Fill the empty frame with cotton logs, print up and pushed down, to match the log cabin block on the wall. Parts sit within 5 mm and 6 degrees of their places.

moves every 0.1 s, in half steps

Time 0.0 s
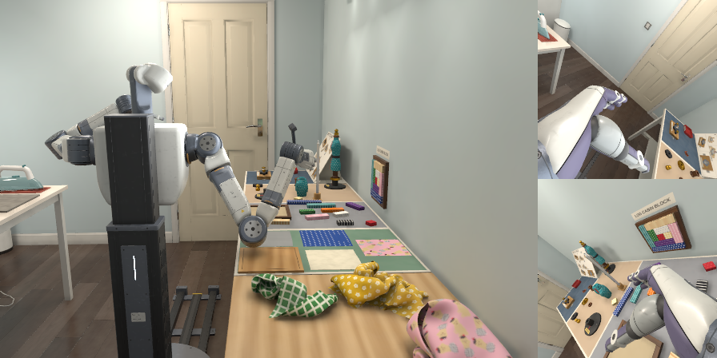C511 R529567697465533588594509534096t515488623i521606624m504606625r487607622l472604602e488614607 L368531762568537563571488431096t515512623i521394624m504394625r487393622l472396602e284553706

hold
B500500498
B500500493
B500500485
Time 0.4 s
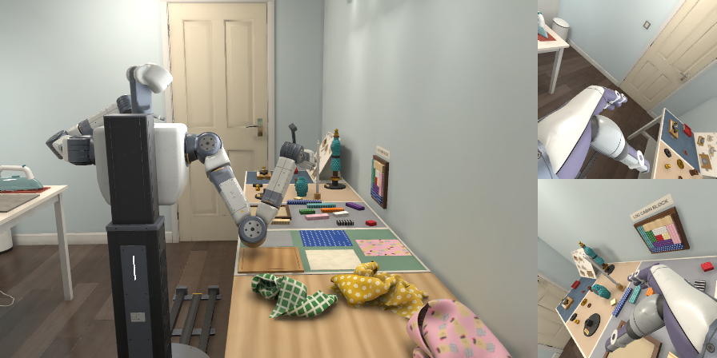C511 R530567696466533588594509533096t515488623i521606624m504606625r487607622l472604602e488614606 L370531762569537562570488430096t515512623i521394624m504394625r487393622l472396602e284553707

B500500477
B500500469
B500500461
B500500454
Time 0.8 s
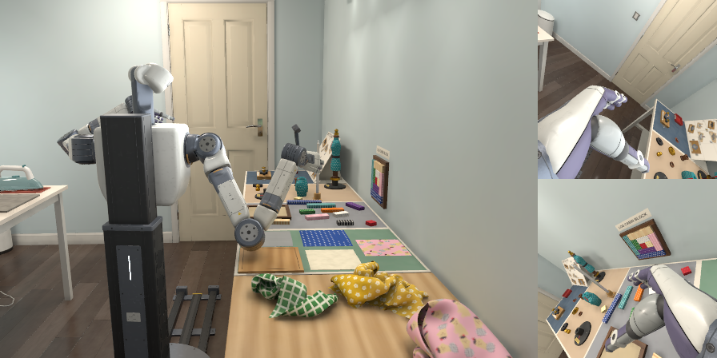C511 R536567682475533591597509523096t515488623i521606624m504606625r487607622l472604602e486614598 L384531763574538555563488423096t515512623i521394624m504394625r487393622l472396602e292553716

B500500448
B500500443
B500500436
B500500432
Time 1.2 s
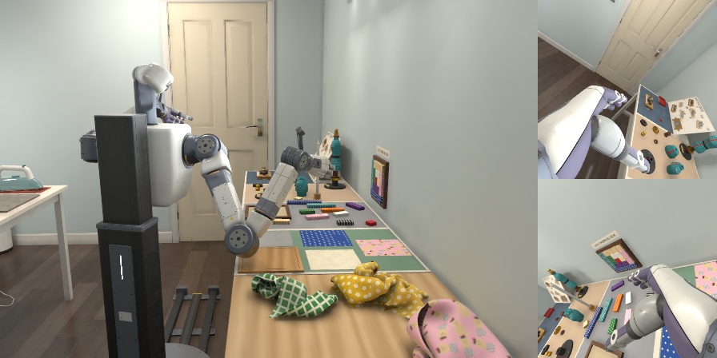C511 R544567656491533594599509506096t515488623i521606624m504606625r487607622l472604602e480614583 L408531763583538541549488413096t515512623i521394624m504394625r487393622l472396602e308553731

B500500426
B500500423
B500500419
B500500417
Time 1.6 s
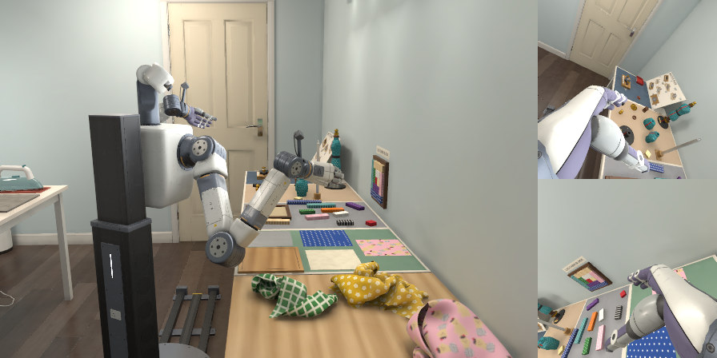C511 R548567621513533594598509484096t515488623i521606624m504606625r487607622l472604602e469614564 L439531756590538522528488405096t515512623i521394624m504394625r487393622l472396602e334553747

B500500415
B500500414
B500500413
B500500414
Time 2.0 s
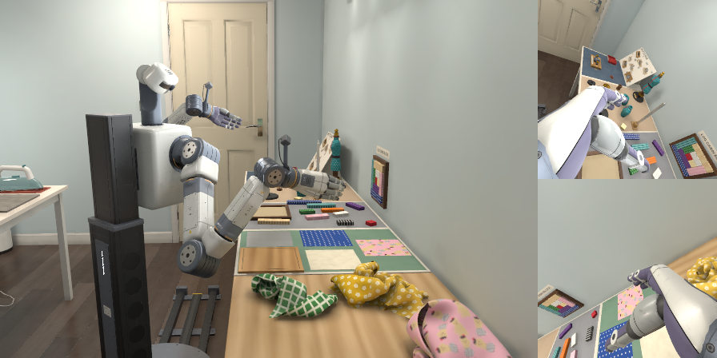C511 R542567582536533587591509459096t515488623i521606624m504606625r487607622l472604602e452614547 L471531739593538498503488401096t515512623i521394624m504394625r487393622l472396602e367553758

B500500414
B500500416
B500500418
B500500422
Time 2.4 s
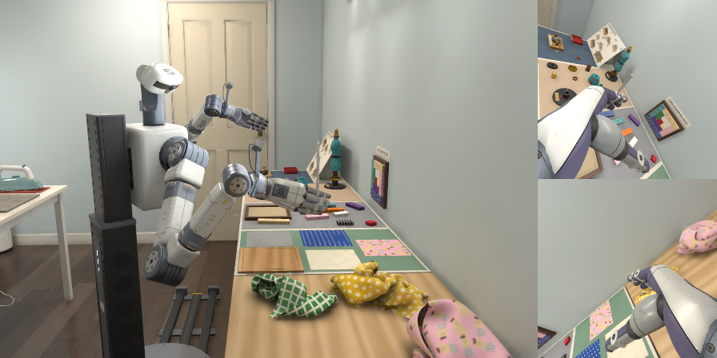C511 R529567550554533578580509441096t515488623i521606624m504606625r487607622l472604602e431614535 L494531720590538478481488402096t515512623i521394624m504394625r487393622l472396602e401553760

B500500426
B500500429
B500500434
B500500440
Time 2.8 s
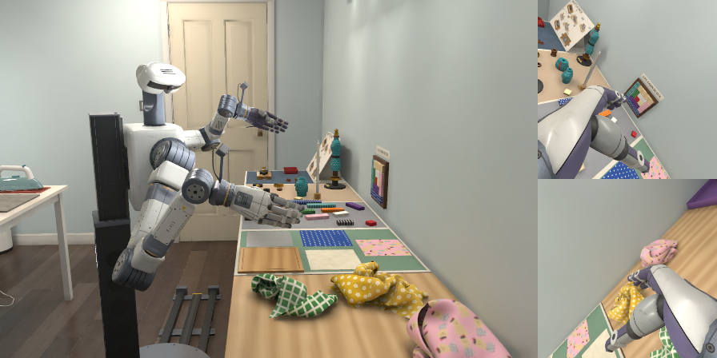C511 R511567523569533565566509425096t515488623i521606624m504606625r487607622l472604602e412614528 L512531696584538460462488408096t515512623i521394624m504394625r487393622l472396602e429553755

B500500446
B500500452
B500500460
B500500467
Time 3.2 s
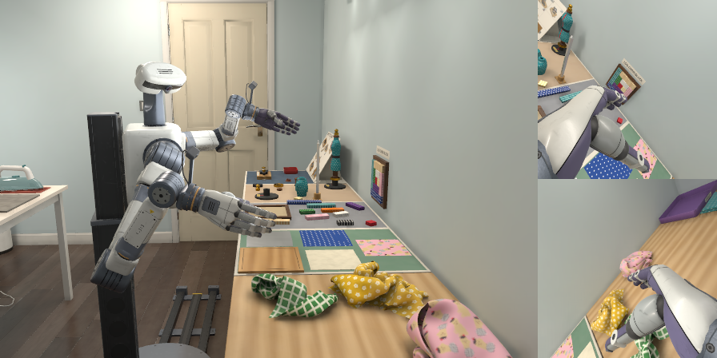C511 R494567506578533553554509416096t515488623i521606624m504606625r487607622l472604602e398614527 L522531677576538448448488415096t515512623i521394624m504394625r487393622l472396602e448553748

B500500473
B500500481
B500500490
hold
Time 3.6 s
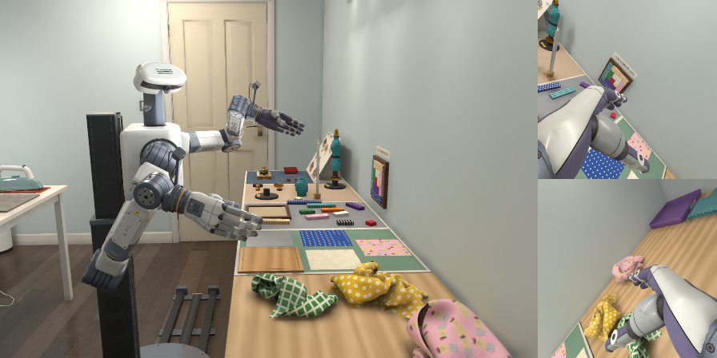C511 R489567501580533550550509414096t515488623i521606624m504606625r487607622l472604602e392614526 L524531671574538444444488418096t515512623i521394624m504394625r487393622l472396602e455553745

hold
hold
hold
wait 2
Li499500500m500513500r500505501
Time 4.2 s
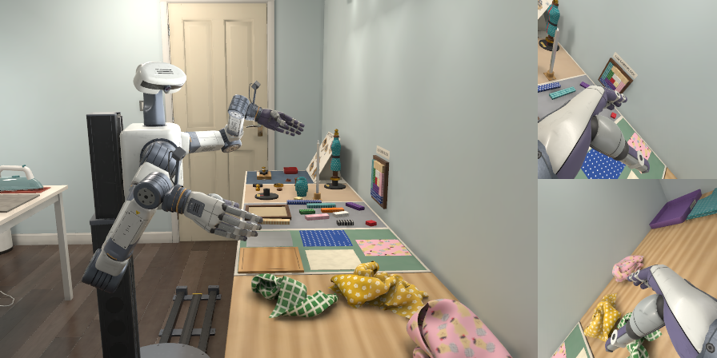C511 R489567501580533550550509414096t515488623i521606624m504606625r487607622l472604602e392614526 L524531671574538444444488418096t515512623i521394624m504394625r487393622l472396602e455553745

Li496500500m500539491r500528499l501515506
Li495500500m501555468r501559478l505546502
Li496500500m502544454r502557452l507562477
Lm502520462r503531449l505544453
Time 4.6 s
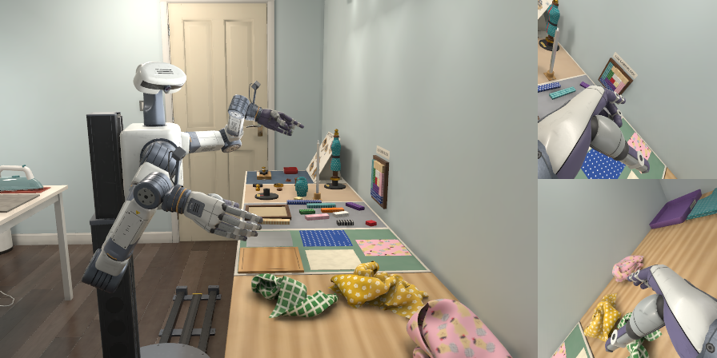C511 R489567501580533550550509414096t515488623i521606624m504606625r487607622l472604602e392614526 L524531671574538444444488418074t515512623i516395624m505452594r489453597l476445602e455553745

Lm501505481r501506469l502515461
Ll500500480
hold
L502504511t500491501i499514501l501500497
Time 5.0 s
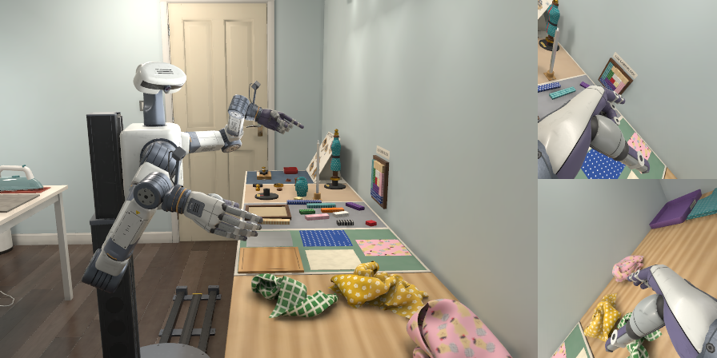C511 R489567501580533550550509414096t515488623i521606624m504606625r487607622l472604602e392614526 L524531671574538444444488418072t515512623i516395624m506456575r490460567l478461561e455553745

L507516540502498501500t500488501i499517501
L512530574503494502500t500486501i500514501
L517548603506490505500t500488500i500513500
L517560616507486508500t500487500i500512500e423524549
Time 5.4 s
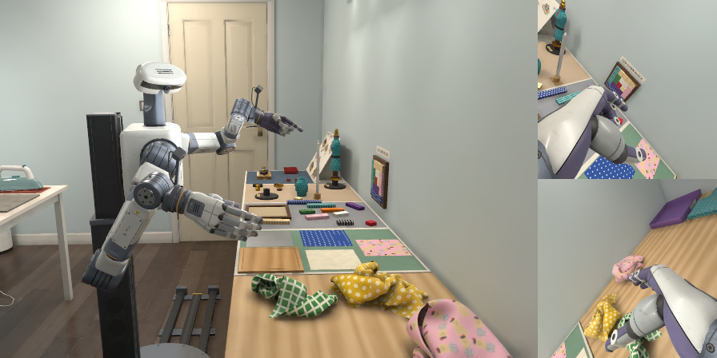C511 R489567501580533550550509414096t515488623i521606624m504606625r487607622l472604602e392614526 L526535681575539447446489416049t515498624i515413625m506457575r490460566l479461560e446557752

L518568619508484509500t500488500i500504500e422520544
L519570617510482510500t500499500i500501500e427514537
L520572616510482510500t500495500i501507500m500500499r500500499l500500499e437512527
L520576616510482513500t500497500i500503500l501500500e443510522
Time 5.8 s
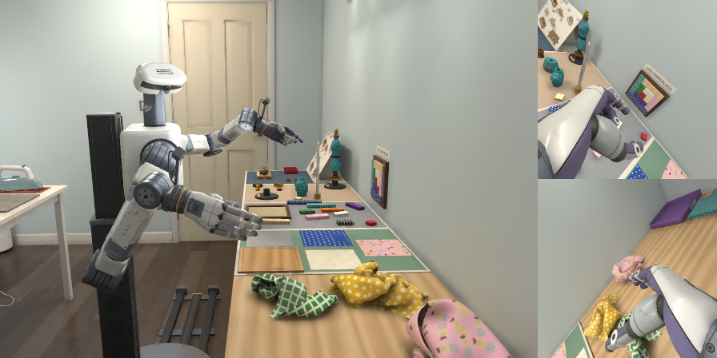C511 R489567501580533550550509414096t515488623i521606624m504606625r487607622l472604602e392615526 L530551708578548460458492410033t515488625i515422625m506456574r490460566l479461559e431560760

L520578613509482514500e451508518
L519578615509482514500t500498500
L519580610509482514500t500499500i500499500
L521582611509482514500m500500501
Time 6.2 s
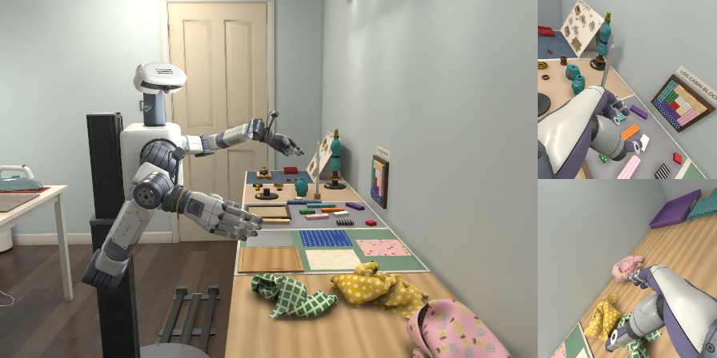C511 R489567501580533550550509414096t515488623i521606624m504606625r487607622l472604602e392614526 L534568732576558472470494405029t515484624i515423625m506457574r490460566l479461560e422562762

L519584607509482514500
L517588606508480516500
L518592602507480518500
L520598596508482519500e516514492
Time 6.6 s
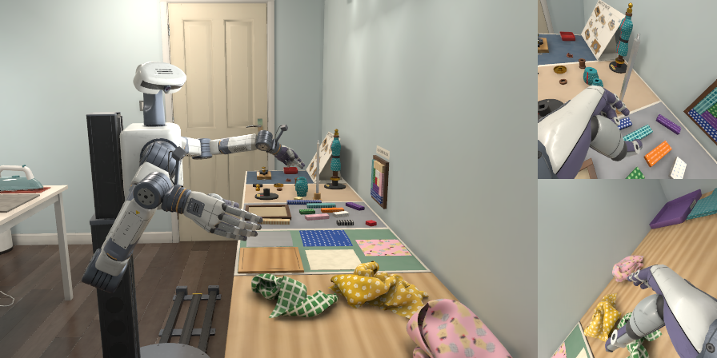C511 R489567501580533550550509414096t515488623i521606624m504606625r487607622l472604602e392614526 L538586754572568485483497402029t515484624i515423625m506457575r490460566l479461560e421566762

L518606589507482518500
L516610575505484516500
L512618560504486515500
L510618540504490511500
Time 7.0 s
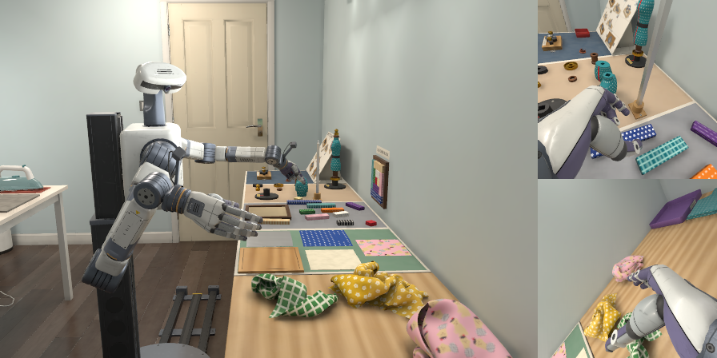C511 R489567501580533550550509414096t515488623i521606624m504606625r487607622l472604602e392614526 L541606769565576494493499400029t515484624i515423625m506457575r490460566l479461560e426571759

L506610522502492507500e520534480
L503590510
L500566503
L498548499
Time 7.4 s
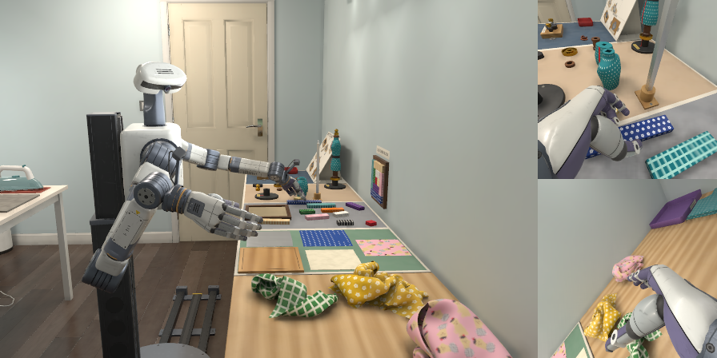C511 R489567501580533550550509414096t515488623i521606624m504606625r487607622l472604602e392614526 L542628774562579498497500400029t515484624i515423625m506457575r490460566l479461560e429578755

L500522497
L501508498
hold
hold
L498500499t500496500i500504500
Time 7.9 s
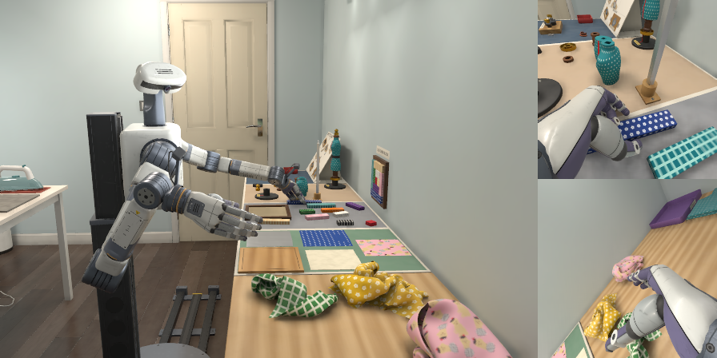C511 R489567501580533550550509414096t515488623i521606624m504606625r487607622l472604602e392614526 L542631774562579498497500400029t515484624i515423625m506457575r490460566l479461560e430579755

L497500498500500503500t500495500i500505500
Lt500495500i500505500
Lt500496500i500505500
Lt500496500i500505500
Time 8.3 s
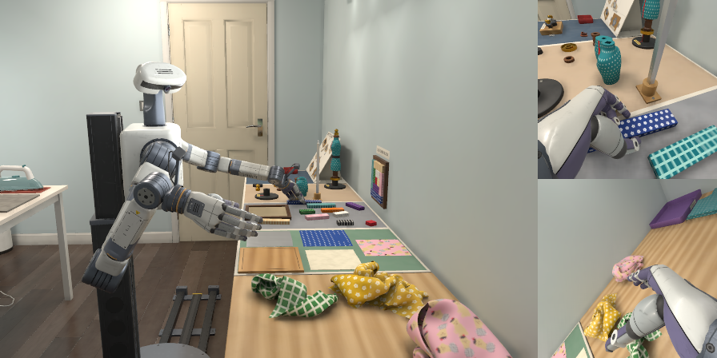C511 R489567501580533550550509414096t515488623i521606624m504606625r487607622l472604602e392614526 L541631774561579499497500400021t515479625i515429626m506457575r490460566l479461560e430579755

Lt500496500i500505500
Lt500495500i500506500
Lt500494499i500507499m500500499l500500499
Lt501487497i502513496m500500497r500500497l500500498
L500496500t502481495i503519494l500500497
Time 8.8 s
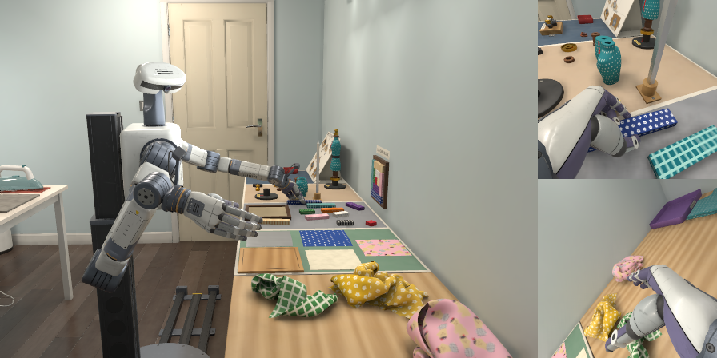C511 R489567501580533550550509414096t515488623i521606624m504606625r487607622l472604602e392614526 L541631774561579499497500400017t515476625i515432626m506457574r490460565l479461559e430579755

L500466500i502517494m500500497r500500497
L497430500500502500500t501480494i502519494m500500497r500500497l501499497
L485394504500508500500m500500497e471452528
L466378505500518500500m500500497r500500497l501499498e448440538
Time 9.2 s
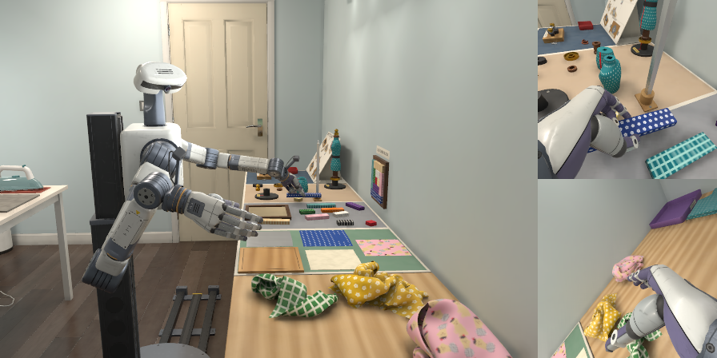C511 R489567501580533550550509414096t515488623i521606624m504606625r487607622l472604602e392614526 L540619774561579497495500400016t515475624i515433625m506456569r490460561l479460555e427574758

L439378501500532500500m500500497l500500498e412430546
L413394492499546502500m500500497r500499497l500500498
L392418481499558502500
L380442466499566502500m500500497r500499498l500499498
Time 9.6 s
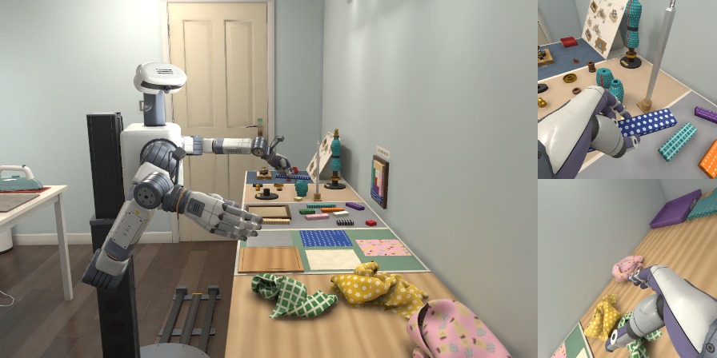C511 R489567501580533550550509414096t515488623i521606624m504606625r487607622l472604602e392614526 L527599773558580484473500404016t515475624i515433625m506456566r490459558l479460553e406560766

L376466451500572503500
L379480438500576503500
L390496427500574503500m500499499r500499499l500499499
L404506422499572502500
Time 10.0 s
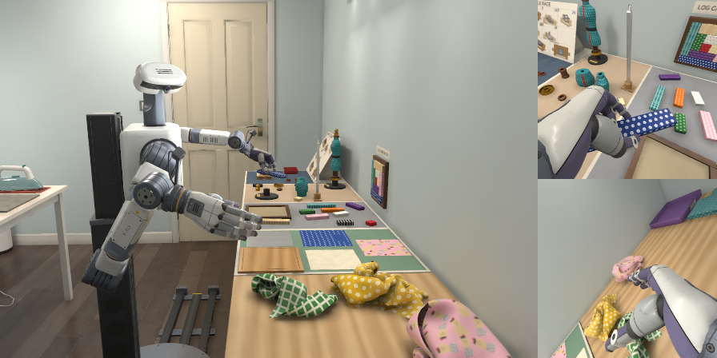C511 R488567501580533550550509414096t515488623i521606624m504606625r487607622l472604602e392614526 L502592761542581459430500428016t515475624i515433625m506456564r490459557l478459551e380546765

L415526410499574502500
L428542403499576502500
L449570406500568503500
L472594418502558501500
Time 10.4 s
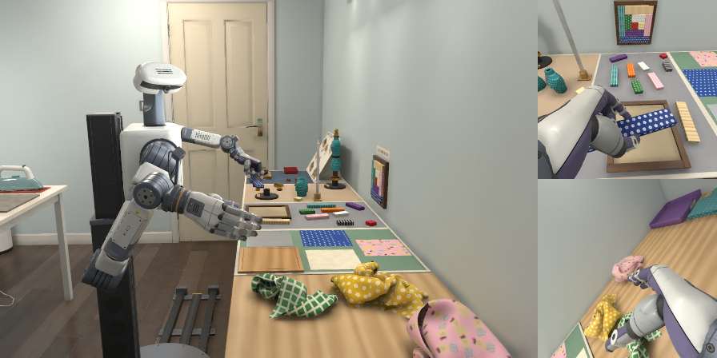C511 R488567501580533550550509414096t515488623i521606624m504606625r487607622l472604602e392614526 L484600740513582444403499476016t515475624i515433625m506455563r490458556l478458551e374543764

L488606443500540500500
L499600469499522502500
L500580487
L499560494500504500500
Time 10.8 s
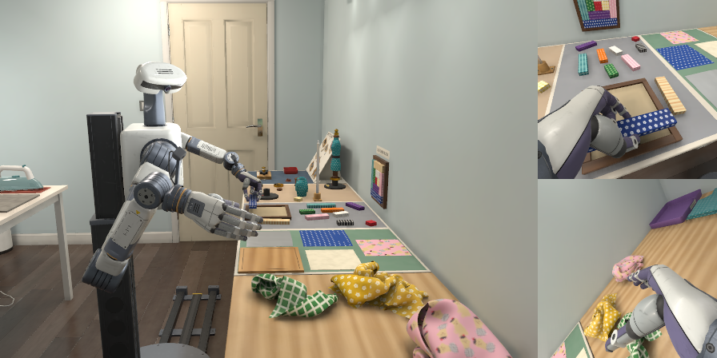C511 R489567502580533550550509414096t515488623i521606624m504606625r487607622l472604602e392614526 L482620732501582442400498495016t515475624i515433625m506455563r490458556l478458551e382549766

L500534500
hold
hold
hold
L498504499
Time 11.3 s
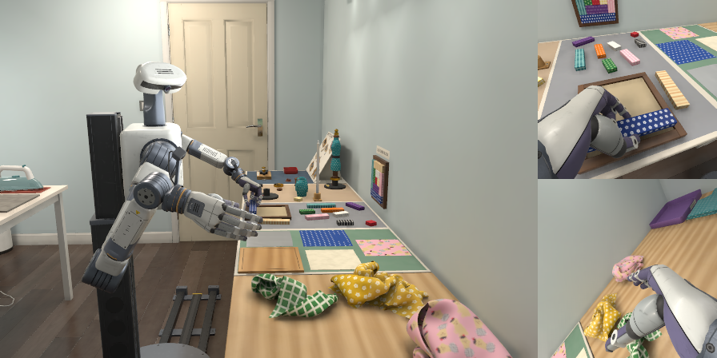C511 R489567501580533550550509414096t515488623i521606624m504606625r487607622l472604602e392614526 L482624732501582443400498496016t515475624i515433625m506455563r490458556l478458551e383551766

L498508499503500500500
L498514499
L500514500
L500512497
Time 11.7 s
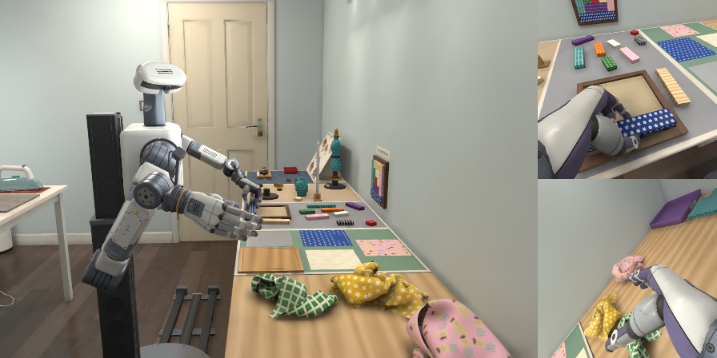C511 R489567501580533550550509414096t515488623i521606624m504606625r487607622l472604602e392614526 L481627732501582443400499496016t515475624i515433625m506455563r490458556l478458551e384551766

L500508497497500500500
L500506497493500502500
L502506501491498506500
L502504501492500511500
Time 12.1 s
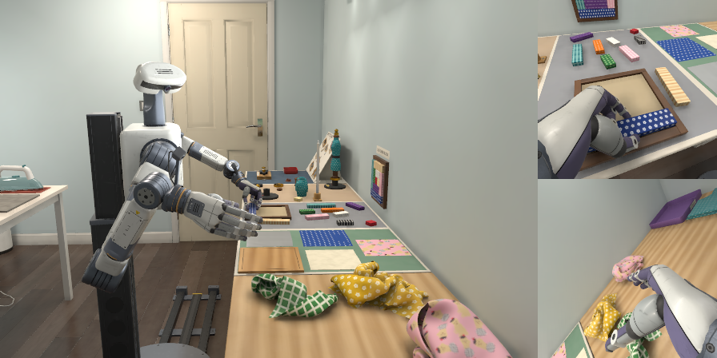C511 R489567501580533550550509414096t515488623i521606624m504606625r487607622l472604602e392614526 L481628731500580440400497496016t515475624i515433625m506455563r490458556l478458551e385552766

L500504503496500515500
L500504500499500512500
L497506500500500507500
hold
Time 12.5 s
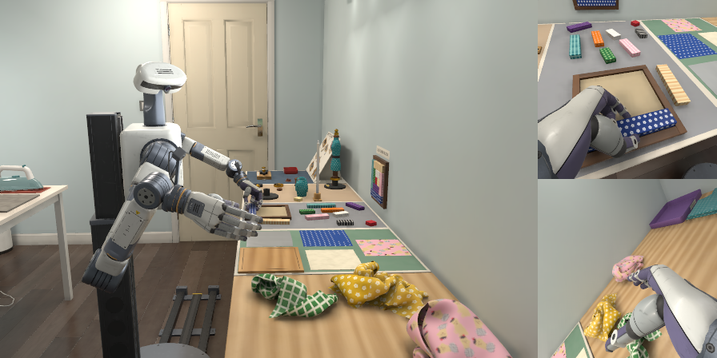C511 R489567501580533550550509414096t515488623i521606624m504606625r487607622l472604602e392614526 L482628731494579439401489496016t515475624i515433625m506455563r490458556l478458551e387554767

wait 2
L498500499t500485496i502515496r500499500
Lt500495499i501505499
Lt500501500i500499500r500501500
L500496500500500497500t500503500i500497500r500501500
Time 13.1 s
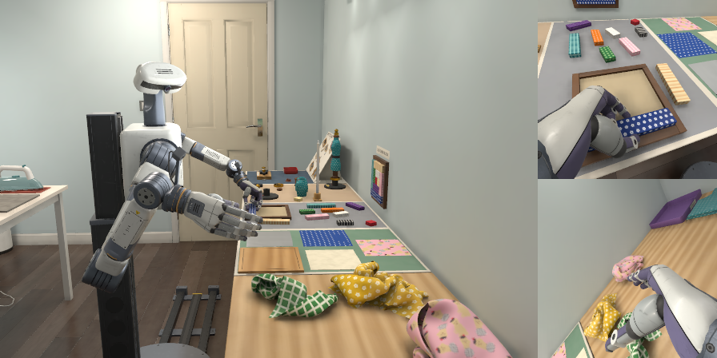C511 R489567501580533550550509414096t515488623i521606624m504606625r487607622l472604602e392614526 L481629731493579439401488496018t515476624i515431625m506455563r490458556l478458551e387554767

L498484499500500487500t500504500i500497500
L493474500500498477500
L468478499501498486500i500498500m500501502r500500502l500501501
L448492498500500500500m500501506r500501504l500501503
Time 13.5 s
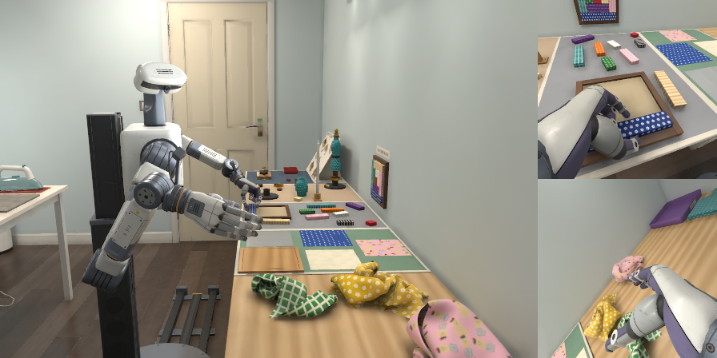C511 R489567501580533550550509414096t515488623i521606624m504606625r487607622l472604602e392614526 L479625731502579439400498495023t515479624i515428625m506456563r490458557l478458551e382550766

L458510499m500502507r500501503l501502506
L483520499499500504500m500500506r500501506l500501504
L500518500m500500505
L500514500i500499500m500499503r500500504l500500502
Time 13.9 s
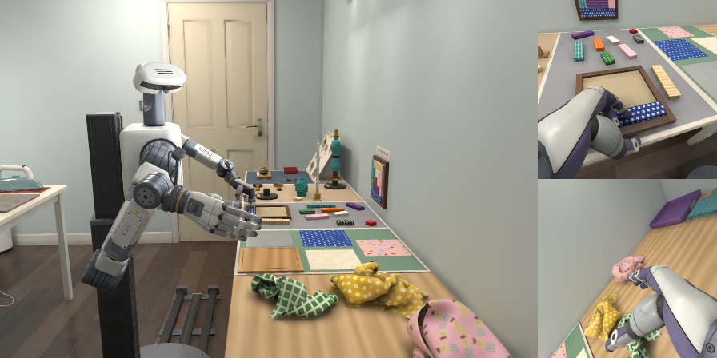C511 R488567501580533550550509414096t515488623i521606624m504606625r487607622l472604602e392614526 L474626731500579439400496495022t515480624i515428625m506457571r491460562l478460556e379548765

hold
hold
Li498497501l501500501
L501496498t500504500i498492501m500500501r499500501l501501502
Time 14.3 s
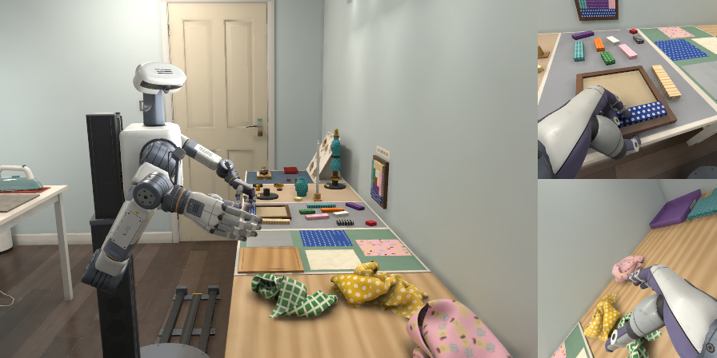C511 R488567501580533550550509414096t515488623i521606624m504606625r487607622l472604602e392614527 L474626731500579439400497495022t515480624i516428625m506456573r491459565l478460558e379548765

L509468502i498491501l500500501
L539446512499496502500i498492500r500500501l500500501
L577444524500492500500i500500499
L607460534500484500500
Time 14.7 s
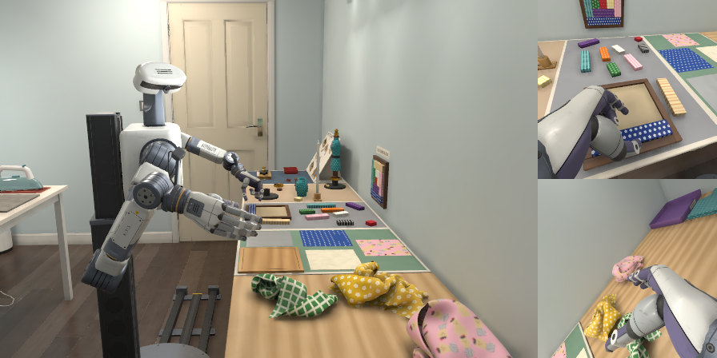C511 R488567501581533550550509414096t515488623i521606624m504606625r487607622l472604602e392614526 L484617734502579439400496492030t515483624i514421625m506456574r490460566l479461559e381549766

L624476539500476500500i501502500
L629488542500470500500e581538506
L629492542501462498500i500501500
L627494541501456498500i500501500
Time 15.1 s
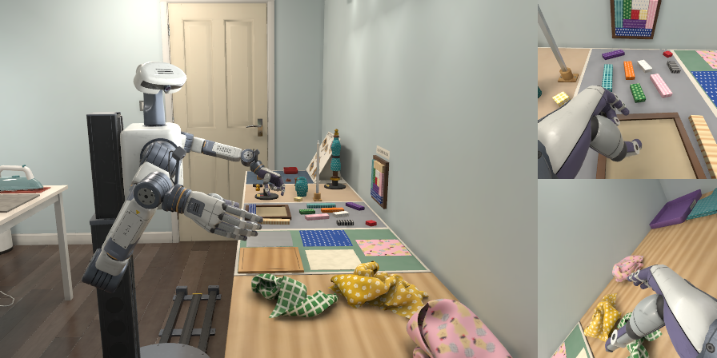C511 R489567502580533550550509414096t515488623i521606624m504606625r487607622l472604602e392614526 L510614743516579440405496470029t515484624i515422625m506456574r490460566l479461559e397557767

L624502539501448498500
L618506537501442498500
L606506533502440497500
L595506527502442497500
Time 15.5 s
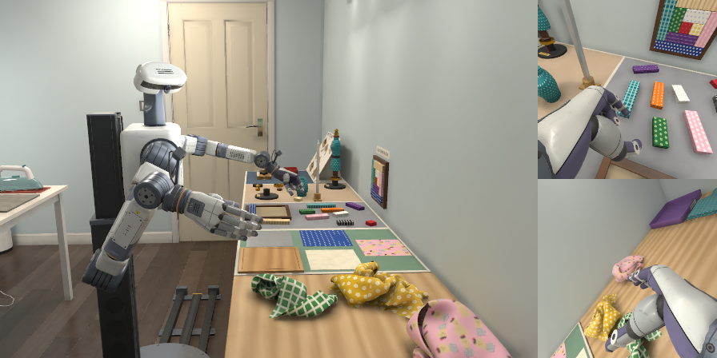C511 R489567502580533550550509414096t515488623i521606624m504606625r487607622l472604602e392614526 L532615749535579449420496440029t515484624i515423625m506456574r490460566l479461559e414561765

L592508525504436498500e579538472
L592514525504426498500e591554459
L587522521504416498500e602556445
L578528516504414498500e613548430
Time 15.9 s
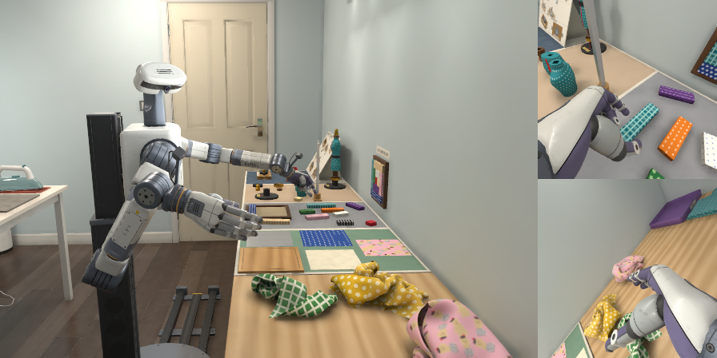C511 R489567502580533550550509414096t515488623i521606624m504606625r487607622l472604602e392614526 L553618756557579477465498406029t515484624i515423625m506456574r490460566l479461559e432570757

L562538512504420498500
L541550506503436500500
L522558501502456501500
L507556500502478501500
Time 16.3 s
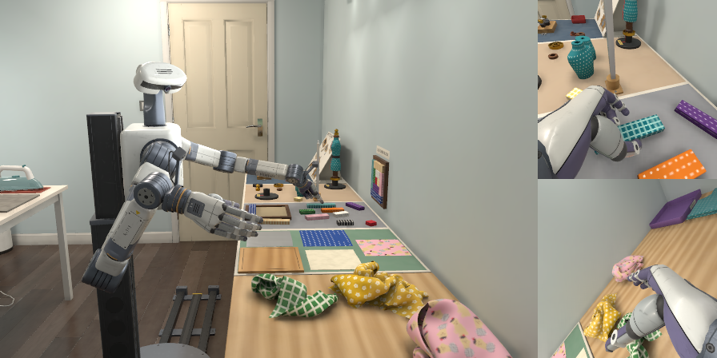C511 R489567501580533550550509414096t515488623i521606624m504606625r487607622l472604602e392614526 L561626758562579500502499400029t515484624i515423625m506456574r490460566l479461559e450578743

L502540501
hold
L498506499
hold
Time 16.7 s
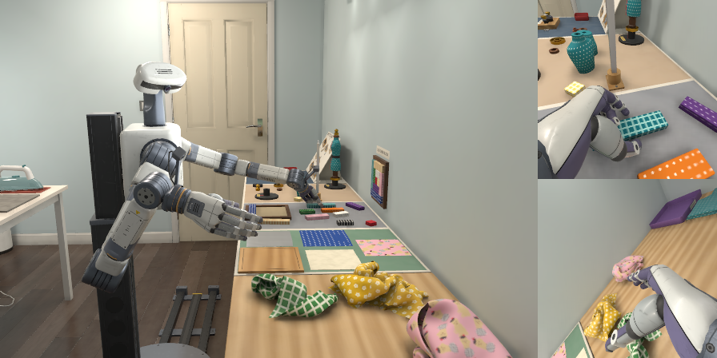C511 R489567501580533550550509414096t515488623i521606624m504606625r487607622l472604602e392614526 L561631758561579503505500400029t515484624i515423625m506456574r490460566l479461559e451580740

hold
L499500502t500495500i500505500
L497500500500498500500
Li500505500
Lt500496500i500505500
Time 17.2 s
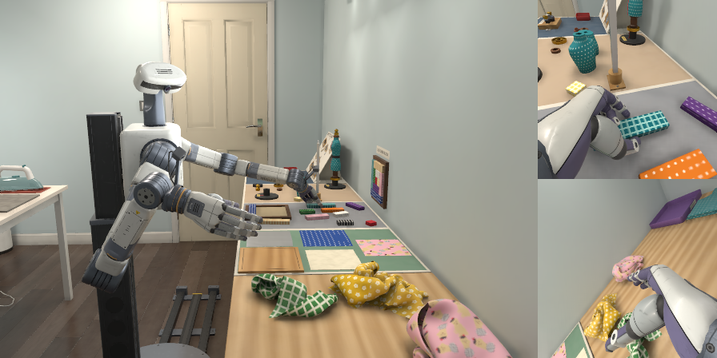C511 R489567501580533550550509414096t515488623i521606624m504606625r487607622l472604602e392614526 L560631758561579503506500400022t515479624i515428625m506456574r490460566l479461559e451580740

L500500500i500505500
Lt500496500i500505500
Lt500501500i500502500
Lt501494499i501506499m500500499r500500499
Lt501487497i502513497m500500497r500500497l500500498
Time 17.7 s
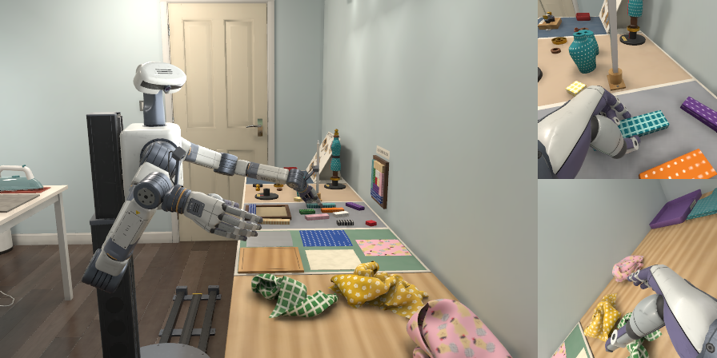C511 R489567501580533550550509414096t515488623i521606624m504606625r487607622l472604602e392614526 L560631758561579503505500400018t515477624i515432625m507456573r490460565l479461559e451580740

L500494500t502481495i503518494
L497466500501500498500i502517495m500500497r500500497l501500497
L490434500502500494500t501481495i502518494m500500497r500500497e481474528
L459420494503502480500i502518495m500500497r500500497l501499498e445476556
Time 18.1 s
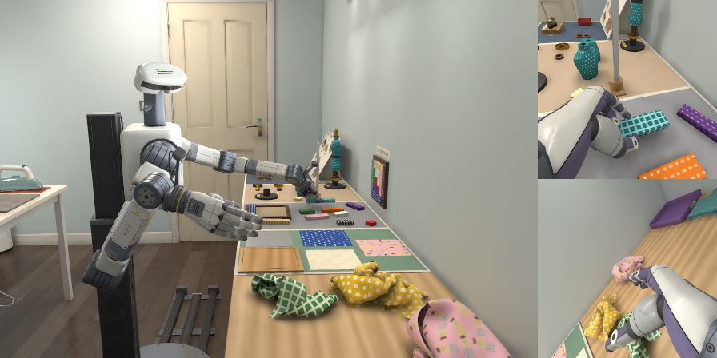C511 R489567501580533550550509414096t515488623i521606624m504606625r487607622l472604602e392614526 L560625758563578504506501400016t515476624i515433625m507456570r490460562l479460556e449578743

L424424488504502468500m500500497r500500497l500500498e407486573
L391446482505502464500e382496573
L371466478507502468500t502481495m500500497r500499497l500500498e376492564
L359486474506502479500e380486552
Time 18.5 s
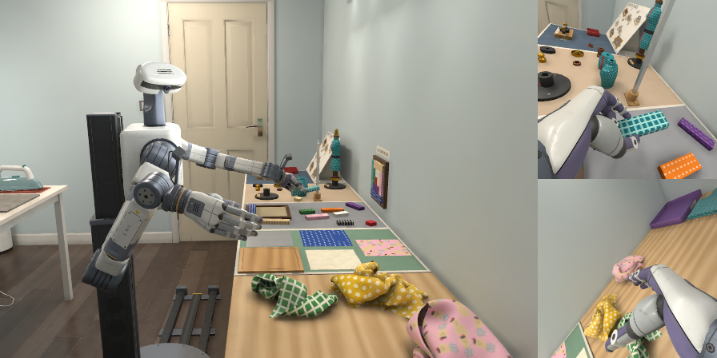C511 R489567502580533550550509414096t515488623i521606624m504606625r487607622l472604602e392614526 L537612754580560506505504400016t515476624i515433625m507456566r491459558l479460553e428575757

L359496474505500494500m500500497l500499498e393476542
L361504475503500512500m500499498r499499498e410466532
L368512475504500528500
L390524479503498535500m500499499r499499499l500499499
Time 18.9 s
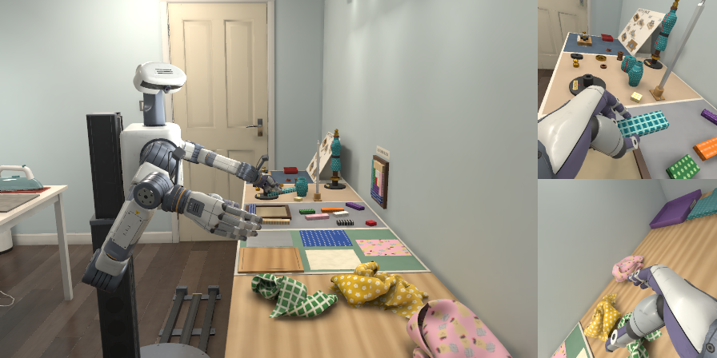C511 R489567501580533550550509414096t515488623i521606624m504606625r487607622l472604602e392614526 L510613749573568508504508400017t515476624i515433625m507455563r490458556l478459552e410570764

L416542484502498537500
L452550491501498528500
L481550495
L496534499
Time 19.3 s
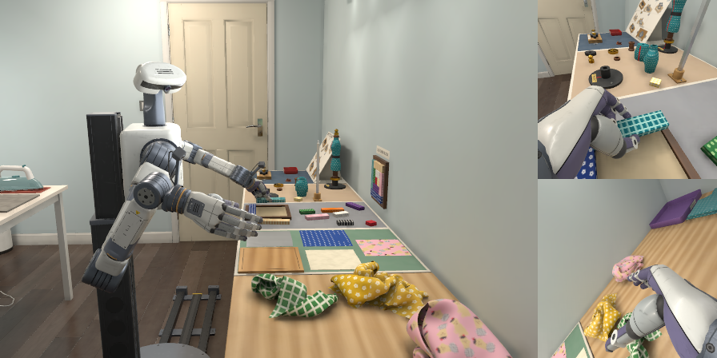C511 R489567501580533550550509414096t515488623i521606624m504606625r487607622l472604602e392614526 L501621748562578510504509400017t515476624i515433625m507455563r490458556l478458551e406570764

L500514500499500502500
hold
L500500500
hold
hold
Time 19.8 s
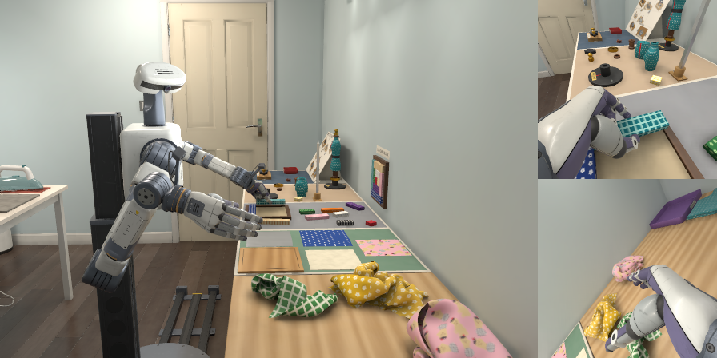C511 R489567501580533550550509414096t515488623i521606624m504606625r487607622l472604602e392614526 L501623748561578509504509400017t515476624i515433625m507455563r490458556l478458551e407570764

L500506500
L500510500502500501500
L498514499
L498516499
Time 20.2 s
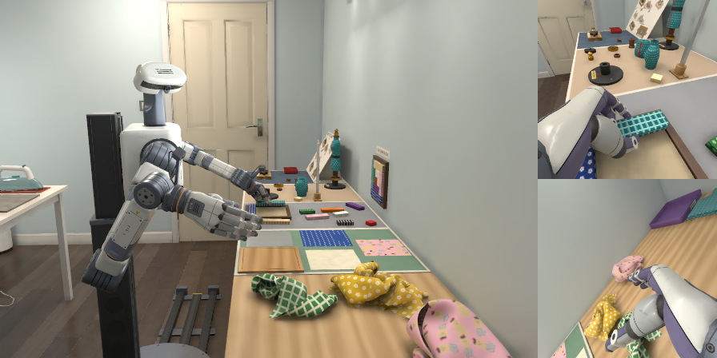C511 R489567501580533550550509414096t515488623i521606624m504606625r487607622l472604602e392614526 L500626748561579510504509401017t515476624i515433625m507455563r490458556l478458551e407571764

L497518500
L499516502
L499514502
L500510500
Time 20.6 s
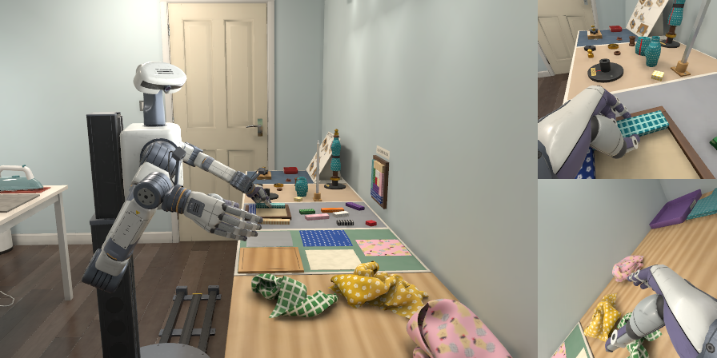C511 R489567501580533550550509414096t515488623i521606624m504606625r487607622l472604602e392614526 L500629748561579510504509401017t515476624i515433625m507455563r490458556l478458551e407572763

hold
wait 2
L500500503t501491498i501509498
Lt500501500i500501500
Lt500502500i500498500
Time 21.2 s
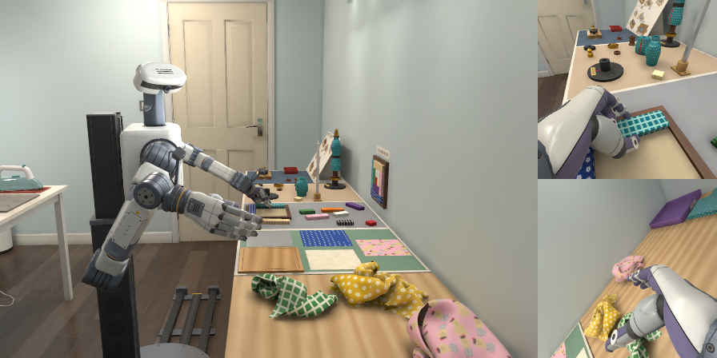C511 R489567501580533550550509414096t515488623i521606624m504606625r487607622l472604602e392614526 L500629748561579510504509401018t515477624i515432626m507455563r490458556l478458551e407572763

L499498502498500499500t500504500i500496500
L500486503491500498500
L500474507484500498500t500501500
L499474527490500500500i500498500m500501505r500502503l500500502
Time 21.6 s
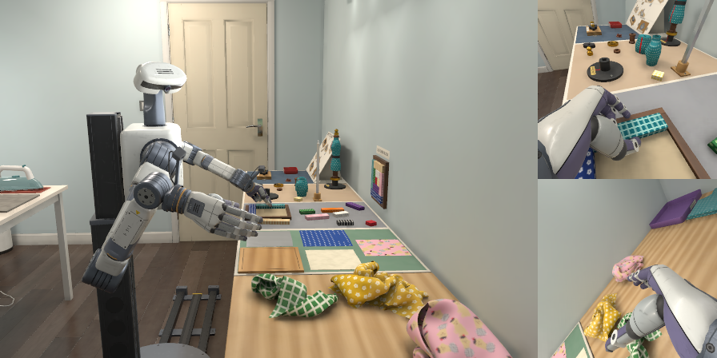C511 R489567501580533550550509414096t515488623i521606624m504606625r487607622l472604602e392614526 L500627749561579507504505400023t515480624i515429626m507455563r490458556l478458551e405570764

L498488546502500501500i500498500m500502507r500502506l500501503
L500504540m500502507r500500505l500501503
L501514516503500500500m500500506r500500503l501502505
Lr500500502
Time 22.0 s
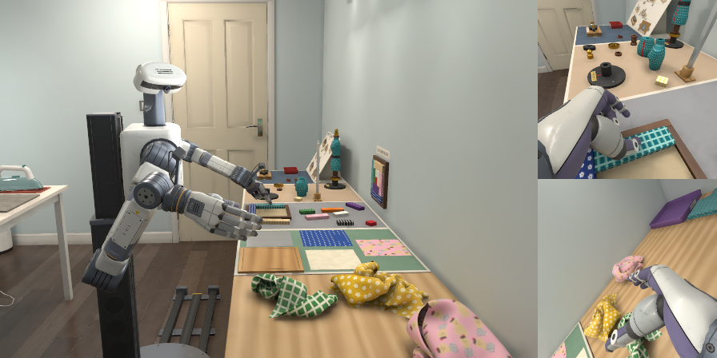C511 R489567502580533550550509414096t515488623i521606624m504606625r487607622l472604602e392614526 L500626755561579506504504400023t515480624i515427626m507457571r490459562l478460555e402568765

Lr500500502l500500502
Lr500500502l500500502
Lr500500502
L500504500t498501501
L500488497501500498500t498504501i500498500m499500501r500500501
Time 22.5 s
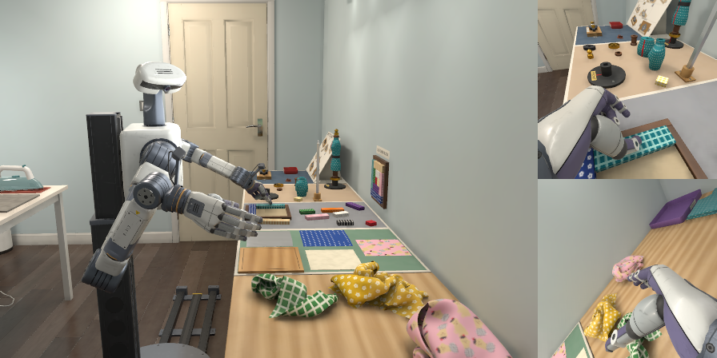C511 R489567501580533550550509414096t515488623i521606624m504606625r487607622l472604602e392614526 L500626755562578506504505400023t516479624i515426626m507456573r490459565l478461559e402568765

L502458491499500494500t497504501r500500501e496480505
L503438462499504482500t499503500m500500501
L504444418501506466500t500500499
L508466380499508462500
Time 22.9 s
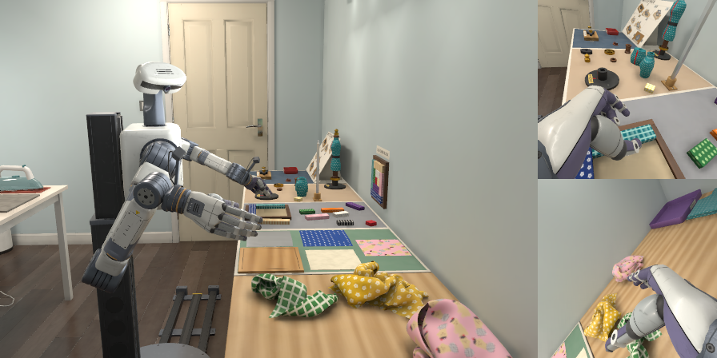C511 R488567501580533550550509414096t515488623i521606624m504606625r487607622l472604602e392614526 L501615744573568504502504400027t514482624i515425626m506456574r490459566l478461559e402566765

L513484364497508468500
L518496361498508483500
L518504358497506500500e587600445
L518512361497506518500e594602429
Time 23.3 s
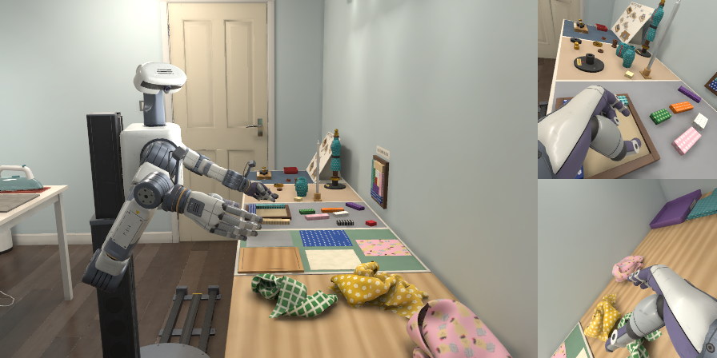C511 R489567502580533550550509414096t515488623i521606624m504606625r487607622l472604602e392614526 L504614716579562499498502400026t514482624i515425626m506456574r490459566l478461559e416582758

L518524371499506532500
L517542392499506534500
L513562430500504530500
L505570464500502520500e525526467
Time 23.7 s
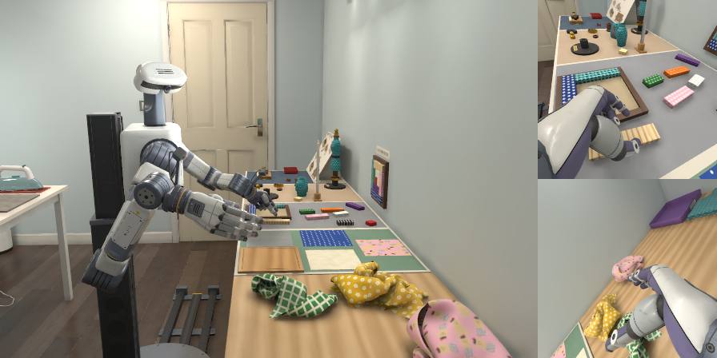C511 R489567501580533550550509414096t515488623i521606624m504606625r487607622l472604602e392614526 L507625697563577497494501400026t514482624i515425626m506456574r490459566l478461559e432596743

L501558488500502510500
L500538497
L500520500
hold
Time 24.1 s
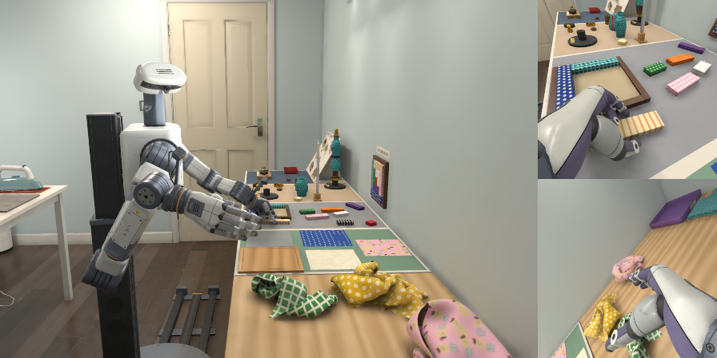C511 R489567501580533550550509414096t515488623i521606624m504606625r487607622l472604602e392614526 L507631696561579496493500400026t514482624i515425626m506456574r490459566l478461559e433599741

hold
Ll501500501
Lt501496501i500506500
L499500502
L498500503498498499500t500495500i500506500
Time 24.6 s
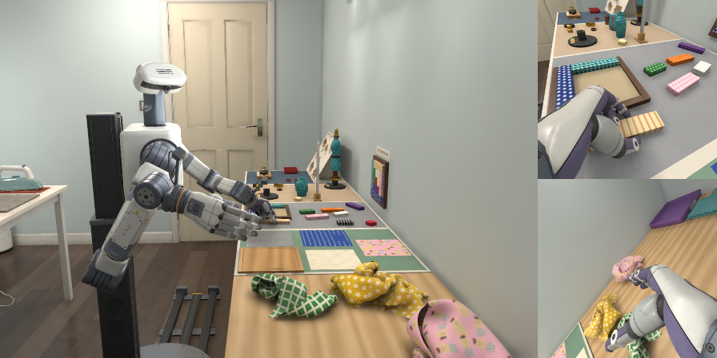C511 R489567501580533550550509414096t515488623i521606624m504606625r487607622l472604602e392614526 L506631696561579496493500400020t515478625i515430626m506456574r490459566l479461560e433599742

Lt500494500i500506500
Li500506500
Lt500497499i500504499
Lt501490497i502510497m500500498r500500498l500500498
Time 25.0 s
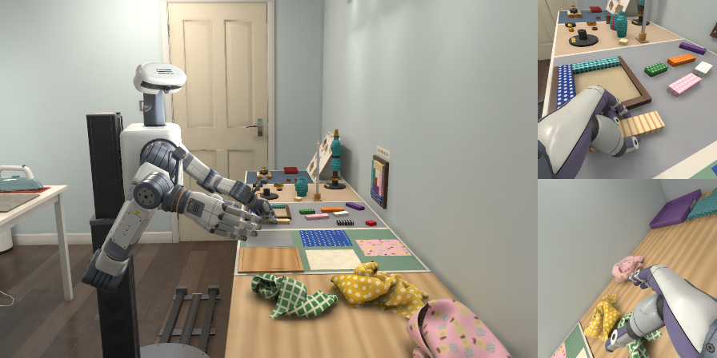C511 R489567501580533550550509414096t515488623i521606624m504606625r487607622l472604602e392614526 L506631696561579496494500400018t515477625i515432626m506456574r490459566l479461560e432599742

Lt501486496i502514496m500500497r500500497
Lm500500497l501500497
Lt501486497m500500497r500500497
Lm500500497r500500497l501500497
Lm500500497r500500497
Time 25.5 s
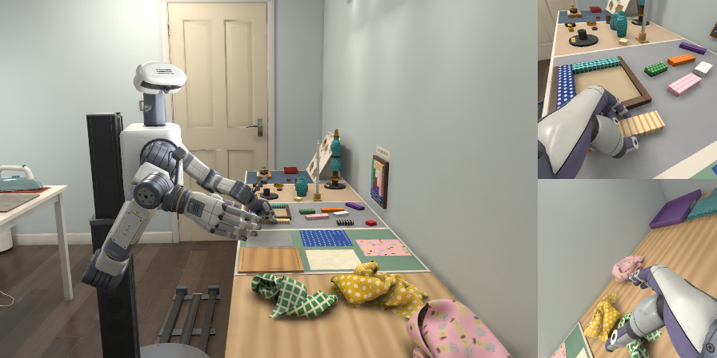C511 R489567501580533550550509414096t515488623i521606624m504606625r487607622l472604602e392614526 L506631696561579496494500400017t515476624i515433625m507456570r490460562l479461557e432599742

Lt501484496i502515496m500500497r500500497l500500498
Lt501486497i502513497m500500497r500499497l500500498
L500494500m500500497l500500498
L500468500501504498500t500489498i501510498m500500497r500499498l500499498
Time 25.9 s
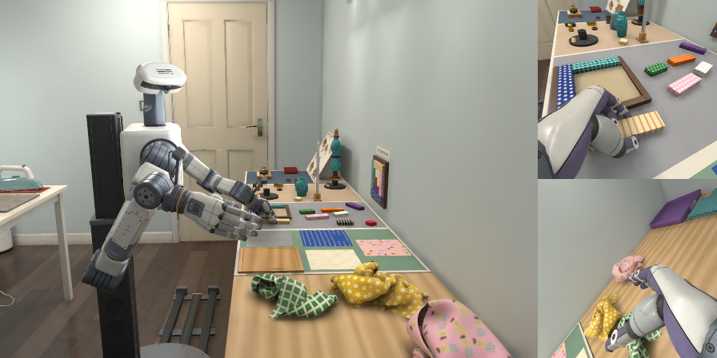C511 R489567501580533550550509414096t515488623i521606624m504606625r487607622l472604602e392614526 L506631696561579496494500400017t515476624i516433626m507456566r490459558l479460553e432599742

L502436507501510498500t500491499i500509498r500499498
L508420526503536500500m500499498l500499499e471434561
L514422548504564501500t501491498r500499499l500499499e425400596
L516444565504580501500t501490498e378402598
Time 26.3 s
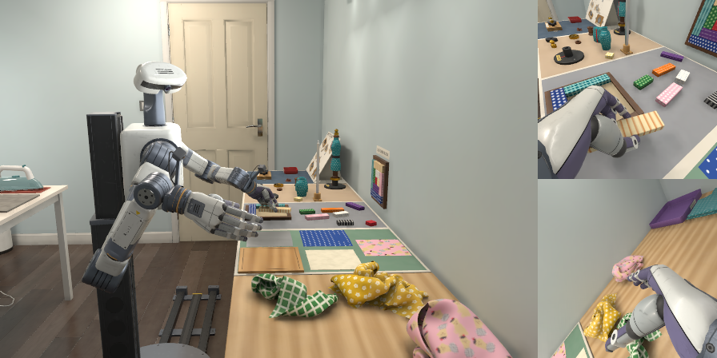C511 R489567501580533550550509414096t515488623i521606624m504606625r487607622l472604602e392614527 L508617700559579483471502404017t515476625i515432626m507455563r490458557l478459552e426587752

L517468570503582500500t501487497i502513497r499499499e360420575
L518486569504582498500t501485497i502515496e373434549
L520494566502582497500t502483496i503517495e405434533
L520498560501572496500t502482495i503518494
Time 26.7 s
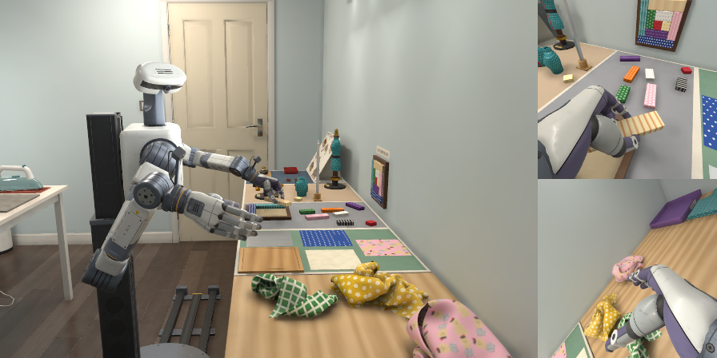C511 R488567501580533550550509414096t515488623i521606624m504606625r487607622l472604602e392614526 L511613712541580456424504435017t515476625i515433626m507455563r490457556l478459551e403573764

L517498550499556494500t502481495i503519494
L513502540501544496500
L510506533501538496500
L511508531502536497500t501486497i502513497
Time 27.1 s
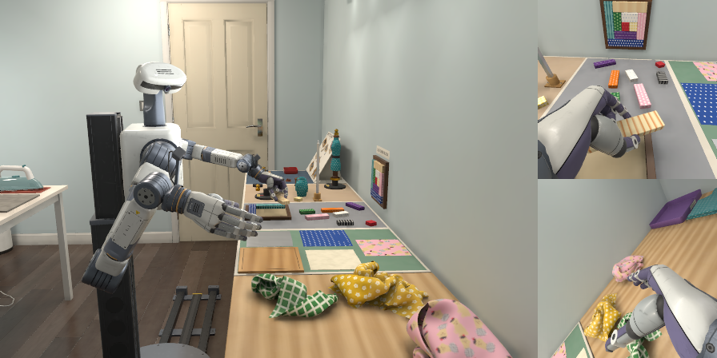C511 R489567501580533550550509414096t515488623i521606624m504606625r487607622l472604602e392615526 L513614720526579445407506465017t515476625i515433625m507455563r489457556l478459551e400566766

L511516528502538497500t500491498i501508498
L511526526501540498500i502509498
L510532523500538497500e525546487
L506538512500526497500t501489497i502511497e518544486
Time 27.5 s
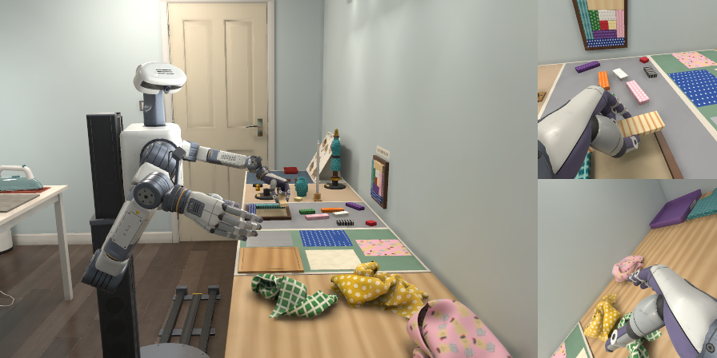C511 R489567501580533550550509414096t515488623i521606624m504606625r487607622l472604602e392614526 L515617725513580441401507487017t515476624i515433626m507455563r489457556l478459551e405570764

L500538503500512497500t501487497i501513496e510530490
L500524500t501489498i501511497
Lt501491498i501508498
hold
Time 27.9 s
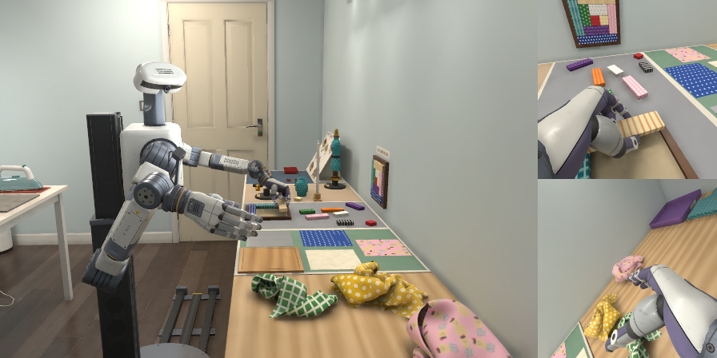C511 R489567501580533550550509414096t515488623i521606624m504606625r487607622l472604602e392614527 L515623726510579440400509496017t515476624i515433625m507455563r489457556l478459551e406574763

hold
L497504500500502500500
L497508500499502502500
L497514500499502502500
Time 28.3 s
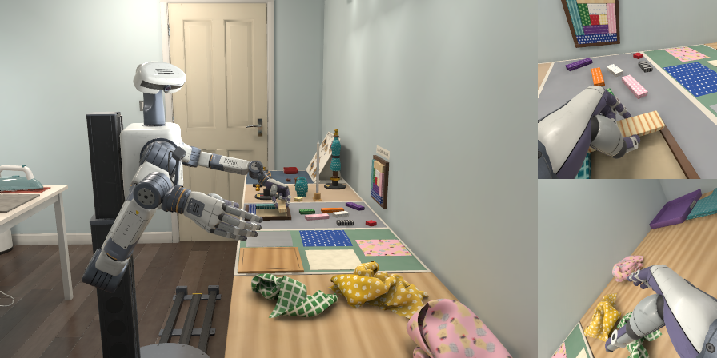C511 R489567501580533550550509414096t515488623i521606624m504606625r487607622l472604602e392614527 L515624726509579440400509496017t515476624i515433625m507455563r489457556l478459551e406574763

L499516502
L502518501
L502516501
L502514501t500490498i502511497
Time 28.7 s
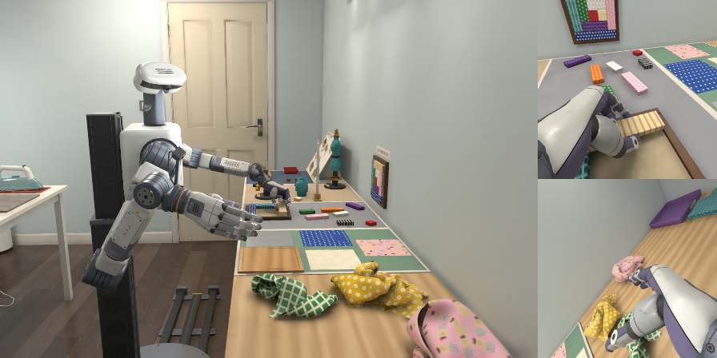C511 R489567501580533550550509414096t515488623i521606624m504606625r487607622l472604602e392614527 L515627727508579439400508497017t516476624i515432625m507455563r489457556l478459551e407576762

L502510501t499492499i501510498
hold
Li501509498
Lt500489498i502511498
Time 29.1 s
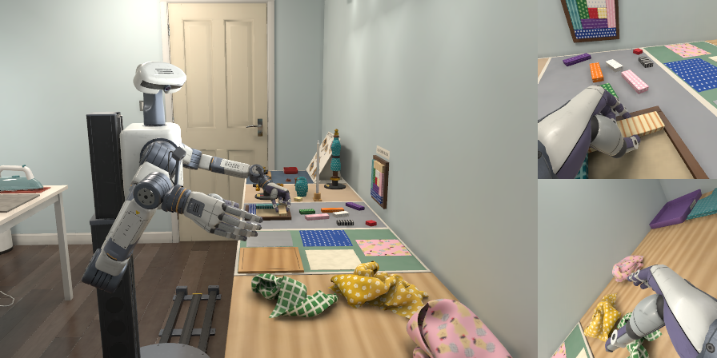C511 R489567501580533550550509414096t515488623i521606624m504606625r487607622l472604602e392614527 L515629726508579439400508497018t515477625i515433625m507455563r489457556l478459551e407577762

Lt500490498i501509498
hold
Lt500489497i501511497
Lt500491498i501509498
L502500501t500497500i501503500
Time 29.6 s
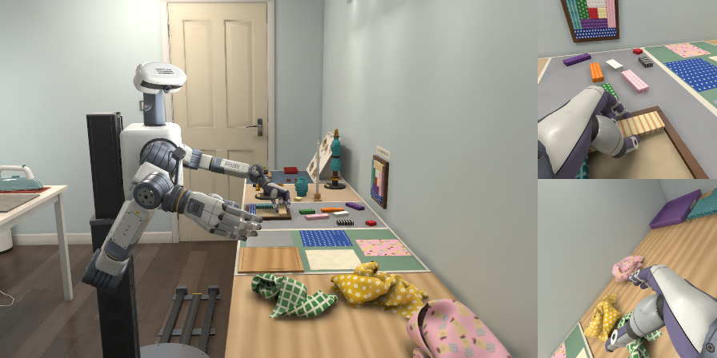C511 R489567501580533550550509414096t515488623i521606624m504606625r487607622l472604602e392614527 L515629726508579439400508497018t515477624i515433626m507455563r489457556l478459551e407577762

L504500501t500501500i500499500
Lt500503500i500497500
L502498501499500502500t500505500i500495500
L500486500498500509500i500496500
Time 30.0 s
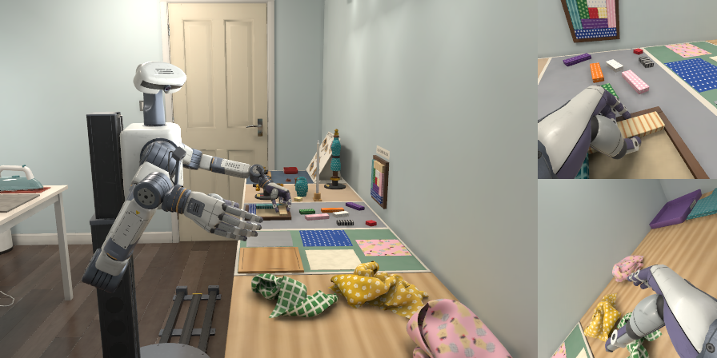C511 R489567501580533550550509414096t515488623i521606624m504606625r487607622l472604602e392614527 L515629727508579439400508497023t515480625i515429626m507455563r489457556l478459551e407577762

L506474502498498516500t500501500i500497500m500501504r500502502l500501502
L527476508500498510500t500498500m500501506r500502506l501502505
L545490514500500497500m500500506r500500505l500501504
L537504511m500500506r500500503
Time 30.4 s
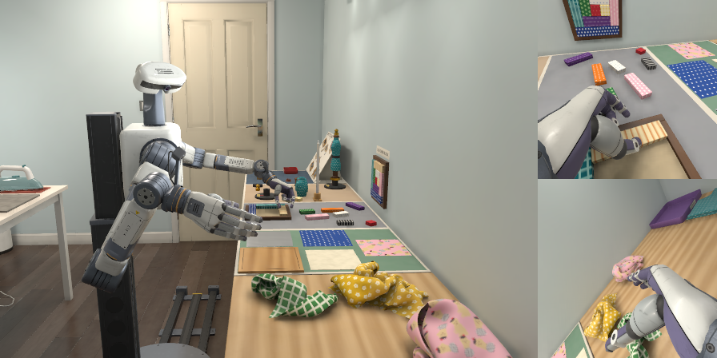C511 R489567501580533550550509414096t515488623i521606624m504606625r487607622l472604602e392614527 L520625728504579439400503496024t515480625i515427626m507456568r490459561l478460555e412577761

L515512506m500500505r500500502l500500502
L502510501r500500502
Lr500500502l501500502
Lm499500501r500500502l501500502
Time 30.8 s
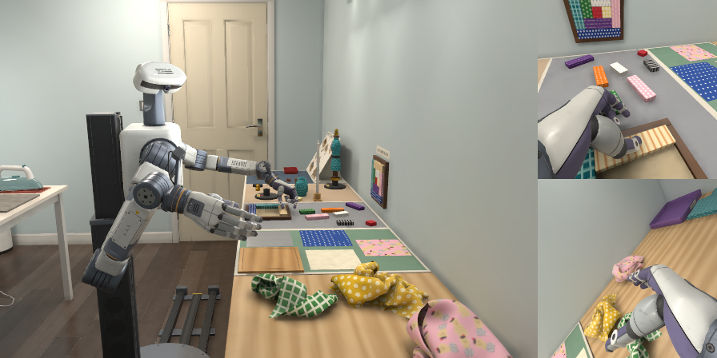C511 R488567501580533550550509414096t515488623i521606624m504606625r487607622l472604602e392614527 L522626729506579438400504496023t516479625i515426626m507456573r490459563l478460557e414578760

Lr500500502
Lt498500500m500500501
L500488497500496500500t498505500i500496500r500501501l500501501
L502458497497488500500t497506499r500501501
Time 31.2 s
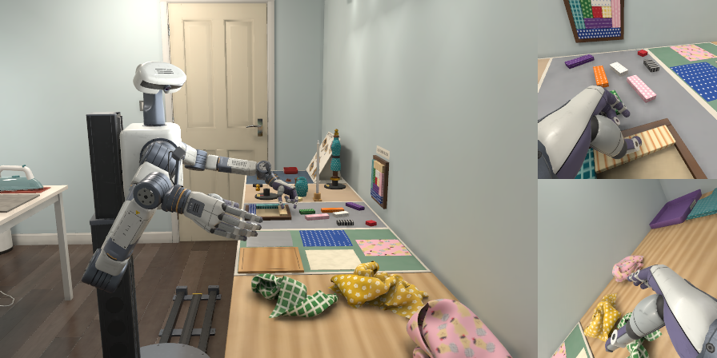C511 R489567501580533550550509414096t515488623i521606624m504606625r487607622l472604602e392614527 L522625729506579438400504496025t515480625i515425626m506456574r490459565l478461559e414578760

L509442494494476498500t499504500e484458518
L513456492491466498500t500501500
L516476489488458499500t501499500
L518484486487456498500
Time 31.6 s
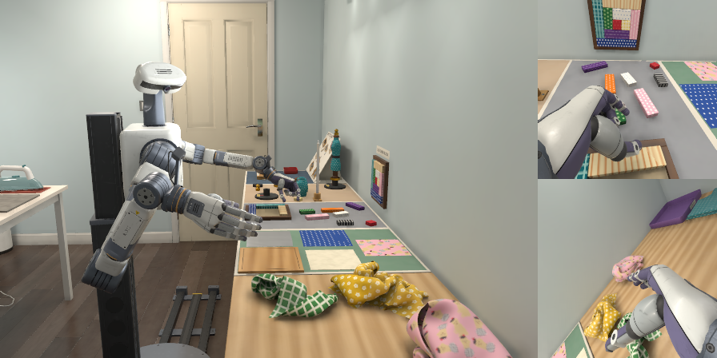C511 R488567501580533550550509414096t515488623i521606624m504606625r487607622l472604602e392614526 L525617727520575437404503474030t514484624i515422626m506456574r490460566l478461560e411571763

L519486485488456496500e494500501
L520492483490458497500e498524493
L523496483492458497500e501548486
L523498483494458498500e508566476
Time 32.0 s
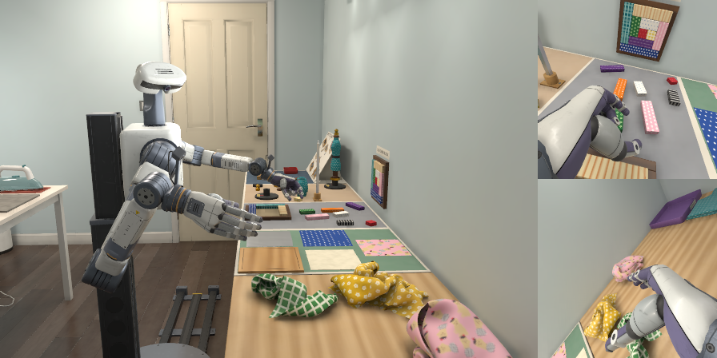C511 R489567501580533550550509414096t515488623i521606624m504606625r487607622l472604602e392614526 L530614724539570441415503447029t515484624i515422626m506456574r490460566l478461560e410574762

L527498481497452498500e516588462
L535500477497438498500e542608439
L546502469497422500500e575616414
L553504463499410504500e615602389
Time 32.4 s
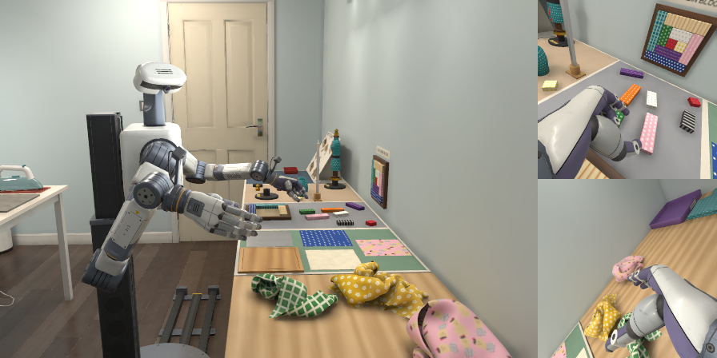C511 R488567502580533550550509414096t515488623i521606624m504606625r487607622l472604602e392614526 L537614720561568460444501417029t515484624i515422626m506456574r490460566l478461560e418594751

L559508459503406510500e642576369
L557518458504410515500e650542358
L551530459503416520500e642514356
L538548466501434518500e605498379
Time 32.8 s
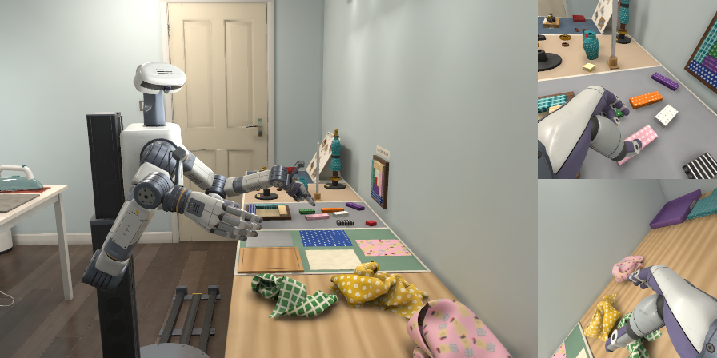C511 R489567501580533550550509414096t515488623i521606624m504606625r487607622l472604602e392614526 L548618714567574501503500400029t515484624i515422626m506456574r490460566l478461560e446605724

L524562478499454514500e566496410
L512564491498474509500
L504550498
L500530500
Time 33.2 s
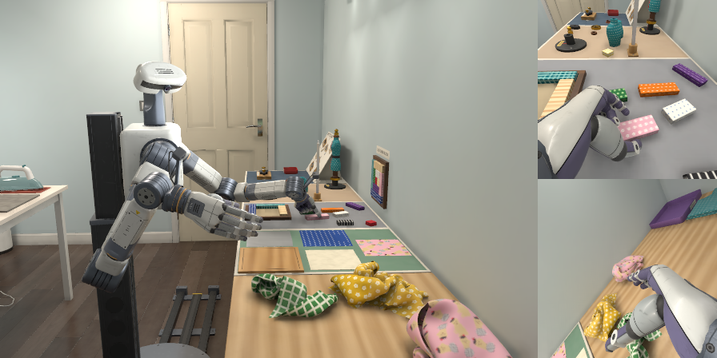C511 R489567501580533550550509414096t515488623i521606624m504606625r487607622l472604602e392614527 L552630712560579515525500403029t515484624i515422626m506456574r490460566l478461560e454605711

hold
hold
hold
L500498500t500495500i500507499
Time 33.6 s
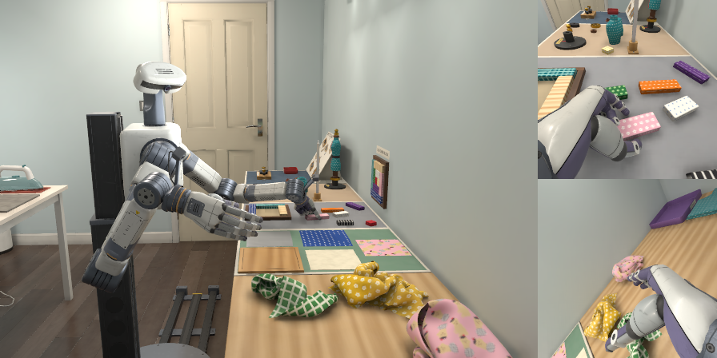C511 R489567501580533550550509414096t515488623i521606624m504606625r487607622l472604602e392614527 L551631712560579515525500403029t515483624i515423626m506456574r490460566l478461560e453606711

L497498500
Li500506500
Lt500496500i500504500
Li500504500
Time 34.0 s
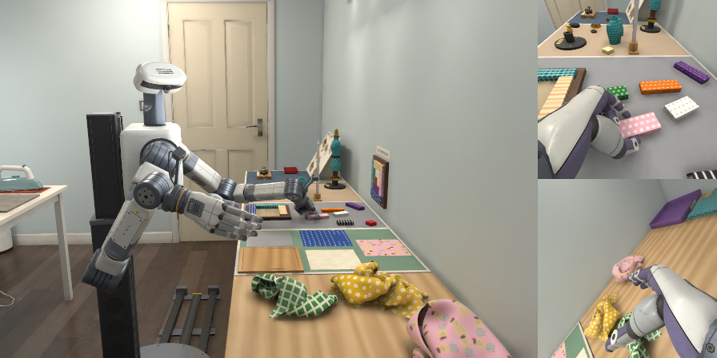C511 R489567501580533550550509414096t515488623i521606624m504606625r487607622l472604602e392614527 L551631712560579515524500403020t515478624i515430625m506456574r490460566l478461560e453606711

Lt500496500i500505500
Lt501500500i500501500
Lt501493498i501507498m500500499r500500499l501499499
Lt501486497i502514496m500500497r500500497l501499497
L500494500t501481495i503517495
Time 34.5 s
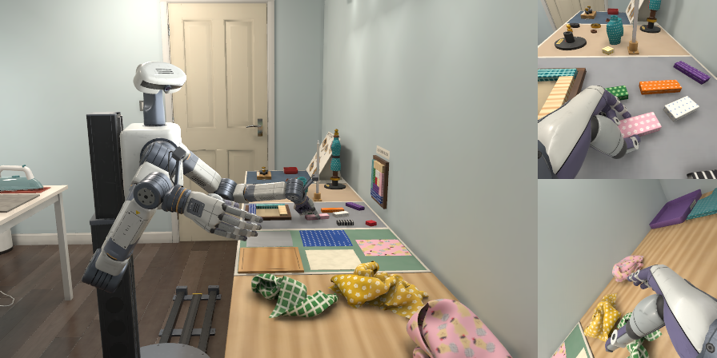C511 R489567501580533550550509414096t515488623i521606624m504606625r487607622l472604602e392614527 L551631712560579515524500403017t516477624i515432625m506456574r490460565l479461559e453606711

L498468499501502498500m500500497r500500497l501500497
L493440500501502496500i502518495m500500497r500500497
L463422502503504482500m500500497l501500498e474502541
L429420504505508471500m500500497r500500497l500500498e440518562
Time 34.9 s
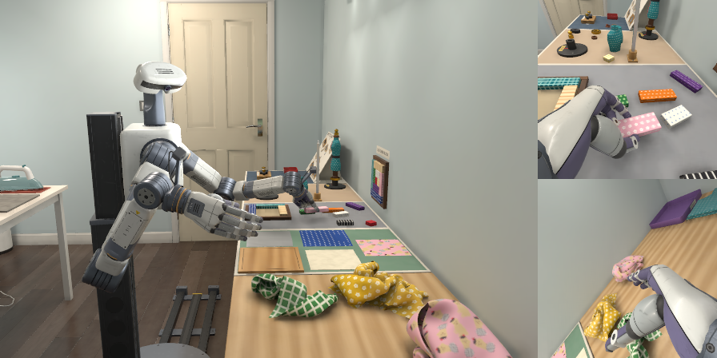C511 R489567501580533550550509414096t515488623i521606624m504606625r487607622l472604602e392614527 L549621712564575515523500403016t515475624i515433625m507456569r490460561l479461555e452605715

L394442507503510467500e405530576
L376466508500512470500m500500497r500499497l500500498e385532576
L366488508496512485500e380522572
L367498510494512498500m500500497l500499498e388508565
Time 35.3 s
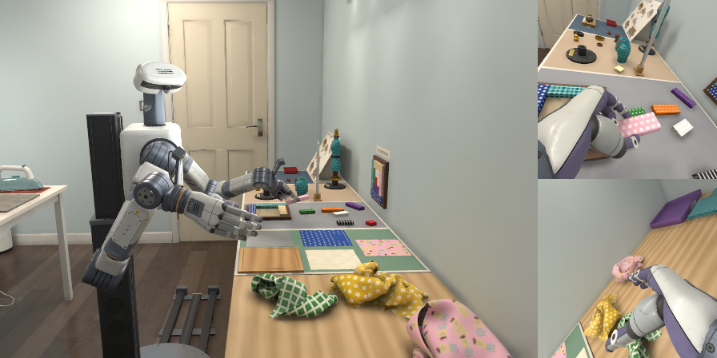C511 R489567502580533550550509414096t515488623i521606624m504606625r487607622l472604602e392614527 L526612713578562509515496401016t515476624i515433625m507456566r490459558l479460553e431611730

L372506510492514514500e400496559
L383516509492514527500m500499498r500499499l500499499e416488552
L407530507493512532500e435486539
L438544506495510529500e453488525
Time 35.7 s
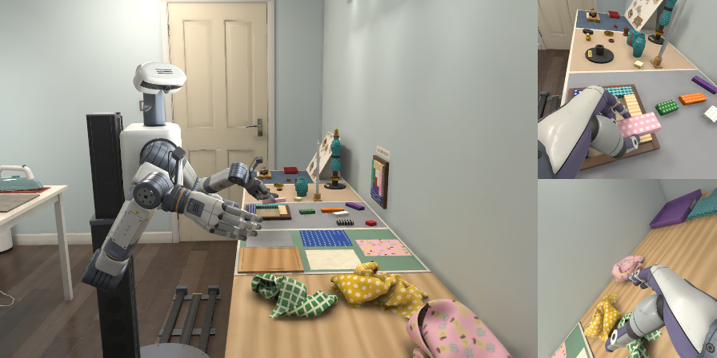C511 R488567501580533550550509414096t515488623i521606624m504606625r487607622l472604602e392614526 L504614715571571500507493400016t515476624i515433625m507455563r490459557l478459551e414609740

L468550503497506520500r500499499l500499499
L486544502
L497528500
L500512500499500502500
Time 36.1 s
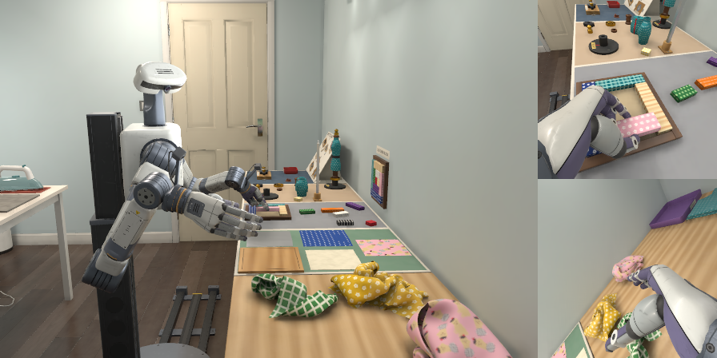C511 R489567501580533550550509414096t515488623i521606624m504606625r487607622l472604602e392614526 L497623715562578496504492400017t515476624i515433625m507455563r490458556l478458551e408609742

hold
L500498500
hold
L500502500
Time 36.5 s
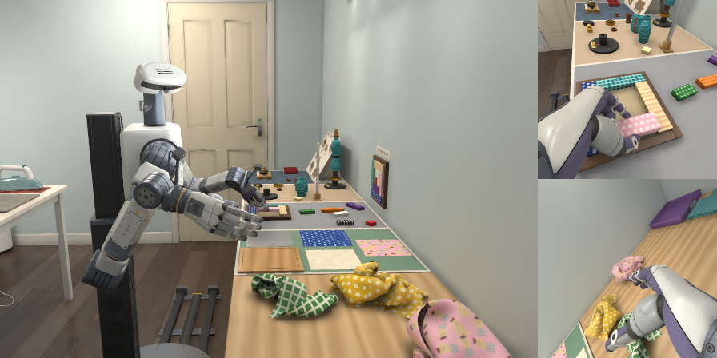C511 R489567501580533550550509414096t515488623i521606624m504606625r487607622l472604602e392614526 L497623715562579496504491400017t515476624i515433625m507455563r490458556l478458550e408609742

L500506500
L500510500
L500516500
L500518500
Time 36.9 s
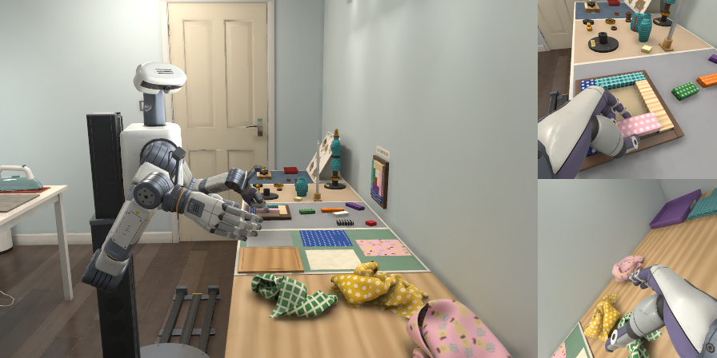C511 R489567501580533550550509414096t515488623i521606624m504606625r487607622l472604602e392614526 L498625715562579496504491400017t515476624i515433625m507455563r490458556l478458550e408609741

L498518499
L498514499
L501510498
L501504498
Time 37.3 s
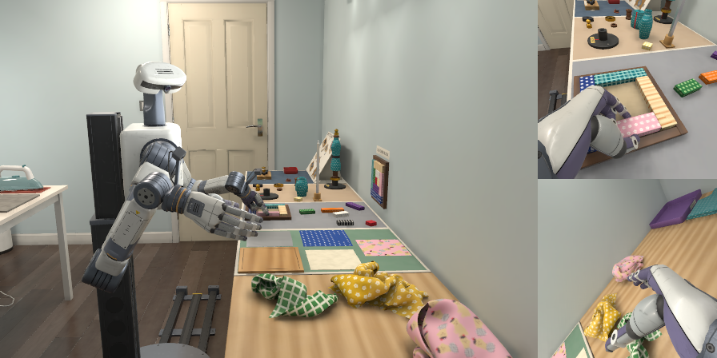C511 R489567501580533550550509414096t515488623i521606624m504606625r487607622l472604602e392614526 L497628715562579496504491400017t515476624i515433625m507455563r490458556l478458550e406610741

L500502500
hold
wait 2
L501500498t501491498i502509498
L500500497t499500500i500501500
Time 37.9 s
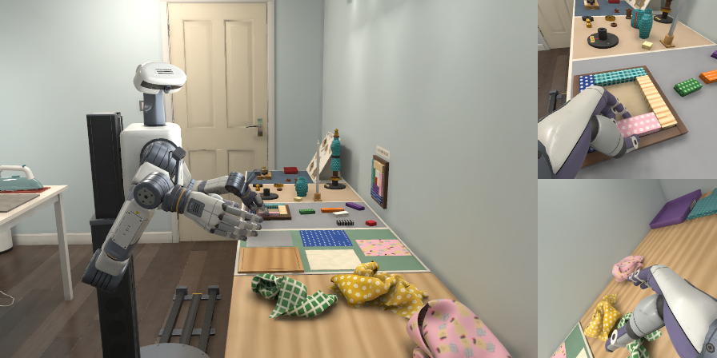C511 R489567501580533550550509414096t515488623i521606624m504606625r487607622l472604602e392614526 L497629715562579496504491400017t515476624i515433625m507455563r490458556l478458550e406610741

Lt500502500i500498500
L500496497501500498500t500503500i500497500
L500484497510500500500
L500474493517500501500
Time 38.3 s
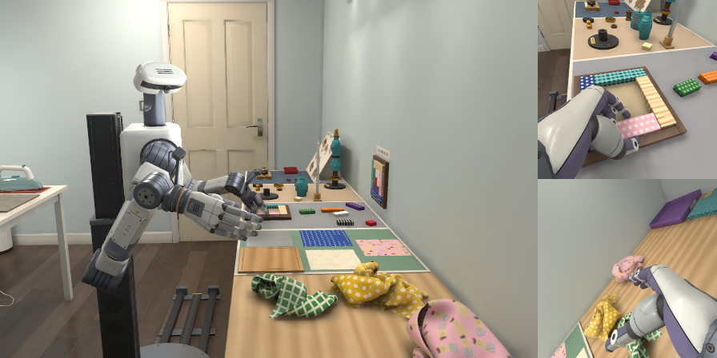C511 R489567501580533550550509414096t515488623i521606624m504606625r487607622l472604602e392614526 L497627714562578498504494400022t515479624i515429625m507455563r490458556l478458550e407610740

L503480472510500500500i500498500m500501505r500500503l501501504e532506487
L505492451497500500500m500502507r500501503l500501503
L505506461i500498500m500502507r500502507l501502505
L502512481m500500506r500500504l500501503
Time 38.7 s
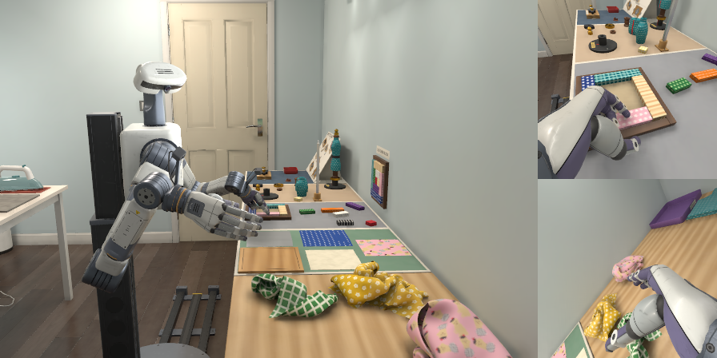C511 R489567501580533550550509414096t515488623i521606624m504606625r487607622l472604602e392614526 L498625708562579500504496400022t515479624i515428625m507457569r490458559l478459554e413613736

L498512499498500499500r500500503
Lr500500502l500500502
hold
Lr500500502
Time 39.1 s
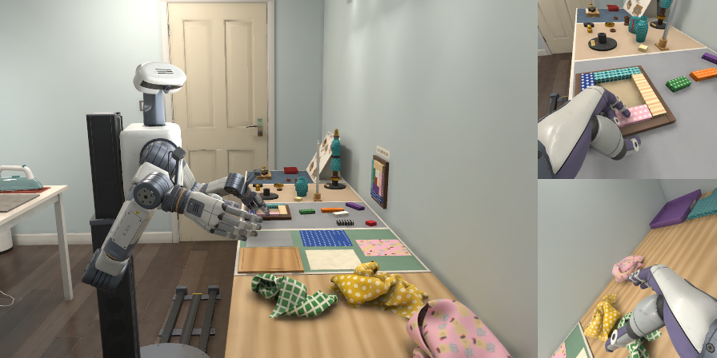C511 R488567501580533550550509414096t515488623i521606624m504606625r487607622l472604602e392614527 L498626707562578500504496400022t515479624i516427625m507457573r490459564l478460557e412613736

Li498499500l501500501
L500490503t500504500i498494500m500500501r500500502l501500501
L501464506i498493500r500501501l500500501
L499444527l500500501
L497442560i501500500e492462544
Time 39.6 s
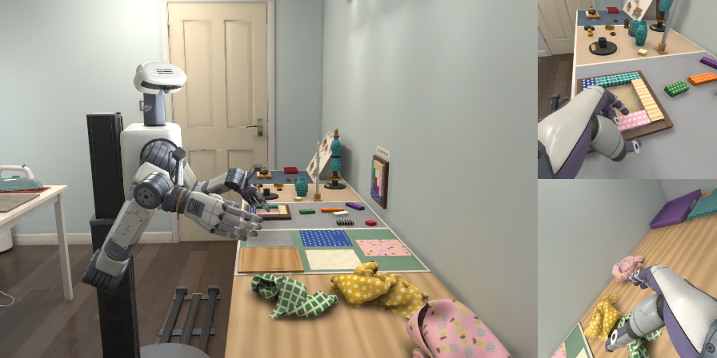C511 R489567501580533550550509414096t515488623i521606624m504606625r487607622l472604602e392614526 L498620709562578499504496400029t515483624i514421625m507457574r490460566l479460559e414612737

L496454585e470450560
L495466592
L497478583
L498486566
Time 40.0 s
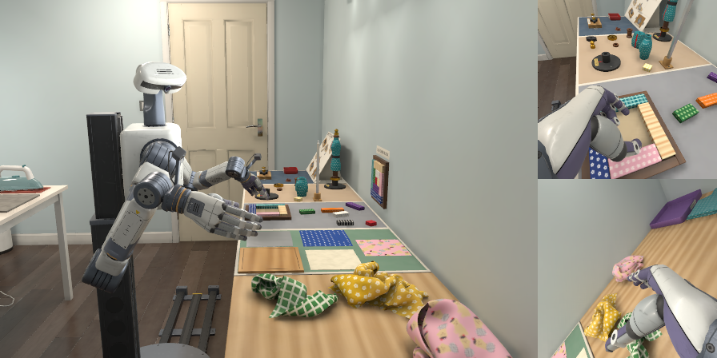C511 R489567502580533550550509414096t515488623i521606624m504606625r487607622l472604602e392614526 L497613725562578499504496400029t515483624i515422625m507457574r490460566l479460559e406602748

L498492546
L499498522
hold
hold
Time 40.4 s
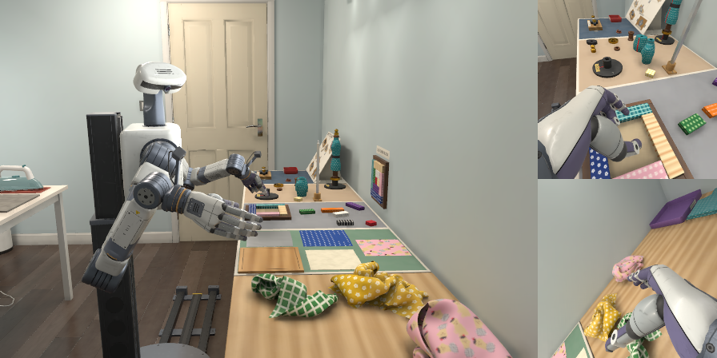C511 R489567501580533550550509414096t515488623i521606624m504606625r487607622l472604602e392614526 L497612732562578499504496400029t515483624i515422625m507457574r490460566l479460559e403599751

hold
B500501497
B501504489
B502509476
B502514463
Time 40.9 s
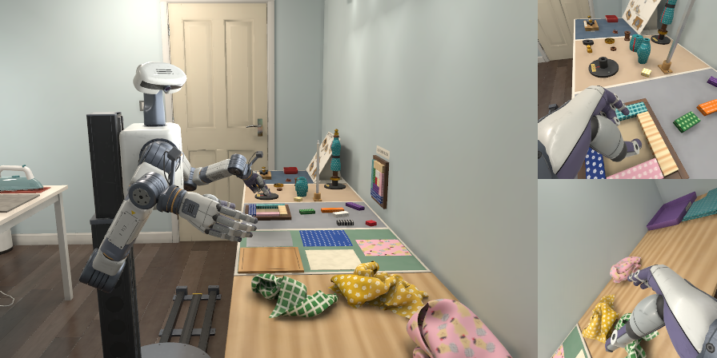C511 R485567500582533547547509412096t515488623i521606624m504606625r487607622l472604602e389614528 L501611730562578497501496400029t515483624i515422625m507457574r490460566l479460559e407599752

B502518452
B502522442
B502525433
B501528426
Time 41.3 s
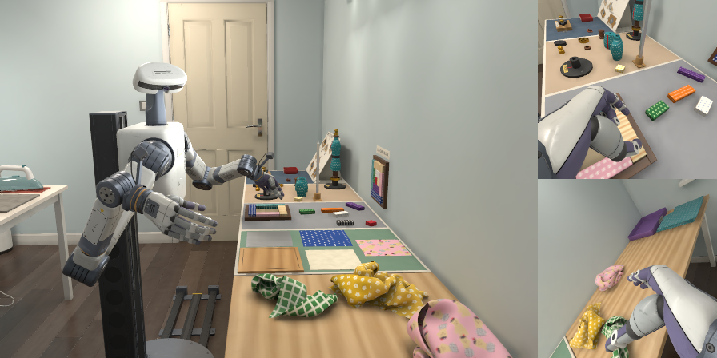C511 R466567496588533535534509407096t515488623i521606624m504606625r487607622l472604602e373614539 L513611722561578489487496401029t515483624i515422625m507457574r490460566l479460559e427599757

B499530423
B498530421
B496530422
B494529422
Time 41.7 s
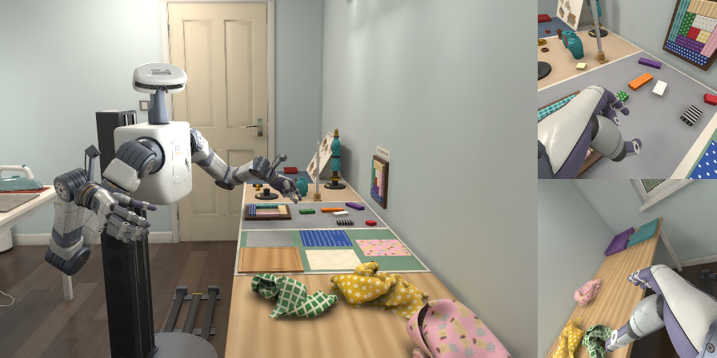C511 R433567495593533515512509401096t515488623i521606624m504606625r487607622l472604602e351614558 L530612705557578475465496406029t515483624i515422625m507457574r490460566l479460559e454599758

B493526428
B493523434
B493520444
B493516454
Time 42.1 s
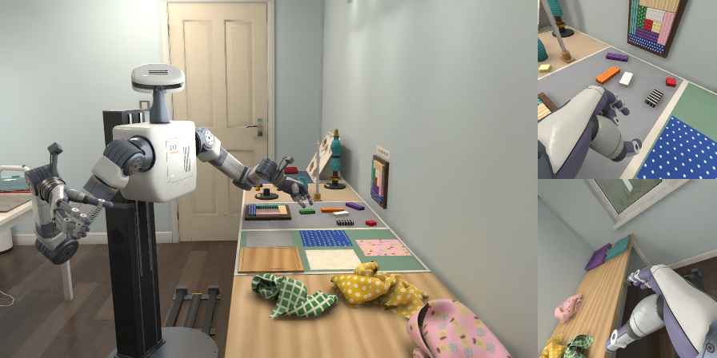C511 R398567502594533493490509401096t515488623i521606624m504606625r487607622l472604602e334614578 L539612685550578463445496416029t515483624i515422625m507457574r490460566l479460559e474599754

B494511466
B497507478
hold
hold
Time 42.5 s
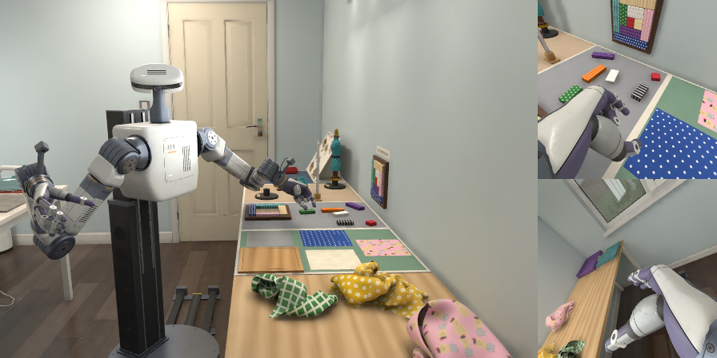C511 R387567506594533487483509402096t515488623i521606624m504606625r487607622l472604602e329614586 L541611678547578460439496421029t515483624i515422625m507457574r490460566l479460559e480599752

hold
hold
hold
hold
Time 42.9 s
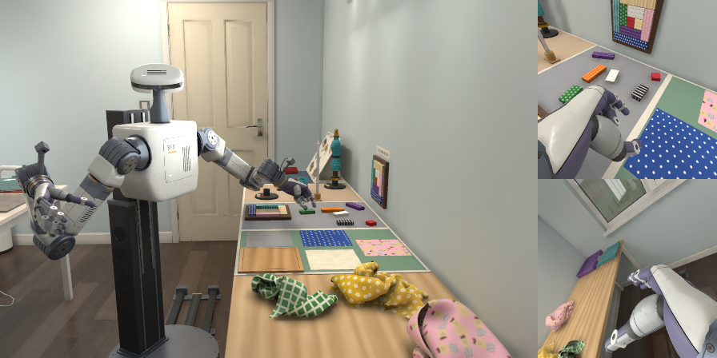C511 R387567505594533487483509402096t515488623i521606624m504606625r487607622l472604602e329614586 L541611678547578460440496420029t515483624i515422625m507457574r490460566l479460559e480599752

hold
hold
L519500527
L542504557
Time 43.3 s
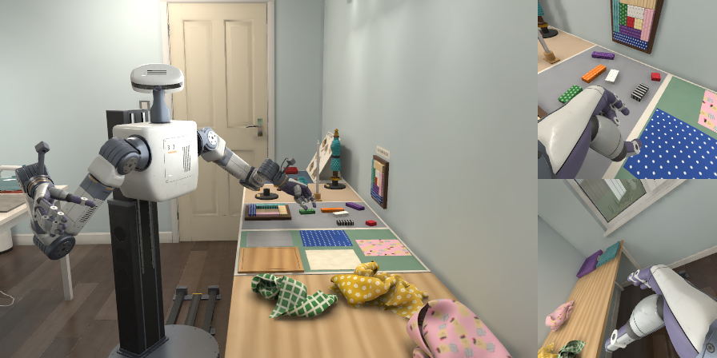C511 R387567505594533487483509402096t515488623i521606624m504606625r487607622l472604602e329614586 L541612678547578460439496421029t515483624i515422625m507457574r490460566l479460559e480598753

L565506587e477436573
L577506604500502500500e474418578
L584504611500504500500e475404576
L586504615500506497500e472406567
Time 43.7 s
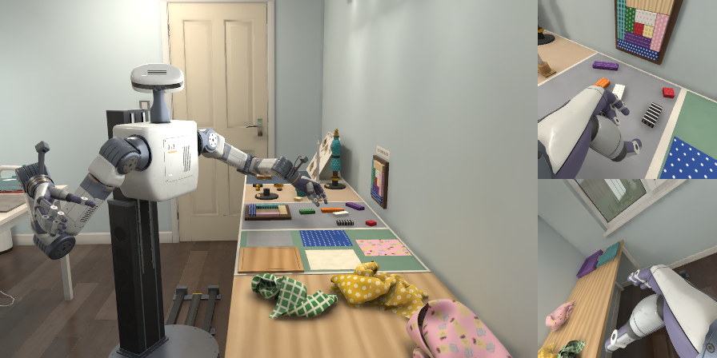C511 R387567505594533487483509402096t515488623i521606624m504606625r487607622l472604602e329614586 L557613699546579459438496421029t515483624i515422625m507457574r490460566l479460559e475583768

L585504612500508497500e480410550
L584504614501510498500e485420536
L587506617501514498500e492434524
L586510615500516497500e500450513
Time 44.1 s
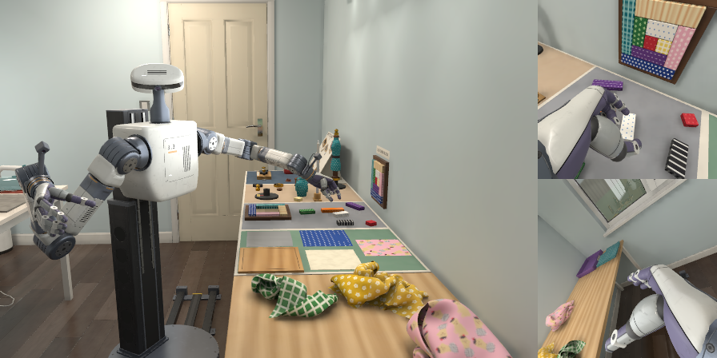C511 R387567505594533487483509402096t515488623i521606624m504606625r487607622l472604602e329614586 L574614721544578456433496426029t515483624i515422625m507457574r490460566l479460559e472567776

L587512617500518497500e510462503
L584514611501520496500
L572516597501520496500
L558520579501520496500
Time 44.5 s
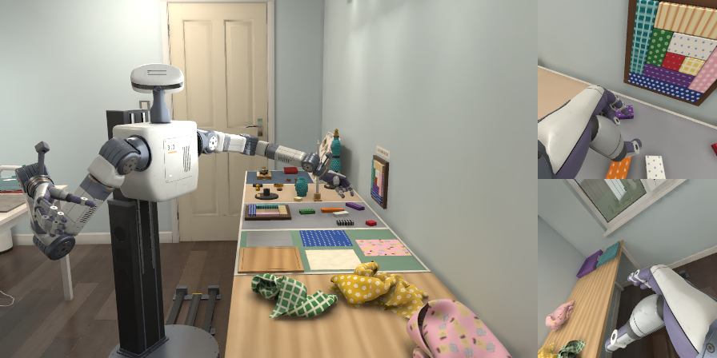C511 R387567505594533487483509402096t515488623i521606624m504606625r487607622l472604602e329615586 L589616741540577450424498435029t515483624i515422625m507457574r490460566l479460559e474563775

L550524566500518497500
L545536557500518497500
L538556546500520497500
L522564527501516496500
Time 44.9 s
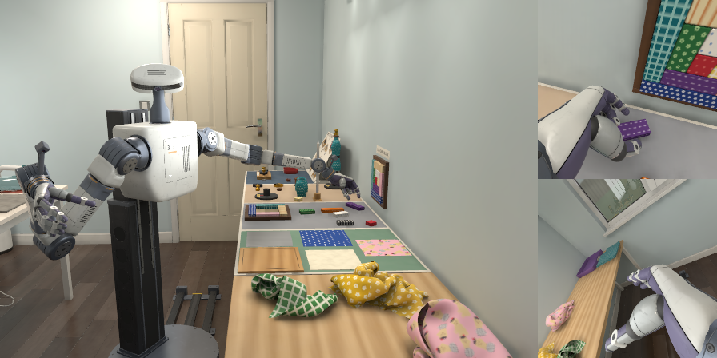C511 R387567505594533487483509402096t515488623i521606624m504606625r487607622l472604602e329615586 L599623755534576444415499447029t515483624i515422625m507457574r490460566l479460559e480576767

L510558510
L500536503501502498500
hold
L500502500
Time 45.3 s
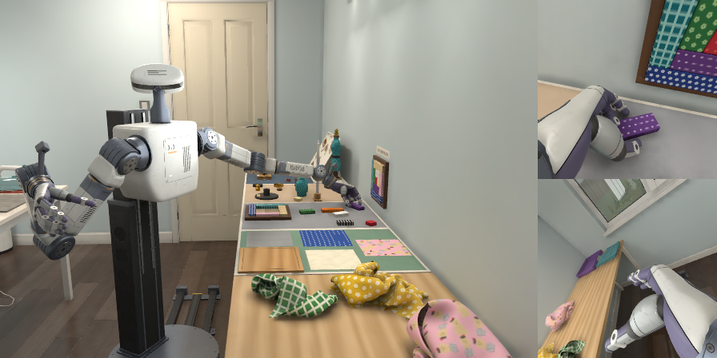C511 R387567505594533487483509402096t515488623i521606624m504606625r487607622l472604602e329615586 L601631756533575442413500450029t515483624i515422625m507457574r490460566l479460559e483583762

hold
hold
L500502500t500495500i500505500
L501502498502502501500
Li500505500
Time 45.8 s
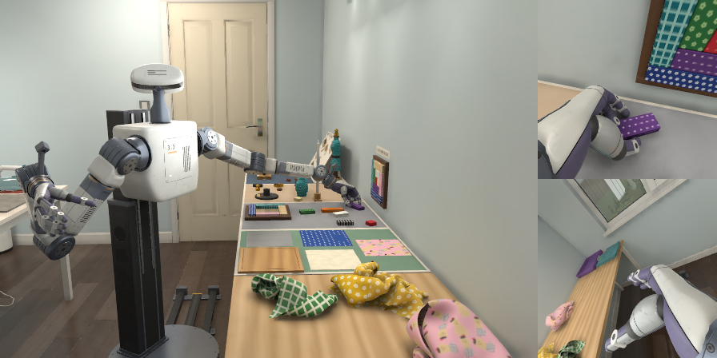C511 R387567505594533487483509402096t515488623i521606624m504606625r487607622l472604602e329615586 L601631756532576443413500451023t515480624i515426625m507457574r490460566l479460559e483583762

Lt500497500i500505500
Lt500497500i500505500
Lt500497500i500505500
Lt500497500i500502500
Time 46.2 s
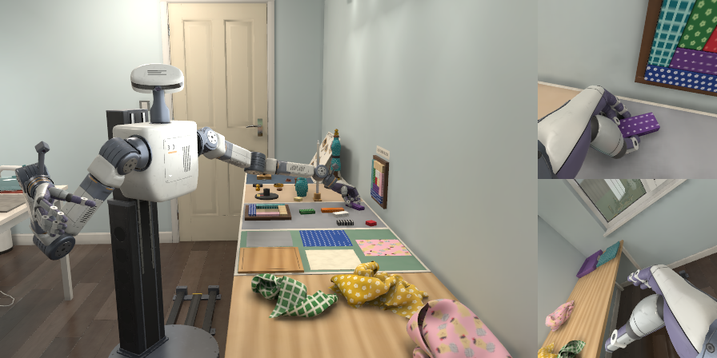C511 R387567505594533487483509402096t515488623i521606624m504606625r487607622l472604602e329615586 L601631756532576443413500451018t515477624i515431626m507457574r490460566l479460559e483583762

Lt500496500i500505499
Lt501490498i501511497m500500497r500500498l500500498
L500494500t501488497i502513496r500500497
L500468500t501493498i501507498m500500497l501500497
L502438501m500500497r500500497
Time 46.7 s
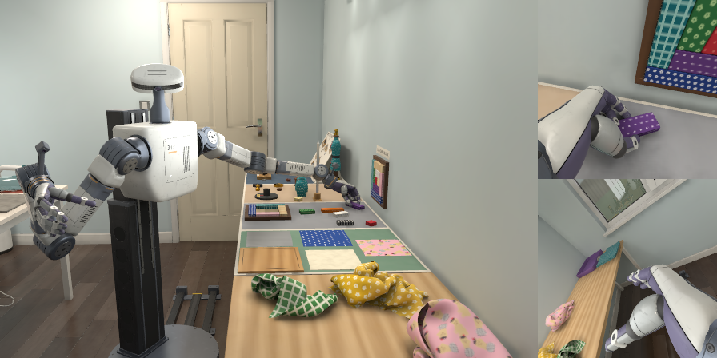C511 R387567505594533487483509402096t515488623i521606624m504606625r487607622l472604602e329615586 L601629756532576443413500451017t515476624i515433625m507457571r491460563l479460557e483582763

L500424500m500500497r500500497l501499498e492454527
L498434499m500500497l500500498e495456524
L500460500m500500497r500500497l500500498
hold
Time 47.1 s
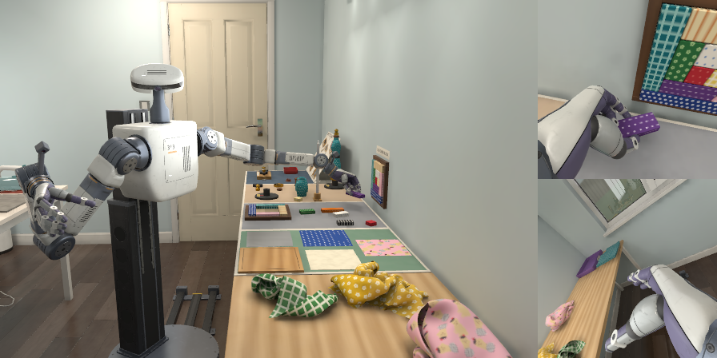C511 R387567505594533487483509402096t515488623i521606624m504606625r487607622l472604602e329614586 L601617756532576443413500451017t515476624i515432625m507456568r491460560l479460555e482574767

Lt500493499m500500497r499499498l500499498
hold
hold
Lm500499498r500499499l500499498 B501497501
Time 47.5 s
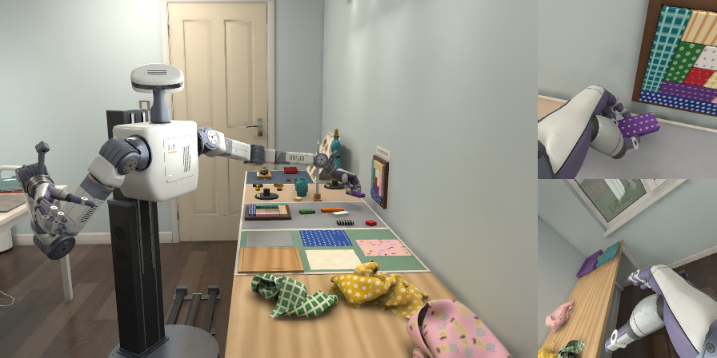C511 R387567505594533487483509402096t515488623i521606624m504606625r487607622l472604602e329614586 L601616756532576443413500451017t515477624i515432625m507456564r490460558l479459553e482574767

B506489505
B513478511
Lr500499499 B519465517
L500496493 B524456522
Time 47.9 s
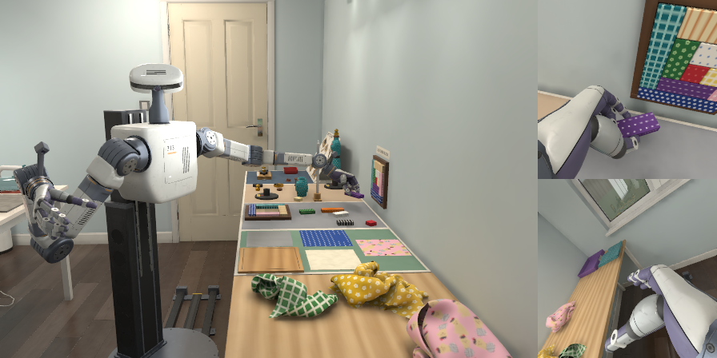C511 R392567497594533489486509401096t515488623i521606624m504606625r487607622l472604602e331614575 L599617753533576444414500449018t515477624i515432625m507455563r490458557l478458551e479574760

B528448525
B529443527
B528442527
B526444527
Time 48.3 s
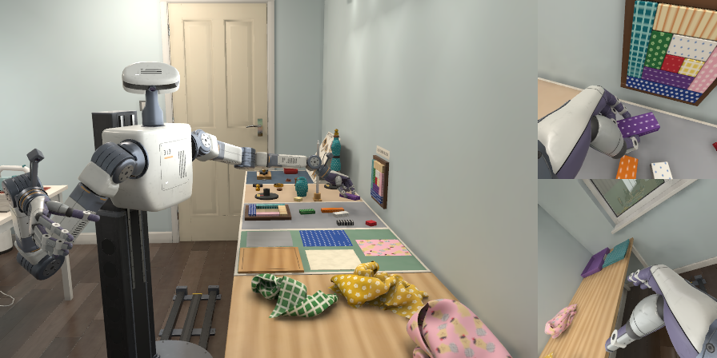C511 R405567470594533497493509401096t515488623i521606624m504606625r487607622l472604602e338614545 L591616742537576447418500442018t515477624i515432625m507455563r490458556l478458551e471574741

B523448524
B519455521
B514465516
B508478511
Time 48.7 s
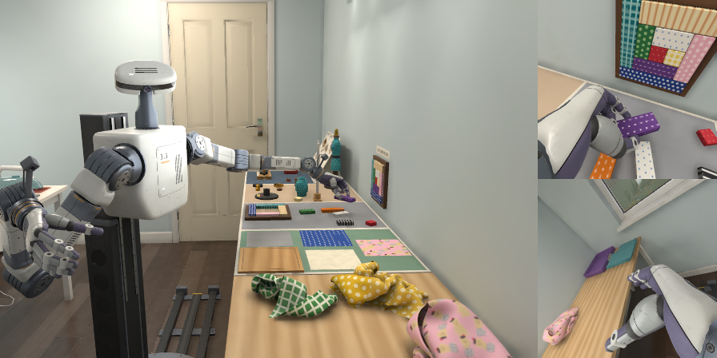C511 R415567451594533502499509400096t515488623i521606624m504606625r487607622l472604602e344614520 L585616734541576449422500438018t515477624i515432625m507455563r490458556l478458551e465574724

B503490505
hold
hold
hold
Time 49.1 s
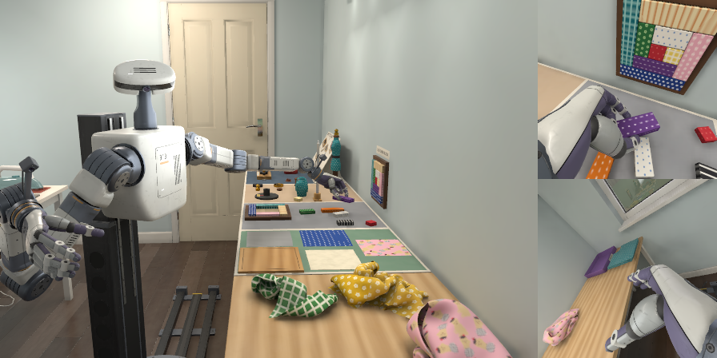C511 R417567448594533504501509400096t515488623i521606624m504606625r487607622l472604602e345614517 L583616733541576449423500437018t515477624i515432625m507455563r490458556l478458551e464574723

hold
hold
hold
hold
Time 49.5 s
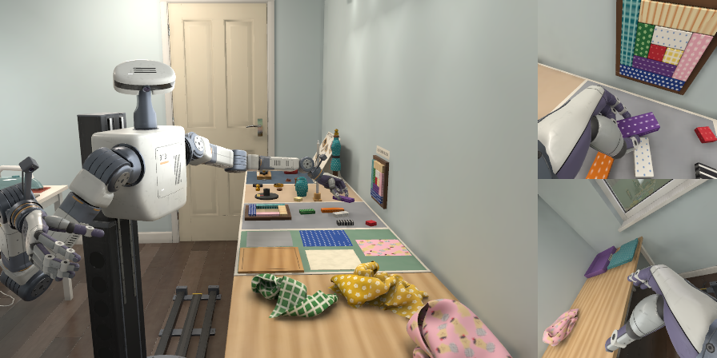C511 R417567448594533504501509400096t515488623i521606624m504606625r487607622l472604602e345614517 L583616732541576449423500437018t515477624i515432625m507455563r490458556l478458551e464574723

L472502501498512503500
L440500502495526506500
L419496504494532508500t500492499i501507499r500499499e451466531
L416494502494532508500t500490498i501509498e453466529
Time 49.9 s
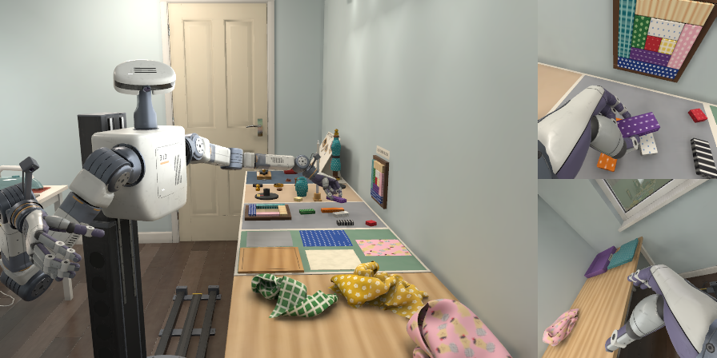C511 R417567448594533504501509400096t515488623i521606624m504606625r487607622l472604602e345614517 L573616733531576443415495448018t515476624i515432625m507455563r490458556l478458551e458571726

L416496499496530509500t501487497i502512497e452480524
L417496497496526509500t501486496i502514496e448508516
L417494500497522508500t501484496i502516496e444522510
L416494502498520506500t502483495i502517495
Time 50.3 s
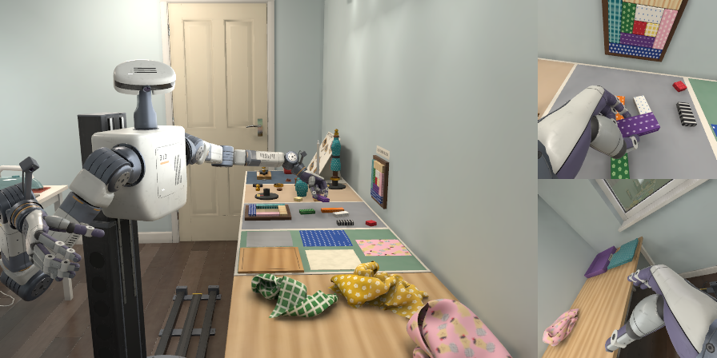C511 R417567448594533504501509400096t515488623i521606624m504606625r487607622l472604602e345614517 L556615732516576436407489464017t515475624i515432625m507455563r490457556l478458551e447570730

L402494501498522506500t502483496
L383494499497524508500
L369492501497522508500
L369492501498520506500e410526497
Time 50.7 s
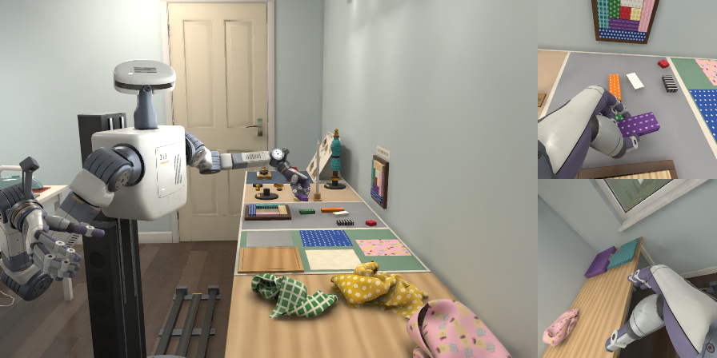C511 R417567448594533503501509400096t515488623i521606624m504606625r487607622l472604602e345614517 L533614732503575434404485478016t515475624i515432625m507455563r490457556l478458551e431578730

L370496499498520506500
L373500499498518506500
L376504498498516506500e427540474
L383512499500516507500e433538472
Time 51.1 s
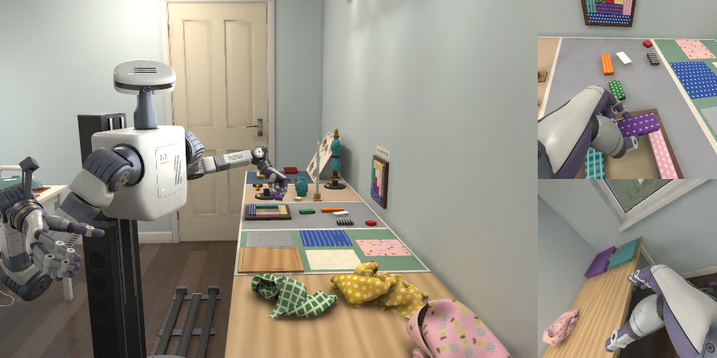C511 R417567448594533503501509400096t515488623i521606624m504606625r487607622l472604602e345614517 L510613732494575434402482489016t515475624i515432625m507455563r490457556l478458551e413583727

L407528497498514506500
L432542496498510506500
L461546498t501486497i502514497
L486540499t501492498i502508498
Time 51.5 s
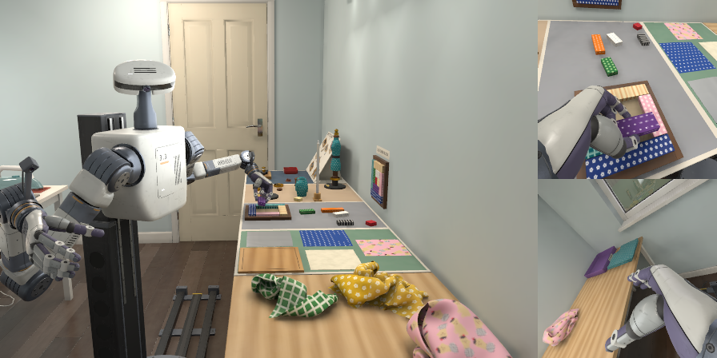C511 R417567448594533504501509400096t515488623i521606624m504606625r487607622l472604602e345615517 L491620732486574435402479497017t515475624i515432625m507455563r490457556l478458551e405588723

L497526500500502500500t500494499i501507499
hold
hold
hold
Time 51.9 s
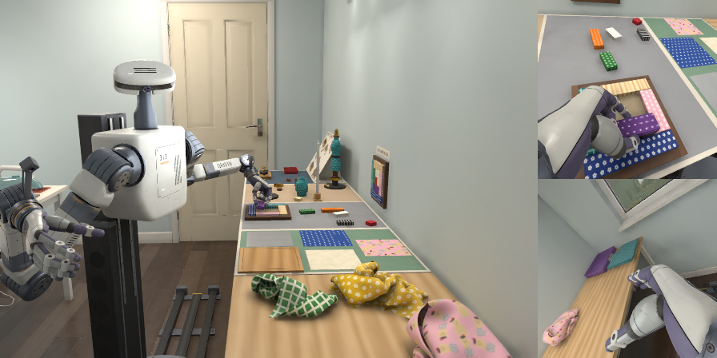C511 R417567448594533504501509400096t515488623i521606624m504606625r487607622l472604602e345615517 L491623732485574435402479498018t514476624i515432625m507455563r490457556l478458551e405589722

L503502500500498500500
L503506500
L501510498
L500512500
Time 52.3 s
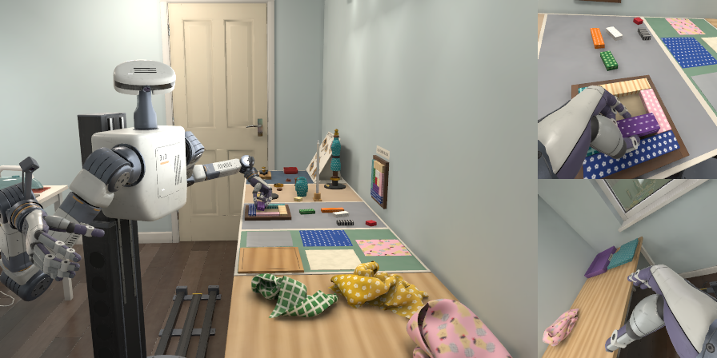C511 R417567448594533504501509400096t515488623i521606624m504606625r487607622l472604602e345615517 L491624732486574435402479497018t514476624i515432625m507455563r490457556l478458551e405589722

L500512500
L500514500
L498512499
hold
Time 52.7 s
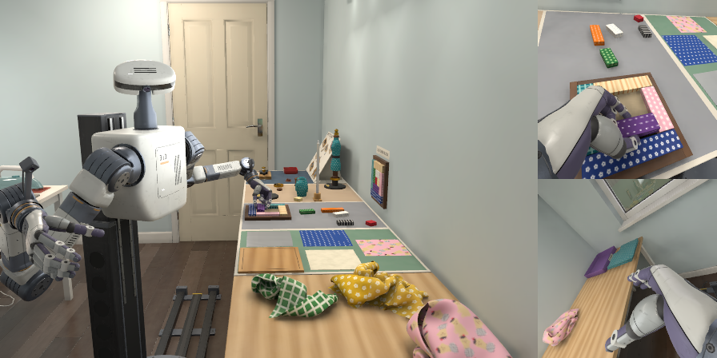C511 R417567448594533504501509400096t515488623i521606624m504606625r487607622l472604602e345615517 L491627732486574435402478497018t514476624i515432625m507455563r490457556l478458551e405590722

L500502500
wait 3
L497500500t501496499i501503499
Lt501500500i500501500
L496500499t500502500i500498500
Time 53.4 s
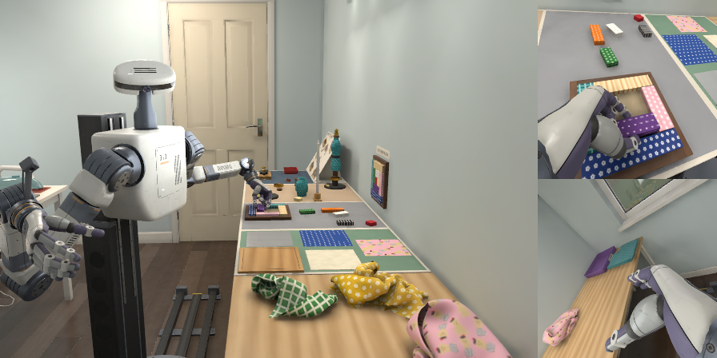C511 R417567448594533504501509400096t515488623i521606624m504606625r487607622l472604602e345615517 L491627732486574435402479497019t515477624i515432625m507455563r490457556l478458551e405590722

L496498499t500504500i500496500
L490498500
L487498500t500501500i500497500m500501502r500501502l500501501
L488500499m500501506r500502504l500501503
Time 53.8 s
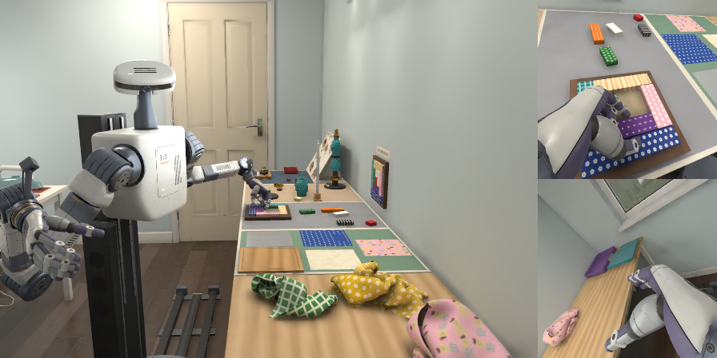C511 R417567448594533504501509400096t515488623i521606624m504606625r487607622l472604602e345615517 L489627732486574435402479497024t514480624i515427626m507456563r490457556l478459551e403591721

Lr500501503l500501503
L502500501m500500505
L507498500501500496500r500500502l500500502
L504492501501498476500
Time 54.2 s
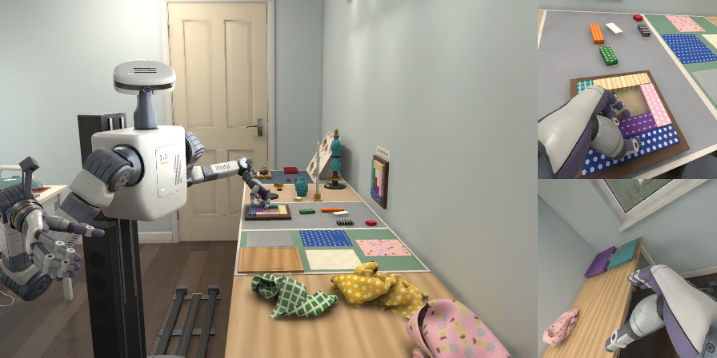C511 R417567448594533504501509400096t515488623i521606624m504606625r487607622l472604602e345615517 L489627732486574435402479497024t515480624i515426626m507457570r490459559l478460554e403591721

L493488500499498459500m500500502r500501503
L468490499m499500503r500502503l500500502
L451496498500498493500r500501503e459504479
L463506499499500504500m500500502e470492493
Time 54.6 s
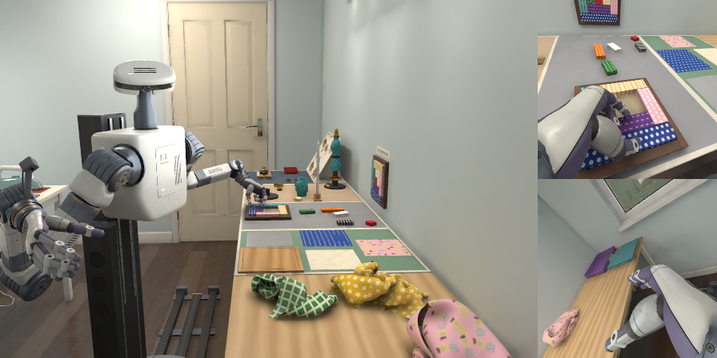C511 R417567448594533503501509400096t515488623i521606624m504606625r487607622l472604602e345614517 L486625732501575434400497496023t515480624i515426626m506457572r490460563l478460556e396596714

L484512501r500499502l501501503
L500512500
L500506500l501500501
Lr500500501l500501501
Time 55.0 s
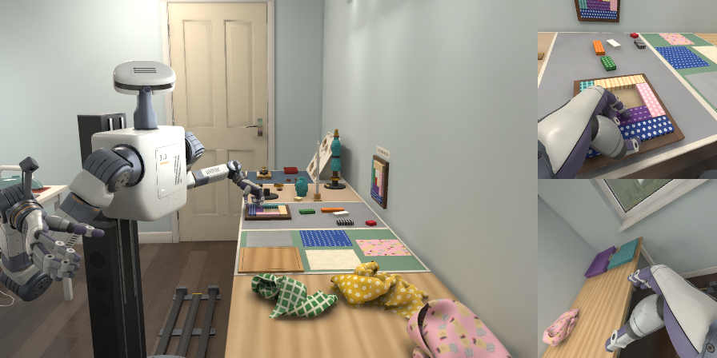C511 R417567448594533504501509400096t515488623i521606624m504606625r487607622l472604602e345615517 L483626731500575434400496496023t515480624i516427625m507457574r490459565l479460559e395596714

Li499499500
hold
L503488500499496502500t501504500i499495500
L507458500494488501500i499494500
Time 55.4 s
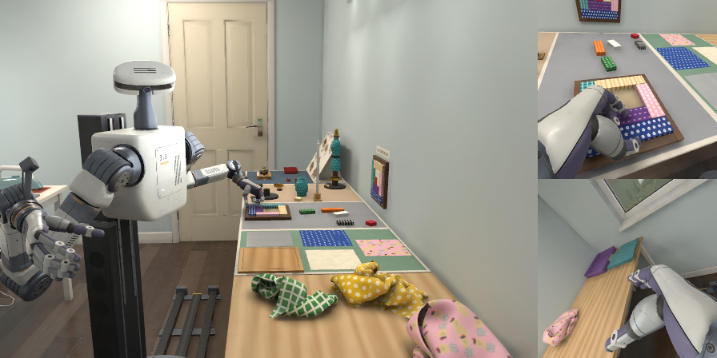C511 R417567448594533504501509400096t515488623i521606624m504606625r487607622l472604602e345615517 L483624731501575434400496494026t515482624i515424625m507457574r490460566l478461560e395596714

L525440504487470498500t500503500i499496500
L552446504479444494500i500499500
L578466504474422491500i501501500
L595482504477412487500
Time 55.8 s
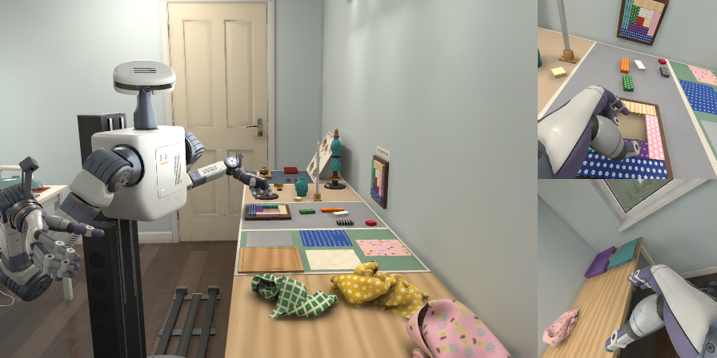C511 R417567448594533503501509400096t515488623i521606624m504606625r487607622l472604602e345615517 L496615732533564431411497455029t515484624i515422625m507457574r490460566l478461560e392599711

L596492500484414488500i500501500
L585498497493428492500
L576500495498438496500
L575502494501442498500
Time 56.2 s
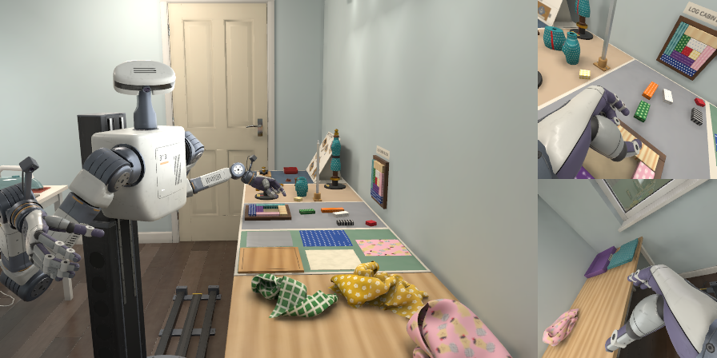C511 R417567448594533503501509400096t515488623i521606624m504606625r487607622l472604602e345615517 L512614733562559449438497421029t515484624i515423625m507457574r490460566l478461560e393605705

L575504494505442504500
L575504494507442508500
L574506496507442510500
L579516495505436516500
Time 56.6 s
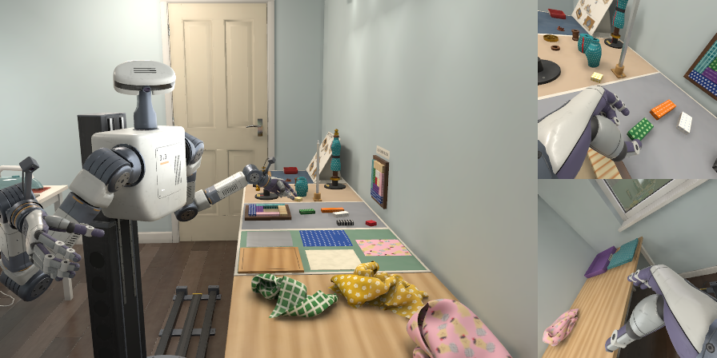C511 R417567448594533504501509400096t515488623i521606624m504606625r487607622l472604602e345615517 L529615733575564483479499402029t515484624i515423625m507457574r490460566l478461560e411618698

L584528496503430525500
L571544496503438525500
L550560497501452521500
L524566498500472513500
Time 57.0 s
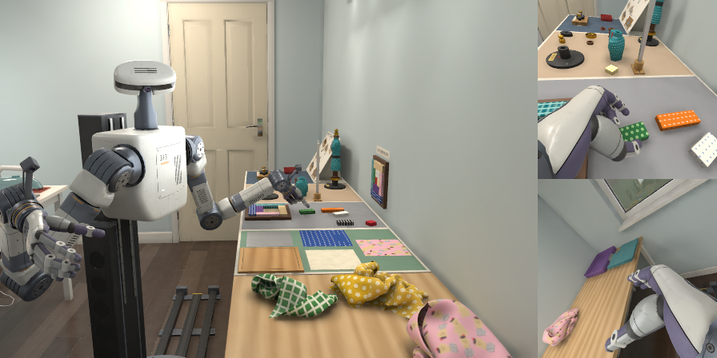C511 R417567448594533504501509400096t515488623i521606624m504606625r487607622l472604602e345615517 L542625733566574511518499402029t515484624i515423625m507457574r490460566l478461560e438624689

L508554499
L500536500500498503500
hold
hold
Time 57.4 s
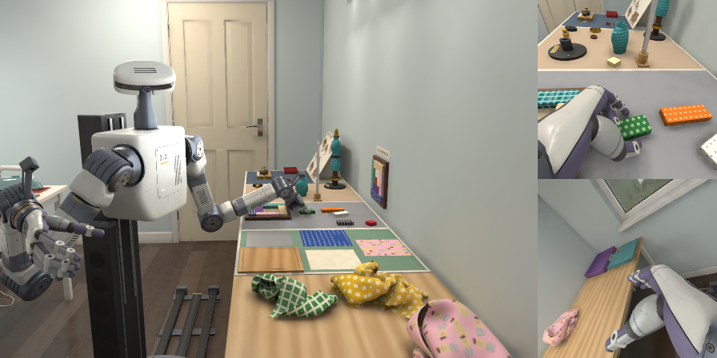C511 R417567448594533504501509400096t515488623i521606624m504606625r487607622l472604602e345615517 L542631733564575513520500402029t515484624i515423625m507457574r490460566l478461560e440625685

hold
L498498499t500495500i500505500
L497498500
Li500505500e494496508
Lt500496500i500505500
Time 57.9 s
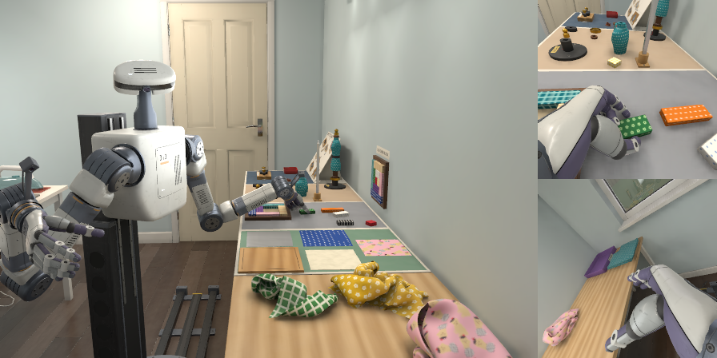C511 R417567448594533504501509400096t515488623i521606624m504606625r487607622l472604602e345615517 L542631733564575513520500402022t515479624i515428625m507457574r490460566l478461560e440625686

Li500505500
Lt500496500i500505500
Lt500501500i500501500
Lt501494499i501507498r500500499l501499499
Lt501487497i502514496m500500497r500500497l501500497
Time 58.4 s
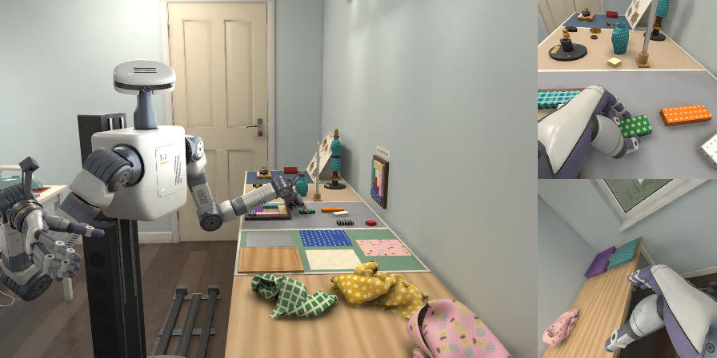C511 R417567448594533504501509400096t515488623i521606624m504606625r487607622l472604602e345615517 L542631733564575513520500402018t515477624i515432625m507457574r490460566l479461560e439625687

L500494500t501481495i502518495l501500497
L498468499m500500497r500500497l501500497
L493436500502502497500t502481495m500500497r500500497l501500497
L465414503511506488500m500500497
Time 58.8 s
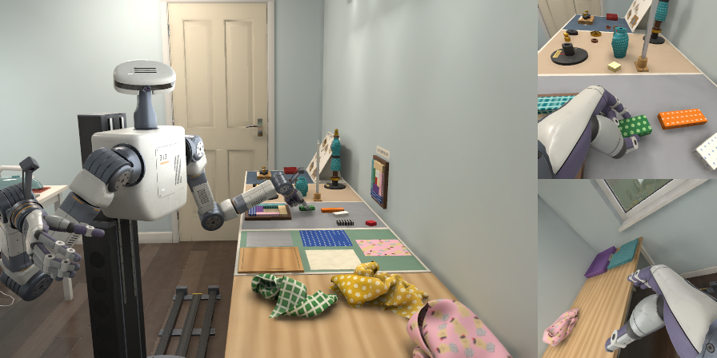C511 R417567448594533503501509400096t515488623i521606624m504606625r487607622l472604602e345614517 L542627733564575513520500402016t515476624i515433625m507456570r491460562l479461556e440624687

L431412508519508482500t502482496i503518495m500500497r499500497l500500498e425500516
L398436513525512481500e374502510
L375466516527514488500m500500497r500499497l500499498e344496497
L368492518527514501500e339486491
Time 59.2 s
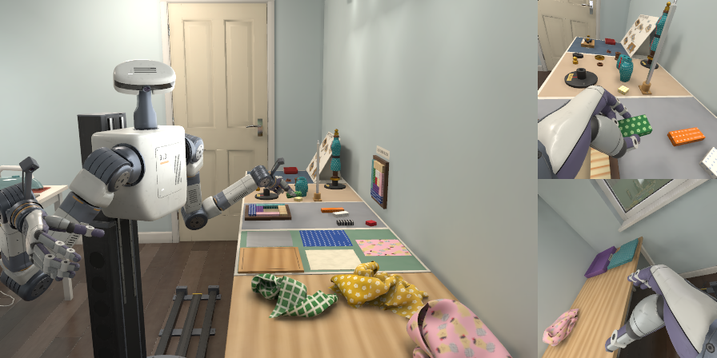C511 R417567448594533503501509400096t515488623i521606624m504606625r487607622l472604602e345614517 L523611735574565519513514402016t515476624i515433625m507456566r490460559l479461553e419624689

L377508517525510514500t501482495m500500497r500499498l500499498e352472490
L403530512519506522500e388472488
L433548509515502524500e423478482
L466554505509500514500m500499499r500499499l500499499e459492479
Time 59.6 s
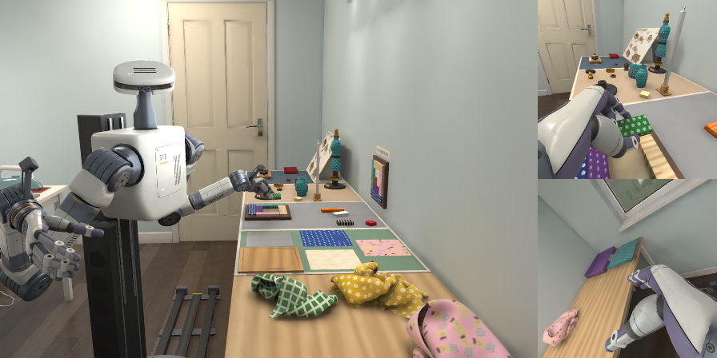C511 R416567448594533503501509400096t515488623i521606624m504606625r487607622l472604602e345614517 L502616738567570525505529404016t515476624i515433625m507456564r490459557l479460551e395619687

L487546500505500506500
L498530499
L500510500r499498499
hold
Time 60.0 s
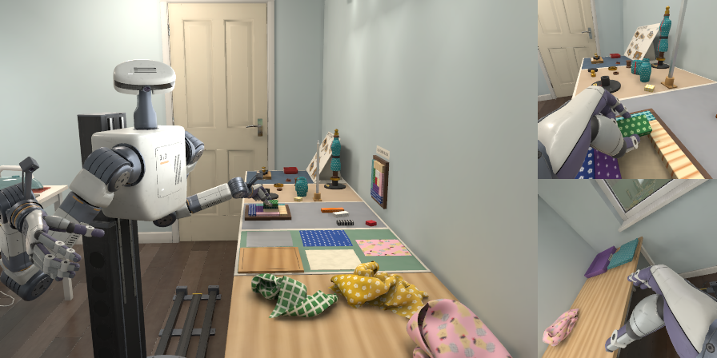C511 R417567448594533504501509400096t515488623i521606624m504606625r487607622l472604602e345614517 L501623738565572526504531405016t515476624i515433625m507455563r490458556l478459551e392619684

hold
L500504500
L501508498500498500500
L501514498e498500499
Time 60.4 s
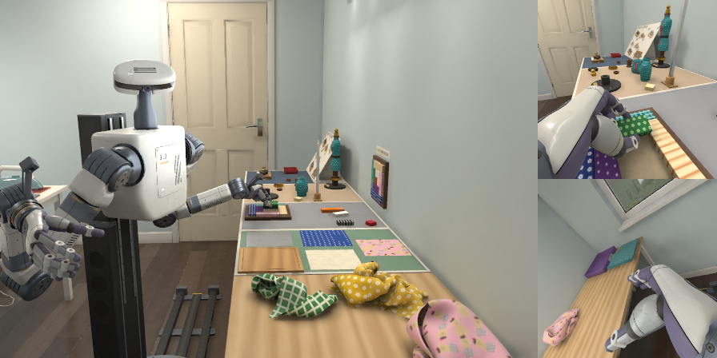C511 R417567448594533504501509400096t515488623i521606624m504606625r487607622l472604602e345614517 L501623738565572526504531405016t515476624i515433625m507455563r490457556l478459551e392620683

L500518500e494494508
L499518502e490490513
L499516502e492490511
L500512500e495494506
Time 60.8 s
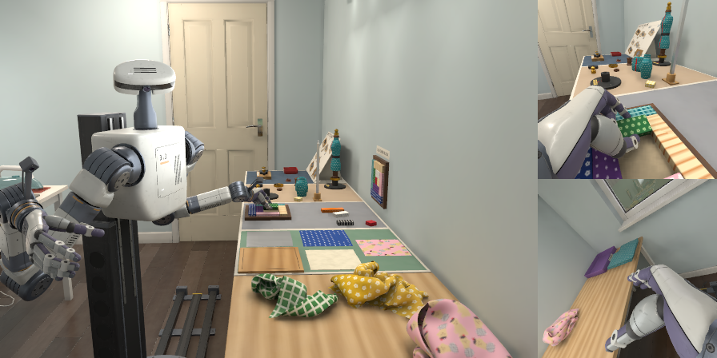C511 R417567448594533504501509400096t515488623i521606624m504606625r487607622l472604602e345614517 L501627738564572527505531405016t515476624i515433625m507455563r490457556l478459551e391618685

L500508500
hold
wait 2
Lt500491498i501509498
L500500503t500501500i500501500
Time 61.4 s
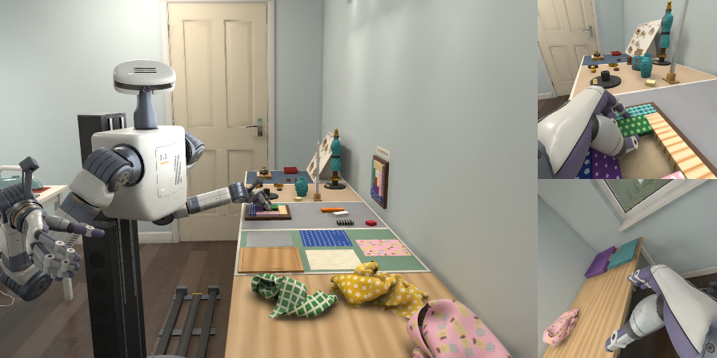C511 R417567448594533504501509400096t515488623i521606624m504606625r487607622l472604602e345614517 L501628738564572527505531405017t515476624i515433625m507455563r490457556l478459551e391618685

L501500506t500502500i500498500
L500500507t500503500i500496500
L498498509t500502500i500495500
L498498509
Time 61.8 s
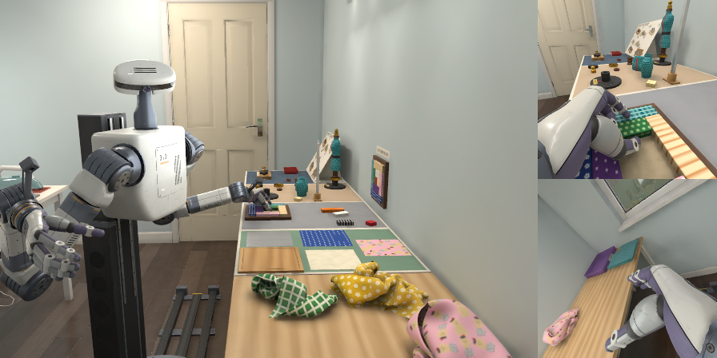C511 R417567448594533504501509400096t515488623i521606624m504606625r487607622l472604602e345614517 L500627740564572527505531405023t515480624i515429625m507455563r490457556l478459551e391618686

L500498507i500498500m500501502r500501502l500501501
Lt501500500m500501506r500502504l500501503
L501500498t500499500r500501503
L500498493493500500500m500500505
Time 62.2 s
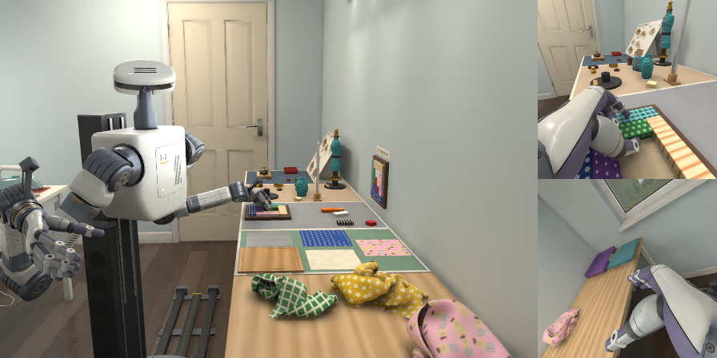C511 R417567448594533504501509400096t515488623i521606624m504606625r487607622l472604602e345614517 L500627740564572527505531405024t515480624i515427625m507457568r490458559l478460553e391618686

L501490498467500497500t500499500r500500502l501500502
L500482507441500498500m500500503e508468562
L500482530451502498500m499500503r500500502l500500502e507464563
L500490550483502499500r500500502e503472542
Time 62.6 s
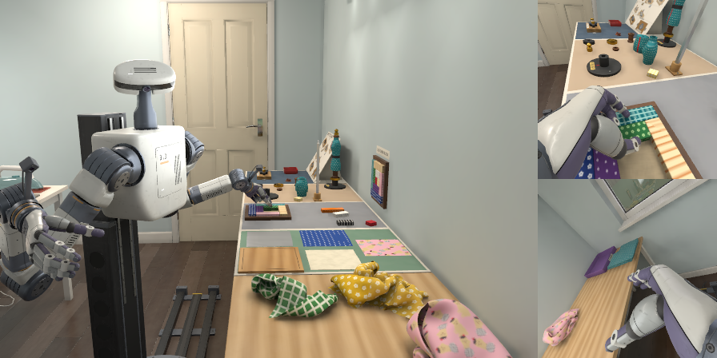C511 R417567448594533504501509400096t515488623i521606624m504606625r487607622l472604602e345614517 L501625743566575504505502400023t515480624i515427625m506457572r490458561l478460555e392613695

L499504544m500500502r500500502l500500502
L500512520504500501500r500500502
L500510503r500500502l500500502
L498506499
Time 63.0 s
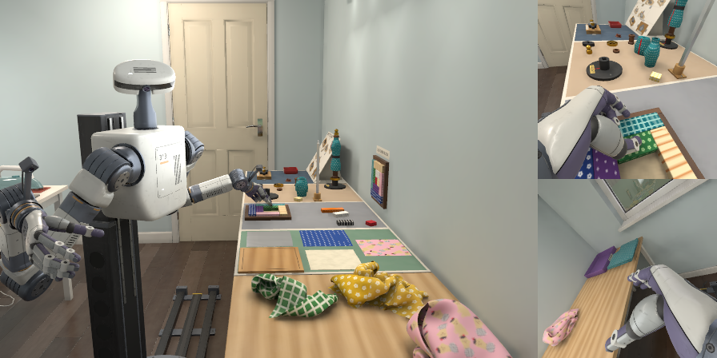C511 R417567448594533504501509400096t515488623i521606624m504606625r487607622l472604602e345614517 L500626747566575506504504400022t516479624i515427625m507457574r490458564l478460558e392611697

L500506500r500501501l501500501
Lt498501500r500501501
hold
L503494500t497506500i500496500r500501501l500501501
L507466498500498497500
L527444491500496490500
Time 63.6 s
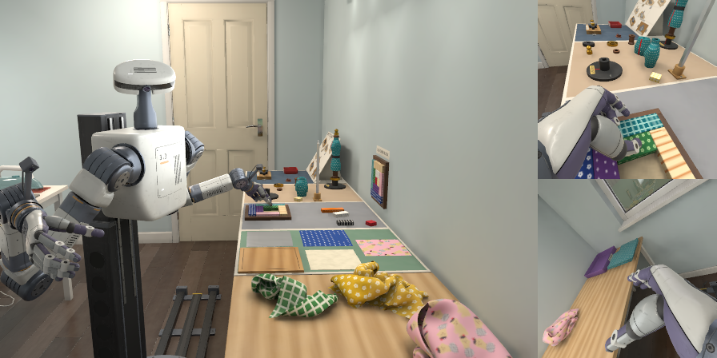C511 R417567448594533504501509400096t515488623i521606624m504606625r487607622l472604602e345614517 L501624747566575506505504400028t515483624i515424625m507457574r490460566l478461559e393612697

L563444477500490480500t500501500e562524507
L597460465502486474500e594542496
L619476459502486474500t501499500e616548485
L624490459501486478500e626540480
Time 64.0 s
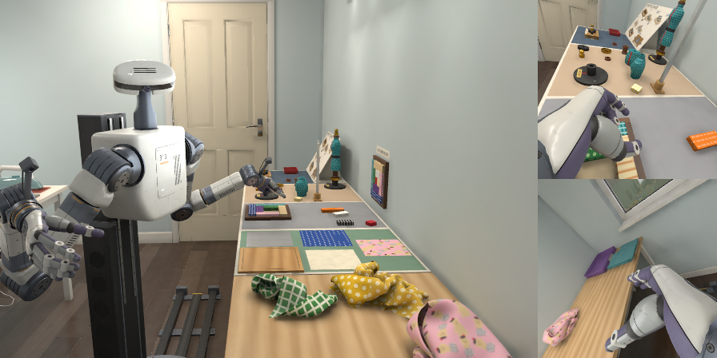C511 R417567448594533504501509400096t515488623i521606624m504606625r487607622l472604602e345615517 L518614741576564512513503401029t515484624i515423625m507457574r490460566l478461559e410619697

L627494458501486486500e633528478
L625498457500484490500e637516476
L625502457500484497500e638504474
L627506458499486502500e640494471
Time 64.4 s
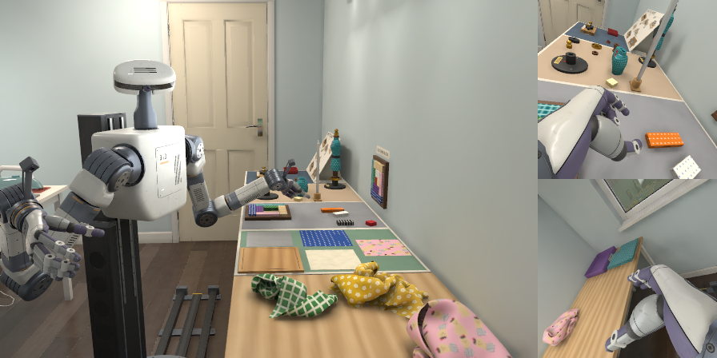C511 R417567448594533504501509400096t515488623i521606624m504606625r487607622l472604602e345614517 L544614733579558521524502403029t515484624i515423625m507457574r490460566l478461559e437622692

L630506458497486508500e645480464
L624514459493486512500e641468456
L620524461492484517500e637456451
L600540468491486518500
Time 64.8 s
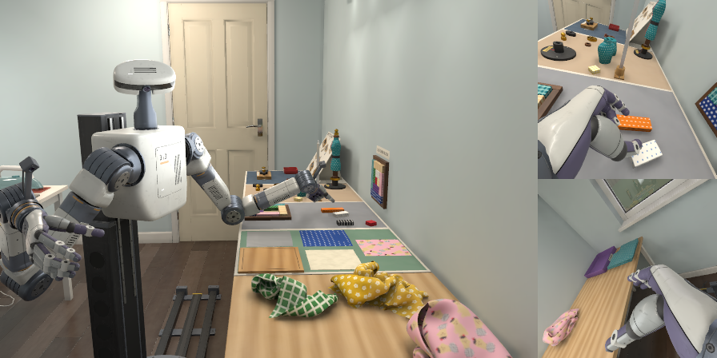C511 R417567448594533504501509400096t515488623i521606624m504606625r487607622l472604602e345614517 L569617725571565527534501406029t515484624i515423625m507457574r490460566l478461559e466616683

L567554478492490514500
L535562487494496508500
L512558494498498503500
L503542500
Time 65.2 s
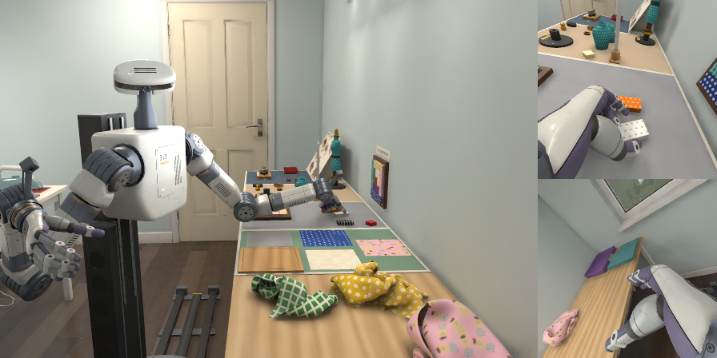C511 R417567448594533504501509400096t515488623i521606624m504606625r487607622l472604602e345614517 L578627722565570527539500408029t515484624i515423625m507457574r490460566l478461559e476612677

L500522500
hold
hold
L497500500t500496500i500504500
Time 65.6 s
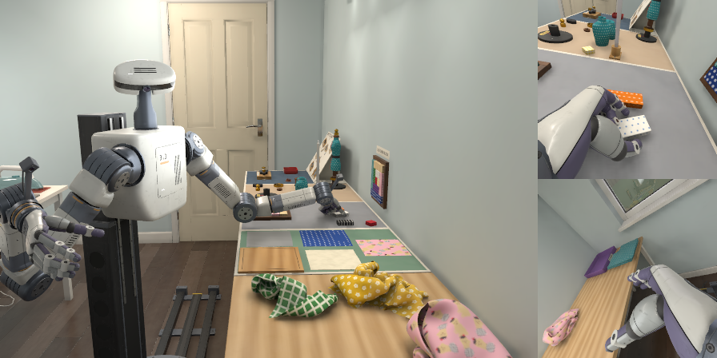C511 R417567448594533504501509400096t515488623i521606624m504606625r487607622l472604602e345614517 L579631722565570528539500408029t515484624i515423625m507457574r490460566l478461559e476613677

L497502500499500502500t500495500i500505500
L497502500t500495500i500505500
Lt500496500i500505500
Lt500496500i500505500
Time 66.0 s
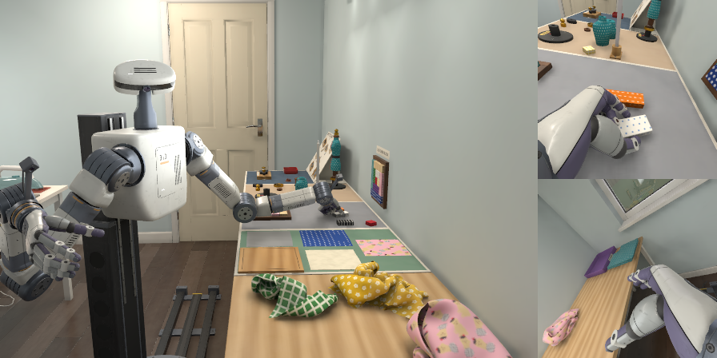C511 R417567448594533504501509400096t515488623i521606624m504606625r487607622l472604602e345614517 L578631722565571527539500408020t515478624i515430625m507457574r490460566l478461559e476613677

Lt500496500i500505500
Lt500499500i500503500
Lt500494499i501507499l501500500
Lt501487497i502513496m500500497r500500497l501500498
L500496500502504501500t501481495i502518494
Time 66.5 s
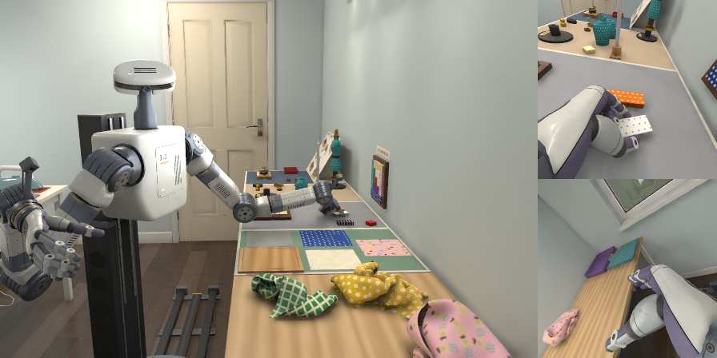C511 R417567448594533504501509400096t515488623i521606624m504606625r487607622l472604602e345614517 L578631722565571527539500408017t515476624i515432625m507457573r490460565l479461559e476613677

L499472502503516500500m500500497r500500497l501500497
L495448506504532501500t502481495i503518495m500500497r500500497
L485436514506558502500m500500497l501499498e435506576
L474438515509580502500m500500497r500500497l500500498e403500607
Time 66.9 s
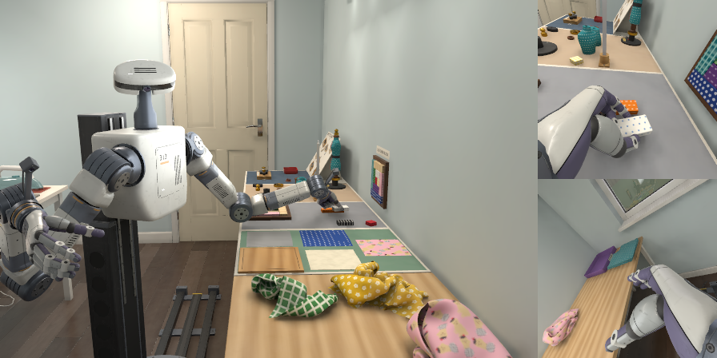C511 R417567448594533504501509400096t515488623i521606624m504606625r487607622l472604602e345614517 L577623722569571514518503402016t515475624i516433625m507457569r490460561l479460555e469614684

L455446516511592498500e376486627
L439456514511594496500m500500497r500499497l500500498e364466626
L428466513509586494500e372464599
L423474512508574493500m500500497r500499498l500499498e384456577
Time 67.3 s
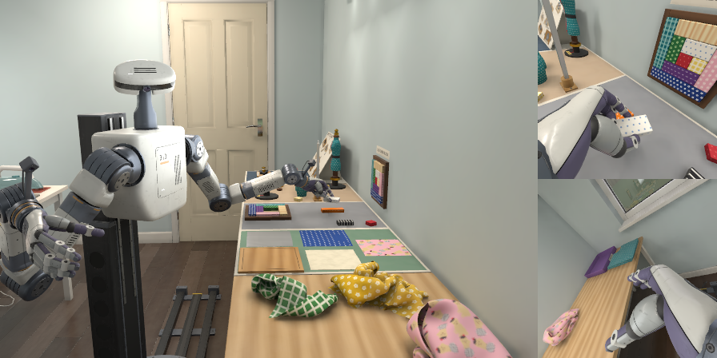C511 R417567448594533504501509400096t515488623i521606624m504606625r487607622l472604602e345614517 L566614724567571476457510410016t515475624i516433625m507457565r490459558l479460553e444609708

L418482513506568495500e392446569
L408486515506564495500e403458545
L400490517505562494500m500499499r500499499l500499499e420488512
L387496517503560492500e429504494
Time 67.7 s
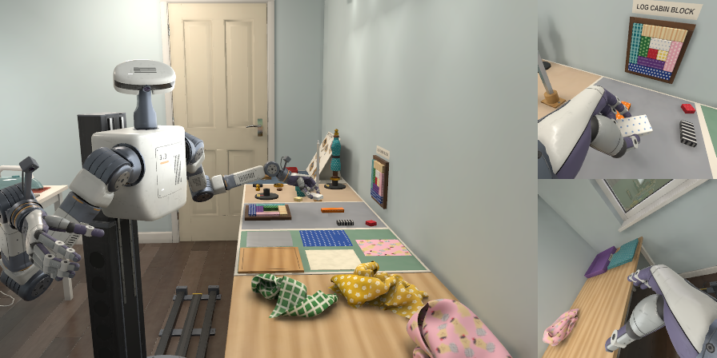C511 R417567448594533504501509400096t515488623i521606624m504606625r487607622l472604602e345614517 L547611725553571452423516439016t515475624i516433625m507456563r490459557l478459552e425602716

L372500516500562493500e437506490
L362506516500562493500m500499500r499499499
L364512514502558491500
L379524514500550493500
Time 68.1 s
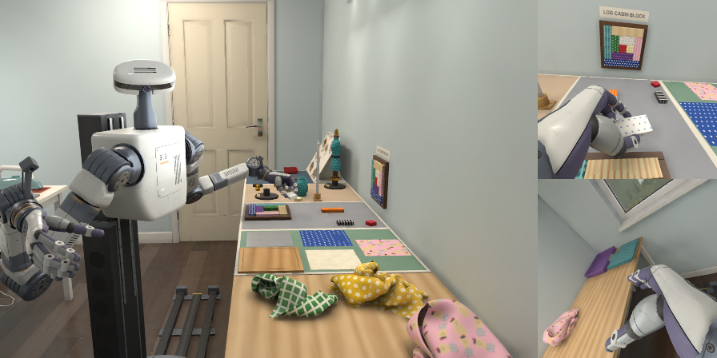C511 R417567448594533504501509400096t515488623i521606624m504606625r487607622l472604602e345614517 L520612728533569436406522475017t515475624i516433625m507455563r490458556l478459551e413604714

L402540511498540496500
L432550506498528499500
L465552503500516500500
L489540502
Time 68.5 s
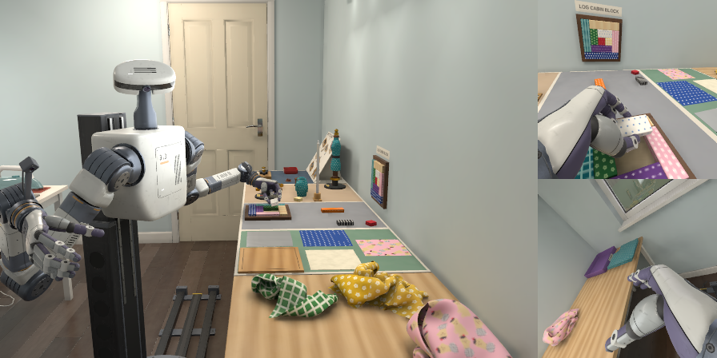C511 R417567448594533504501509400096t515488623i521606624m504606625r487607622l472604602e345614517 L505620729521569431403525495017t515475624i516433625m507455563r490458556l478459551e410605712

L498522499
L498506499499500502500
hold
hold
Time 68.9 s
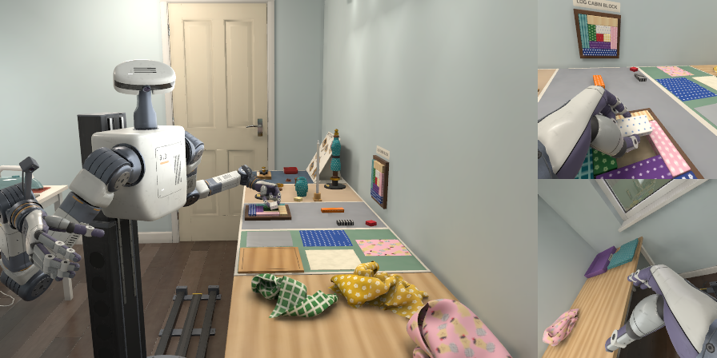C511 R417567448594533504501509400096t515488623i521606624m504606625r487607622l472604602e345614517 L505623729520569430403524496017t515475624i516433625m507455563r490458556l478459551e410606712

L502506501500496503500
L502512501502494504500t503481495r500499500
L500514500
L498514499500498500500
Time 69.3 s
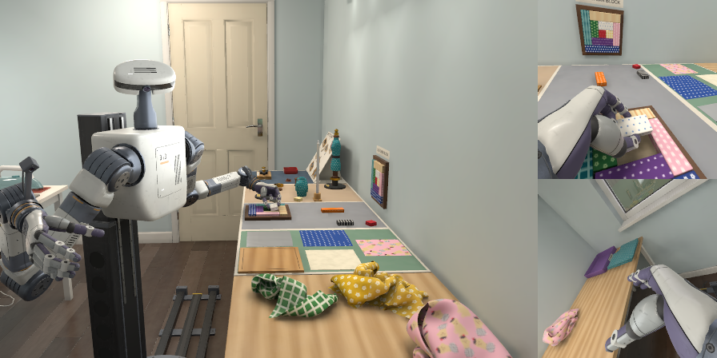C511 R417567448594533504501509400096t515488623i521606624m504606625r487607622l472604602e345614517 L505624729521570431403522493017t516475624i516433625m507455563r490457556l478459551e410606711

L500514500
L500514500
L502510501
L500506500
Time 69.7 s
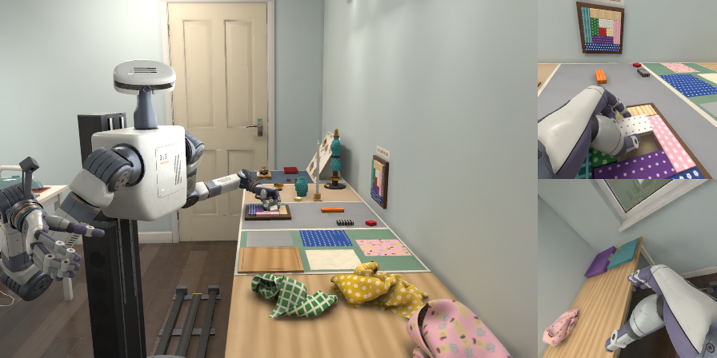C511 R417567448594533504501509400096t515488623i521606624m504606625r487607622l472604602e345614517 L505627729521569431403523493017t516475624i516433625m507455563r490457556l478459551e410607710

L500502500
hold
hold
L502500501t501490498i500509498
Lt500501500i500501500
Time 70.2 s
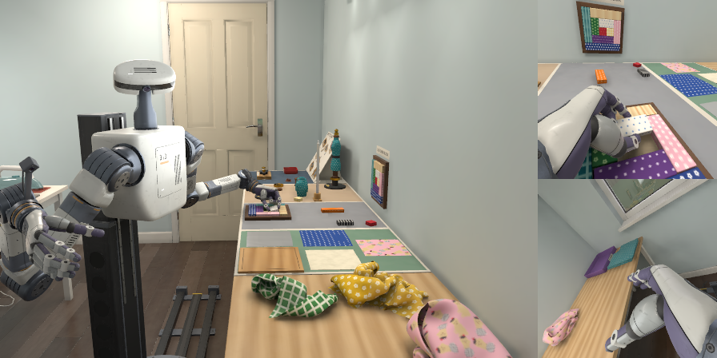C511 R417567448594533504501509400096t515488623i521606624m504606625r487607622l472604602e345614517 L505627729521569431403523493017t516476624i515432625m507455563r490457556l478459551e410607710

L504500501t500502500i500498500
L506500499t500504500i501496500
L507498500
L508498499t500501500m500500501r500501501l500500501
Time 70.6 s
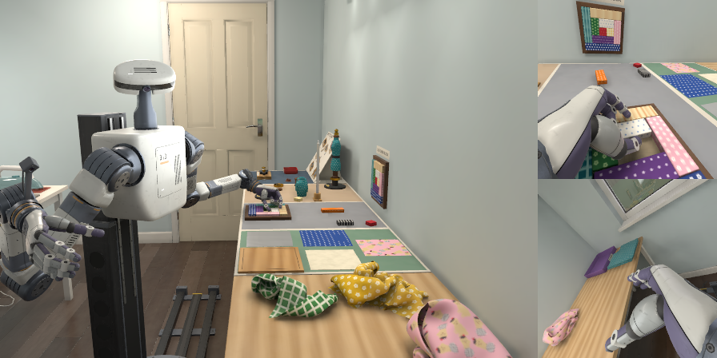C511 R417567448594533504501509400096t515488623i521606624m504606625r487607622l472604602e345614517 L506627729521569431403523493023t516480624i516428626m507455563r490457556l478459551e411607710

L507498500i499499500m500501505r500502503l500500503
L506500499t499500500i499499500m500500506r500503504l500501503
L497500500m500500506
L493498500499500504500m500501504r500501503l500500502
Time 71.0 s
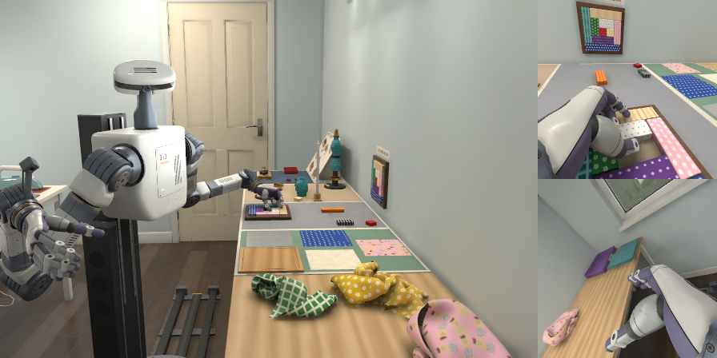C511 R417567448594533504501509400096t515488623i521606624m504606625r487607622l472604602e345614517 L507627729521569431403523493024t515480624i515427626m507455569r490460560l478460554e412607711

L494490501498502526500l501500502
L507484500497506543500m500501502r500500502
L534486498503504532500m500500502r500500502l500500502e531450549
L552494497510502507500m499500502r500500502l500500502e533476525
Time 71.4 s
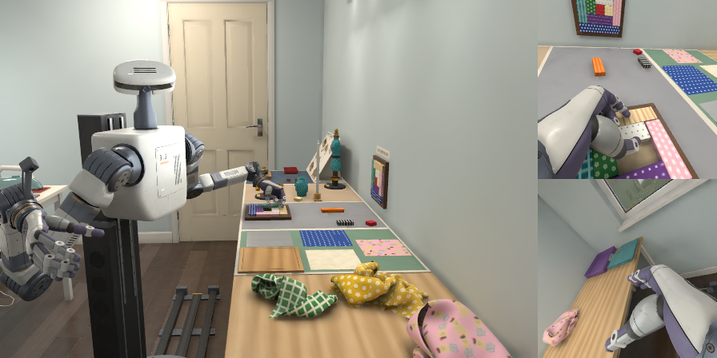C511 R417567448594533504501509400096t515488623i521606624m504606625r487607622l472604602e345615517 L510625729505572431400502495023t515480624i515427626m507457573r490460563l478459557e414599718

L540504497r500500502
L516512499m500500501r500500502
L503512500r500500502l500501501
L500506500
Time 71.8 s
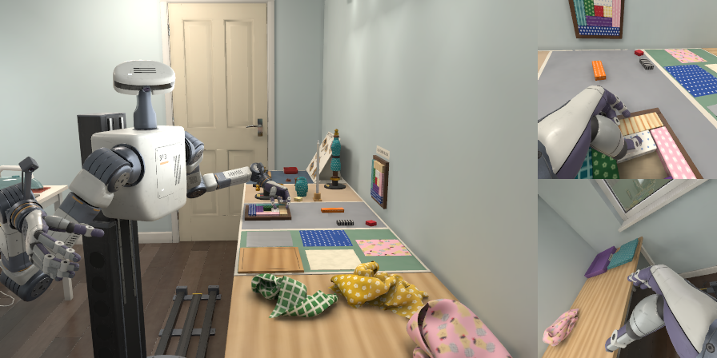C511 R416567448594533504501509400096t515488623i521606624m504606625r487607622l472604602e345615517 L514626729506574433400504496023t517480624i515427626m506457574r490460565l478460558e418599719

Lt498500500
Ll501500501
Lt497500500
L499488502500494500500t497504500i500496500
L500460507497486500500t496505500
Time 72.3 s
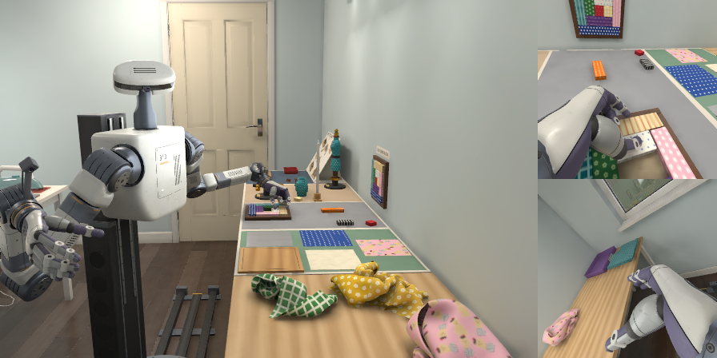C511 R417567448594533504501509400096t515488623i521606624m504606625r487607622l472604602e345615517 L514626729507574433400504494024t515481624i515426626m506457574r490460566l479460559e417599719

L505442524490468497500t499504500l500501500
L509448544481442495500
L512468564478422493500t501500500
L514482574479414491500
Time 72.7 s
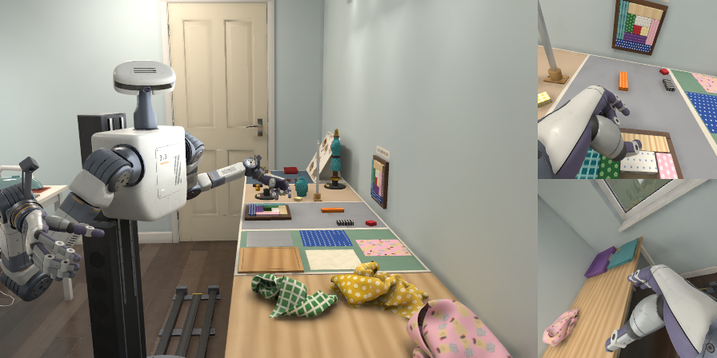C511 R417567448594533503501509400096t515488623i521606624m504606625r487607622l472604602e345615517 L516616737533566433409504459029t514484624i515423626m506457574r490460566l478461559e411601716

L518490576484412491500
L520496576489412492500
L522498574494416495500
L524498568497422498500
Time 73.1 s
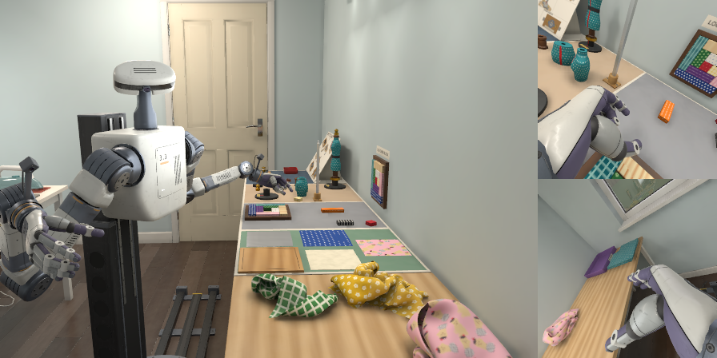C511 R417567448594533503501509400096t515488623i521606624m504606625r487607622l472604602e345615517 L521614753570558459448502415029t515484624i515423626m506457574r490460566l478461559e405605711

L526500565500424500500e561556459
L530502563501424506500
L532506564500420510500
L534508568498418516500
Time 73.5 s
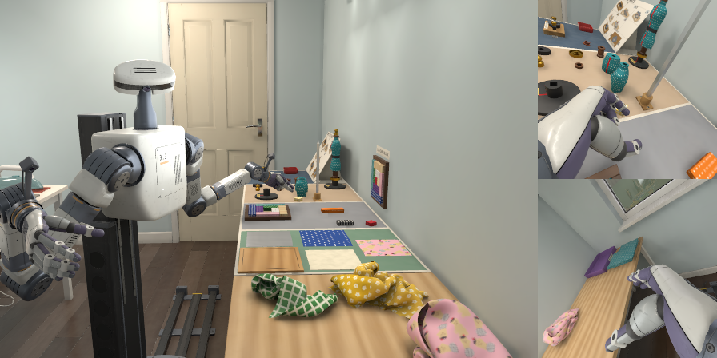C511 R417567448594533504501509400096t515488623i521606624m504606625r487607622l472604602e345614517 L527614768580560499498501400029t515484624i515423626m506457574r490460566l478461559e422616703

L535512569496412522500e657502481
L538514566492414524500e660468501
L536522562488414526500e661440509
L528536552486426525500
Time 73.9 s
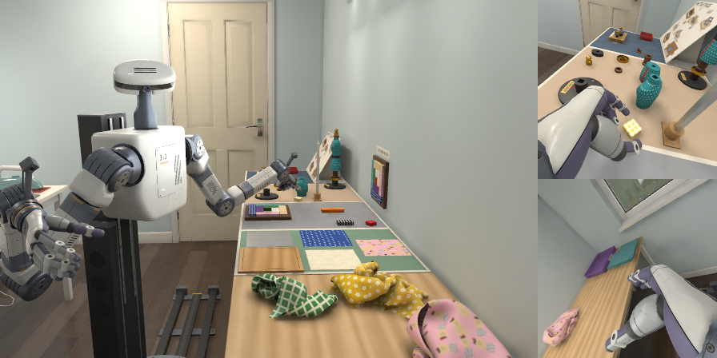C511 R417567448594533504501509400096t515488623i521606624m504606625r487607622l472604602e345614517 L533618783559572537554499416029t515484624i515423626m506457574r490460566l478461559e453612701

L519554537488444519500
L510560520492466511500
L502554507
L499534502
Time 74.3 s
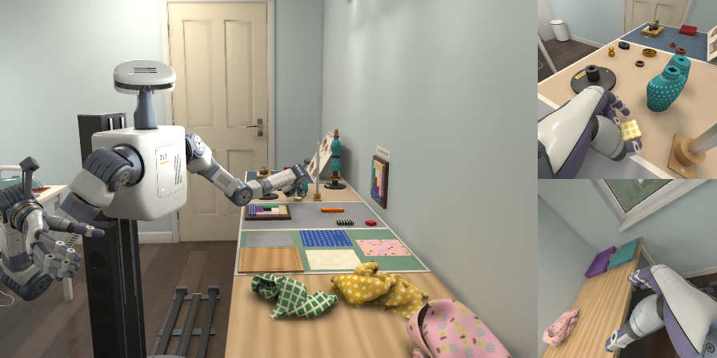C511 R417567448594533504501509400096t515488623i521606624m504606625r487607622l472604602e345614517 L535629789541579546575500434029t515484624i515423626m506457574r490460566l478461559e468603701

L498518499499500502500
hold
hold
Lt501499500i500501500
L502498501t501495500i500505500
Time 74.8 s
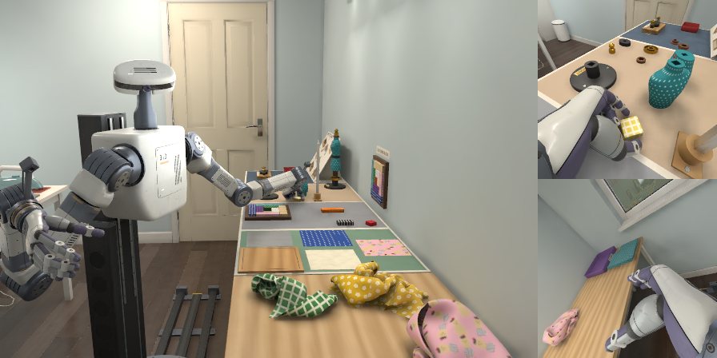C511 R417567448594533504501509400096t515488623i521606624m504606625r487607622l472604602e345614517 L535631789540579546575500434029t515484624i515423626m506457574r490460566l478461559e468603701

Lt500495500
L502498501501502498500t500495500i500505500
Lt500496500i500505500
L500500500500500500500t500496500i500506500
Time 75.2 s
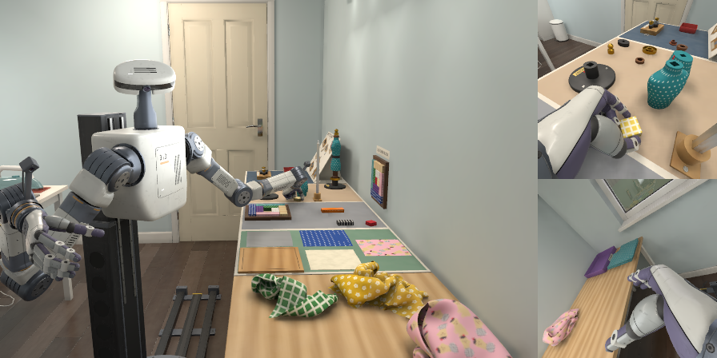C511 R417567448594533504501509400096t515488623i521606624m504606625r487607622l472604602e345614517 L536631789541578546575500433019t515478624i515430626m506457574r490460566l478461559e468603701

Lt500496500i500506500
Lt500498499i500503499
Lt500491498i501510497m500500498r500499498l501499499
Lt501483496i502516495m500500497r500500497l501500497
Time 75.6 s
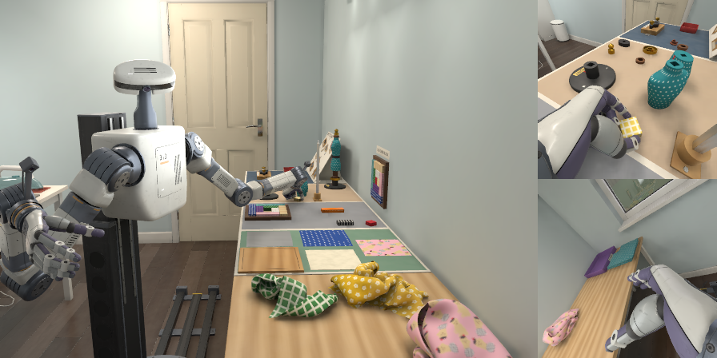C511 R417567448594533504501509400096t515488623i521606624m504606625r487607622l472604602e345614517 L535631789541579546575500434017t515477624i515433625m507456573r490460565l479461559e468603701

L500494500t501481495i502517495m500500497r500500497l501500497
L500468497501502498500t502481495i503518495m500500497r500500497l501500497
L496438492504504495500m500500497r500500497
L482430474507512488500m500500497r500500497l500500498
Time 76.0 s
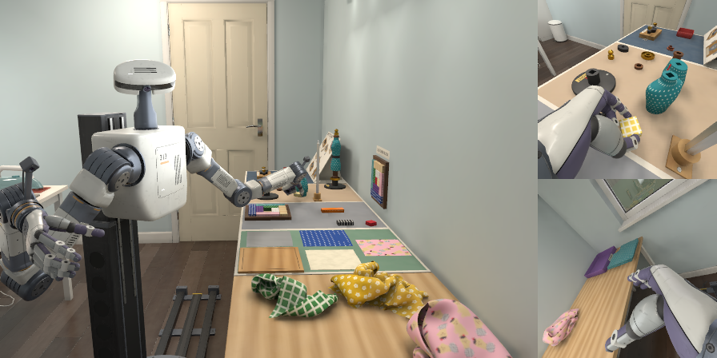C511 R417567448594533503501509400096t515488623i521606624m504606625r487607622l472604602e345614517 L535623788544577546573499432016t515476624i517433625m507456569r490460561l479461555e467604701

L466436452511520478500m500500497r500500497l500500498
L452448434512526474500e403574472
L441462412510530470500i501518494m500500497r500499498l500499498e385578456
L430476394506536469500e374576442
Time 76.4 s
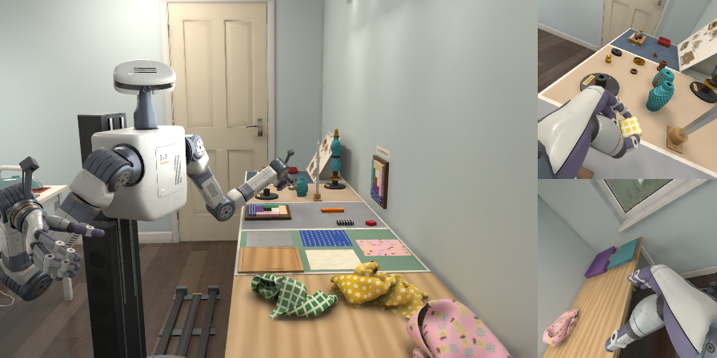C511 R417567448594533503501509400096t515488623i521606624m504606625r487607622l472604602e345614517 L526613772566563541558492419016t515476624i515433625m507456565r490460558l479460553e449617695

L423488386499538474500e371564435
L424492385494538485500m500499498r500499499l500499499e378542442
L425498383488540496500e387524454
L427504384482544507500e396510469
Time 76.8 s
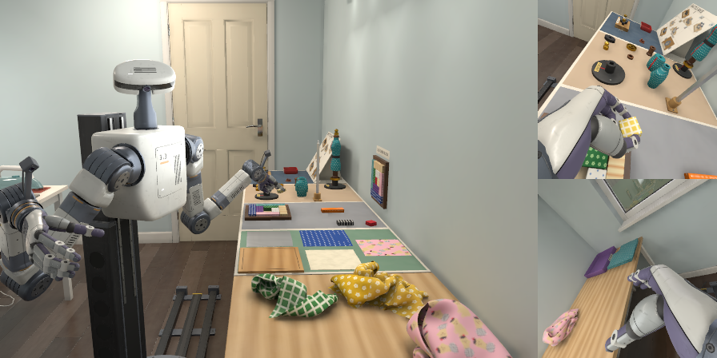C511 R417567448594533503501509400096t515488623i521606624m504606625r487607622l472604602e345614517 L511611748579559518534483407017t515476624i515433625m507455563r490459557l478459551e425627684

L432510388478546519500r499499499l500499499e407496490
L440516397478546526500e422486506
L453530419483542529500
L468544440485536529500r500499499
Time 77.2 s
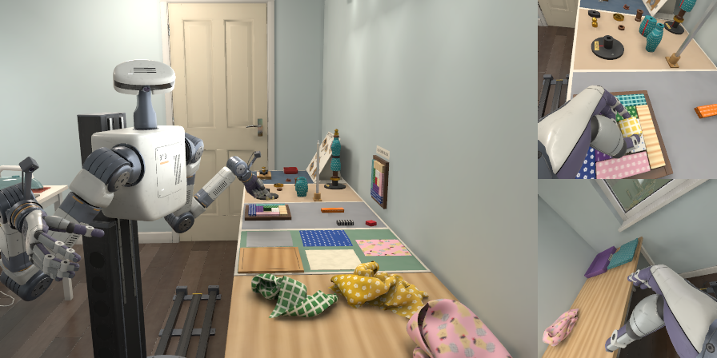C511 R417567448594533503501509400096t515488623i521606624m504606625r487607622l472604602e345614517 L499616728568572488509475404017t515476624i515433625m507455563r490458556l478458551e409626683

L483550467491522518500
L492544487496510509500
L498526499
hold
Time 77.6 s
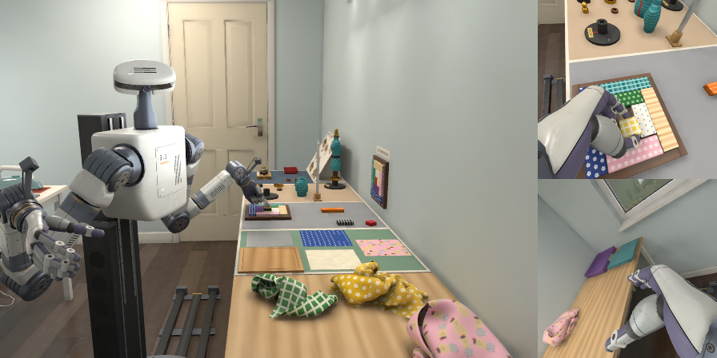C511 R417567448594533504501509400096t515488623i521606624m504606625r487607622l472604602e345614517 L498623725562576481504473404017t515476624i515433625m507455563r490457556l478458551e404625681

hold
L500500500
hold
L500502500498500499500
L501506498
L501512498
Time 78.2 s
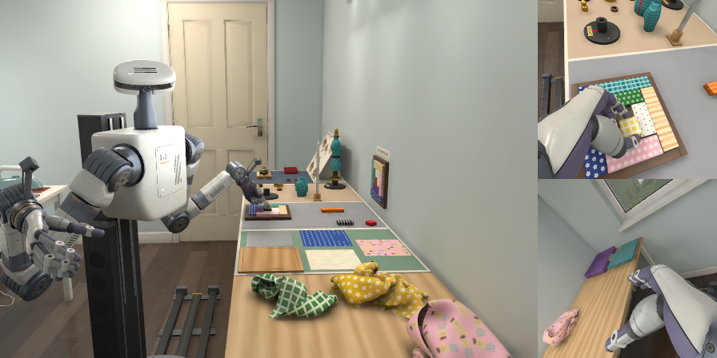C511 R417567448594533504501509400096t515488623i521606624m504606625r487607622l472604602e345614517 L498623725563576481504472404017t515476624i515433625m507455563r490457556l478458551e404625681

L500514500
L500516500
L500516500
L500512500
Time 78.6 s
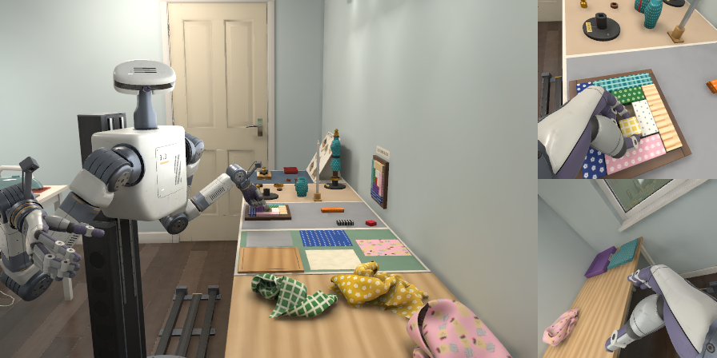C511 R417567448594533504501509400096t515488623i521606624m504606625r487607622l472604602e345614517 L498627725563576481504472404017t515476624i515433625m507455563r490457556l478458551e403626679

L500508500
hold
hold
L500500500
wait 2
Lt500488497i502512497
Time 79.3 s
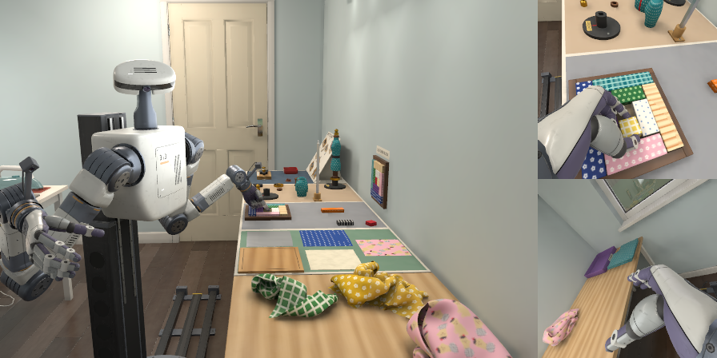C511 R417567448594533504501509400096t515488623i521606624m504606625r487607622l472604602e345614517 L498627725563576481504472404017t515476624i515433625m507455563r490457556l478458551e403626678

L500500497t500497500i500503500
L499500494t500501500i500498500
L500500493t500503500i500497500
L500498490t500503500i500497500
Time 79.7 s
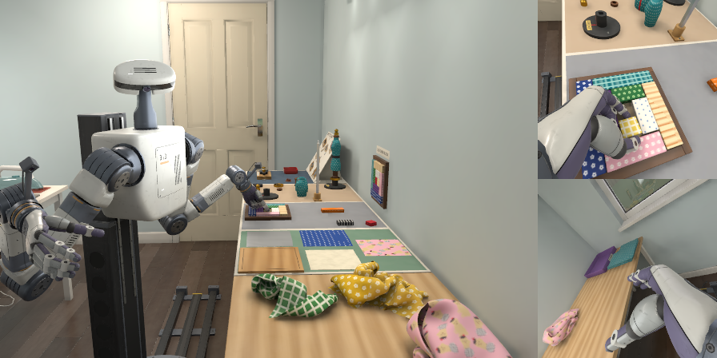C511 R417567448594533504501509400096t515488623i521606624m504606625r487607622l472604602e345614517 L498627724563576481504472404020t515478624i515430625m507455563r490457556l478458551e403626678

L501498488i500498500
L501498488t501500500
hold
L499500502
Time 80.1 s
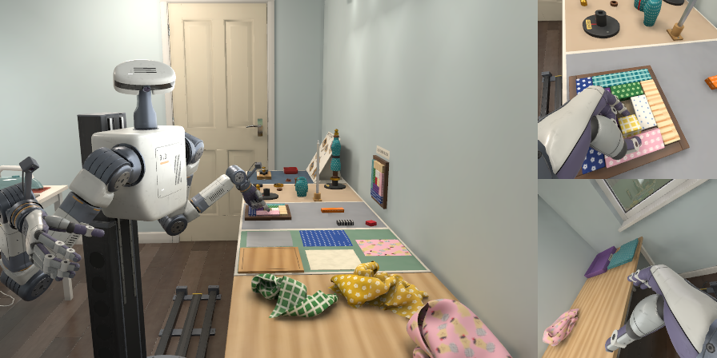C511 R417567448594533504501509400096t515488623i521606624m504606625r487607622l472604602e345614517 L498627722563576481504472404023t516479624i514427626m507455563r490457556l478458551e403626677

L500498507504500501500
L499492504532500501500t499500500i500502499e463480519
L500484493553500503500e433460539
L501484466540502500500i500499500m500501502r500501502l500501501e439456547
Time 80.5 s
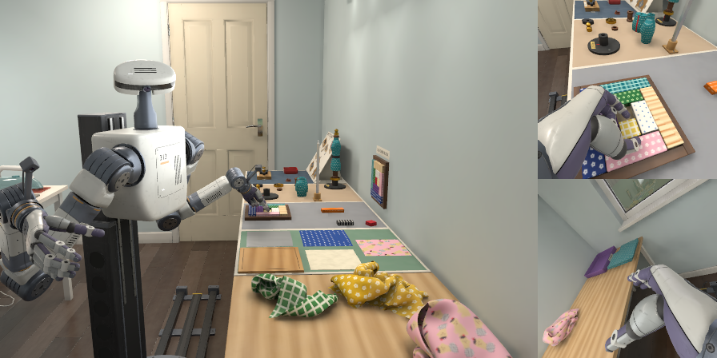C511 R417567448594533504501509400096t515488623i521606624m504606625r487607622l472604602e345615517 L498625722561579499504495400022t515479624i514429625m507455563r490457556l478458551e396623681

L504492448513502500500m500501506r500501504l500502504e471474528
L503506460497500500500m500502507r500503504l501503504e491494506
L501514483i500499500m500500506r500501506l501501505e495500494
L500512497m500500505
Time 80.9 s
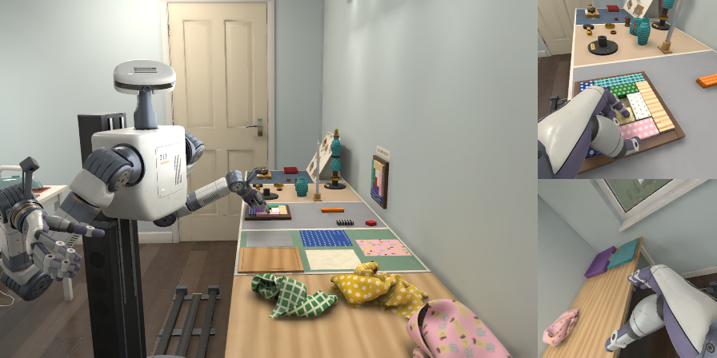C511 R417567448594533504501509400096t515488623i521606624m504606625r487607622l472604602e345614517 L498626716562579499504496400022t515479624i515428625m507457571r490460562l478461556e392619684

Li500499500r500499503l500500503
Lr500500502
Lr500500502l500500502
Li500499501l501500501
L504490501498502499500t500504500i500494501m500499501r500500501l501500501
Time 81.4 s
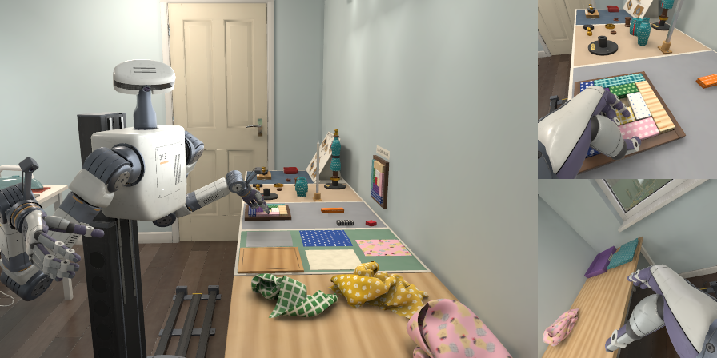C511 R417567448594533504501509400096t515488623i521606624m504606625r487607622l472604602e345614517 L498626715562579499504496400023t515480624i515427625m507457573r490459565l479461559e392619684

L510464500498504496500i500493500
L536446495498514489500
L574448486499526479500i500499500e541500536
L607464478501536473500i500501500e551500539
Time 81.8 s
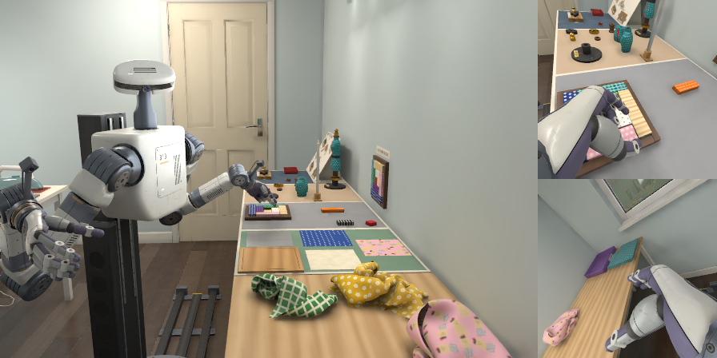C511 R417567448594533504501509400096t515488623i521606624m504606625r487607622l472604602e345614517 L508616713569572490491495401030t515483624i515421625m507456574r490460566l479461559e397619688

L624480476498538473500i500502500e562502537
L629490475497538478500e574500538
L629494475496536482500e581494539
L629496475496534485500e589488542
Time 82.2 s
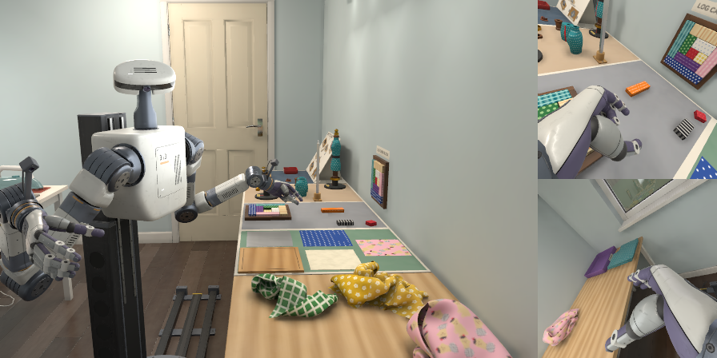C511 R417567448594533504501509400096t515488623i521606624m504606625r487607622l472604602e345614517 L535614707573561470465497406029t515483624i515423625m507456574r490460566l479461559e412619697

L631498474497534488500e595480544
L632502472499534492500e602470547
L633502473501534496500
L633504473501534498500
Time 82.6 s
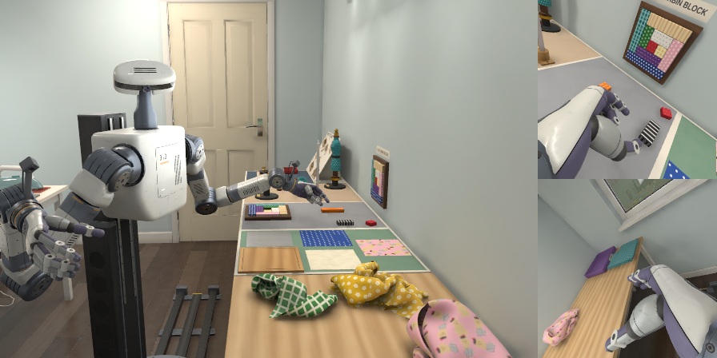C511 R417567448594533504501509400096t515488623i521606624m504606625r487607622l472604602e345614517 L561614701567557453444498417029t515483624i515423625m507456574r490460566l479461559e433613706

L633504473503536502500
L631508474506536505500
L625510477508534506500
L620516478510532507500
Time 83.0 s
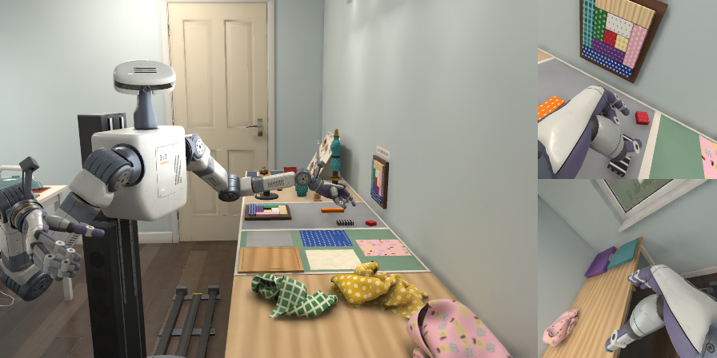C511 R417567448594533504501509400096t515488623i521606624m504606625r487607622l472604602e345614517 L586616695552561440425498434029t515483624i515423625m507456574r490460566l479461559e457601710

L613522480514532508500
L601530479516530509500
L577544481512524507500
L549558485509518504500
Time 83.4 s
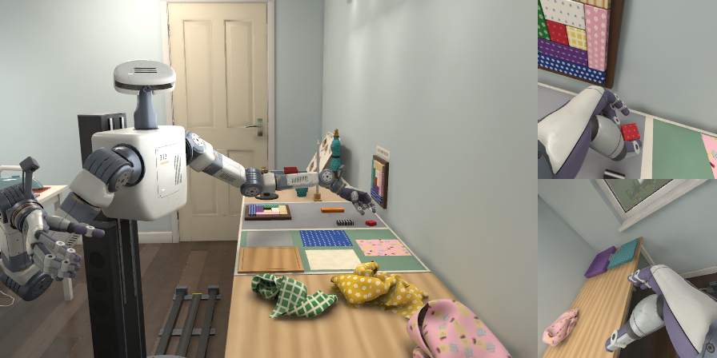C511 R417567448594533504501509400096t515488623i521606624m504606625r487607622l472604602e345614517 L604623692536569437414499449029t515483624i515423625m507456574r490460566l479461559e481592699

L524560491506510502500
L508548496
L500528500503500500500
hold
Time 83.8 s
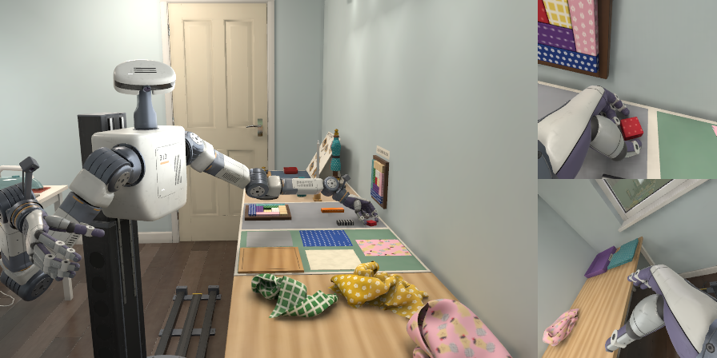C511 R417567448594533504501509400096t515488623i521606624m504606625r487607622l472604602e345614517 L605631691534571438412500452029t515483624i515423625m507456574r490460566l479461559e487591692

L501502498
hold
hold
Lt500495500i500505500
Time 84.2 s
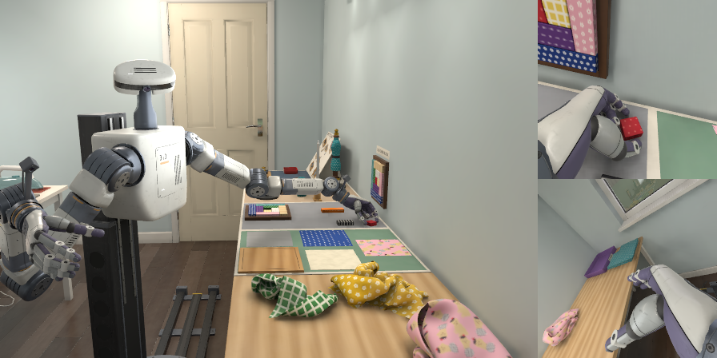C511 R417567448594533504501509400096t515488623i521606624m504606625r487607622l472604602e345614517 L606631691534571438412500452029t515483624i515423625m507456574r490460566l479461559e487591692

L501498498
Li500505500
Lt500496500i500505500
Lt500496500i500505500
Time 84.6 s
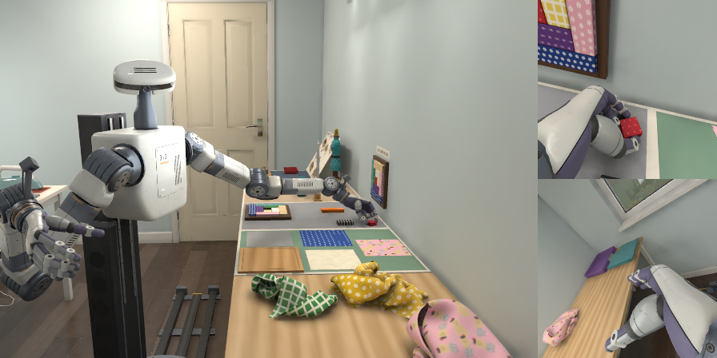C511 R417567448594533504501509400096t515488623i521606624m504606625r487607622l472604602e345614517 L606631690534571438412500452020t515478624i515430625m507456574r490460566l479461559e487591692

Lt500496500i500505500
Lt500499500i500501500
Lt501493498i501507498m500500499r500500499l500500499
Lt501486497i502514496m500500497r500500497l500500497
L500496500t501482495i502518494
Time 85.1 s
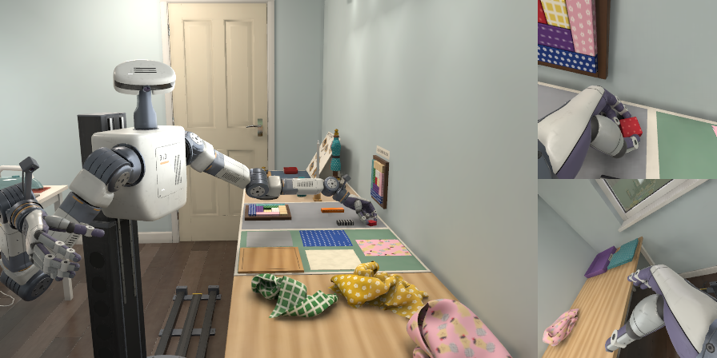C511 R417567448594533504501509400096t515488623i521606624m504606625r487607622l472604602e345614517 L606631690534571438412500452017t515476624i516432625m507456573r490460564l479461558e487591692

L496470502497498500500i502517495m500500497r500500497l501499497
L488440506496494499500t501482495i502517495m500500497r500500497
L461430518495486496500m500500497l501499498
L432438526492478494500m500500497r500500497l500500498
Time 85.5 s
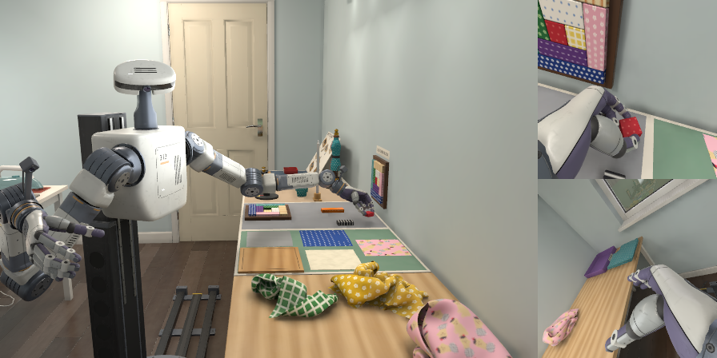C511 R417567448594533504501509400096t515488623i521606624m504606625r487607622l472604602e345614517 L601620693539569439416500446016t515475624i515433625m507456568r490460561l479460555e482592699

L410452532489472492500
L401466531486472492500m500500497r500499497l500500498e382530563
L393478532489470492500e381546535
L383488539490468493500m500500497l500499498e374558514
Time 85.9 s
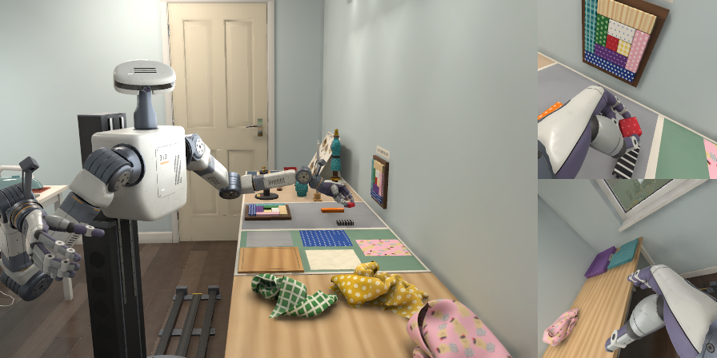C511 R417567448594533504501509400096t515488623i521606624m504606625r487607622l472604602e345615517 L581613699556562444429500429016t515475624i515433625m507456565r490459557l479460552e458598712

L375490546493466492500r500499499
L367494550494466495500
L367496550495466496500m500499499r499499499l500499499
L367500550498466499500
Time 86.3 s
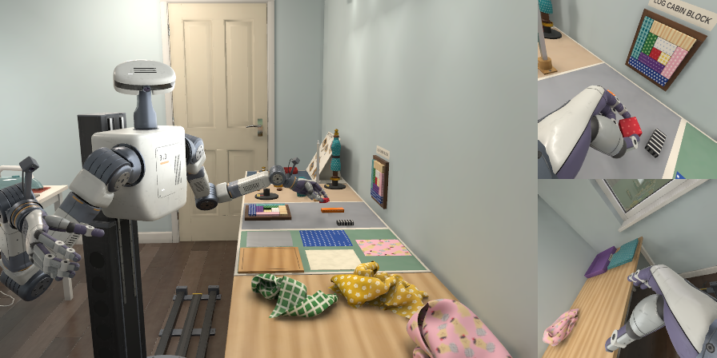C511 R417567448594533503501509400096t515488623i521606624m504606625r487607622l472604602e345615517 L555611709570557457448500415016t515475624i515433625m507455563r490458556l478458551e432610710

L368502548500466500500
L368504548500466503500e392528453
L369506546501466506500e398518453
L369510546503464510500e405512450
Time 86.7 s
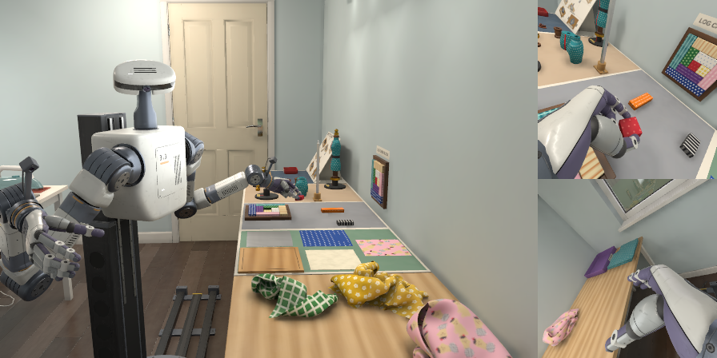C511 R417567448594533503501509400096t515488623i521606624m504606625r487607622l472604602e345615517 L532611718576559473466500406017t515475624i515433625m507455563r490458556l478458551e410616701

L372512546503464512500e413508446
L376516544502464514500e423504449
L386522541501464516500e433502449
L403536535499468517500e448504453
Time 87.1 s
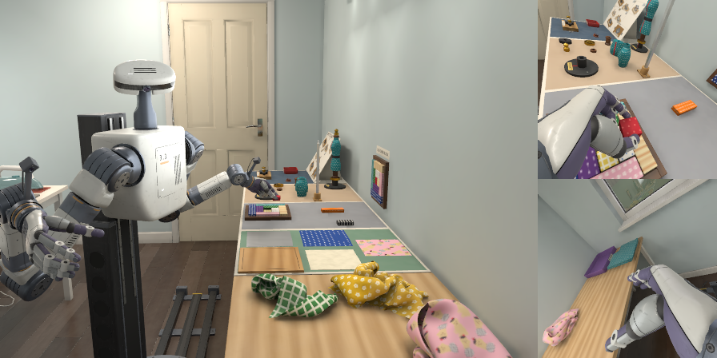C511 R417567448594533503501509400096t515488623i521606624m504606625r487607622l472604602e345615517 L505614729575566496494500400017t515475624i515433625m507455563r490458556l478458551e394617691

L428544526499474514500e459496469
L459550514500484510500e470494480
L482544507501492506500e479490494
L496528502e490494500
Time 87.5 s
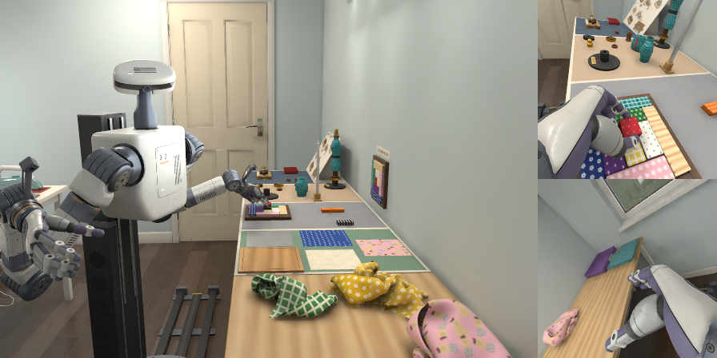C511 R417567448594533504501509400096t515488623i521606624m504606625r487607622l472604602e345614517 L497623732571571503504500400017t515475624i515433625m507455563r490458556l478458551e387615686

Le496498502
L500502500
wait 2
L500502500498500499500
L501506498
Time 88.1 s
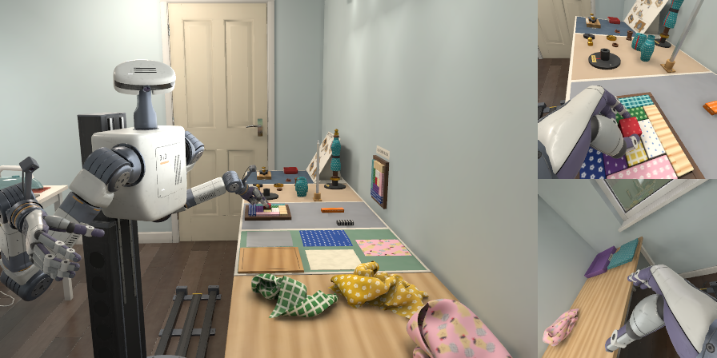C511 R417567448594533504501509400096t515488623i521606624m504606625r487607622l472604602e345614517 L497624732571570502504500400017t515475624i515433625m507455563r490458556l478458551e386615686

L501508498
L500508500
L500506500
L500508500
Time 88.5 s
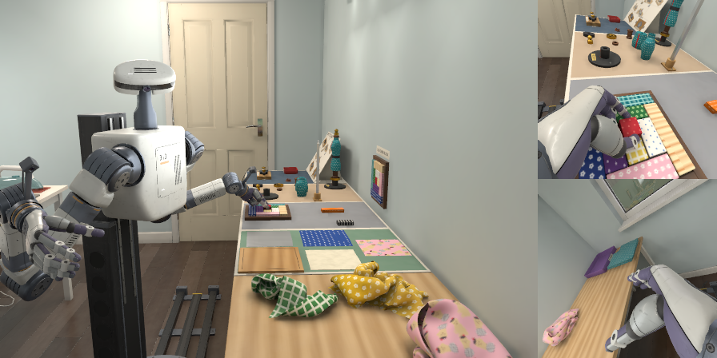C511 R417567448594533504501509400096t515488623i521606624m504606625r487607622l472604602e345614517 L497625731571570502504500400017t515475624i515433625m507455563r490458556l478458551e386616685

hold
hold
Lt501483496r500499500
L500502500t500492498i501508498
Lt500501500i500499500r500501500
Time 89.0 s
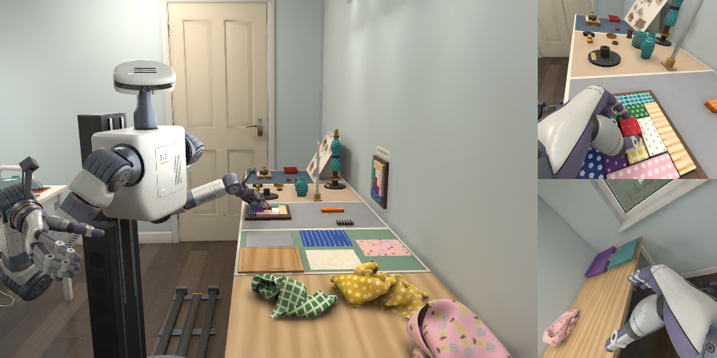C511 R417567448594533504501509400096t515488623i521606624m504606625r487607622l472604602e345614517 L497626732571570502504500400017t515476624i515432625m507455563r490457556l478458551e386616685

L500504500t500502500i500498500r500501500
Lt500503500i500498500
Li500498500
L500502503
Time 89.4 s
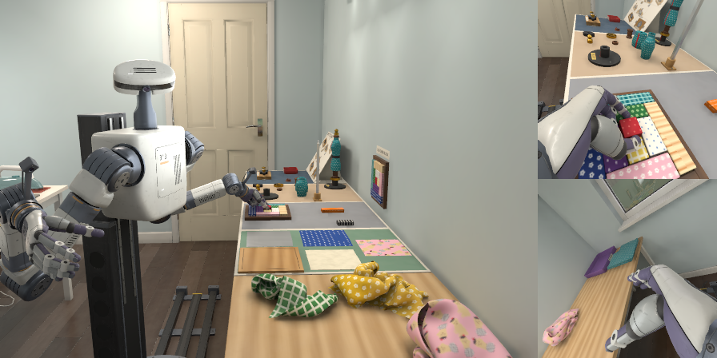C511 R417567448594533504501509400096t515488623i521606624m504606625r487607622l472604602e345614517 L497626731571570502503500400020t516478624i515430625m507455563r490458556l478458550e386616684

L500496500t499501500
L501492496499498502500i500498500
L502490474495498506500m500500501r500500501l500500501
L502494454490500510500i500499500m500501505r500501504l500502504e513502510
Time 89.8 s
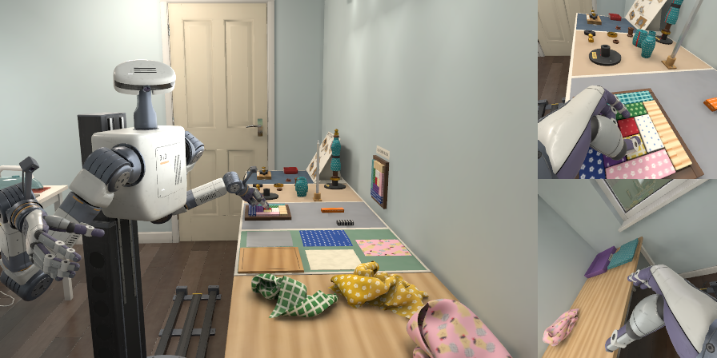C511 R417567448594533503501509400096t515488623i521606624m504606625r487607622l472604602e345615517 L497625728569572501504498400022t515479624i515428625m507455564r490458557l478458551e387616685

L502504461491500508500m500500506l501503504
L499514484i500499500m499500506r500501507l501501503
Lt500501500m499500505
Li500498501m500501504r500500504l500500502
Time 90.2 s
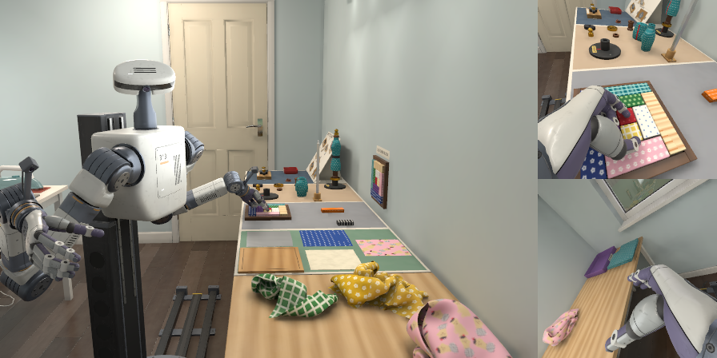C511 R417567448594533504501509400096t515488623i521606624m504606625r487607622l472604602e345614517 L497626725568574500505495400022t515479624i516428625m506456571r490460564l478460555e388617685

L500506500m500500502r500500502
Li499498501m500500501l500500502
Lm500500501
L502490501t500512500i498484500l500500502
L502460504500500500500t500524500i498468498
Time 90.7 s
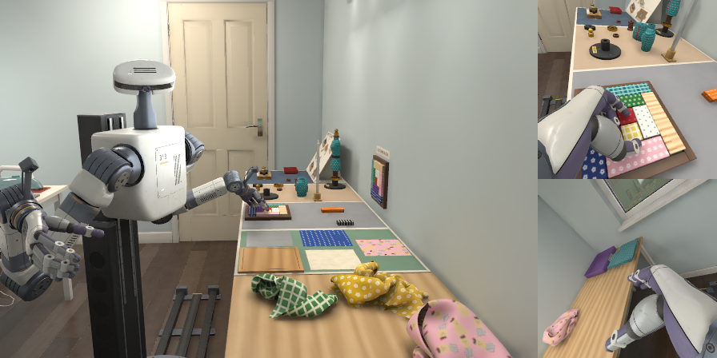C511 R417567448594533504501509400096t515488623i521606624m504606625r487607622l472604602e345615517 L497625725567574499505495400034t515486624i515418626m506456573r490460566l478460558e388617685

L500428523502500491500t501527500i500466496m500500501e506486532
L497410550503500480500t500519499i501483498l501500501e496480532
L496410578505500474500i501498500e494478531
L497420596505500474500e497476533
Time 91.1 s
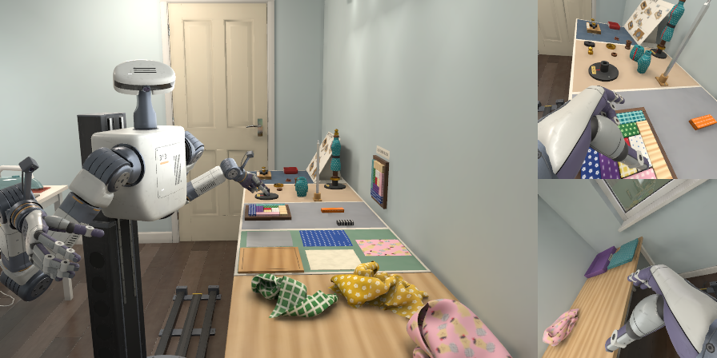C511 R417567448594533504501509400096t515488623i521606624m504606625r487607622l472604602e345615517 L497607736577564501504497400069t515510624i515395624m506456574r490460566l479460559e389613691

L501432598506500479500t500501500e503474540
L499444590505500486500l500501500
L499456577
L500470563502498497500
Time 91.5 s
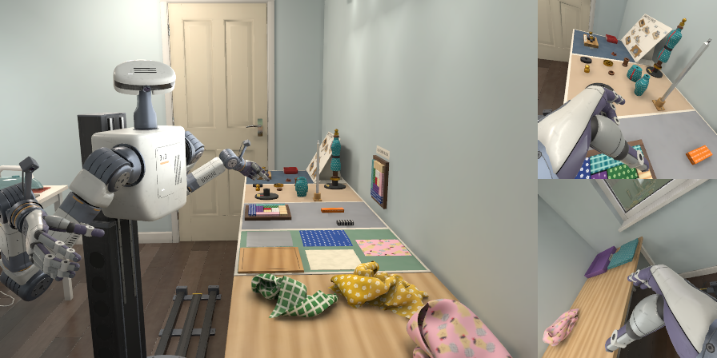C511 R417567448594533504501509400096t515488623i521606624m504606625r487607622l472604602e345615517 L497597752582558502503499400070t515511623i515396624m506456574r490460566l479461559e390608700

L500482543
L500492520
hold
hold
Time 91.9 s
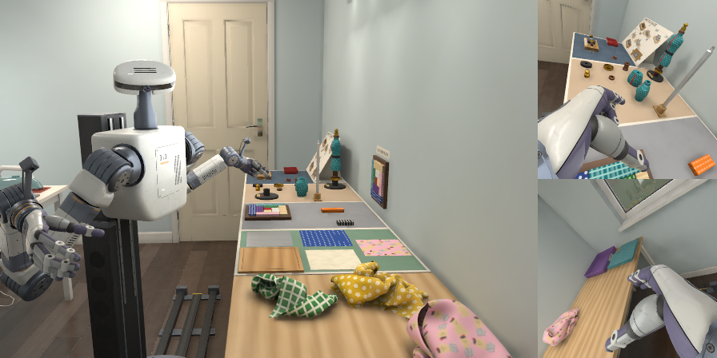C511 R417567448594533504501509400096t515488623i521606624m504606625r487607622l472604602e345615517 L498594758582557503504500400070t515511623i515396624m506456574r490460566l478461559e391606702

hold
hold
hold
hold
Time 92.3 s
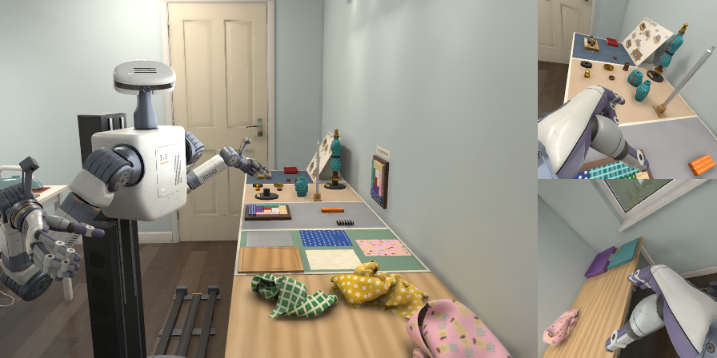C511 R417567448594533504501509400096t515488623i521606624m504606625r487607622l472604602e345615517 L498594758582557503504500400070t515511623i515396624m506456574r490460566l478461559e391607702

hold
hold
hold
hold
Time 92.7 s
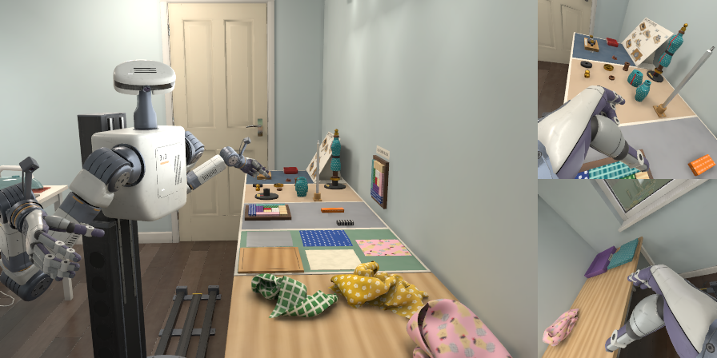C511 R417567448594533504501509400096t515488623i521606624m504606625r487607622l472604602e345615517 L498594758582557503504500400070t515511623i515396624m506456574r490460566l478461559e391607702

done
